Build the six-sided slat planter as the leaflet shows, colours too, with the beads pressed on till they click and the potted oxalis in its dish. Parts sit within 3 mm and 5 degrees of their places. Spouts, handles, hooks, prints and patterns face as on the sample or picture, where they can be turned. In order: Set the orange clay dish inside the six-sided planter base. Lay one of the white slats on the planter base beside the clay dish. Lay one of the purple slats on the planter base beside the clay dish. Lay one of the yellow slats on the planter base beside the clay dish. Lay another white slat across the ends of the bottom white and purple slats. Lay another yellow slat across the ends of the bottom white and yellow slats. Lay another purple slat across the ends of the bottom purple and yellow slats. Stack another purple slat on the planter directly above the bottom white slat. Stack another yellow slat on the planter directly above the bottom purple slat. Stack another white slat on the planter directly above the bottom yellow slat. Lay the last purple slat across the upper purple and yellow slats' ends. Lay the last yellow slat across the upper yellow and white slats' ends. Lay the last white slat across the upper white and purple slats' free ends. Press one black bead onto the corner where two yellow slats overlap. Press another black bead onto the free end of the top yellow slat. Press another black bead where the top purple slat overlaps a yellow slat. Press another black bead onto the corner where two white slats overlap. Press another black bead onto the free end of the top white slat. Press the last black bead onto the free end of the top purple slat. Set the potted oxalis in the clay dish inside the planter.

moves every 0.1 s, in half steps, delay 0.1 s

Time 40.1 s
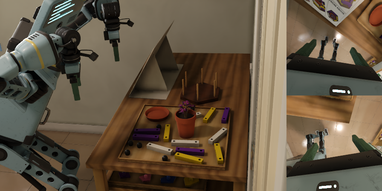C528 R419670579500600500513500401110e358631535 L449676678500600500512500401110e423634750

hold
R500494500 L500494500e506508499
R500482500e502490495 L497480499e514516498
R498466501e505480491 L497464499e518512496
R498452501499500498500e504466494 L500450500501500497500e514500491
R499448498e501458497 L500448500e509488491
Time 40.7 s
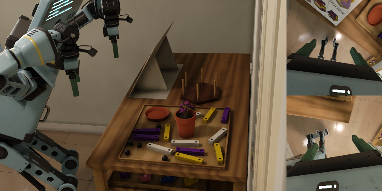C528 R419665579500600500513500401110e359629534 L449670678500600500512500401110e425636750

R499452498e499458498 L498452501e505480491
R500458500e501460497 L499458498e501478493
R500460500502500499500e501460497 L499460498e501478493
R500460500e498456496 L500460500e499476494
R500460500500500500500e501452497 L501460502e497474495
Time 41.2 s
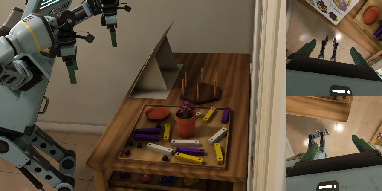C528 R419652579501600500513500401110e359618534 L448657678501600500512500401110e426631747

R501468502e505454496 L503470501e497478495
R503486501499500503500e508468494 L504488500499500503500e500494496
R504498500 L502502499e503506497
hold
R500498500 L500500500
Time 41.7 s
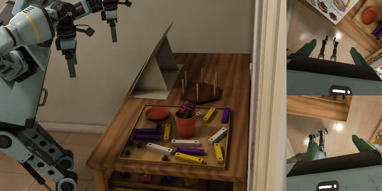C528 R419648579500600499513499401110e360608533 L449653678500600500512500401110e426628746

hold
hold
R500500500 B504500504
B514502516
B529505533
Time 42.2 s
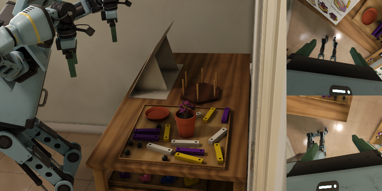C528 R420647580501600499514499401110e361609533 L449653679500600500513500401110e426628746

B543508548
B552510558
B557510564
B557510564
B552510559
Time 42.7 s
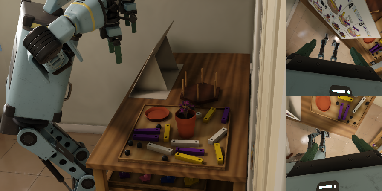C528 R461647606500600499533499406110e406609546 L470653709500600500532500405110e432628768

B543508549
B529505534
B514503517
hold
hold
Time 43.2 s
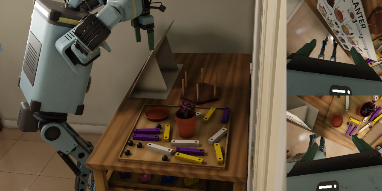C528 R484647628500600499545499411110e443608564 L479653732500600499545499411110e434628788

hold
hold
hold
hold
hold
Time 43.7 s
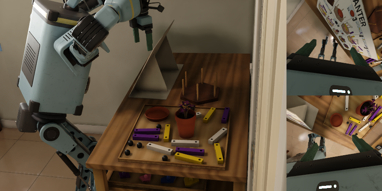C528 R483647627500600499545499411110e442609564 L478653731500600500544500410110e434628787

hold
hold
hold
E488501
E461504
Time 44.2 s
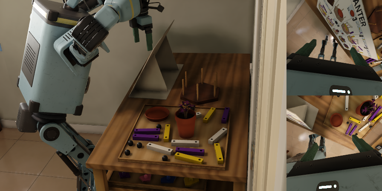C528 R483647627500600499545499411110e442609564 L478653731500600500544500410110e434628787

E430507
E408510
E408510
E431507
hold
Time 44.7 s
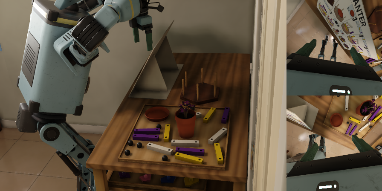C528 R483647627500600499545499411110e442609564 L478653731500600500544500410110e434628787

hold
hold
hold
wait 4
R501500497
R502502496502504499500
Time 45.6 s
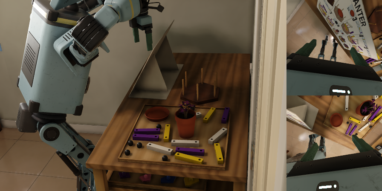C528 R483647627500600499545499411110e442609564 L478653731500600500544500410110e434628787

R503502493502506499500
R504504488504508500500
R506504487504508500500e488514489
R506506484506510498500e486512490
R507506481506512498500
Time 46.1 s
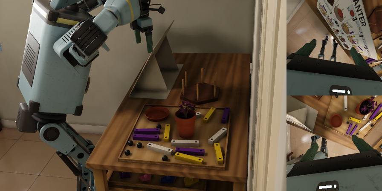C528 R484648625501600503539502408110e441611562 L478653731500600500544500410110e434628787

R509508480508514497500
R510512479509516499500
R510512479509516499500
R510514479510516501500e490532485
R512518481510516501500e492538484
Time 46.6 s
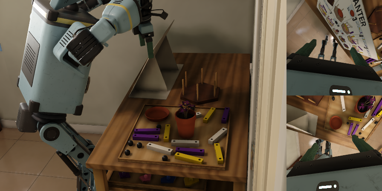C528 R486651619503599511526509404110e437618558 L478653731500600500544500410110e434628787

R513520483510516501500e495542484
R514522484512516500500e495544484
R515522486513516501500e498544485
R514524489511516502500e502542489
R515528493511514502500e504544491
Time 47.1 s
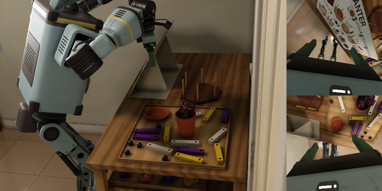C528 R490656615504598521511521403110e436629554 L478653731500600500544500410110e434628787

R517528497511512502500e506546491
R516526499509512504500e510542494
R517526504509512504500e515540498
R518526505508510502500e516540499
R518526510507508503500e522542501
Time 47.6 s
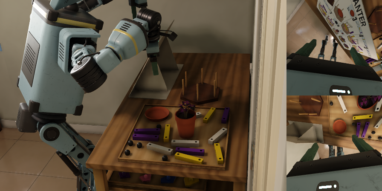C528 R494664615505595530500530405110e438640552 L478653731500600500544500410110e434628787

R517524513507508503500e520536502
R517522515507508503500e522530505
R517520515504506502500e522526505
R518518517504504502500e522520505
R517516515504504502500e523518507
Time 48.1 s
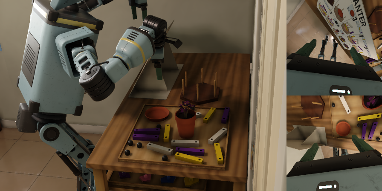C528 R499670618504594535493535407110e444650553 L478653731500600500544500410110e434628787

R515514516501504502500e522518505
R512512516500504500500e522514505
R512510516500504500500e518510505
R511508514e518508505 Le499502498
R512508511500502500500e514506508
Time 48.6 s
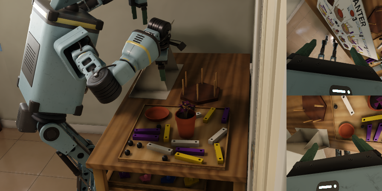C528 R503673623504593536489536408110e449653554 L478653731500600500544500410110e434628787

R511506510500502500500e511502507
R508508509e511502507
R507502507500502500500e510502505
R506502506e508502505
R503502505e506504506
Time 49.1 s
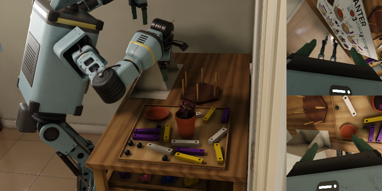C528 R505675625505593536487536408110e453654556 L478653731500600500544500410110e434628787

R502502503
R501500502
R500502500498502501500
hold
hold
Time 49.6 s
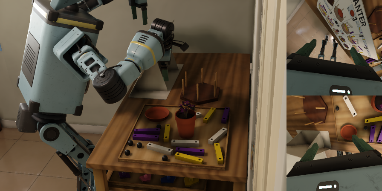C528 R506675626505593535486536408110e454655556 L478653731500600500544500410110e434628787

R492518491500500500460
R484540482500500500460
R473566472500500500460
R467580466e433542483
R464588461e425546486
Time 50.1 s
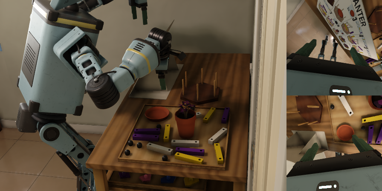C528 R502685622505593535486536408110e447659554 L478653731500600500544500410110e434628787

R464590461e419540488
R464592461499498498460e419534492
R465586463499498498460e428528498
R469578465500500500460e436520500
R476562473500500500461e449516502
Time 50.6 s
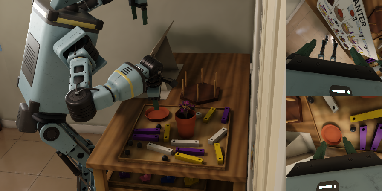C528 R492709612505593536488536408047e427669552 L478653731500600500544500410110e434628787

R483542480
R491524489
R494512494
hold
R500500500
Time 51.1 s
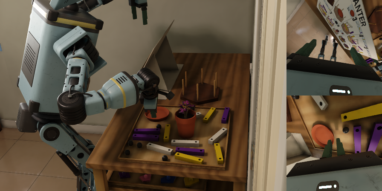C528 R489717608505593536488536408015e418671552 L478653731500600500544500410110e434628787

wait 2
R505516511500502500500
R508532521
R508540521
R505540518e517500501
R501534513e511506502
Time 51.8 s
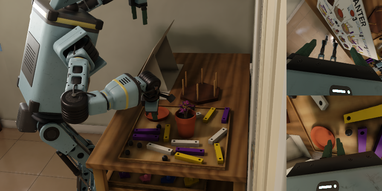C528 R490723611505593536487536408015e422670552 L478653731500600500544500410110e434628787

R501522509500500500500
R500510504
hold
hold
R500500500500500500485
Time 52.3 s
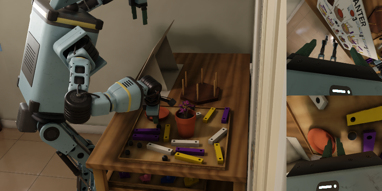C528 R491728614505593536487536408015e424671552 L478653731500600500544500410110e434628787

hold
hold
hold
hold
hold
R503478501
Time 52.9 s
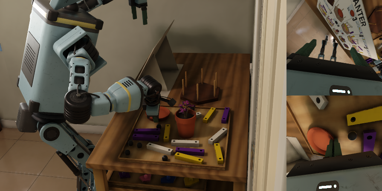C528 R491728614505593536487536408003e423671552 L478653731500600500544500410110e434628787

R508456505
R527444523500496500500e543492501
R549442540500492500500
R566442553500488500500
R572444558501484502500
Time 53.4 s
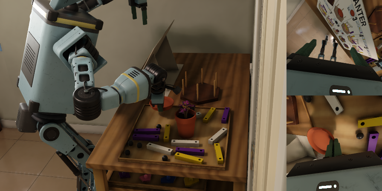C528 R498716619504594535490535407003e433668552 L478653731500600500544500410110e434628787

R575446562502482499500
R575450562502482499500
R577458562500482500500
R581466565500482500500
R583476568502480499500e597440567
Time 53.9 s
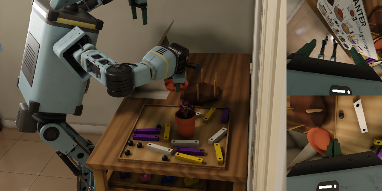C528 R518703635497594535506535407003e462652560 L478653731500600500544500410110e434628787

R583484568501480497500e590442575
R583492568499482498500e581450586
R582500566500484500500e578466590
R575504559502486499500e562480586
R562502549501490497500
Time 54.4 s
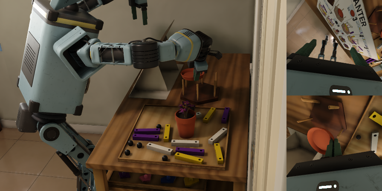C528 R540701653491593534521536409003e486639582 L478653731500600500544500410110e434628787

R541502531499494498500
R523500518
R511500510502500499500
hold
R500500500
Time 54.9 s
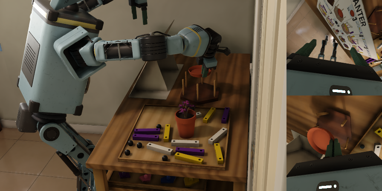C528 R548701660490593534525536410003e494637594 L478653731500600500544500410110e434628787

hold
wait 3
R498516497
R498536497503500501500
R496560498
R499574498
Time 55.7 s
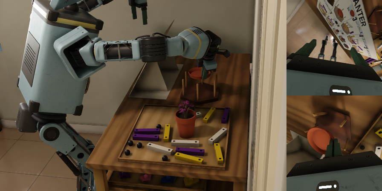C528 R548705660490593535525536410003e494639594 L478653731500600500544500410110e434628787

R499576498e509524511
R500566500
R500546500
R498530501
R500518500
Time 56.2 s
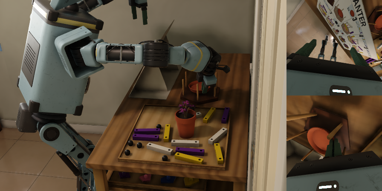C528 R548722660490593535525537410003e496646596 L478653731500600500544500410110e434628787

R500514500
R500506500
hold
hold
R500500500500500500512
hold
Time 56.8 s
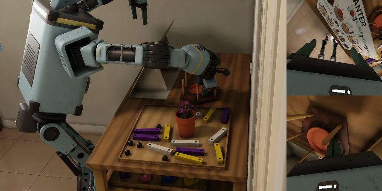C528 R548725660490593535525537410003e496647596 L478653731500600500544500410110e434628787

hold
hold
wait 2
R502480492
R503458486
R504430491
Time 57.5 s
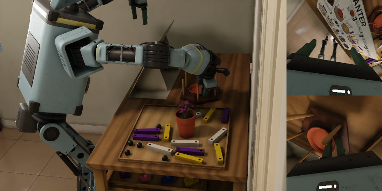C528 R548724659490593535525537410015e496647596 L478653731500600500544500410110e434628787

R500414496500500500517e490462488
R496416486
R491434470496500500500
R481464444487498499500
R473490420480498494500
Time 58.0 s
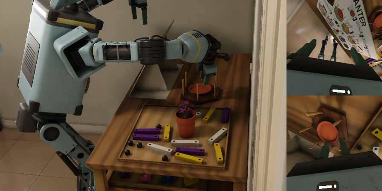C528 R547705655491593534525536410032e492639590 L478653731500600500544500410110e434628787

R468522409474498493500
R468540409474496493500
R471552409472496494500
R473554416474498493500e465532460
R476546428478498495500e468534464
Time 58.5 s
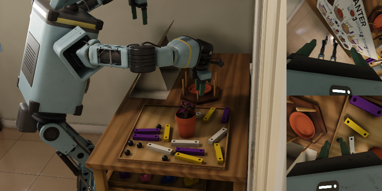C528 R540710632496599513529514405032e483641577 L478653731500600500544500410110e434628787

R480536442483498496500
R487522461491498496500
R492514477494500499500
R495508489
hold
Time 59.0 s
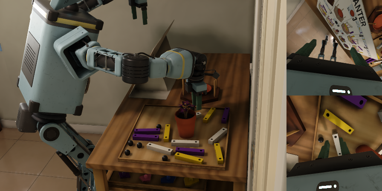C528 R535719618500600500530500405032e477647571 L478653731500600500544500410110e434628787

hold
hold
hold
R501514497500498500500
R501530494500496500500
R500536496
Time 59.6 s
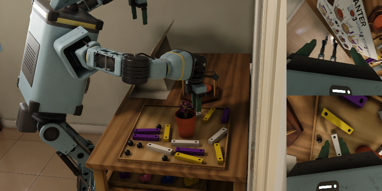C528 R535721617500600500531500405032e477648571 L478653731500600500544500410110e434628787

R499532498
R500526500
R500518500
R500510500
hold
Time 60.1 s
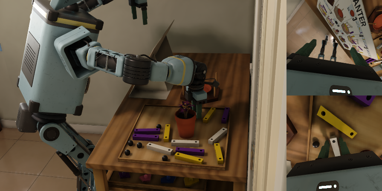C528 R535728617500600500532500405032e478649572 L478653731500600500544500410110e434628787

hold
R500500500500500500468
hold
hold
hold
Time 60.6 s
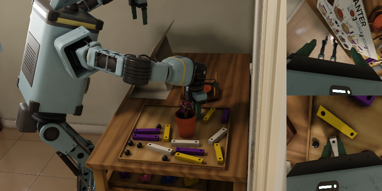C528 R535728617500600500532500405019e478649572 L478653731500600500544500410110e434628787

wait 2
R501476502
R505452508500502500500
R515442528502512499500
R523446547500522500500e527474528
R529448557500530500500
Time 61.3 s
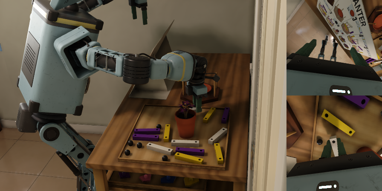C528 R536721619500600500528500404019e478648572 L478653731500600500544500410110e434628787

R529452557500536500500
R528456556500540500500
R529458557500540500500
R530462559500538500500
R530468559500538500500e535476556
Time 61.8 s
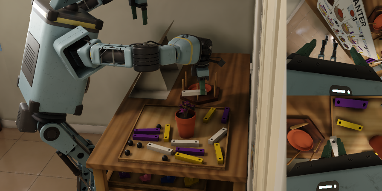C528 R544708634500600500496500400019e488641583 L478653731500600500544500410110e434628787

R531474561500538500500e533478560
R532478562502538499500e532484562
R533482564501538497500e528486563
R533490564499538498500e528488570
R535498566500538500500
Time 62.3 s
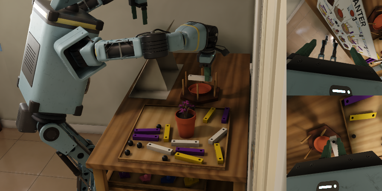C528 R552701651500600500461500408019e496636599 L478653731500600500544500410110e434628787

R533502567500538500500
R533502564502534499500
R530504559502528499500
R523504544502518499500
R514502529499508498500
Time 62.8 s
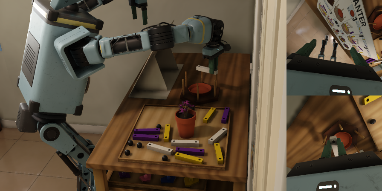C528 R561701668500600500433500425019e502637619 L478653731500600500544500410110e434628787

R507500515
hold
hold
hold
hold
hold
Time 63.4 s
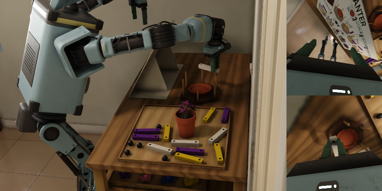C528 R563701672500600500431500428019e503638625 L478653731500600500544500410110e434628787

hold
R504504514501500502500
R507508526
R507508529501500502500
R504506521
R502508511
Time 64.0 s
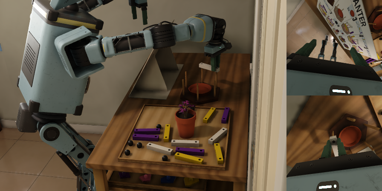C528 R564702677499600501431500428019e504639630 L478653731500600500544500410110e434628787

R500510504
R500510500
R500510500
R502510499
R500510500
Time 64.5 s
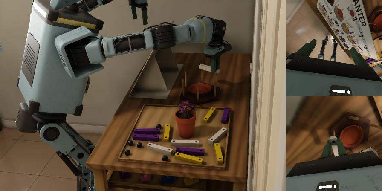C528 R564705678499600501431500428019e504641631 L478653731500600500544500410110e434628787

R500514500
R500520500
R500526500
R500532500e500510504
R500540500e502512506
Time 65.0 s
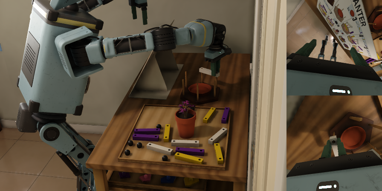C528 R564710678499600501431500428019e504643631 L478653731500600500544500410110e434628787

R500542500
R499546498
R500542500
R498540501
R498532501
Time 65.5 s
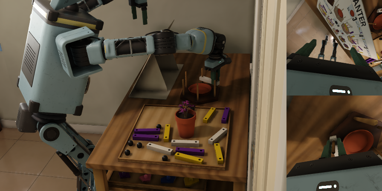C528 R564722678499600501431500428019e505648633 L478653731500600500544500410110e434628787

R500522500
R500514500
hold
hold
hold
R500502500501500502510
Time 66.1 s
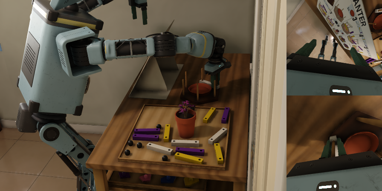C528 R564726678499600500431500428019e505651634 L478653731500600500544500410110e434628787

R500502500501500502506
hold
hold
hold
hold
R500474500
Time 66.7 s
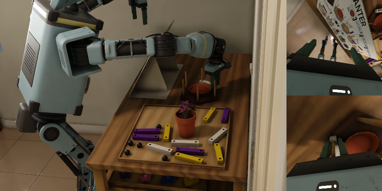C528 R564726678499600501431500428025e505652634 L478653731500600500544500410110e434628787

R500448500
R500418500e498452489
R500404496500502500507e495442489
R498402482e494446475
R495422463
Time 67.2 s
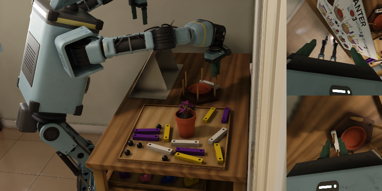C528 R564708677499600501430500428032e504643631 L478653731500600500544500410110e434628787

R495452432500494500500
R493484407500490500500
R491502392498490501500
R490508390498488501500e480500416
R490510390500486500500e474498417
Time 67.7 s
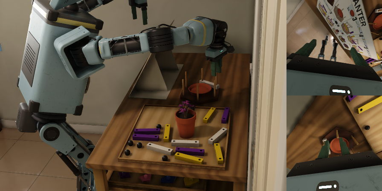C528 R562700655499600501435500424032e501637613 L478653731500600500544500410110e434628787

R488510392500486500500
R488510387500486500500
R485514386498486501500
R483512390498488501500
R479514392500488500500
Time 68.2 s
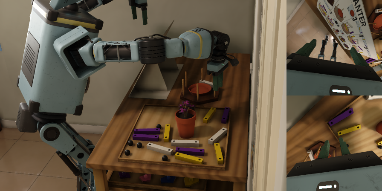C528 R559703626499600500446500416032e493639592 L478653731500600500544500410110e434628787

R475516393500486500500
R470518393500486500500
R467518395499486498500
R463520396497486499500
R459522398498486501500
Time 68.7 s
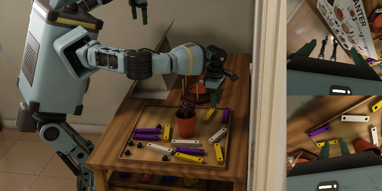C528 R551707597500600500457500410032e480645574 L478653731500600500544500410110e434628787

R457522399500488500500
R455524399500488500500
R453524400498486501500
R454522401498486501500
R455522403500488500500e450526473
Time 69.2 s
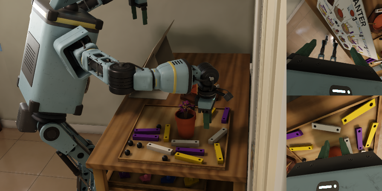C528 R539714570500600500469500405032e465651562 L478653731500600500544500410110e434628787

R460520414500492500500e455528481
R467518429500494500500
R479510452
R485508469
R494502487
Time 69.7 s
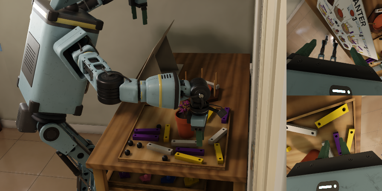C528 R530718551500600501475501403032e454657556 L478653731500600500544500410110e434628787

hold
hold
R500500500
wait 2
R499518498500498500500
R499534498
R499540498500498500500
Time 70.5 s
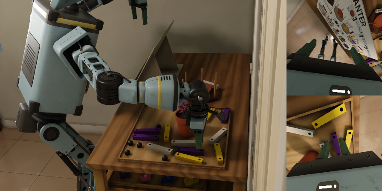C528 R530721550500600500475500403032e454657556 L478653731500600500544500410110e434628787

R497536499500496500500
R497530499
R500520500
R500510500
hold
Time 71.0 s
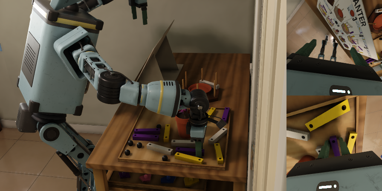C528 R530729550500600500477500403032e455656557 L478653731500600500544500410110e434628787

hold
R500500500500500500468
hold
hold
hold
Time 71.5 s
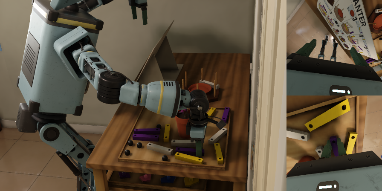C528 R530729550500600500477500403019e455656557 L478653731500600500544500410110e434628787

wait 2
R501478502
R506452506
R524434520
R541426535500496500500
R554420544500492500500
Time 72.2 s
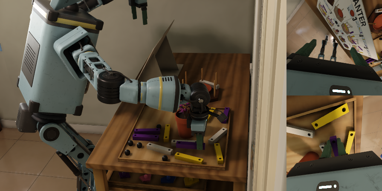C528 R532720552500600500477500403019e455656557 L478653731500600500544500410110e434628787

R556420547500488500500
R557422549500486500500
R556424552498486501500
R555428560500486500500e558456544 Le501500502
R552434571500484500500
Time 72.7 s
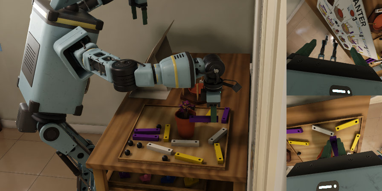C528 R546699564500600500487500401019e469648565 L478653731500600500544500410110e434628787

R545446583499484498500
R534466592500484500500
R524482601500484500500
R515496606500484500500
R506512607500484500500e522488527 Le502500499
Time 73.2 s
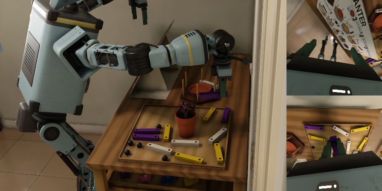C528 R557687587500600500502500400019e481640576 L478653731500600500544500410110e434628787

R499522607502486499500e520490525
R496526606502486499500e522492527
R495526605501486502500
R495526605501486502500
R494530606500488500500
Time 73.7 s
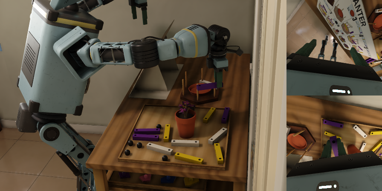C528 R557692616500600500516500401019e487638584 L478653731500600500544500410110e434628787

R494528606502488499500
R494526603502488499500
R496524590500490500500e528498551
R497520573500494500500e521494544
R497512552
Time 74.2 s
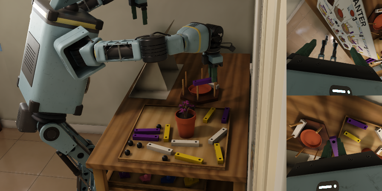C528 R556699643500600499527499404019e495638596 L478653731500600500544500410110e434628787

R498508530
R500502514
hold
R500500500500498500500
hold
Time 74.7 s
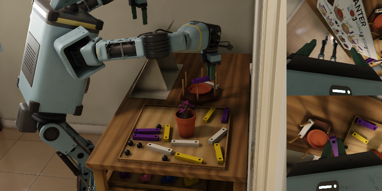C528 R555701651500600500527500404019e497638601 L478653731500600500544500410110e435628787

hold
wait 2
R498502501501500502500
hold
R498502501
hold
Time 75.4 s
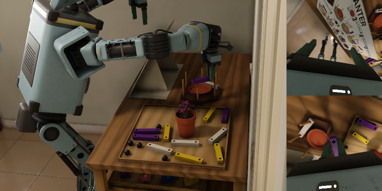C528 R555701651500600500528500404019e497638601 L478653731500600500544500410110e435628787

hold
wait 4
R510504512498500501500
R519506523
R519508526
R515506519
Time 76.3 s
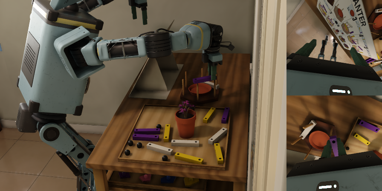C528 R557702654499600499528500404019e499639605 L478653731500600500544500410110e434628787

R508506509
R502508503
R500512500
R500510500
R500510500
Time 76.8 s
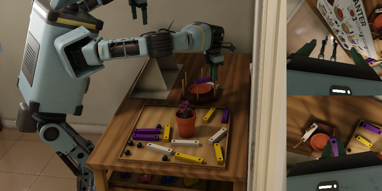C528 R559705656499600499528500404019e500640608 L478653731500600500544500410110e435628787

R500510500
R499514498
R500518500
R500526500
R500532500
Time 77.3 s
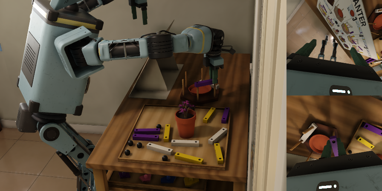C528 R559709656499600499528500404019e500641608 L478653731500600500544500410110e435628787

R500538500e503512505
R500542500e504514507
R499546498e503516505
R499546498
R500538500
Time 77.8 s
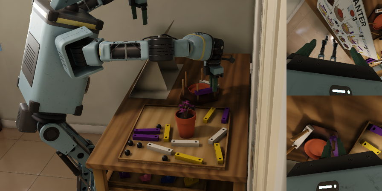C528 R559720656499600499528500404019e501645609 L478653731500600500544500410110e435628787

R500532500
R500522500
R500512500
R500504500
hold
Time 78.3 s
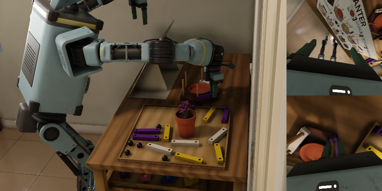C528 R559726656499600500528500404019e501649610 L478653731500600500544500410110e435628787

hold
R500502500500500500510
R500502500500500500506
hold
hold
hold
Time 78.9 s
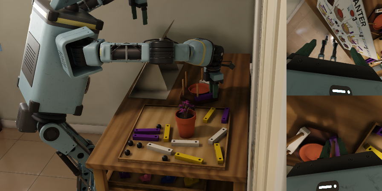C528 R559726656499600500528500404025e501649610 L478653731500600500544500410110e435628787

hold
R500478500
R500452500
R497424499
R490412492e490454480
R477420479499494503500
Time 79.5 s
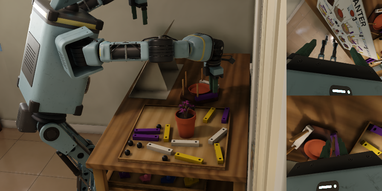C528 R558717656499600500528500404025e501645608 L478653731500600500544500410110e435628787

R463440464499486506500
R451466453496476509500
R449482449495470510500
R446496449495466510500
R446502449495466510500
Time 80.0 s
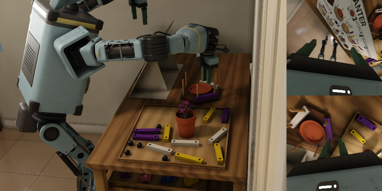C528 R548703646495600497543499410025e495639596 L478653731500600500544500410110e435628787

R445508447493466511500
R447512446492466510500e473500458
R448516448492466510500e472502459
R449518449492466510500
R448522448489466509500
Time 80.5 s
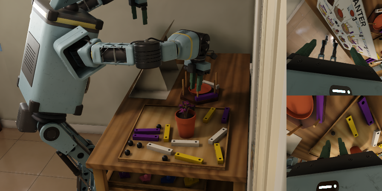C528 R534705632488599488569500428025e488640584 L478653731500600500544500410110e434628787

R450520447489466509500
R450520447491466508500
R450522447490464506500
R450522447489464505500
R451522448489466505500
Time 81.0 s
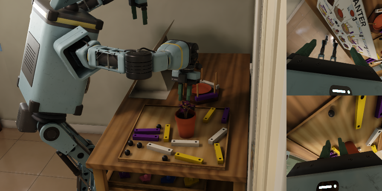C528 R520711618488596475589500454025e479645573 L478653731500600500544500410110e434628787

R451520448489466505500
R452520450489468505500
R455520451490472504500
R458520456492478503500
R468514468496486500500
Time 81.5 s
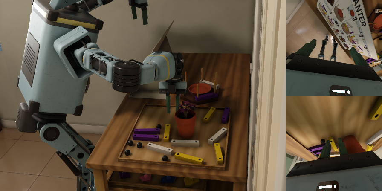C528 R507717604494593463599500483025e467651563 L478653731500600500544500410110e434628787

R480508480497494499500
R492504491
hold
R500500500
hold
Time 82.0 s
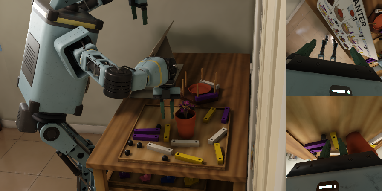C528 R502719599496592461599500489025e461654559 L478653731500600500544500410110e434628787

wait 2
R500514493500502500503
R499530487
R498536485
R499532487
R498526489
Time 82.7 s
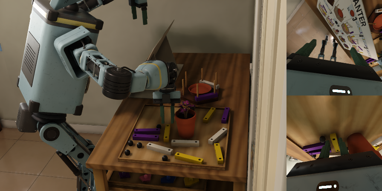C528 R502724597496592461599500488028e460654559 L478653731500600500544500410110e434628787

R497518492
hold
hold
R500500500500500500472
hold
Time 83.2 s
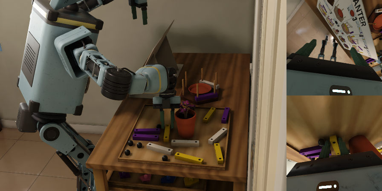C528 R502728595496592461599500488028e459654559 L478653731500600500544500410110e434628787

hold
hold
hold
hold
R501478502
R504458510
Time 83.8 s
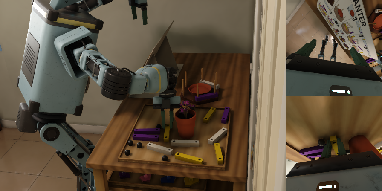C528 R502727595495592461599500488019e459654559 L478653731500600500544500410110e434628787

R514454536500502500500
R523458563
R532462584500502500500
R537464595500504500500
R537464600500506500500e586462573
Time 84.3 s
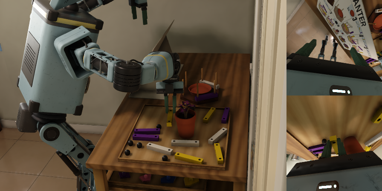C528 R507716610495592461599499487019e469651565 L478653731500600500544500410110e434628787

R537464600e580460582
R536462598500504500500e569462579
R534464599501506502500 Le500500500
R535468601
R539468603502504499500
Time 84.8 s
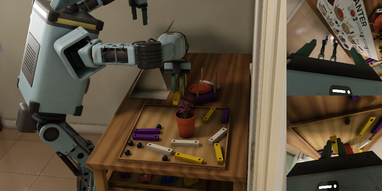C528 R517706636493592461598500482019e490641586 L478653731500600500544500410110e435629787

R536480602500504500500
R539480603502506499500
R536488602
R537492600502504499500
R533498590
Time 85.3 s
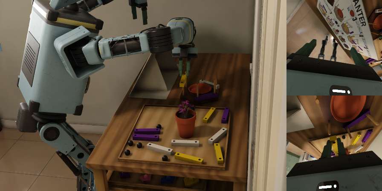C528 R527701664491592461598501478019e501637613 L478653731500600500544500410110e434628787

R528500574499502498500
R518502550
R512502530
R506502513
hold
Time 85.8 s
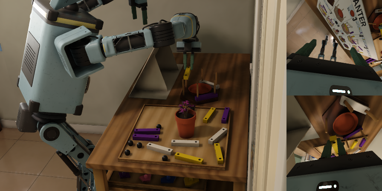C528 R533701679491592461597500477019e504639632 L478653731500600500544500410110e434628787

hold
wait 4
R491502513501502502500
R484504524
R483504525
R487504520e499496513
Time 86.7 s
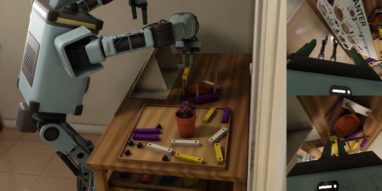C528 R531701681490592462597500476019e504639634 L478653731500600500544500410110e434628787

R494508509503500501500e499496503
R499510503
R500508500
R500510500
R500510500
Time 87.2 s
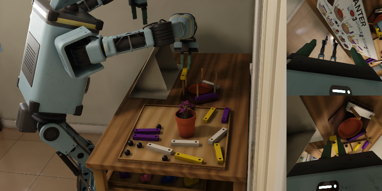C528 R530703684490592463597501476019e504639636 L478653731500600500544500410110e434628787

R500510500
R500514500
R500520500
R500528500
R500532500
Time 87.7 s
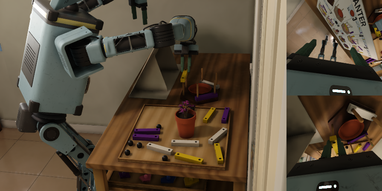C528 R530707684490592463597501476019e504641636 L478653731500600500544500410110e434628787

R500538500
R500542500
R499546498
R500546500
R500540500e500512512
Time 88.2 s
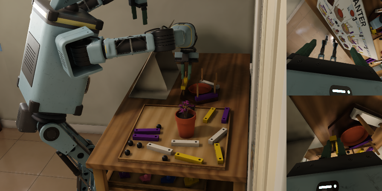C528 R530717684490592463597501476019e504647637 L478653731500600500544500410110e434628787

R500532500e500510507
R500518500
R497514499
hold
hold
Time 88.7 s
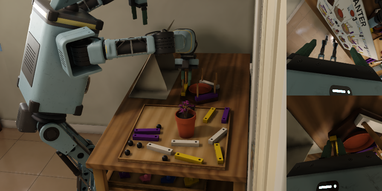C528 R530725684490592463597501476019e504650638 L478653731500600500544500410110e434628787

R500502500
hold
R500502500500502500510
R500502500500500500506
hold
hold
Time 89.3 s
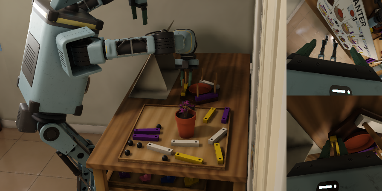C528 R529725684490592462597501476025e504650639 L478653731500600500544500410110e435628787

hold
hold
R500476500
R499448498
R498420494
R495410484500500500507e496450472
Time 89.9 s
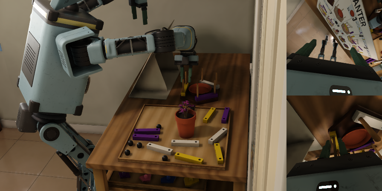C528 R529718684490592462597501476025e504648637 L478653731500600500544500410110e435628787

R484420460502496499500e496450448
R473442434503492501500
R464468414506482501500
R463480405509474499500
R461488401509470499500
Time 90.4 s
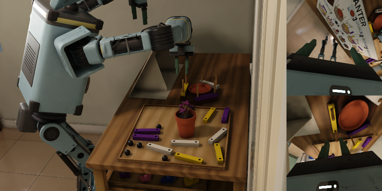C528 R523702668494593465599501486032e502638619 L478653731500600500544500410110e434628787

R460490403509470499500
R460488403510470501500e446504381
R460488403508470502500
R459490401508468502500
R459490401509468504500
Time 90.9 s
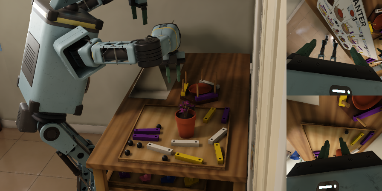C528 R512699642504596473599500514032e490639587 L478653731500600500544500410110e434628787

R459488401509470504500
R459490401508470505500
R460492400508468505500
R462498399508468505500
R465506399508468505500e379564451
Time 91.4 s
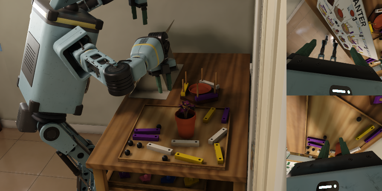C528 R501696615507598484591500543032e462651560 L478653731500600500544500410110e434628787

R469512399509466506500e379552463
R475522400509466506500e383524472
R481530399507466507500e393494480 Le500500500
R485538398505466508500
R489544400506468506500
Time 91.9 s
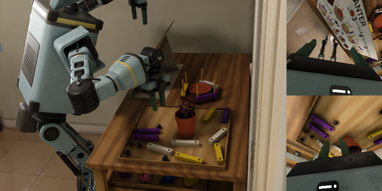C528 R494702588505600494573501568032e430660550 L478653731500600500544500410110e434628787

R494550404506468506500
R496554408504470507500e468508501
R499550420503478505500
R500542436502486503500
R500528455499492503500
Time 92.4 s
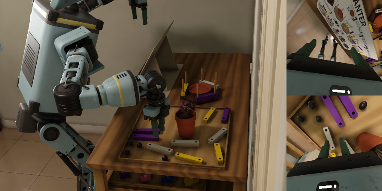C528 R493715565500600500555500584032e418661550 L478653731500600500544500410110e435628787

R499516472
R500508488
hold
hold
hold
hold
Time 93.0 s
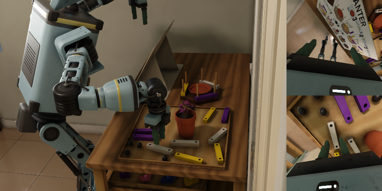C528 R493718560499600500553501585032e417660550 L478653731500600500544500410110e435628787

R500516500
R500534500500498500500e498512501
R501540502
R499538503
R498530501
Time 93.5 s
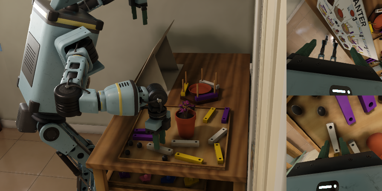C528 R493725560499600500552501585032e417662550 L478653731500600500544500410110e435629787

R500520500
R500510500
hold
hold
R500498500500500500468
hold
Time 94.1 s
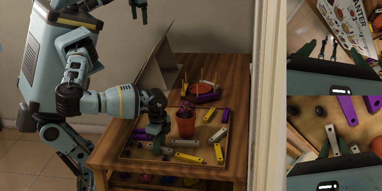C528 R493729560499600500552501585032e418662550 L478653731500600500544500410110e435629787

hold
hold
hold
hold
R501478502
R501454509
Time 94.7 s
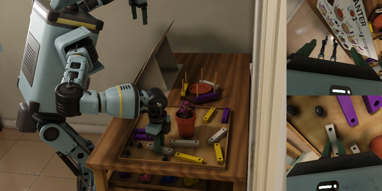C528 R493728560499600500552501585019e418662550 L478653731500600500544500410110e435629787

R503438531500502500500e502496499
R505432556500508500500e512500500
R507428571500516500500e523498499
R506428577501522502500
R508426580502526499500
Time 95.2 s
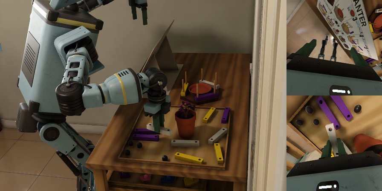C528 R494711572500600499559501581019e420661550 L478653731500600500544500410110e435629787

R508428580502528499500
R512430582501530502500e558472501
R517434584501532502500
R527446587501532502500
R540454589502532499500
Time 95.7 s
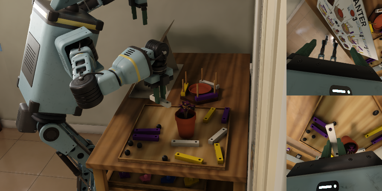C528 R497692594500600500579501562019e434655551 L478653731500600500544500410110e435629787

R551468588500534500500
R559480586500534500500
R567494583500534500500
R573506577502532499500
R577516572502530499500e584486554
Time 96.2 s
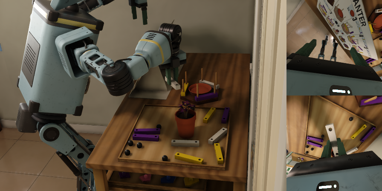C528 R512686617499600500594501535019e461650560 L478653731500600500544500410110e435629787

R580522570502528499500e579482557
R581524567499528498500e573488563
R581524567499530498500e568496566
R581524567501528497500e564498571
R581524567501528497500e560498576
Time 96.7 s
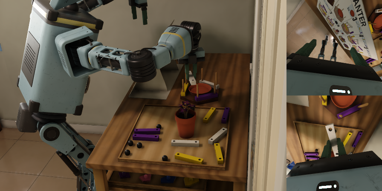C528 R533692636499600500600501509019e482647576 L478653731500600500544500410110e434628787

R581526567500528500500e556500581
R582524566500528500500
R582522566499528498500
R579522566501526497500
R569520556501518497500
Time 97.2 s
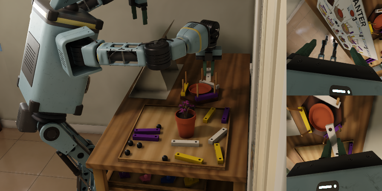C528 R555698654499600500599501483019e498647600 L478653731500600500544500410110e434628787

R557516545499510498500
R540510529499504498500
R525506517
hold
hold
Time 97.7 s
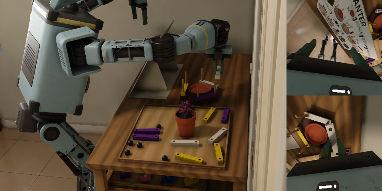C528 R566701664499600500597501476019e503649619 L478653731500600500544500410110e434628787

R501500497
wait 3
R500500500
hold
hold
R491504508
R482506513
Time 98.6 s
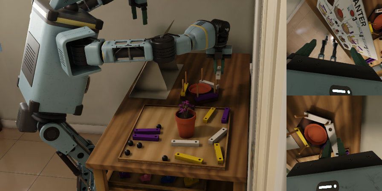C528 R566701664499600500597501476019e503649620 L478653731500600500544500410110e434628787

R484506512
R489506509e498496494
R494508506
R497510502
R498510501
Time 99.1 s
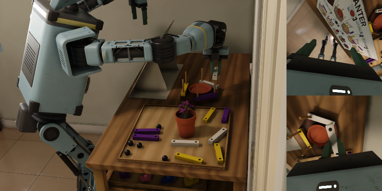C528 R563703666499600500597501476019e503649618 L478653731500600500544500410110e435629787

R500514500
R502520499
R500528500
R500542500499500498500
R500550500
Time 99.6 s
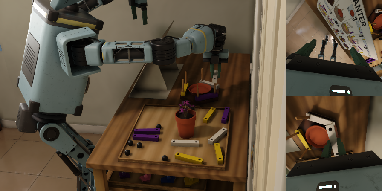C528 R563708666499600500597501476019e503652618 L478653731500600500544500410110e435628787

R499554498
R500548500
R500536500
R500520500
hold
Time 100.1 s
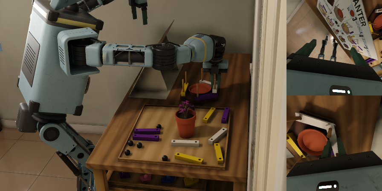C528 R563721666500600500597500476019e503658619 L478653731500600500544500410110e435629787

hold
hold
R500502500500500500510
R500502500500500500506
hold
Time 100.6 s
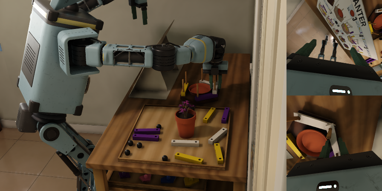C528 R563721666500600500597500476029e503658619 L478653731500600500544500410110e435628787

hold
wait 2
R500478500
R500456500e500474496
R498436494e500466488
R495434482500502500507e499468479
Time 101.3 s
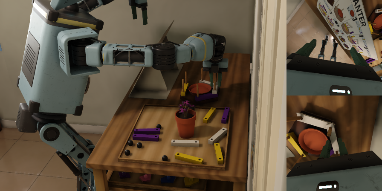C528 R563717666500600500597500476025e503656618 L478653731500600500544500410110e435628787

R489456460501506502500
R483480440500508500500
R477508420500512500500
R475520412500514500500
R472528407501516502500
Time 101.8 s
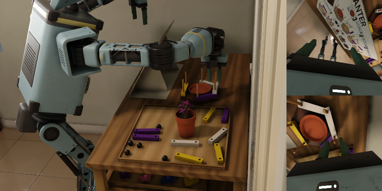C528 R560708654501600500595499470032e500651605 L478653731500600500544500410110e435629787

R472530407501516502500
R473530406500516500500
R474528410500516500500e460500437
R477524422498514501500
R482518438500510500500
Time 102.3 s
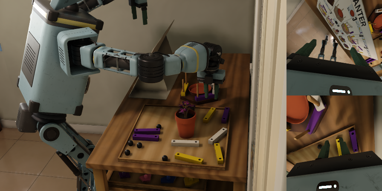C528 R552716629500600501590500456032e489654585 L478653731500600500544500410110e435628787

R488514458
R493508474
R496504490499500503500
R499500498
R500500500500500500500
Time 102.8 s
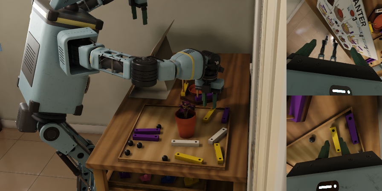C528 R549719619500600501588500452032e484654578 L478653731500600500544500410110e434628787

R500500500
R500500500
hold
hold
R502514496500498500500
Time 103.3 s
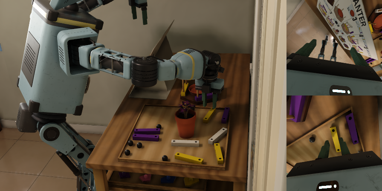C528 R549719619500600501588500452032e484654578 L478653731500600500544500410110e434628787

R505530492
R503538493500498500500
R502536496
R500528500
R499518498
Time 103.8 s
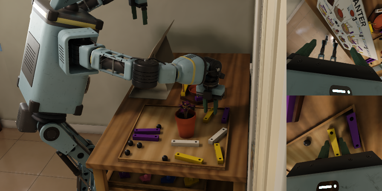C528 R550727618500600501589501453032e485656579 L478653731500600500544500410110e434628787

R500508500
hold
hold
R499500498500500500468
hold
hold
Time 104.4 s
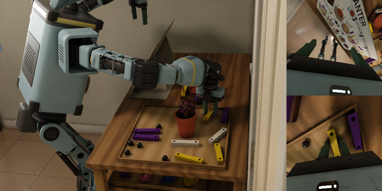C528 R550728618500600501589500453031e485657579 L478653731500600500544500410110e434628787

hold
hold
hold
R501480502
R501458509500502500500
R499444532500508500500
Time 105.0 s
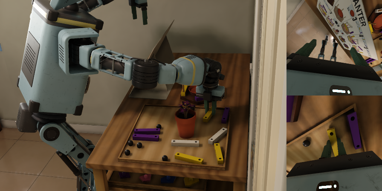C528 R550726618500600501588500453019e485656579 L478653731500600500544500410110e434628787

R495442555500514500500
R495442574500524500500e520480525
R493444583500532500500
R491446586500536500500
R492450588501536502500
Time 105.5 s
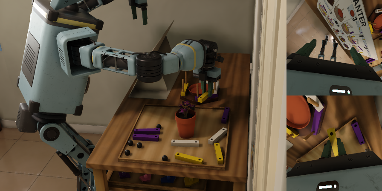C528 R548710635501600500577500436019e489652584 L478653731500600500544500410110e435628787

R491460591501536502500
R492468592500536500500
R491476594500536500500e530486559
R490484596500536500500e529486564
R491494598500536500500e528492570
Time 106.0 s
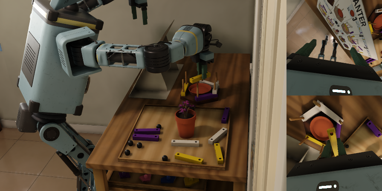C528 R546701659500600500552500414019e497649597 L478653731500600500544500410110e435628787

R491500598500534500500e524498572
R492504585502528499500e520500565
R494504570502520499500
R497504547500512500500
R497502528
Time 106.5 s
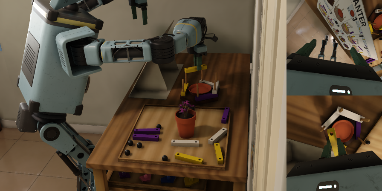C528 R544701682500600500529500404019e503648615 L478653731500600500544500410110e434628787

R499500513
hold
hold
R500500500
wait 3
R499502513
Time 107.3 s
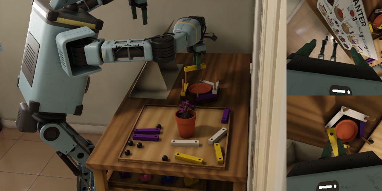C528 R544701684500600500528500404019e503648619 L478653731500600500544500410110e434628787

R496506524
R495506527
R497506521
R498508511501500502500
R499510503
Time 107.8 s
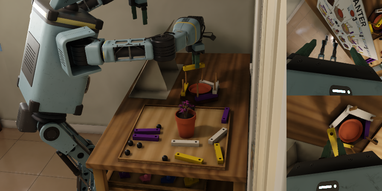C528 R543703689500600500528500404019e504649623 L478653731500600500544500410110e434628787

R502512499
R500514500
R500520500
R500528500
R499542498
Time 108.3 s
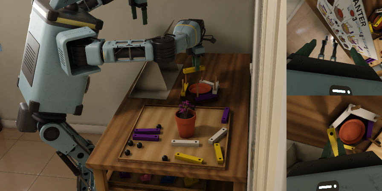C528 R543707689500600500528501404019e504651623 L478653731500600500544500410110e434628787

R499552498
R500554500e500518504
R500550500
R500534500
R498520501
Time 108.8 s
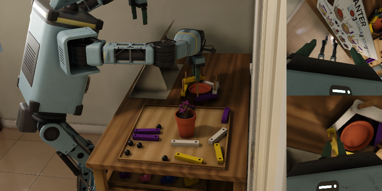C528 R543720689499600500528500404019e504656623 L478653731500600500544500410110e434628787

hold
R500502500
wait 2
R500502500500500500510
R500502500500500500506
hold
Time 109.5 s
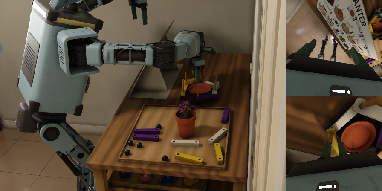C528 R543721689500600500528500404028e504657623 L478653731500600500544500410110e434628787

hold
hold
hold
R500476500
R499450498500500500507
R494428490
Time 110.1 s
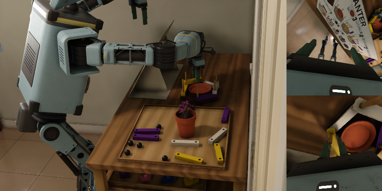C528 R543720689500600500528500404025e504657623 L478653731500600500544500410110e434628787

R485426476
R471440454500502500500e491468444
R456464431498506501500e482478419
R445482414499510503500e473490406
R442492409501512502500e465498399
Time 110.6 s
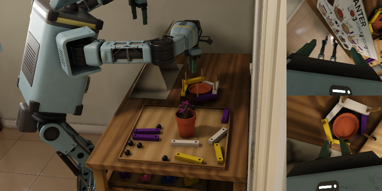C528 R537704680500600500526500403032e502649611 L478653731500600500544500410110e434628787

R442498409500512500500e458500404
R442504409498510501500
R442506409500510500500
R442516409500512500500
R442518409501512502500
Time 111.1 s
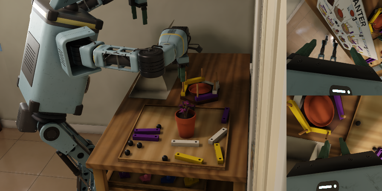C528 R521704656501600500516500401032e490650585 L478653731500600500544500410110e434628787

R441520410499512503500
R441520410498512501500
R443522410500512500500
R443522410500510500500
R443522410498510501500e399500441
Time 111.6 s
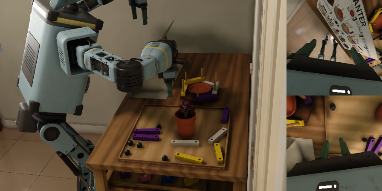C528 R506709631501600501505501400032e468651564 L478653731500600500544500410110e434628787

R443520410498512501500e391502448
R442520409500512500500e383498458
R443520410500512500500e382496466
R444522412498510501500e386496477
R451518422500508500500
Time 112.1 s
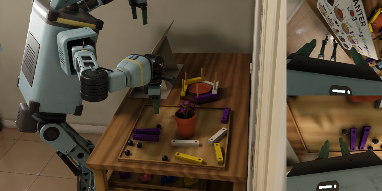C528 R490715607501600501494501400032e438651551 L478653731500600500544500410110e434628787

R459514436500506500500
R472510456
R484506475
R493502488
hold
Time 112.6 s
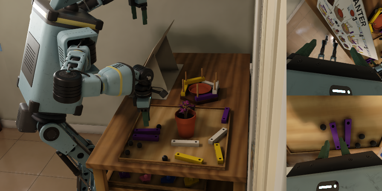C528 R481718593501600501490501401032e418649549 L478653731500600500544500410110e435628787

R500500500
hold
hold
R500518500498500501500
R499534498e509506499
R501540497498498501500
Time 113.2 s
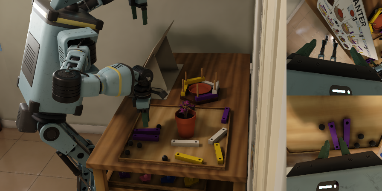C528 R480720592500600500490500401032e418648549 L478653731500600500544500410110e435628787

R501538497
R500530500
R500520500
R500510500
hold
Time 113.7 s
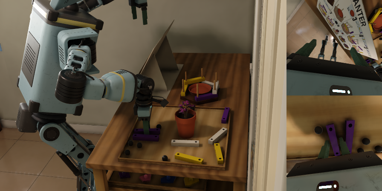C528 R481728592500600500491500400032e421649549 L478653731500600500544500410110e435628787

hold
R500500500501500502468
hold
R500500500500500500500
hold
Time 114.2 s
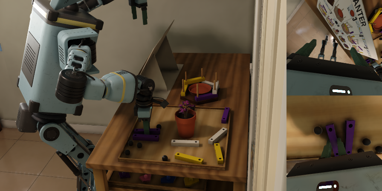C528 R480729592499600500491500400019e422649549 L478653731500600500544500410110e435628787

hold
hold
R501478502
R508458509e497504499
R524456530500506500500e529510501
R543464553500512500500e569510504
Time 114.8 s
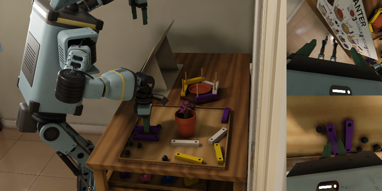C528 R481724593500600500491500400019e421649549 L478653731500600500544500410110e434628787

R559470574500520500500e602510511
R567470583500526500500e617510520
R569470587500530500500e621506530
R569472587500530500500
R567474588500530500500
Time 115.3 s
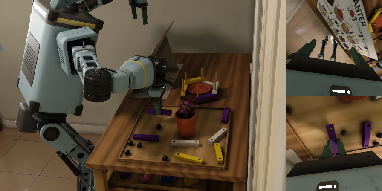C528 R496715611499600499472499404019e447651553 L478653731500600500544500410110e434628787

R569472587502530499500
R567472588502530499500
R569472587502530499500
R569470587500530500500
R567472583500528500500e577486577
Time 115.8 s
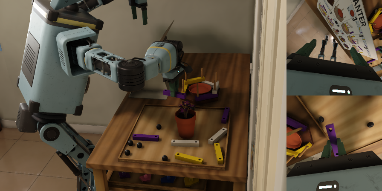C528 R514708634499600500446500416019e475651569 L478653731500600500544500410110e434628787

R560474576499524498500e565486573
R550478563501518497500e547488560
R532488543502510499500e531496542
R522488527e516492525 Le498492501
R508498509
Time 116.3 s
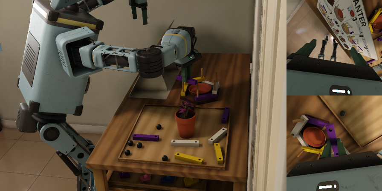C528 R529701653499600500431500428019e490648586 L478653731500600500544500410110e435628787

hold
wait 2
R500500500
hold
hold
R505504508
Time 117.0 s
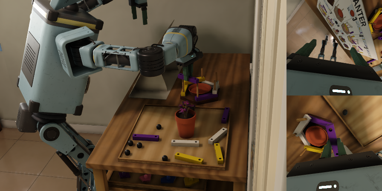C528 R530701654499600500431500428019e491648588 L478653731500600500544500410110e434628787

R511508517
R512508519
R510506515
R505506508
R501510502
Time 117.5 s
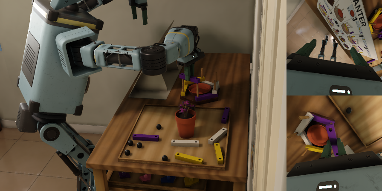C528 R532703657499600500431500428019e493648591 L478653731500600500544500410110e434628787

R500512500
R500514500
R500520500
R500528500
R500540500
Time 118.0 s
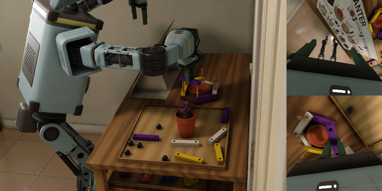C528 R532706658499600500431500428019e494650591 L478653731500600500544500410110e434628787

R499552498
R499554498
R500550500
R500534500
R500520500
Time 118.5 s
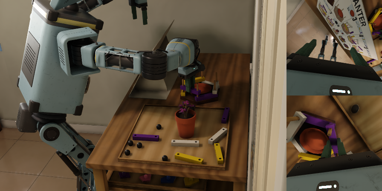C528 R532719658499600500431500428019e494654592 L478653731500600500544500410110e434628787

hold
R500502500
hold
hold
R500500500500500500510
R500500500500500500506
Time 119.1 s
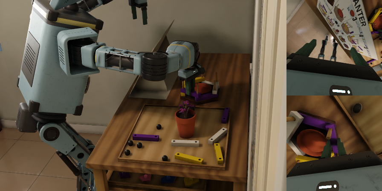C528 R532721658499600500431500428019e494655592 L478653731500600500544500410110e434628787

hold
hold
hold
hold
R500476500
R499452498500500500507e500476496
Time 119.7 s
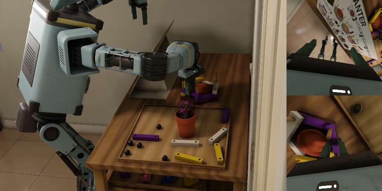C528 R532721658499600500431500428025e494655592 L478653731500600500544500410110e434628787

R495432492
R484430479
R471448454500494500500
R456480433498488501500
R444502419498484501500
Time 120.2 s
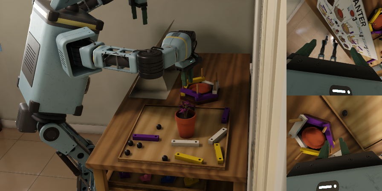C528 R528706651500600500433500426032e490650586 L478653731500600500544500410110e434628787

R440512413500482500500
R438518409500480500500
R439518411501478502500
R439516411499478503500
R439516411498480501500
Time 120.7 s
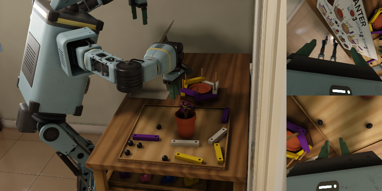C528 R511710627500600500448500415032e471652566 L478653731500600500544500410110e434628787

R439516411500480500500
R438518409500480500500
R438516409498480501500e388498462
R439516411498480501500e384504470
R439516411500480500500e384500481
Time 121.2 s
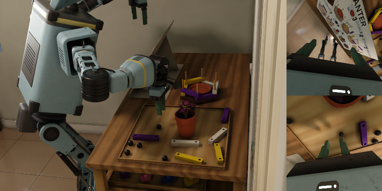C528 R495714603500600500465500406032e442651552 L478653731500600500544500410110e434628787

R439518411498480501500e387494489
R446514423498484501500e406492498
R456512438500490500500e424494503
R469508455500494500500e446494504
R483506473e472498504
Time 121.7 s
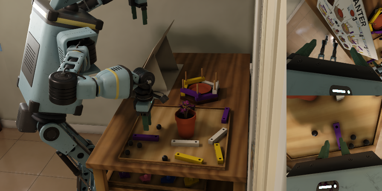C528 R481718583500600500478500402032e415650550 L478653731500600500544500410110e434628787

R493502488
R498500497
hold
hold
hold
R500516500
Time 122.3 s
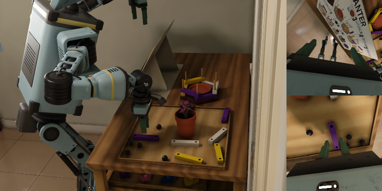C528 R479719581500600500479500402032e410650550 L478653731500600500544500410110e434628787

R499534498
R499540498
R499536498
R498526501
R498518501
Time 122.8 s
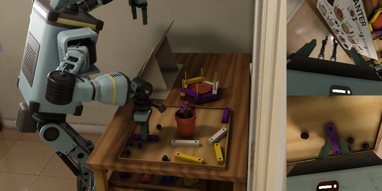C528 R479727581500600500478500402032e412650550 L478653731500600500544500410110e434628787

R500510500
Re500508500
hold
R500498500500500500468
hold
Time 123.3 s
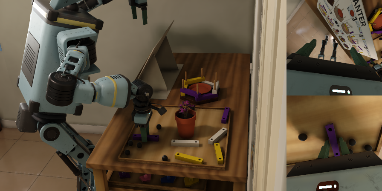C528 R479729581500600500478500402032e413651550 L478653731500600500544500410110e434628787

hold
hold
hold
hold
R502478503
R508458509
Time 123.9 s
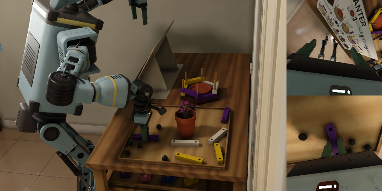C528 R479728581499600500478500402019e413651550 L478653731500600500544500410110e434628787

R521458529500502500500
R539466551500504500500e560506498
R555472572500508500500e590512500
R564474583500512500500e608512505
R567474588500514500500e613506511
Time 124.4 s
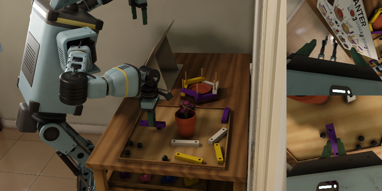C528 R488718593500600499474499403019e423651549 L478653731500600500544500410110e434628787

R566472589500516500500e619504524
R566472589502516499500e616502533
R565474587502516499500
R566474586500514500500
R566472586500514500500
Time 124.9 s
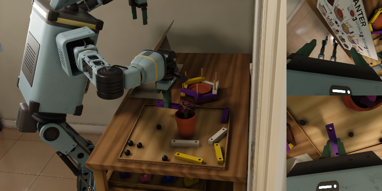C528 R506711616499600500460499408019e454652556 L478653731500600500544500410110e434628787

R565474587500516500500
R565474587502516499500
R565476587502514499500
R567478588502514499500e577486577
R567482588499516498500
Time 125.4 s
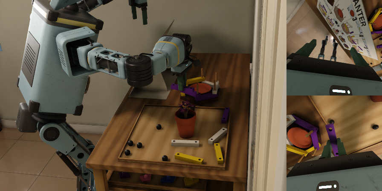C528 R523704640499600500448499414019e480650573 L478653731500600500544500410110e434628787

R567484588499516498500
R567490588502514499500
R567494588502514499500
R567498588499516498500
R565500587499514498500e537494604
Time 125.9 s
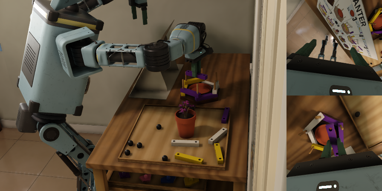C528 R542700663499600500437499423019e497648598 L478653731500600500544500410110e434628787

R558504577499510498500e526494597
R548504562501506497500e519498583
R533506541502504499500
R521506522
R512498511
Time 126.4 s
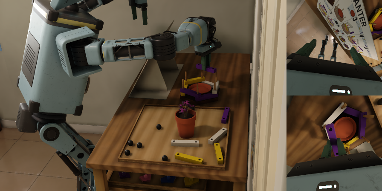C528 R554701680499600500431499428019e504647621 L478653731500600500544500410110e434628787

hold
hold
hold
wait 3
R507504507
R514506515
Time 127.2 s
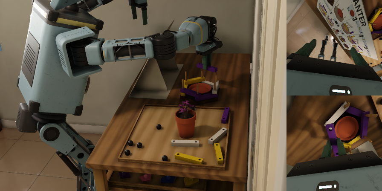C528 R555701681499600500431500428019e504648623 L478653731500600500544500410110e434628787

R514508515
R512506511499500498500
R506508506
R501510502
R500512500
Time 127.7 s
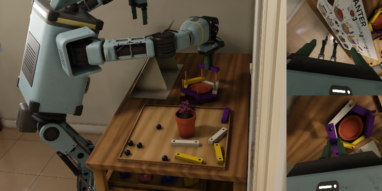C528 R558703684500600500431500428019e505649629 L478653731500600500544500410110e434628787

R500512500
R500520500
R500528500
R500536500
R500540500
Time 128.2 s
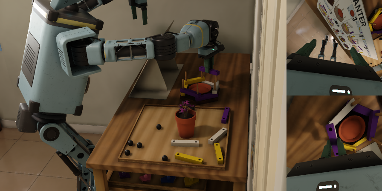C528 R558708684500600500431500428019e505651629 L478653731500600500544500410110e434628787

R500536500
R500528500
R500518500
R500510500
R500504500
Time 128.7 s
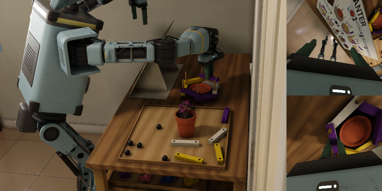C528 R558716684500600500431500428019e504655629 L478653731500600500544500410110e434628787

hold
hold
R500502500500500500510
R500502500500500500506
hold
hold
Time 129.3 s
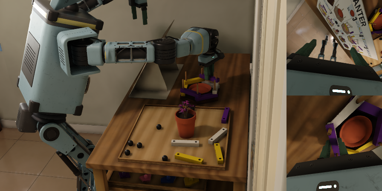C528 R558717684500600500431500428025e504656629 L478653731500600500544500410110e434628787

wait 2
R500476500e500482500
R501454497e500470496
R498440482
R494448461
R493462433500498500500
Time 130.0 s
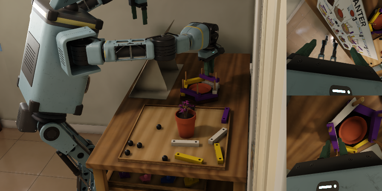C528 R558709683500600500431500428025e504651627 L478653731500600500544500410110e434628787

R493484410
R490494395498496501500
R490496390498494501500
R490498390500494500500e470496412
R491498392501494502500e465494418
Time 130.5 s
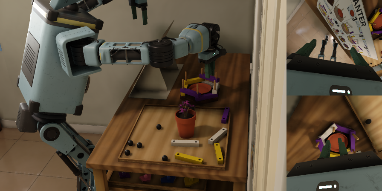C528 R555704659500600499433500426025e500649606 L478653731500600500544500410110e434628787

R489498393501494502500
R488498392500494500500
R488502392498494501500
R491496392498494501500
R491496392500494500500
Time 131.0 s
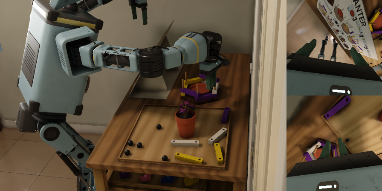C528 R553703630500600500438500422025e490649586 L478653731500600500544500410110e434628787

R490498390500494500500
R488498392
R488500392498496501500
R482502393498494501500
R476506395500492500500
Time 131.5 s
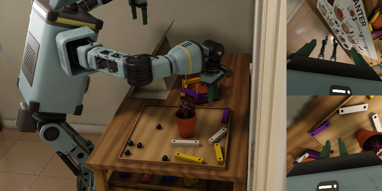C528 R550703601500600500441500419025e479650572 L478653731500600500544500410110e434628787

R468510397500494500500
R460514400500494500500
R451518403500494500500
R445522409500494500500
R438528416498494501500e435508465
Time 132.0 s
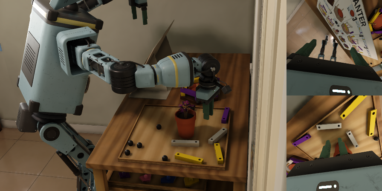C528 R540706574500600500447500415025e464650561 L478653731500600500544500410110e434628787

R434532421498494501500e431510466
R430532426500494500500e429510469
R430530431502494499500e429504474
R435532439
R447526450
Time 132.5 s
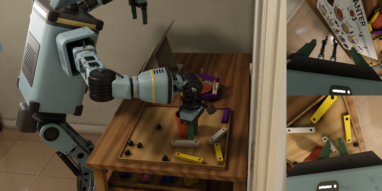C528 R522714553500600500451500413025e446652553 L478653731500600500544500410110e434628787

R464518466498500501500
R479510478
R489504490
hold
hold
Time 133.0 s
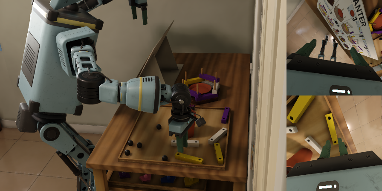C528 R513718544500600500452500412025e438652551 L478653731500600500544500410110e434628787

hold
hold
R500518500500500500503
R500534500
R502540499
R502536499
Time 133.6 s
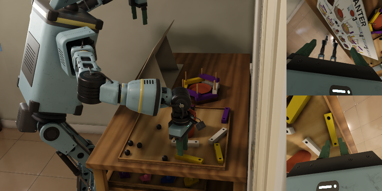C528 R513723545499600500452499412028e439652551 L478653731500600500544500410110e434628787

R500528500
R498520501
hold
R500502500
hold
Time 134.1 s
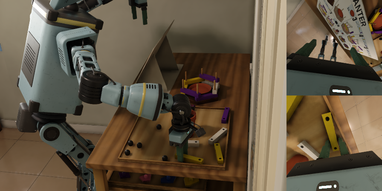C528 R513729544499600500452499412028e440652552 L478653731500600500544500410110e434628787

R500500500500500500472
hold
hold
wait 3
R504478502e497504499
R510458508e497504499
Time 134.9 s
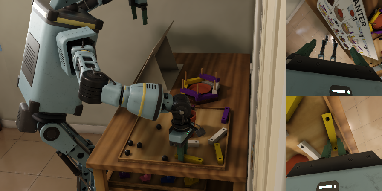C528 R513729544499600500452499412019e440652552 L478653731500600500544500410110e434628787

R529452524500496500500
R552458541500492500500
R570462558500486500500
R577462565500480500500
R577462572500476500500
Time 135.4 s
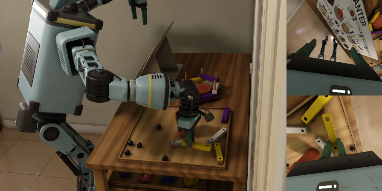C528 R523717552500600500457500410019e447652554 L478653731500600500544500410110e434628787

R573464577500476500500
R562468586500476500500
R549472597500474500500
R533478605500474500500
R521484608500474500500
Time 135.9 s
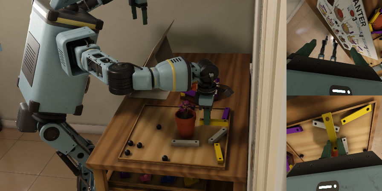C528 R541708574499600500479499402019e465651562 L478653731500600500544500410110e434628787

R509488608500476500500
R502490612502476499500
R499490614502478499500e536490527
R498492613500478500500
R500490612500476500500
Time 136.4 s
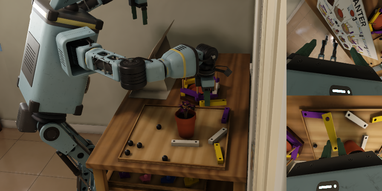C528 R544705604500600499501499400019e475650569 L478653731500600500544500410110e434628787

R497492611501476502500
R498492613501476502500
R499492610500478500500
R500492597502484499500
R498494579502488499500
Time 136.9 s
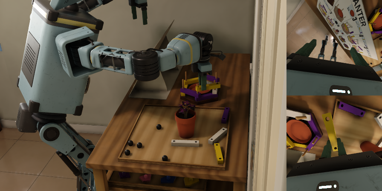C528 R543702634500600499523499403019e487648582 L478653731500600500544500410110e434628787

R499496555e520490532
R500498533
R501498516
hold
hold
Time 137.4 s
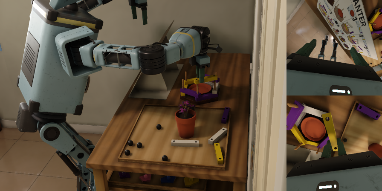C528 R543702647500600499528499404019e492647590 L478653731500600500544500410110e434628787

hold
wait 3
R502502511
R505504518501500502500
R504506521
R503506517
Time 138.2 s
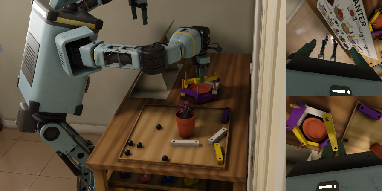C528 R543702649500600500528500404019e493647591 L478653731500600500544500410110e434628787

R503508508
R501508502
R500510500
R500510500
R500510500
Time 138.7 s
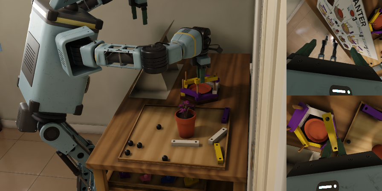C528 R544704651499600500528500404019e494648593 L478653731500600500544500410110e434628787

R500510500
R500512500
R500516500
R500522500
R500528500
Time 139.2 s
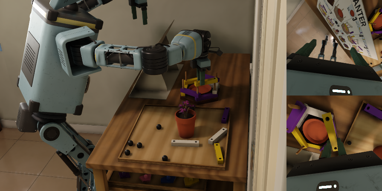C528 R544707651499600500528500404019e494649593 L478653731500600500544500410110e434628787

R500530500
R500528500
R500524500
R500520500
R500514500
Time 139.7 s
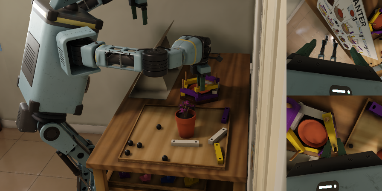C528 R544715651499600500528500404019e495652593 L478653731500600500544500410110e434628787

R500508500
hold
hold
hold
R500500500500500500510
R500500500500500500506
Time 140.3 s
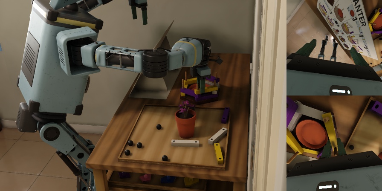C528 R544717651499600500528500404019e495653593 L478653731500600500544500410110e434628787

hold
hold
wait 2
R500478500
R502456499500498500507
R507444489
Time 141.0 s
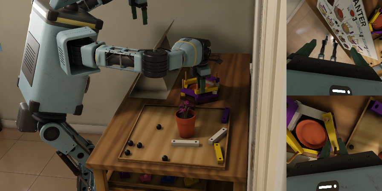C528 R544715651499600500528500404025e494652593 L478653731500600500544500410110e434628787

R516452473e497478492
R530478450500492500500e494486487
R542504428498484501500e490500485
R544516413500478500500e487506480
R537524405500476500500e484508475
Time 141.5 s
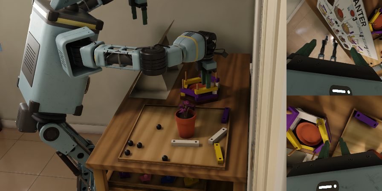C528 R550707642499600500534500406032e493649591 L478653731500600500544500410110e434628787

R524526400499476498500
R513520397499476498500
R502516395499476498500
R493516396498476501500
R489516393500476500500
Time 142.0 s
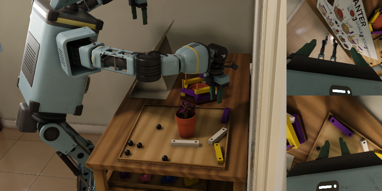C528 R556712615500600500554500416032e487651581 L478653731500600500544500410110e434628787

R488516394500476500500
R489516396499476498500
R488516399499476498500
R490514409498482501500
R493510429498486501500
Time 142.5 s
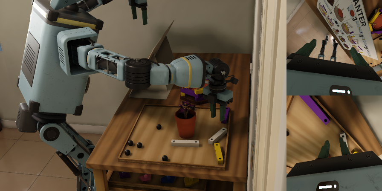C528 R553717587500600500571500430032e478653571 L478653731500600500544500410110e434628787

R496508453500492500500
R496504472
R498502485
hold
hold
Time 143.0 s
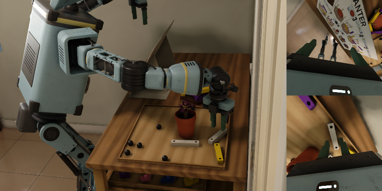C528 R551719575500600500576500435032e475653569 L478653731500600500544500410110e434628787

hold
hold
R498516501
R498532501
R497538499
R497534499500502500500
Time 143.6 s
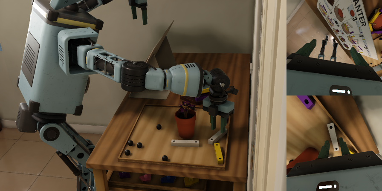C528 R551722575500600500576500435032e475654570 L478653731500600500544500410110e434628787

R499528498
R500520500
hold
R500502500
R500500500500500500468
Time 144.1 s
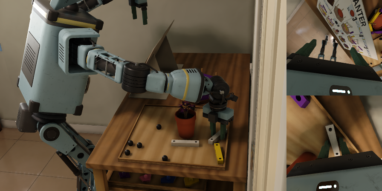C528 R551728575500600500575500434032e476656570 L478653731500600500544500410110e434628787

hold
hold
hold
hold
hold
R499478503
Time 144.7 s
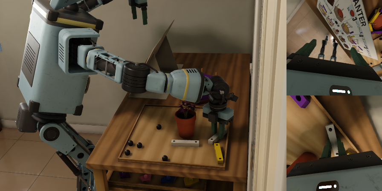C528 R551728575500600500575500434019e476656570 L478653731500600500544500410110e434628787

R498456511
R492448536500498500500e492480491
R487452562500494500500
R484454583500488500500
R479456594501486502500
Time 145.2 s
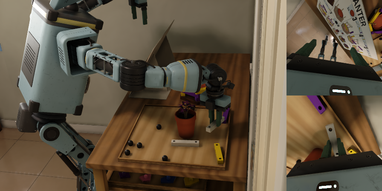C528 R549717584500600499577499436019e474652569 L478653731500600500544500410110e434628787

R479456598501484502500
R480456600500484500500
R480460603500484500500
R478464604501484502500
R478470604501482502500e529488527
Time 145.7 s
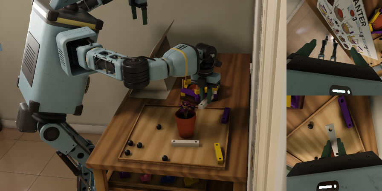C528 R543706611501600499586499448019e477651571 L478653731500600500544500410110e434628787

R478474607500482500500e533486534
R479480608500484500500e537490540
R477486609501484502500e538492545
R477494609501484502500e538494549
R479498608502484499500e539494554
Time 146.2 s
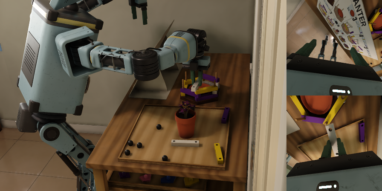C528 R537700639500600499593499462019e486648580 L478653731500600500544500410110e434628787

R479504608500482500500
R478502607500484500500
R479502594501488502500
R484504576503492501500
R488502552
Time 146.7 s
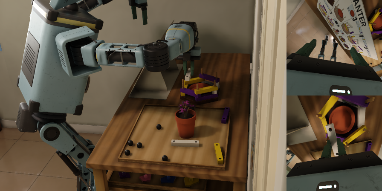C528 R532701666500600499597500475019e496648597 L478653731500600500544500410110e434628787

R493502530500498500500
R497500514
hold
hold
R500500500
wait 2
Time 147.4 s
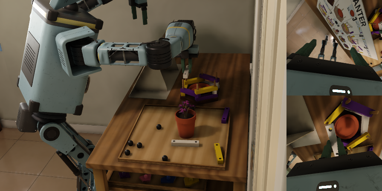C528 R530701672500600499597500476019e499648603 L478653731500600500544500410110e434628787

hold
R493504507e501494502
R485506514
R485506514
R490504511
R494508506
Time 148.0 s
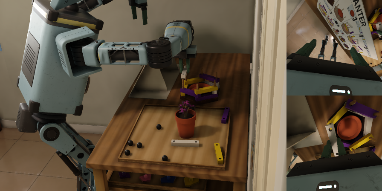C528 R528702675500600499597500477019e499647604 L478653731500600500544500410110e434628787

R497510502
R500512500
R500514500
R500522500
R500528500
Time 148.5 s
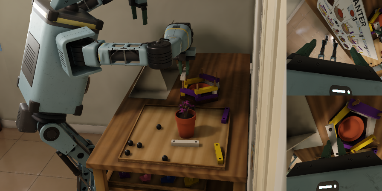C528 R527705675500600499597500476019e499649604 L478653731500600500544500410110e434628787

R500536500
R500540500
R500538500
R500528500
R499518498
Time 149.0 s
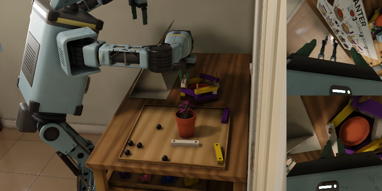C528 R527715675500600499597500476019e500653604 L478653731500600500544500410110e434628787

R500510500
hold
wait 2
R500502500500502500510
R500502500500502500506
R500500500500500500500
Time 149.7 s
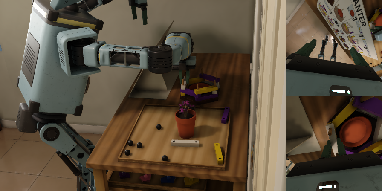C528 R527717675500600499597500476022e500654604 L478653731500600500544500410110e434628787

hold
hold
hold
R500476500
R502452496500500500507e498474494
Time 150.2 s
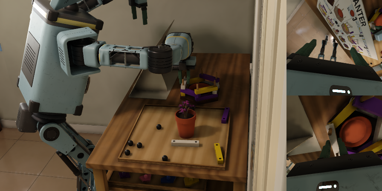C528 R527716675500600499597500476025e500654604 L478653731500600500544500410110e434628787

R514444489
R529454475
R550478456500502500500
R569502437
R579516426500504500500
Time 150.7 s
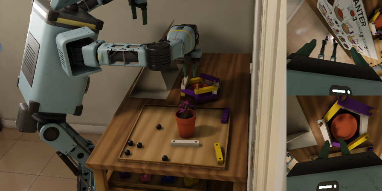C528 R535706668500600499597500475032e499649602 L478653731500600500544500410110e434628787

R578518422500504500500e492504484
R572520416500504500500e492502484
R562522411499504498500e494506483
R553524405e491510478
R546522400499504498500e486508474
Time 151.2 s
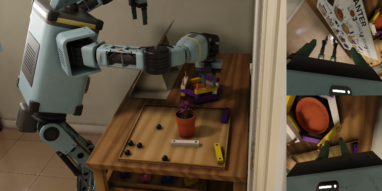C528 R554712646500600499596500472032e496651597 L478653731500600500544500410110e434628787

R536520397e484508470
R529522396500504500500e482508471
R521522406e485508476
R518514424
R512514448
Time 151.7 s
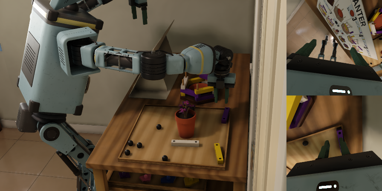C528 R563717620500600500595500470032e493653590 L478653731500600500544500410110e434628787

R509508469499502498500
R505502485
hold
hold
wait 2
R503514498
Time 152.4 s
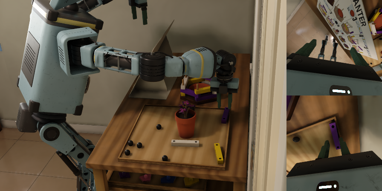C528 R564718614500600499595499469032e492654589 L478653731500600500544500410110e434628787

R507528493500498500500
R506534494
R503532498
R500526500
R500516500
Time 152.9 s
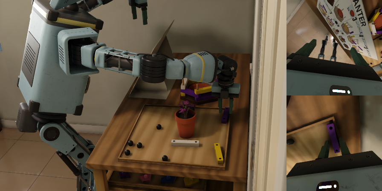C528 R565725613500600499595500470032e493657590 L478653731500600500544500410110e434628787

R500508500
hold
hold
R500500500500500500468
hold
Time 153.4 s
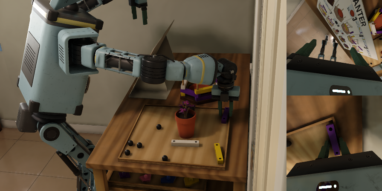C528 R565727613500600499595499469032e493658591 L478653731500600500544500410110e434628787

hold
hold
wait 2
R499478503
R501456509
R503446534
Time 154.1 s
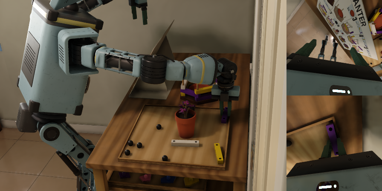C528 R565726613500600499595500469019e493657590 L478653731500600500544500410110e434628787

R502448560500498500500
R502448582500496500500e520476532
R504450592500496500500e525474543
R504454599500496500500
R505458601501496502500
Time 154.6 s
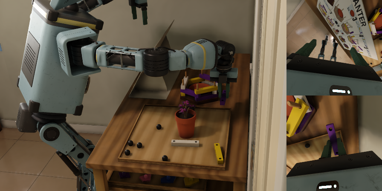C528 R566712629501600499596499472019e496652596 L478653731500600500544500410110e434628787

R505462601501496502500
R504470599500496500500
R503476591499496498500
R502480574500496500500
R503488550
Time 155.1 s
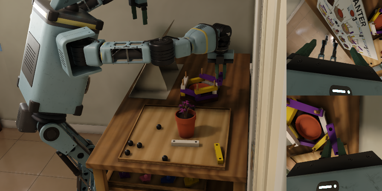C528 R567702656500600499597499475019e502649614 L478653731500600500544500410110e434628787

R502494529
R500498512
R499498503
Re499492498
R500500500
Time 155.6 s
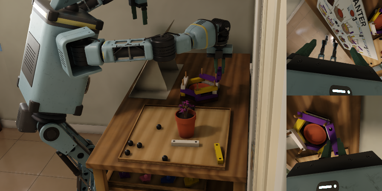C528 R567700663500600499597500476019e504648620 L478653731500600500544500410110e434628787

hold
hold
hold
R491502508
R479506516
R479506516
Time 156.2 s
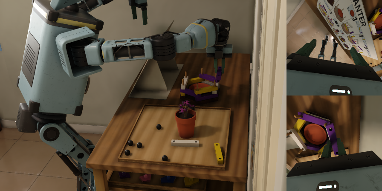C528 R566700664500600500597500476019e504647620 L478653731500600500544500410110e434628787

R486504511
R493508507
R497512502
R498512501
R500512500
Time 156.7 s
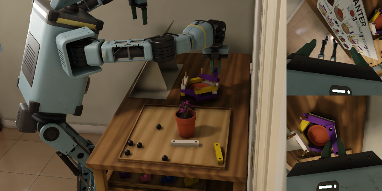C528 R563703666500600499597500476019e503648618 L478653731500600500544500410110e434628787

R500518500
R500522500
R500526500
R500528500
R500524500
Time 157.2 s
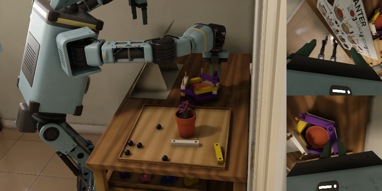C528 R563708666500600500597500476019e503651618 L478653731500600500544500410110e434628787

R500514500
hold
hold
R500502500500500500510
R500502500500500500506
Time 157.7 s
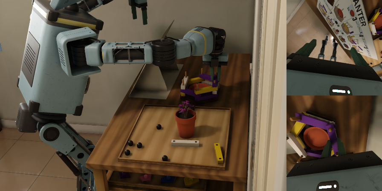C528 R563711666500600500597500476019e503652618 L478653731500600500544500410110e434628787

hold
hold
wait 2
R499480498
R500460493
R497460473
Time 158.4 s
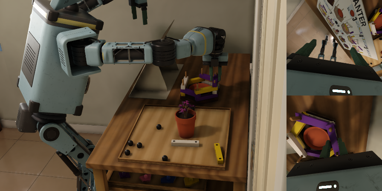C528 R563710666500600499597500476025e503652618 L478653731500600500544500410110e434628787

R493474448500498500500e490482454
R490486421500496500500e481486432
R487490404500496500500
R484496396501494502500
R486498395501494502500
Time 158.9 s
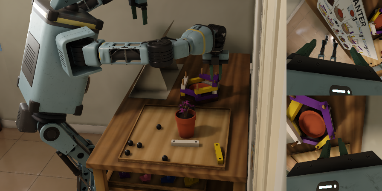C528 R561703651501600500598499478025e499648604 L478653731500600500544500410110e434628787

R486502395500494500500
R486506395500494500500
R486512395498494501500
R486514395498494501500
R485516398500494500500
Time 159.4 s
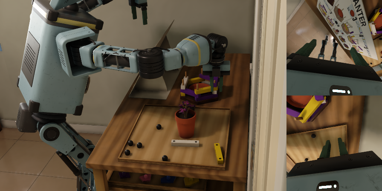C528 R557704623500600500599500484025e490650585 L478653731500600500544500410110e434628787

R485518398500494500500e457500451
R486520395500494500500e464498459
R487520397500494500500
R484522396498494501500
R487518397499494498500
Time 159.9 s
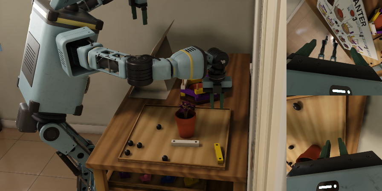C528 R553709595500600500599500490025e479651573 L478653731500600500544500410110e434628787

R487520397499494498500
R484520396498494501500
R485520398500494500500
R486520400500494500500
R488516413
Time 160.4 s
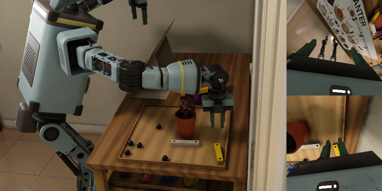C528 R549715567500600500600500495025e472652567 L478653731500600500544500410110e434628787

R489512431
R493510452
R496506472
R499502487
hold
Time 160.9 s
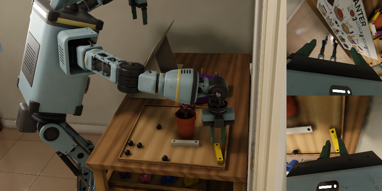C528 R547718551500600500600500497025e472653567 L478653731500600500544500410110e434628787

hold
hold
hold
R501516497500498500500
R501530494500496500500
R501538494
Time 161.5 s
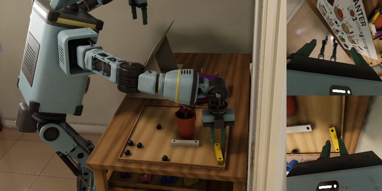C528 R547719550500600500600500497025e472653567 L478653731500600500544500410110e434628787

R501534497
R500526500
R500518500
hold
hold
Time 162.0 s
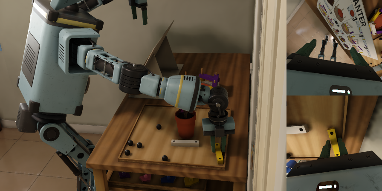C528 R547727549500600500600500499025e474656568 L478653731500600500544500410110e434628787

R500500500
R500500500500500500475
hold
hold
hold
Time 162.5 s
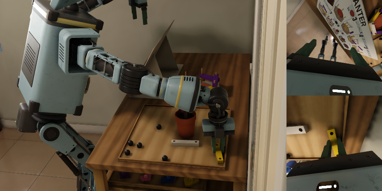C528 R547727549500600500600500499019e474656568 L478653731500600500544500410110e434628787

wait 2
R502480503
R502458511
R504452533500496500500
R507456560500492500500
R513458584500486500500
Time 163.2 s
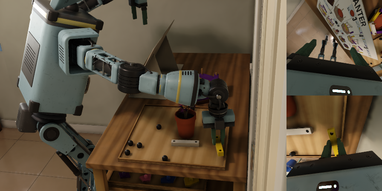C528 R548719554501600500600499501019e472654567 L478653731500600500544500410110e434628787

R512460594500480500500
R509462601500474500500e509486504
R505466601501474502500
R497468604501474502500
R488476605501474502500
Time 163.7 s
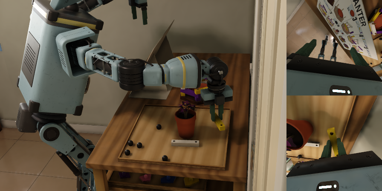C528 R550709580500600500598500521019e473651568 L478653731500600500544500410110e434628787

R481482604500474500500
R474486604502476499500
R467488601501476502500
R464490601501474502500
R464492603501474502500
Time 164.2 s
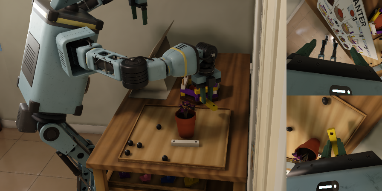C528 R543705607501600499590500543019e476650570 L478653731500600500544500410110e434628787

R464492603502476499500e523492521
R464492603500476500500
R464490603501474502500
R464492601501474502500
R465492598501476502500
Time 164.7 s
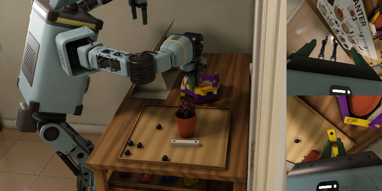C528 R533702635501600500578500563019e482649576 L478653731500600500544500410110e434628787

R469492586500482500500e533492541
R476494570500490500500e528492537
R483494548502494499500e518494524
R489498531
R494498513
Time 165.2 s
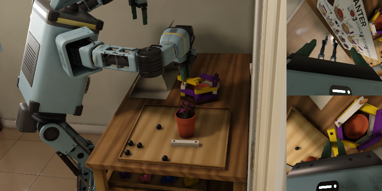C528 R527701654501600500569499572019e490648586 L478653731500600500544500410110e434628787

hold
hold
hold
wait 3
R510504512
R518506524499500503500
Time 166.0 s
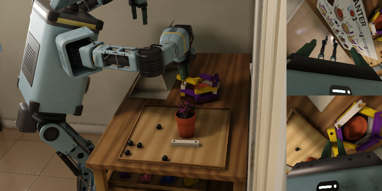C528 R526701655501600500569499572019e490648586 L478653731500600500544500410110e434628787

R519506526
R515504519
R508506509
R502508503
R500512500
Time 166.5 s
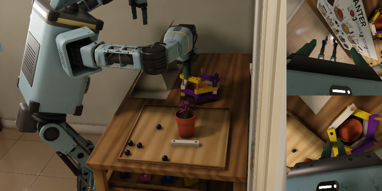C528 R530702660500600500569500572019e494648592 L478653731500600500544500410110e434628787

R500514500
R500518500
R499522498
R499528498
R500528500
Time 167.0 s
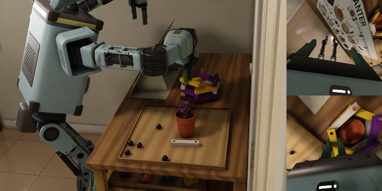C528 R530707660500600500569500572019e494650592 L478653731500600500544500410110e434628787

R500522500
R500514500
hold
hold
R500502500500500500510
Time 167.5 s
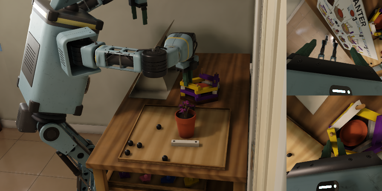C528 R530711660500600500569500572019e494652592 L478653731500600500544500410110e434628787

R500502500500500500506
hold
hold
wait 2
R499478498
R498462494500500500507
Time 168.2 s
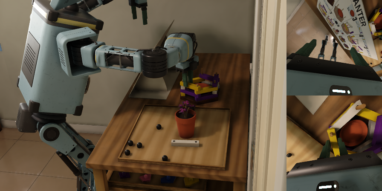C528 R530711660500600500569500572025e494652592 L478653731500600500544500410110e434628787

R489464476500498500500e487482480
R476482454497496499500
R466496427494490494500
R459506410493484493500
R455508403492480491500
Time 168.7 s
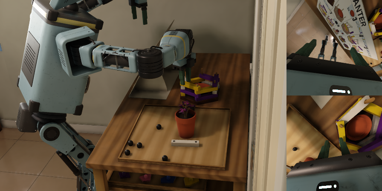C528 R526705650502600498566500575032e488649584 L478653731500600500544500410110e434628787

R455508403491478489500
R455508403493478488500
R455510403493480488500
R457510402493480488500
R461512401493478488500e389506440
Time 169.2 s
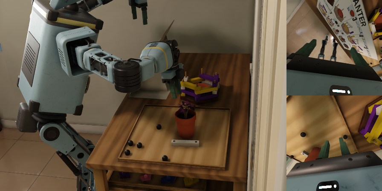C528 R514708624513599492551500586032e466651563 L478653731500600500544500410110e434628787

R467514400493478488500e380506448
R472516399494480487500e379510463
R477516396494480487500
R484520396494478487500
R491524397494478487500e392498490
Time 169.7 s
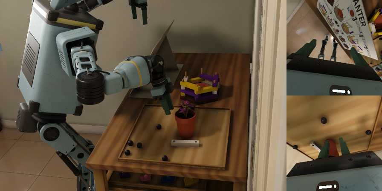C528 R505711598527596491533500594032e434652550 L478653731500600500544500410110e434628787

R498524400497478488500e409500498
R503522411498484489500e436502503
R504518429497490492500e459498502
R503512453e481502503
R502508470499498498500
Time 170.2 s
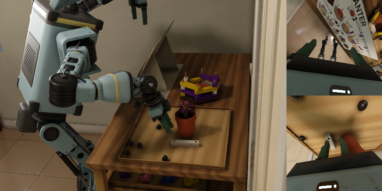C528 R504717573538592493517500598032e413652550 L478653731500600500544500410110e434628787

hold
R501500497
R500500500
hold
hold
R506516498
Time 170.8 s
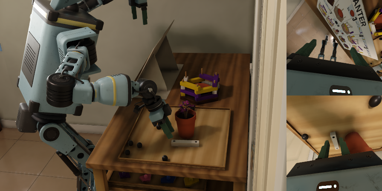C528 R505718569538592493517500599032e412652550 L478653731500600500544500410110e434628787

R514532496
R516536495
R514532496
R510526496e516510499
R508518497
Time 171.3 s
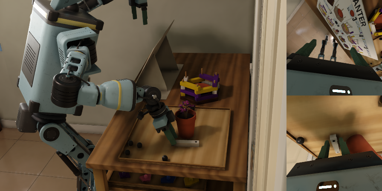C528 R508726568538592493517500599032e416652550 L478653731500600500544500410110e434628787

R504508500
hold
hold
R500500500500502500468
hold
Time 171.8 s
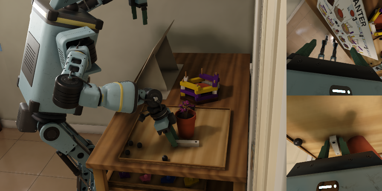C528 R509728568538592493517500599029e418654549 L478653731500600500544500410110e434628787

hold
hold
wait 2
R500478500
R500450500
R500422500e484490501
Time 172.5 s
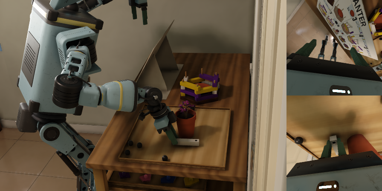C528 R509725568538592493518500598019e418653549 L478653731500600500544500410110e434628787

R500402500e482494502
R501392502e487494501
R501392502e496492500
R503394508e509490499
R505404518e518490498
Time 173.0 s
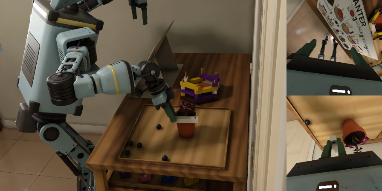C528 R509698568538592493517500598019e414651550 L478653731500600500544500410110e434628787

R511430543500496500500e535492499
R516460570501494502500e552496500
R521484593500492500500
R523504604500488500500
R524510608502486499500
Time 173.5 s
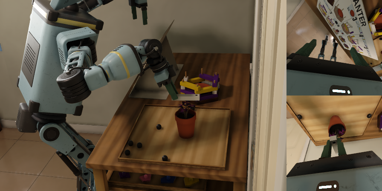C528 R512685585538592494512501599019e424649549 L478653731500600500544500410110e434628787

R524510608502486499500
R522508609500486500500
R522510609500486500500
R524510608500486500500
R522510609501486502500
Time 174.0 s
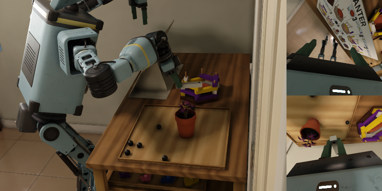C528 R518687614539592499500501600019e447648554 L478653731500600500544500410110e434628787

R521510608502486499500
R522512607502486499500
R522514607500486500500e591506561
R521518608500486500500e585506567
R522520607502486499500
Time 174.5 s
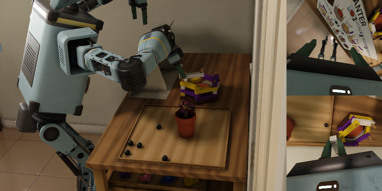C528 R524691643538592505487501599019e473651567 L478653731500600500544500410110e434628787

R520526606500486500500
R520524603500486500500
R519528601500486500500
R519526590502490499500
R514524571502494499500
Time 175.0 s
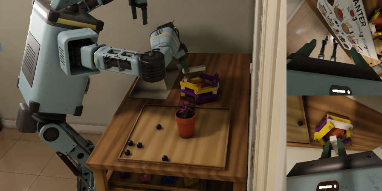C528 R530697670537592509474501597019e492654588 L478653731500600500544500410110e434628787

R509518548
R507510529
R503504512
hold
hold
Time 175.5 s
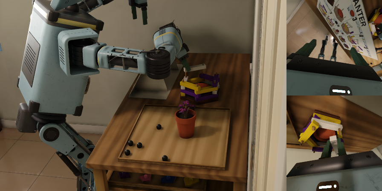C528 R532701680537592510473500596019e497656599 L478653731500600500544500410110e434628787

hold
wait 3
R498502515500498500500
R498504530
R497506533
R498506523
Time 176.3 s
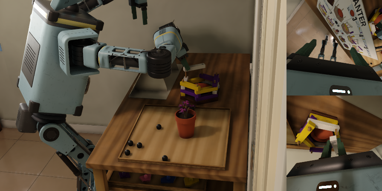C528 R532701684537592511472500596019e498657601 L478653731500600500544500410110e434628787

R499508510
R499510503
R500510500
R501508502
R500508500
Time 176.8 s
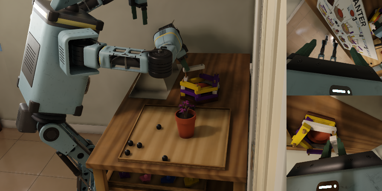C528 R531704686537592511472500596019e499658604 L478653731500600500544500410110e434628787

R500508500
R500508500
R500506500
hold
hold
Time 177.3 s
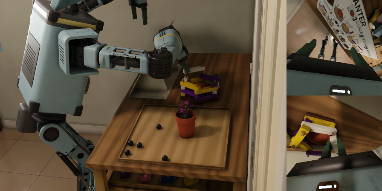C528 R531706686537592511472500596019e499659604 L478653731500600500544500410110e434628787

hold
R500508500
R500518500
R500524500
R500524500499498498500
R500518500
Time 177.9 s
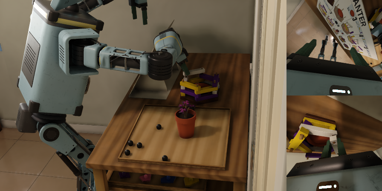C528 R531709686537592511472500596019e499660604 L478653731500600500544500410110e434628787

R500512500500500500500
hold
hold
hold
R500500500500500500510
R500500500500500500506
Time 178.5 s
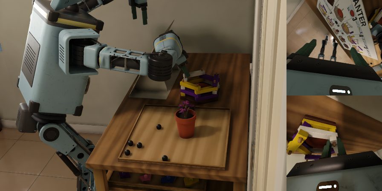C528 R532711686538592511472501596019e499661604 L478653731500600500544500410110e434628787

hold
R500500500
hold
hold
R499478498
R497458495500500500508
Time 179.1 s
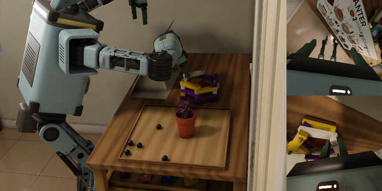C528 R531711686537592511472501596025e499661604 L478653731500600500544500410110e434628787

R489456476500504500500e492474477
R482470452499510503500
R473482432498520508500
R468494423498530511500
R467496422499536510500
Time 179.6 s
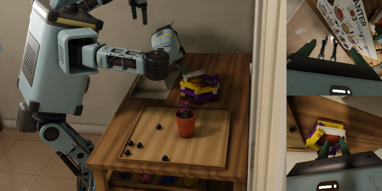C528 R527703675535593506482500598033e496657597 L478653731500600500544500410110e434628787

R465500423499536510500
R466504424499534513500
R467506426499536513500
R467510426500536512500
R466514424502536511500
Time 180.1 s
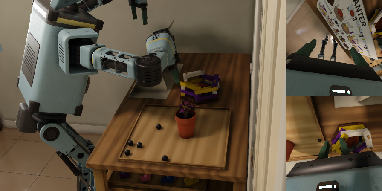C528 R518703654526596496515500599033e488655583 L478653731500600500544500410110e434628787

R466518424502534511500
R466520427505534511500
R467518429505536511500
R467518429504536510500
R467518429504536510500
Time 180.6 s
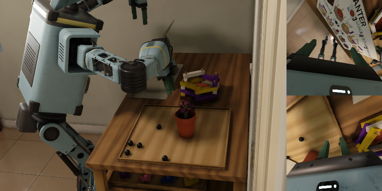C528 R509708635514599493547500589033e474654568 L478653731500600500544500410110e434628787

R467520429506534510500
R468518428506534510500
R468518428507536507500
R467518429507536507500e421484465
R465520430507534507500
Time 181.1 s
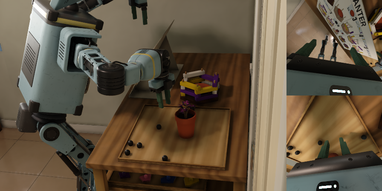C528 R500713615504600495573500569033e455649557 L478653731500600500544500410110e434628787

R470518434506528506500
R474514441505522504500
R482510457504512502500
R489508471501504502500
R494504487
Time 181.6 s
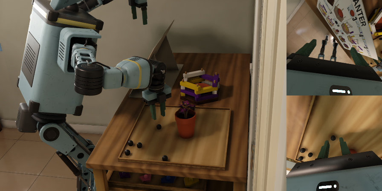C528 R493717601500600500585500553033e438644551 L478653731500600500544500410110e434628787

hold
R500500500500500500500
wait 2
R502518499
R502538499
R502546499
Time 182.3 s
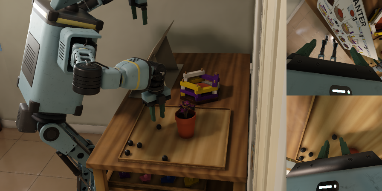C528 R493719599499600500585501553033e437644551 L478653731500600500544500410110e434628787

R502544499
R501534497e511512502
R500522500
R500510500
hold
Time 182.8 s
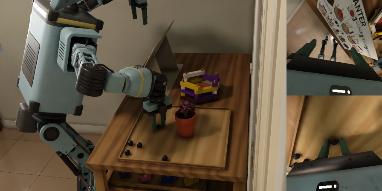C528 R493729599499600500585500553033e440645552 L478653731500600500544500410110e434628787

hold
R500500500500500500467
hold
hold
hold
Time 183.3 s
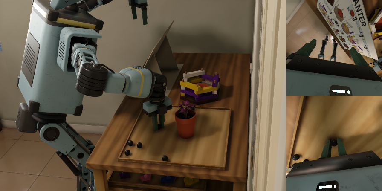C528 R493729599499600500585501553020e440645552 L478653731500600500544500410110e434628787

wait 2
R501478502
R506458506
R521452522500502500500
R538454542500504500500
R554456558500504500500
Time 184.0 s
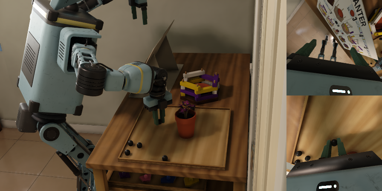C528 R495722601500600500585500552019e440645552 L478653731500600500544500410110e434628787

R562456567500506500500
R565458570500508500500
R565460570500508500500
R565462573500508500500
R566466574500508500500
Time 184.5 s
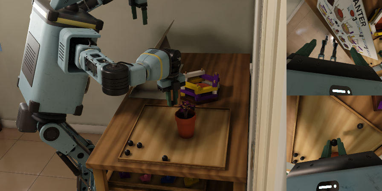C528 R511711618499600500588501547019e461650560 L478653731500600500544500410110e434628787

R568470573500508500500
R568474573500508500500e578504567
R569478575501508497500
R568480573501508497500
R560486564
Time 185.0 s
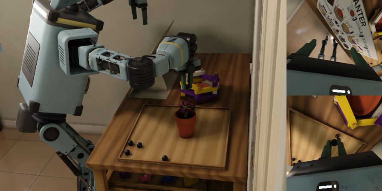C528 R529703638499600500592501540019e483653577 L478653731500600500544500410110e434628787

R547488551500504500500
R531492535
R519494519
R508498509
hold
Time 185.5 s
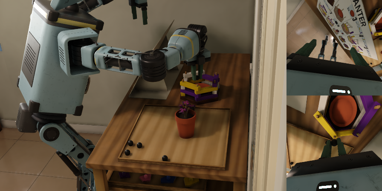C528 R540700650499600500593501537019e493654590 L478653731500600500544500410110e434628787

hold
hold
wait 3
R501510497
R500520496
R498522497
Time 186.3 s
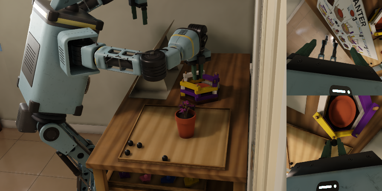C528 R540700650499600500593501537019e493654590 L478653731500600500544500410110e434628787

R499516498
R499512498
R499510498
R500510500
R500512500
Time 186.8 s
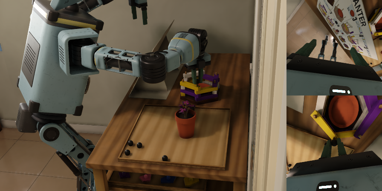C528 R540705650499600500593501537019e492656590 L478653731500600500544500410110e434628787

R501514502
R500516500
R500518500
hold
hold
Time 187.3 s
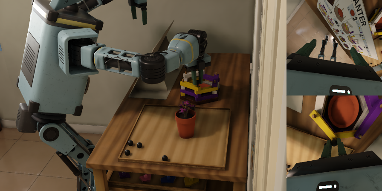C528 R540706650500600501593500537019e492656589 L478653731500600500544500410110e434628787

R498500501
R499484503
R502476506
R500478507
R500490504
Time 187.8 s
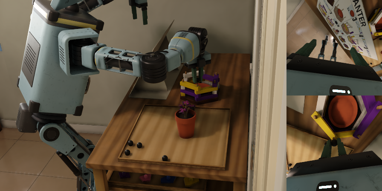C528 R540703650499600500593501537019e493655590 L478653731500600500544500410110e434628787

R501496502
hold
hold
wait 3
R499508498
R499514498
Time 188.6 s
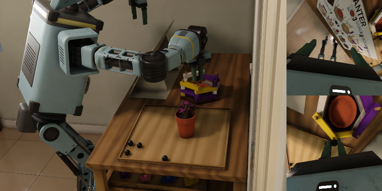C528 R540702651499600500593501537019e493655591 L478653731500600500544500410110e434628787

R499516498
R499512498
R499508498
R500508500
R500510500e500496500
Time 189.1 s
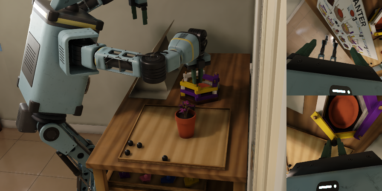C528 R540705650499600500593501537019e493656590 L478653731500600500544500410110e434628787

R500512500
R500514500
R500516500
R500510500
hold
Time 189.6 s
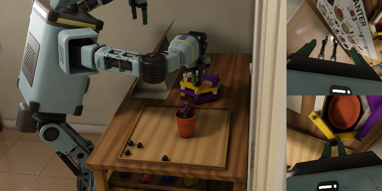C528 R540708650499600500593501537019e493656590 L478653731500600500544500410110e434628787

hold
R498502501500500500500
hold
R500504500
R500510500
R500518500
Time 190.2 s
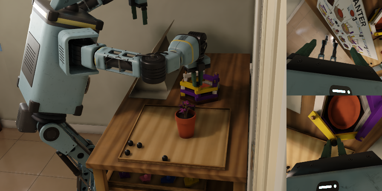C528 R540708650500600500593500537019e493656590 L478653731500600500544500410110e434628787

R500524500
R498528501
R498530501
hold
hold
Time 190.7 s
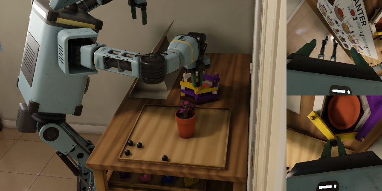C528 R540709650500600501593499537020e492657590 L478653731500600500544500410110e434628787

R500526500
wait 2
R500512500
R500500500
R500498500
hold
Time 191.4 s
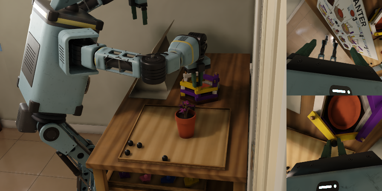C528 R540709650499600500593500537019e493657590 L478653731500600500544500410110e434628787

hold
hold
hold
R500498500500500500510
hold
hold
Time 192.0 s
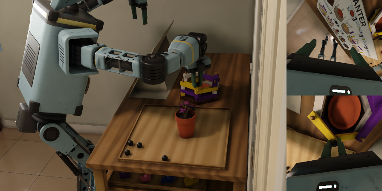C528 R540709650500600500593500537026e492657590 L478653731500600500544500410110e434628787

hold
hold
hold
R499484498
R501470494500502500504
R506476480500510500500
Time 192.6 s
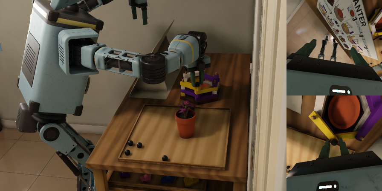C528 R540706650500600501593500537030e492656590 L478653731500600500544500410110e434628787

R511496462500518500500
R514510451500526500500
R515520448500532500500
R506524454500536500500
R496526460500536500500
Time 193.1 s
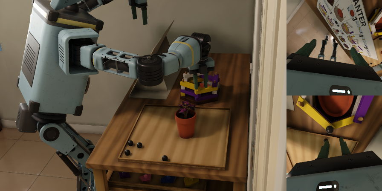C528 R543707639500600501599500516033e489656585 L478653731500600500544500410110e434628787

R483528470500536500500
R473530479498536501500e480498475
R465530489500534500500
R462530496500528500500
R467526497500518500500
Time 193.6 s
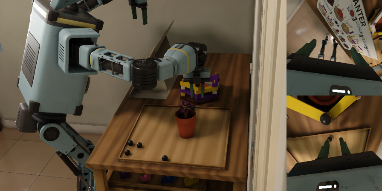C528 R537715633500600501599500484033e484656578 L478653731500600500544500410110e434628787

R477516498500510500500
hold
R497502499
R500500500
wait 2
R496516493
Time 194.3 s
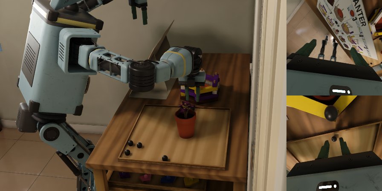C528 R532718633500600501597500477033e482657576 L478653731500600500544500410110e434628787

R493532485
R494544487
R497544495
R500536500
R501524502
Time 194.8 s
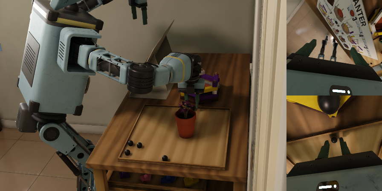C528 R531726631500600501597500477033e480659575 L478653731500600500544500410110e434628787

R500512500
hold
hold
R500500500500500500467
hold
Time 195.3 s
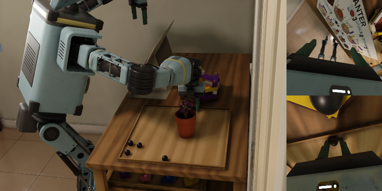C528 R531729631500600500597500477033e481660575 L478653731500600500544500410110e434628787

hold
hold
hold
hold
R499478503
R498456508
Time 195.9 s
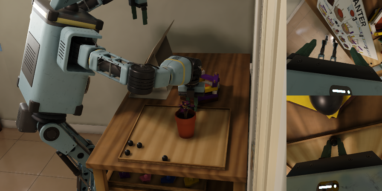C528 R531729631500600500597500477020e481660575 L478653731500600500544500410110e434628787

R494438528500498500500
R490432551500496500500
R487430570500494500500e530486533
R485432578501494502500e536486541
R484440583500494500500e541488550
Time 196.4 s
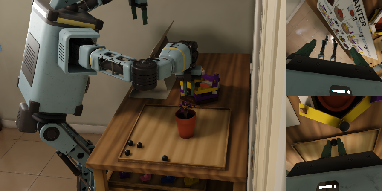C528 R529712643500600501598500480020e484657578 L478653731500600500544500410110e434628787

R482450587500494500500
R484462579500494500500
R487470565501494502500
R490484544
R495490527
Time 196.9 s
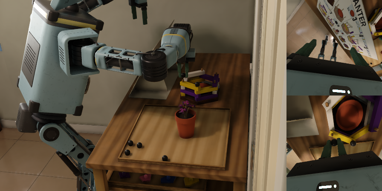C528 R525701663499600501599501486020e494655592 L478653731500600500544500410110e434628787

R498496511
hold
R500500500
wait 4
R502512499
R502522499
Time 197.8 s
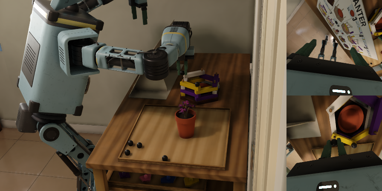C528 R524700665499600501599501486020e495655594 L478653731500600500544500410110e434628787

R502524499
R500518500
R500512500
R500510500
R500510500
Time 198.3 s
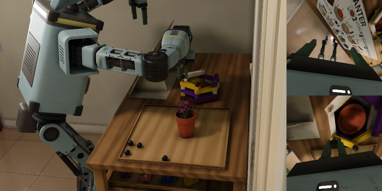C528 R525705665499600501599501486020e495656594 L478653731500600500544500410110e434628787

R500512500
R500514500
R500514500
R500508500
hold
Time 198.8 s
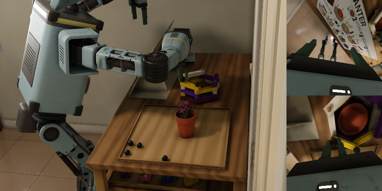C528 R525708665499600501599501486020e495658594 L478653731500600500544500410110e434628787

hold
R500508500
R500516500
R500524500
R500530500
R500530500498500501500
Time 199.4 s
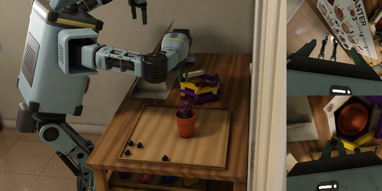C528 R525708665500600501599500486020e495658594 L478653731500600500544500410110e434628787

hold
hold
R502510499
R500500500
R500498500
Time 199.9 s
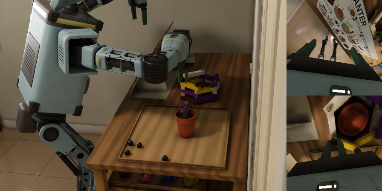C528 R525709665500600501599500486020e495658594 L478653731500600500544500410110e434628787

hold
hold
hold
hold
R500498500500500500510
hold
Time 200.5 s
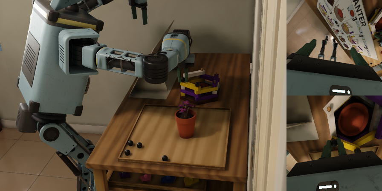C528 R525709665500600501599500486020e495658594 L478653731500600500544500410110e434628787

hold
hold
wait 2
R501482497e499486498
R496466490500500500503
R491470470500498500500
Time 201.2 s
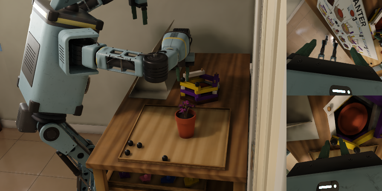C528 R525706665500600501599500486030e495657594 L478653731500600500544500410110e434628787

R482492445498494501500
R477502420500488500500
R471510402500482500500
R467512395500480500500
R468512397500480500500
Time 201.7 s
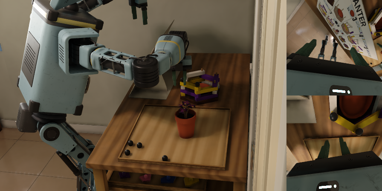C528 R519705646500600500600500496033e485655580 L478653731500600500544500410110e434628787

R466512398500478500500
R462512399498478501500
R459514401498478501500
R454514401500478500500
R451514403500478500500e399480453
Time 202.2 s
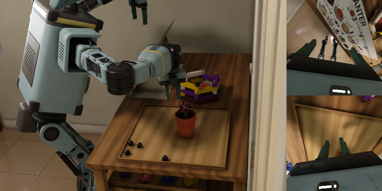C528 R509709619500600500599500516033e463650561 L478653731500600500544500410110e434628787

R447514406498478501500
R443514410500478500500
R437516412500478500500
R434516414498478501500e393478485
R432516415498478501500e397482494
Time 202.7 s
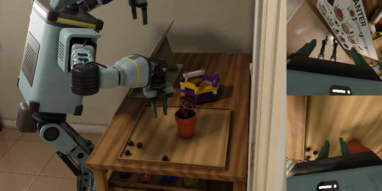C528 R493713594500600500593500536033e434644551 L478653731500600500544500410110e434628787

R431514418500478500500e394480501
R431514418500480500500e398480508
R441514429500484500500e415484511
R452512443500490500500e436490512
R466508462498494501500e459494510
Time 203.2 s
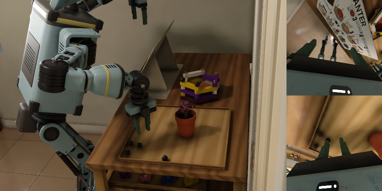C528 R476717574500600500586499551033e408639551 L478653731500600500544500410110e434628787

R480504475
hold
R498500497
hold
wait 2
R501518494
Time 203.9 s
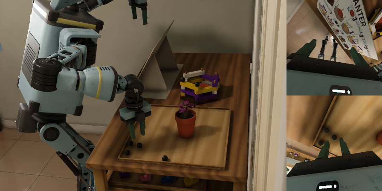C528 R472718569500600500585500553033e401638553 L478653731500600500544500410110e434628787

R502536492
R503544493
R502542499
R500534500e508514495
R500522500
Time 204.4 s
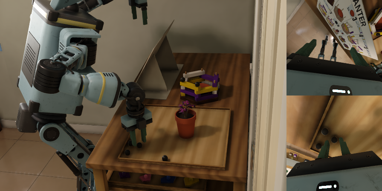C528 R473726568500600500585500553033e405639552 L478653731500600500544500410110e434628787

R500510500
hold
hold
R500500500500500500467
hold
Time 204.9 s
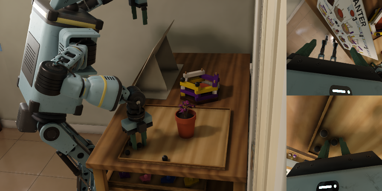C528 R473729568500600500585500553033e405641551 L478653731500600500544500410110e434628787

hold
hold
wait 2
R501478502
R507456507
R526450526
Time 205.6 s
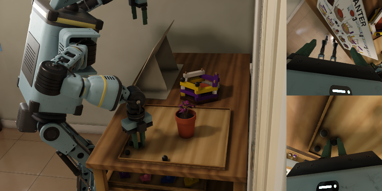C528 R473727568500600500585500553019e405640552 L478653731500600500544500410110e434628787

R546454547500502500500e542506492
R563456562e565514490
R570456569502504499500e580516492
R572460573502504499500e589516495
R573462574500506500500e600518501
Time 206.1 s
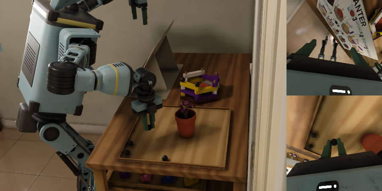C528 R485715581500600500586500551019e417641550 L478653731500600500544500410110e434628787

R574468576500506500500e604520507
R577472577e607522515
R578478578500504500500
R578482578500506500500
R576488579500506500500
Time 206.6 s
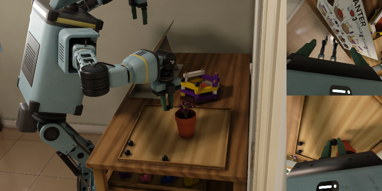C528 R505706601500600500588500547019e445647553 L478653731500600500544500410110e434628787

R577492577
R578492578502504499500
R578492578502506499500
R578492578499506498500
R578494578499504498500
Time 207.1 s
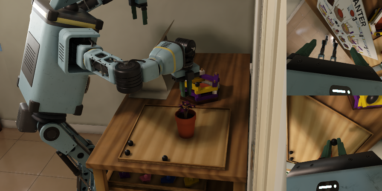C528 R526703622500600500590500543019e472652567 L478653731500600500544500410110e434628787

R578494578499504498500e575508581
R575492578500504500500e568502585
R578490578501504497500e561502589
R576494575501504497500e557500594
R566496567499504498500
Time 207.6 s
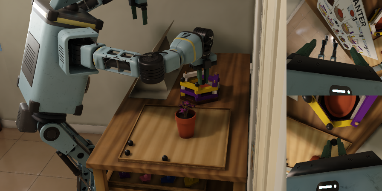C528 R547701643500600500592500539019e492655590 L478653731500600500544500410110e434628787

R556496555
R538494538
R523498521
R511500510
R504500502
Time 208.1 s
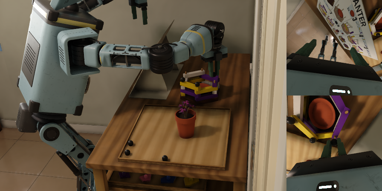C528 R560700656500600500593500538019e501654608 L478653731500600500544500410110e434628787

hold
hold
hold
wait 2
R499510498
R499520498
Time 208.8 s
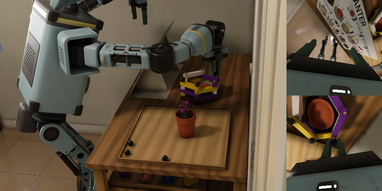C528 R561700656501600500593500538019e501654608 L478653731500600500544500410110e434628787

R499522498
R500516500
R500512500
R500510500
R500510500
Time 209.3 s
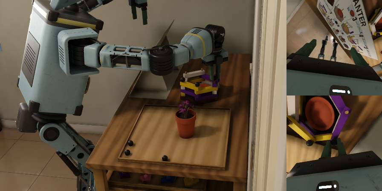C528 R560704656501600500593500538019e501656608 L478653731500600500544500410110e434628787

R500512500
R500512500
R500512500
R500508500
R500504500
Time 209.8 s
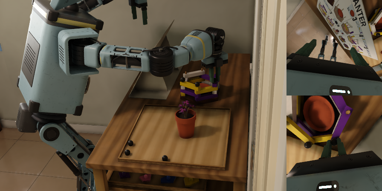C528 R560708656501600500593500538019e501658608 L478653731500600500544500410110e434628787

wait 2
R500510500
R500518500
R500524500
R500528500
R500530500
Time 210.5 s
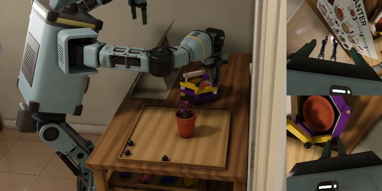C528 R560708656501600500593499537019e500658608 L478653731500600500544500410110e434628787

R500530500499500503500
hold
hold
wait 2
R500512500
R500500500
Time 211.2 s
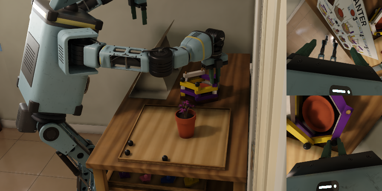C528 R560709656501600500593499537019e500658608 L478653731500600500544500410110e434628787

R500498500
hold
hold
hold
hold
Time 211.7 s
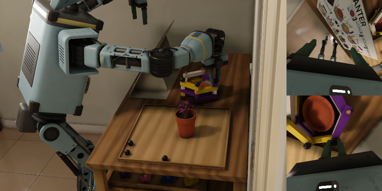C528 R560709656500600500593500537019e500658608 L478653731500600500544500410110e434628787

R500498500500500500510
hold
hold
hold
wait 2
R498480497
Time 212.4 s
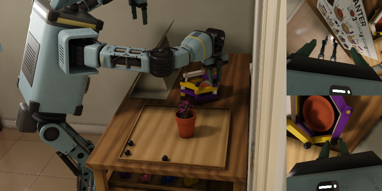C528 R560708656500600500593500537029e500658608 L478653731500600500544500410110e434628787

R495462492500500500504e498478489
R484460470
R470470448500502500500
R458478427500504500500
R452478412501506502500
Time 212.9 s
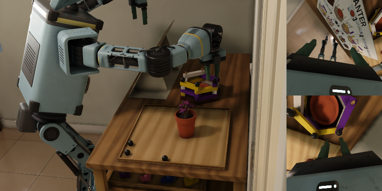C528 R556700648501600500593499536033e498655601 L478653731500600500544500410110e434628787

R448476407501508502500
R448476410501508502500
R448478410498508501500
R449478409498508501500
R449478409501508502500
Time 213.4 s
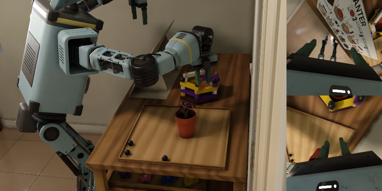C528 R542694624501600500595499530033e484653578 L478653731500600500544500410110e434628787

R449478409501508502500
R449478409498508501500
R448476410498508501500
R449478409501508502500
R449480409501508502500
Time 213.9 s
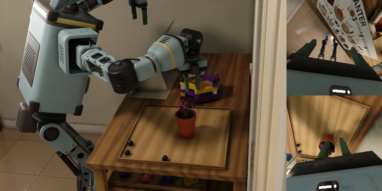C528 R528688599500600500597500523033e465650562 L478653731500600500544500410110e434628787

R448488407500508500500e422496462
R447496408500510500500
R448510410500510500500
R449522409498508501500
R452536412498508501500
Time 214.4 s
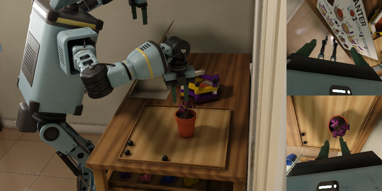C528 R514687575501600500599499514033e444648553 L478653731500600500544500410110e434628787

R454546416501508502500e433500488
R454554420500508500500e435504491
R456558424500508500500e442504494
R460566429498508501500e453504497
R465570437498508501500
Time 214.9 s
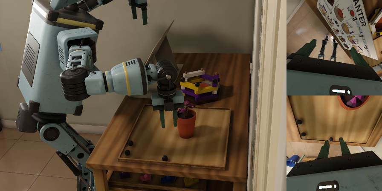C528 R502701553500600501600500507033e426647550 L478653731500600500544500410110e434628787

R475568457500506500500
R487558475500504500500
R495542489
R498528497
R500514500
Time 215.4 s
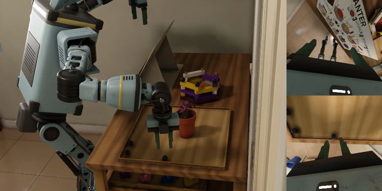C528 R497716545500600501600500503033e422648549 L478653731500600500544500410110e434628787

hold
hold
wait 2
R499518506
R497536507e500510500
R498546504e507514500
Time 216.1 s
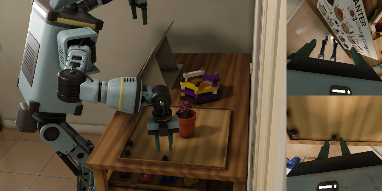C528 R497720546500600501600500503033e422648549 L478653731500600500544500410110e434628787

R501544502
R500534500
R500520500
R498510501
hold
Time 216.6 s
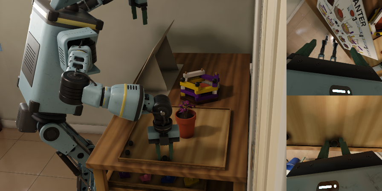C528 R497729546500600501600500503033e424651549 L478653731500600500544500410110e434628787

hold
R500500500500500500467
hold
hold
hold
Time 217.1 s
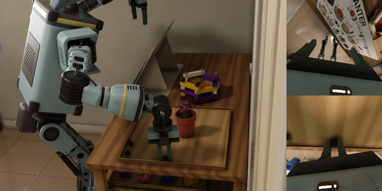C528 R497729546500600501600500503019e424651549 L478653731500600500544500410110e434628787

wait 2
R499478503
R498458511
R491454534
R483460563e474496500
R479462587500498500500e477498501
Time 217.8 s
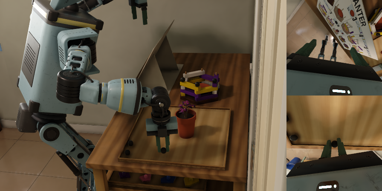C528 R496721551500600500600500503019e422649549 L478653731500600500544500410110e434628787

R477464598e484494501
R475466603e493494500
R478466607501498502500e504496500
R485468607e521498499
R493472609503498501500e538502500
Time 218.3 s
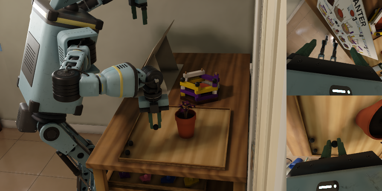C528 R489712578500600500600500505019e418648549 L478653731500600500544500410110e434628787

R503474609503498501500e560504502
R511478611e579506505
R522482609500498500500e597506512
R530488607500496500500e611508522
R540488605
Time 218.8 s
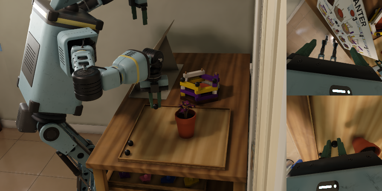C528 R492705607500600500600500506019e436649551 L478653731500600500544500410110e434628787

R545492604
R548494602503498501500
R548494602
R548494602500498500500
R548494602
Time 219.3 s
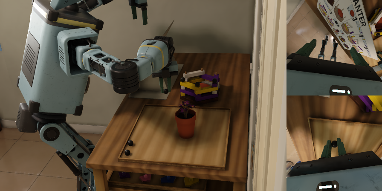C528 R504703634499600500600501508019e467651563 L478653731500600500544500410110e434628787

R547494600502498499500e585500581
R547492600502498499500
R549492599
R547496600499498498500
R548494602501496497500
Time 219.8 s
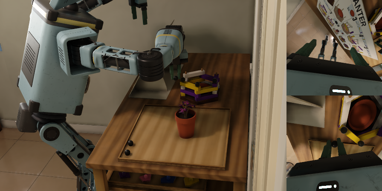C528 R517701661499600500600501510019e490652586 L478653731500600500544500410110e434628787

R547494600e546494599
R541494588
R533494571
R524496549
R515498528
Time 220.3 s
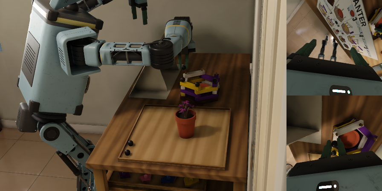C528 R528700684500600500599500511019e502651611 L478653731500600500544500410110e434628787

R507500512
hold
hold
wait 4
R501510502
R503520501
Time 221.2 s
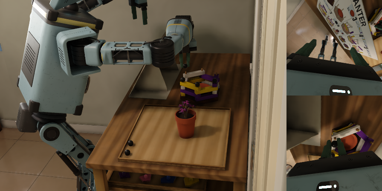C528 R529700687500600501599500511019e503651615 L478653731500600500544500410110e434628787

R503520501
R503514501
R501512502
R498512501
R498510501
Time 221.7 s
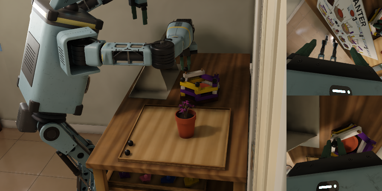C528 R530704687500600501599500511019e503653615 L478653731500600500544500410110e434628787

R500510500
R502512499
R500514500
R500510500
hold
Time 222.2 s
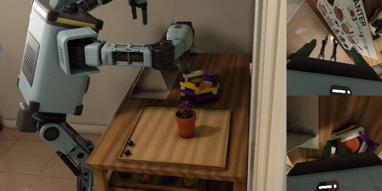C528 R530708687500600501599500511019e502655615 L478653731500600500544500410110e434628787

hold
R500510500
R500516500
R500524500
R500530500
R500528500499498503500
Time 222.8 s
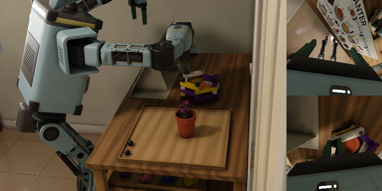C528 R530708687501600501599499511019e502655615 L478653731500600500544500410110e434628787

hold
hold
hold
hold
hold
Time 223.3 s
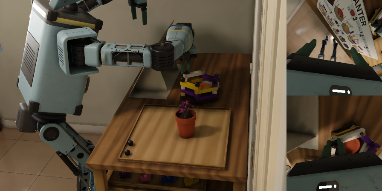C528 R530709687500600500599500512019e503656615 L478653731500600500544500410110e434628787

R500508500
R500500500
R500498500e501490497
hold
hold
hold
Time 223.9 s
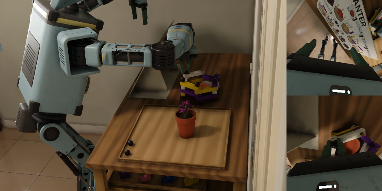C528 R530709687500600500599500512019e503655615 L478653731500600500544500410110e434628787

R500496500
hold
R500498500500502500510
R500498500
R500498500500500500500
hold
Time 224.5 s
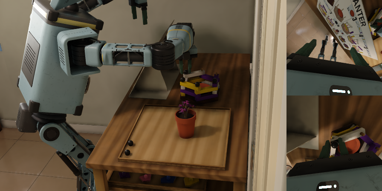C528 R530709687500600500599500511029e503655615 L478653731500600500544500410110e434628787

hold
hold
hold
R498480497
R495462492500500500504
R482458469500496500500
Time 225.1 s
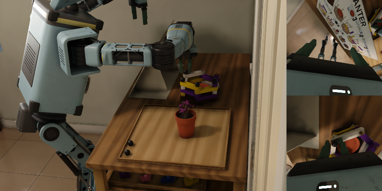C528 R530706687500600501599500512031e503654615 L478653731500600500544500410110e434628787

R469468444500492500500
R459472424500484500500
R450474413500476500500
R447476408500470500500
R447480406498468501500
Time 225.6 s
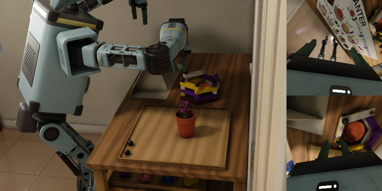C528 R519697669500600501597499526033e497651599 L478653731500600500544500410110e434628787

R447488406499468503500
R446496407499468503500e434492411
R445506405498468501500
R447512406498468501500
R448520407500468500500
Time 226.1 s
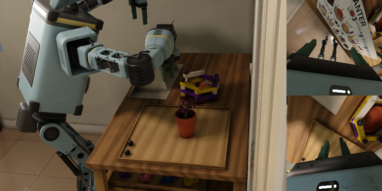C528 R505696644500600500585500553033e481650574 L478653731500600500544500410110e434628787

R448524407500468500500
R447526408498468501500
R447528408498470501500
R448528407498470501500e378496449
R448528407500468500500e371498461
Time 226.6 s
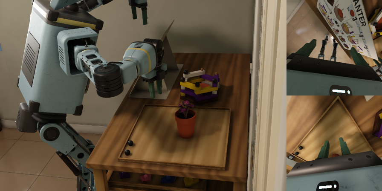C528 R491703619500600500566500575033e453649556 L478653731500600500544500410110e434628787

R448528410500468500500e371496473
R448526407498468501500e373490483
R448526407498468501500e379488496
R448528407500468500500e378488506
R447528408500470500500e384490514
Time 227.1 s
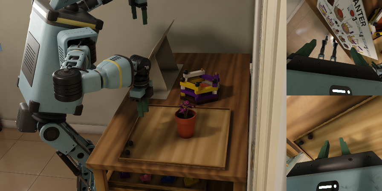C528 R477710595499600500541500591033e419647549 L478653731500600500544500410110e434628787

R448526410497470499500e397490520
R454524420498478501500e420492520
R464520435500486500500e441494519
R477514456e461496513
R484508475e478498509
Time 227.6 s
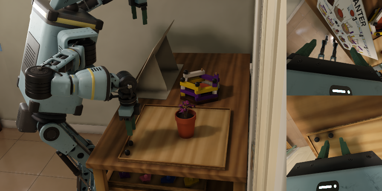C528 R465717574500600500523500597033e394645554 L478653731500600500544500410110e434628787

R493502488498498501500
hold
hold
hold
hold
R502518503502502499500
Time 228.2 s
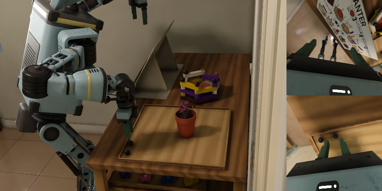C528 R464717572500600499522501598033e391645555 L478653731500600500544500410110e434628787

R503538505
R502546503e515502493
R500542500e522486493
R499532498e520478494
R498522501e517482497
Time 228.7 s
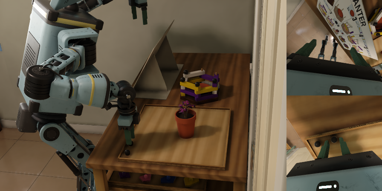C528 R464726573500600500523500597033e394644554 L478653731500600500544500410110e434628787

R498512501
hold
hold
R502498499500500500467
hold
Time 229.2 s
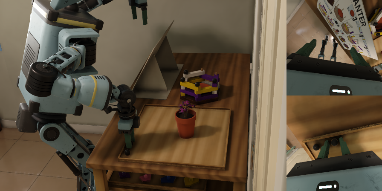C528 R464729573500600500523500597033e397642553 L478653731500600500544500410110e434628787

R501500502
hold
hold
hold
R501480502
R505460508
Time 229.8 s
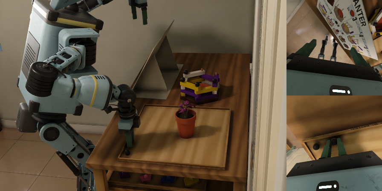C528 R464729573500600500523500597019e397642553 L478653731500600500544500410110e434628787

R520458528
R537466550500502500500e542506488
R552474571e571518481
R562476584500504500500e593520479
R565476587e612520486
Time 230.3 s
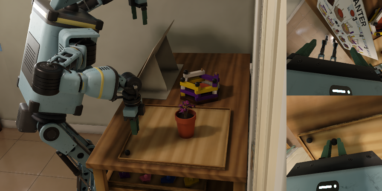C528 R471719583500600500524500597019e405642552 L478653731500600500544500410110e434628787

R563474588502504499500e616520496
R563476588502504499500e614520501
R563476588500504500500e620520509
R565476587500504500500e623520522
R563476588500504500500
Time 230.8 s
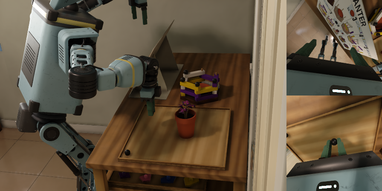C528 R488713606500600500527500596019e436647551 L478653731500600500544500410110e434628787

R563476588500504500500
R563474588502504499500
R563474588502504499500
R563476585500504500500
R562478586500504500500
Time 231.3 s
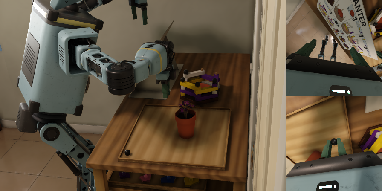C528 R505706629500600500531500595019e466651563 L478653731500600500544500410110e434628787

R563478588500504500500
R563480588502504499500e577498581
R565484587502504499500e569494582
R565486587499504498500e563496588
R564490590499504498500e556498592
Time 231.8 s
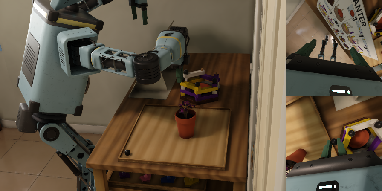C528 R522700652500600500534500594019e489652584 L478653731500600500544500410110e434628787

R564494590501504497500e549498597
R563498588502504499500e542498596
R565502587502504499500
R563504585499504498500
R557504575
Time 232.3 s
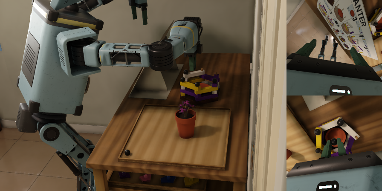C528 R539699676499600500538500592019e501652610 L478653731500600500544500410110e434628787

R547506563501502497500
R531504542
R519502523
R511502510
hold
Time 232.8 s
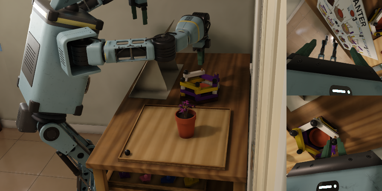C528 R550699691500600500540500592019e505652629 L478653731500600500544500410110e434628787

hold
R499500498
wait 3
R500510500
R502520499
R501522497
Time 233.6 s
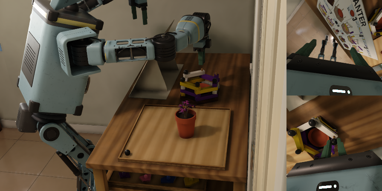C528 R550700692501600500540500592019e505652630 L478653731500600500544500410110e434628787

R502516499
R500512500
R500510500
R500510500
R500512500
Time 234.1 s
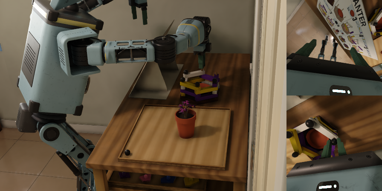C528 R550704691501600500540500592019e505654629 L478653731500600500544500410110e434628787

R500514500
R500514500
hold
hold
hold
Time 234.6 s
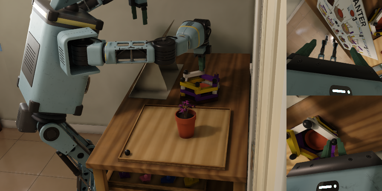C528 R551707691501600500540500592019e504656629 L478653731500600500544500410110e434628787

R500510500e500498500
R500518500
R500524500
R499530498
R499530498
hold
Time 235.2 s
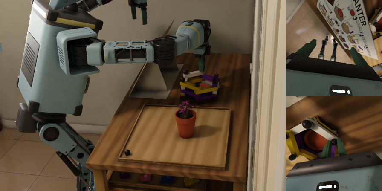C528 R551708691501600501540499592020e504655629 L478653731500600500544500410110e434628787

R499522498499500503500
hold
hold
R499510498
R499500498
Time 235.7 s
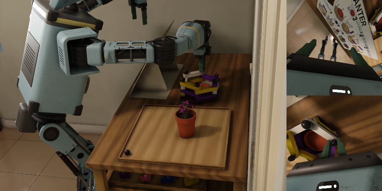C528 R551709691501600501539499592019e504656629 L478653731500600500544500410110e434628787

R499496498
hold
hold
hold
hold
R500498500500500500510
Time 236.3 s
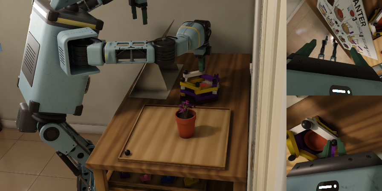C528 R551708691500600501539499592019e504656629 L478653731500600500544500410110e434628787

hold
hold
hold
hold
hold
R498480497
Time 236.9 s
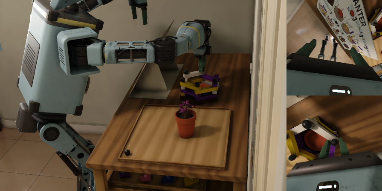C528 R551708691500600501539499592029e504655629 L478653731500600500544500410110e434628787

R494462490498500501503
R481460470
R463470445500500500500
R452476424500502500500e485488405
R443478413e477488396
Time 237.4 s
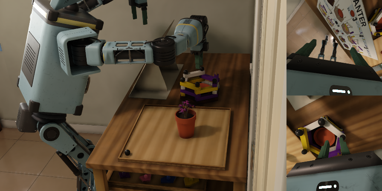C528 R545700683501600500539500592032e504653621 L478653731500600500544500410110e434628787

R441478410501502502500e469490394
R438482409
R439484408500502500500
R438492406
R438496406499502503500
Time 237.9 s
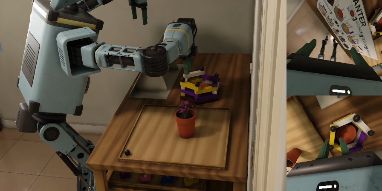C528 R529695659501600500541499591032e495651593 L478653731500600500544500410110e434628787

R438502406
R438508406499502503500
R438514406
R439520408498502501500
R441522410
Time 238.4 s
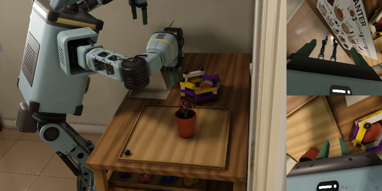C528 R512697634500600500543500591032e476651570 L478653731500600500544500410110e434628787

R441522410501502502500
R441522410501502502500
R439524408e388496455
R439524408498502501500
R441524410
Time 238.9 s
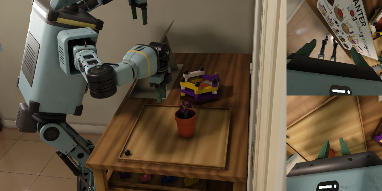C528 R496703609500600500544500590032e448649554 L478653731500600500544500410110e434628787

R441524410498502501500
R441524410500502500500e381492492
R439524408500502500500e385496502
R439524408e389494508
R441522410498502501500e400492514
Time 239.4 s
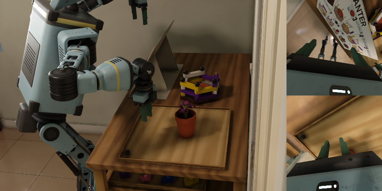C528 R480710585500600500546500589032e416647550 L478653731500600500544500410110e434628787

R439524408e406494519
R442522412500502500500e418496524
R448520422500502500500e431498522
R457516435e452498518
R471512454e470500512
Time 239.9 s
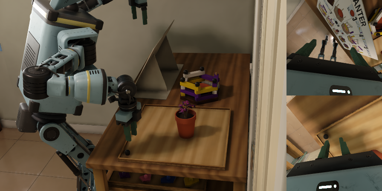C528 R465716563499600501547500588032e392645555 L478653731500600500544500410110e434628787

R483508473
R493504488
hold
hold
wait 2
R500518500
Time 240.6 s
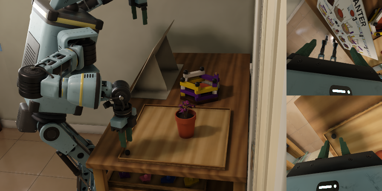C528 R462717558499600500547500588032e387645557 L478653731500600500544500410110e434628787

R499536498
R499546498e511500495
R499542498e517486494
R500532500e517480494
R500522500e514484496
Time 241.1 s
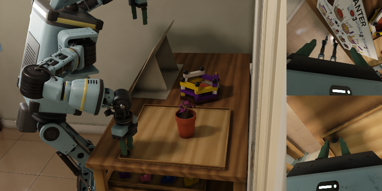C528 R462727558499600500547500588032e390645556 L478653731500600500544500410110e434628787

R500512500
hold
hold
R500500500500500500467
hold
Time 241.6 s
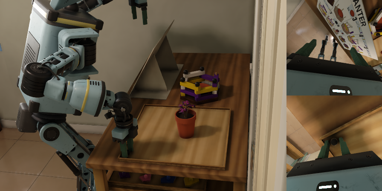C528 R462729558499600500547500588032e392643555 L478653731500600500544500410110e434628787

hold
hold
hold
hold
R501478502
R507460507
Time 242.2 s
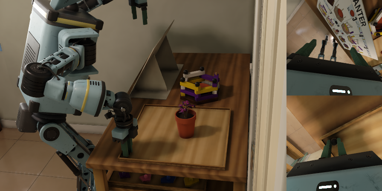C528 R462729558499600500547500588019e392643555 L478653731500600500544500410110e434628787

R522458527
R542468547e535498487
R558476565500502500500e556508481
R568478578500504500500e576510478
R570478581500504500500e587510480
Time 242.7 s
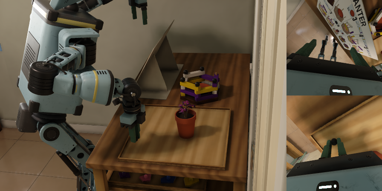C528 R472719569499600500548500588019e398641553 L478653731500600500544500410110e434628787

R570478581500504500500e595512485
R571478583e600516489
R571476583502504499500e604516496
R570478581e604516503
R570478581500504500500e609518511
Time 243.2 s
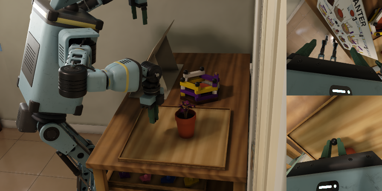C528 R490713590499600500551500586019e424645550 L478653731500600500544500410110e434628787

R571478583500504500500
R573476582502504499500
R570478581500504500500
R570478581500504500500
R570478581
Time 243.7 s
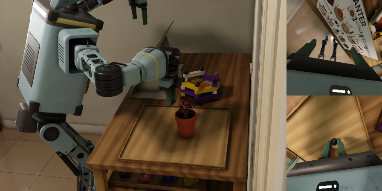C528 R509707612499600500554501584019e453649556 L478653731500600500544500410110e434628787

R570478581500504500500
R570480581
R570482581501504497500e581504567
R570484581501504497500
R571486583500504500500
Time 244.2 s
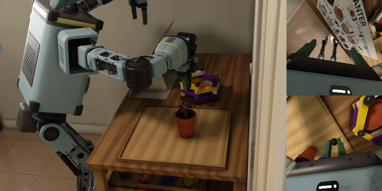C528 R528701634499600500557500582019e479652572 L478653731500600500544500410110e434628787

R571492583500504500500
R571492583
R570496581501504497500e554494593
R570498581
R573502582499504498500
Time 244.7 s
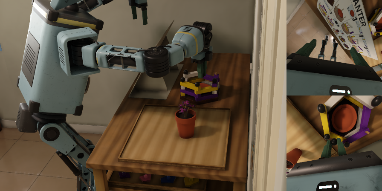C528 R548699656499600500560501580019e496653596 L478653731500600500544500410110e434628787

R572504580
R564506571499502498500
R550504556501502497500
R535502537
R523502521
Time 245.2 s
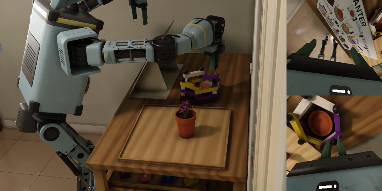C528 R563700675499600500562501579019e504652625 L478653731500600500544500410110e434628787

R513502509
hold
R502500499
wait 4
R500510500
R500518500
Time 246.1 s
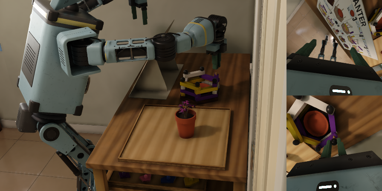C528 R566700677500600500562500579019e505652630 L478653731500600500544500410110e434628787

R499520498
R499514498
R500512500
R500510500
R500510500
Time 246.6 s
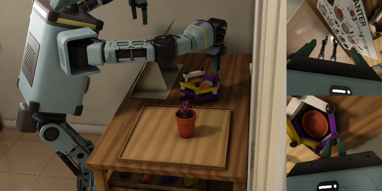C528 R566704676500600500562500579019e505654630 L478653731500600500544500410110e434628787

R500510500
R500514500
R500514500
R500508500
hold
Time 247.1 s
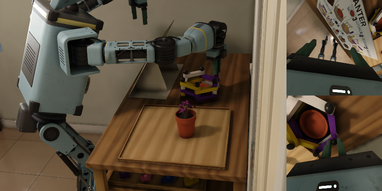C528 R566707676500600500562500579019e504655630 L478653731500600500544500410110e434628787

hold
R500510500
R500518500
R500524500
R500530500e499506503
hold
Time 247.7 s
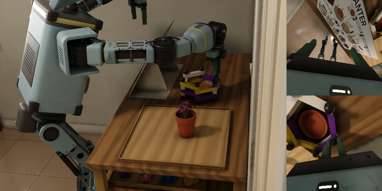C528 R566708676501600501562499579020e504656630 L478653731500600500544500410110e434628787

hold
R497526499
hold
hold
hold
R500510500
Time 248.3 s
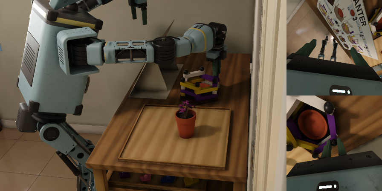C528 R566708677501600501562499579019e504655630 L478653731500600500544500410110e434628787

R500500500
R498498501
hold
hold
hold
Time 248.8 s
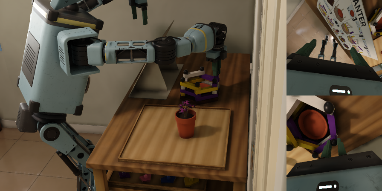C528 R566708677500600500562500579019e504655630 L478653731500600500544500410110e434628787

hold
R500496500501500502510
hold
R499498498
hold
hold
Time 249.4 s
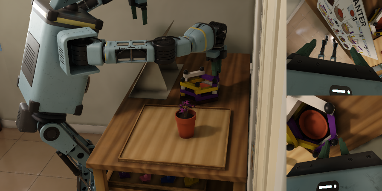C528 R566708677499600501562500579029e504655630 L478653731500600500544500410110e434628787

R500502500
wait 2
R499480498
R496460490498500501540
R484458467500500500540
R470470441500500500540
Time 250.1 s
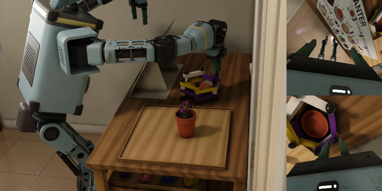C528 R565704676499600500562500579032e504653629 L478653731500600500544500410110e434628787

R459476417500500500540
R454474408500500500540e474490388
R452474405500500500535e467488391
R451476403e463492400
R451474403e454494406
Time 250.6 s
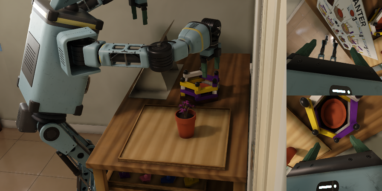C528 R555697655500600500562500579104e499651603 L478653731500600500544500410110e434628787

R452476402e453494414
R452476402e445494417
R451480403499500503500e442496423
R451478403
R451486403
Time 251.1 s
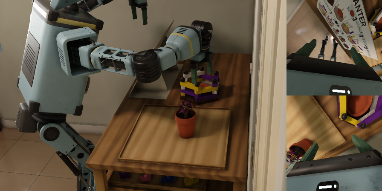C528 R542690629500600500562500579110e485650579 L478653731500600500544500410110e434628787

R452488402
R452490402
R450494402
R451496403
R457500414
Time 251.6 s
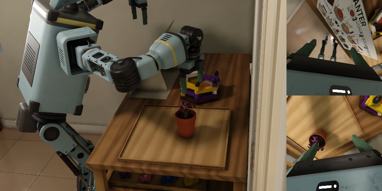C528 R528687603500600500562500579110e465649562 L478653731500600500544500410110e434628787

R465502430
R476502451e462506481
R486502471
hold
R498500497
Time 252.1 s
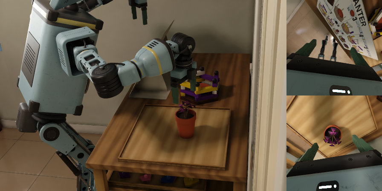C528 R520687586500600501562500579110e452649555 L478653731500600500544500410110e434628787

hold
R500500500
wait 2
R501518494
R502538489
R501560490
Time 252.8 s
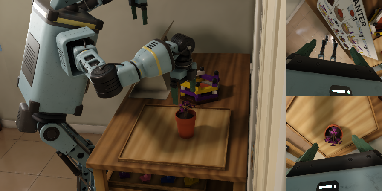C528 R520689586499600500562500579110e451649555 L478653731500600500544500410110e434628787

R501574497
R500572500
R500562500
R500544500
R500526500
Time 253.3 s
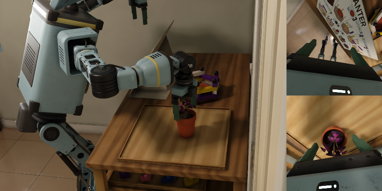C528 R520706584499600500562500579110e450649554 L478653731500600500544500410110e434628787

R500512500
hold
hold
R500500500500500500497
hold
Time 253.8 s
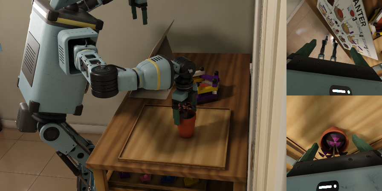C528 R520710584499600500562500579110e450649554 L478653731500600500544500410110e434628787

R500500500500500500497
R500500500500500500497
R500500500500500500497
R500500500500500500497
R500500500500500500497
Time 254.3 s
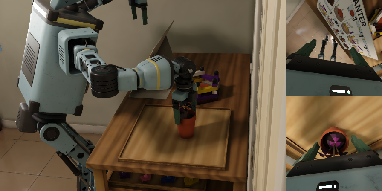C528 R520710584499600500562500579101e450649554 L478653731500600500544500410110e434628787

R500500500500500500497
R500500500500500500497
R500500500500500500497
R500500500500500500497
R500500500500500500497
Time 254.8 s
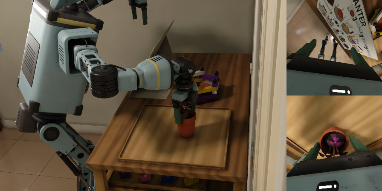C528 R520710584499600500562500579094e450649554 L478653731500600500544500410110e434628787

R500500500500500500497
R500500500500500500497
R500500500500500500497
R500500500500500500497
R500500500500500500497
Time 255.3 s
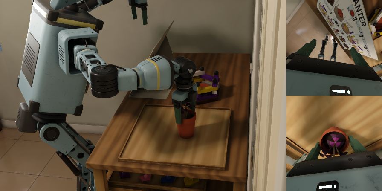C528 R520710584499600500562500579086e450649554 L478653731500600500544500410110e434628787

R500500500500500500497
R500500500500500500497
R500500500500500500497
hold
R500500500500500500497
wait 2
R499476503
R502456511
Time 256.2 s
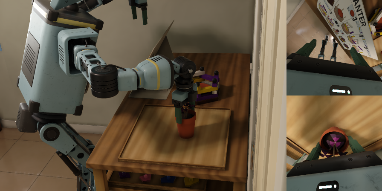C528 R520710584499600500562500579082e450649554 L478653731500600500544500410110e434628787

R512448537
R520452565
R527454587
R529456598
R529458602
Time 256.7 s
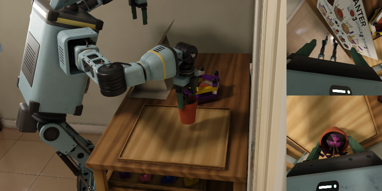C528 R524698597499600500562500579082e458649558 L478653731500600500544500410110e434628787

R528458603
R529458602e575494554
R529458602e571490559
R529460602e572486568
R529464602e569486575
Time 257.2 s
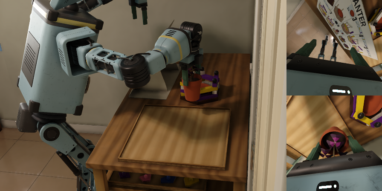C528 R532687624499600500562500579082e478649572 L478653731500600500544500410110e434628787

R531468606e561486577
R530476607e558486584
R531486608e554488589
R529492605e548494590
R527490594e535490582
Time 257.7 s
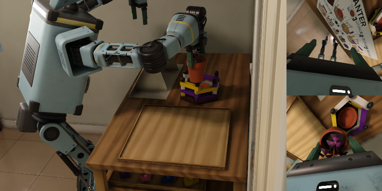C528 R540680652499600500562501579082e495645594 L478653731500600500544500410110e434628787

R520496577
R514500552
R509502532
R504498514
R500498504
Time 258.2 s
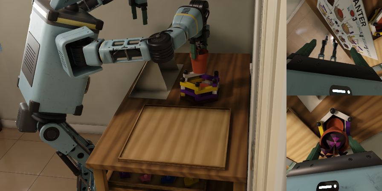C528 R545679670499600500562501579082e501644610 L478653731500600500544500410110e434628787

R500498500
hold
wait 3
R502518499
R502538499
R502564499
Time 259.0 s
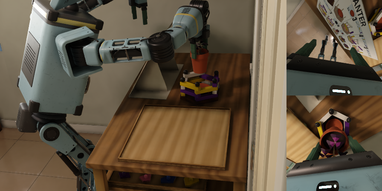C528 R545681671499600500562500579082e501645611 L478653731500600500544500410110e434628787

R500578500
R499580498
R499568498e497524492
R499550498e498514497
R500532500e499510498
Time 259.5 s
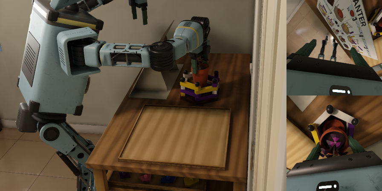C528 R546700671499600500562500579082e501653609 L478653731500600500544500410110e434628787

R500518500
R498516501
hold
hold
hold
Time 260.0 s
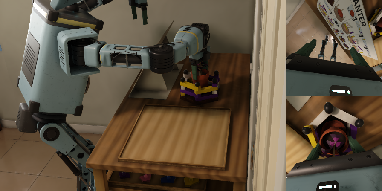C528 R546706671499600500562500579082e501655608 L478653731500600500544500410110e434628787

hold
R500502500500500500522
hold
hold
hold
hold
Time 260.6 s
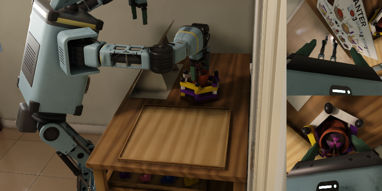C528 R546706671499600500562500579104e501655608 L478653731500600500544500410110e434628787

hold
R500480500
R500456500
R500428500
R498414501
R494416499
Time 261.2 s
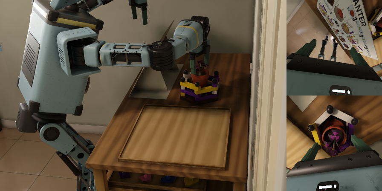C528 R546695671500600500562500579104e501652609 L478653731500600500544500410110e434628787

R485430495e497466495
R462444489
R441452481
R438464480
R447472484
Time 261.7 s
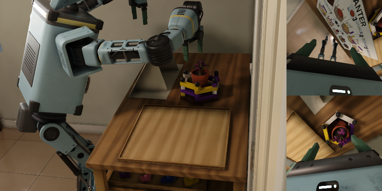C528 R536678668500600500562500579104e499645605 L478653731500600500544500410110e434628787

R462480489
R477488493
R489494498
hold
hold
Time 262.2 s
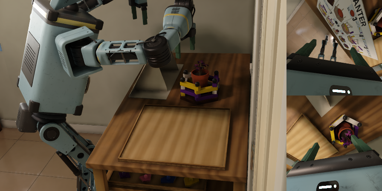C528 R529675666500600500562500579104e497644600 L478653731500600500544500410110e434628787

hold
hold
hold
hold
hold
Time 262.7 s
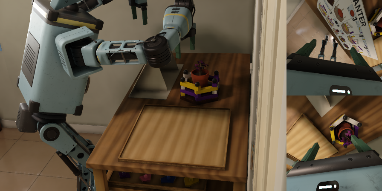C528 R529675666500600500562500579104e497644600 L478653731500600500544500410110e434628787

hold
hold
hold
hold
hold
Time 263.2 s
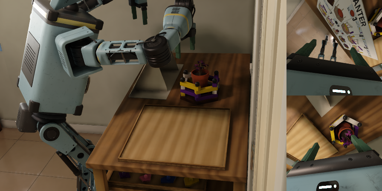C528 R529675666500600500562500579104e497644600 L478653731500600500544500410110e434628787

done
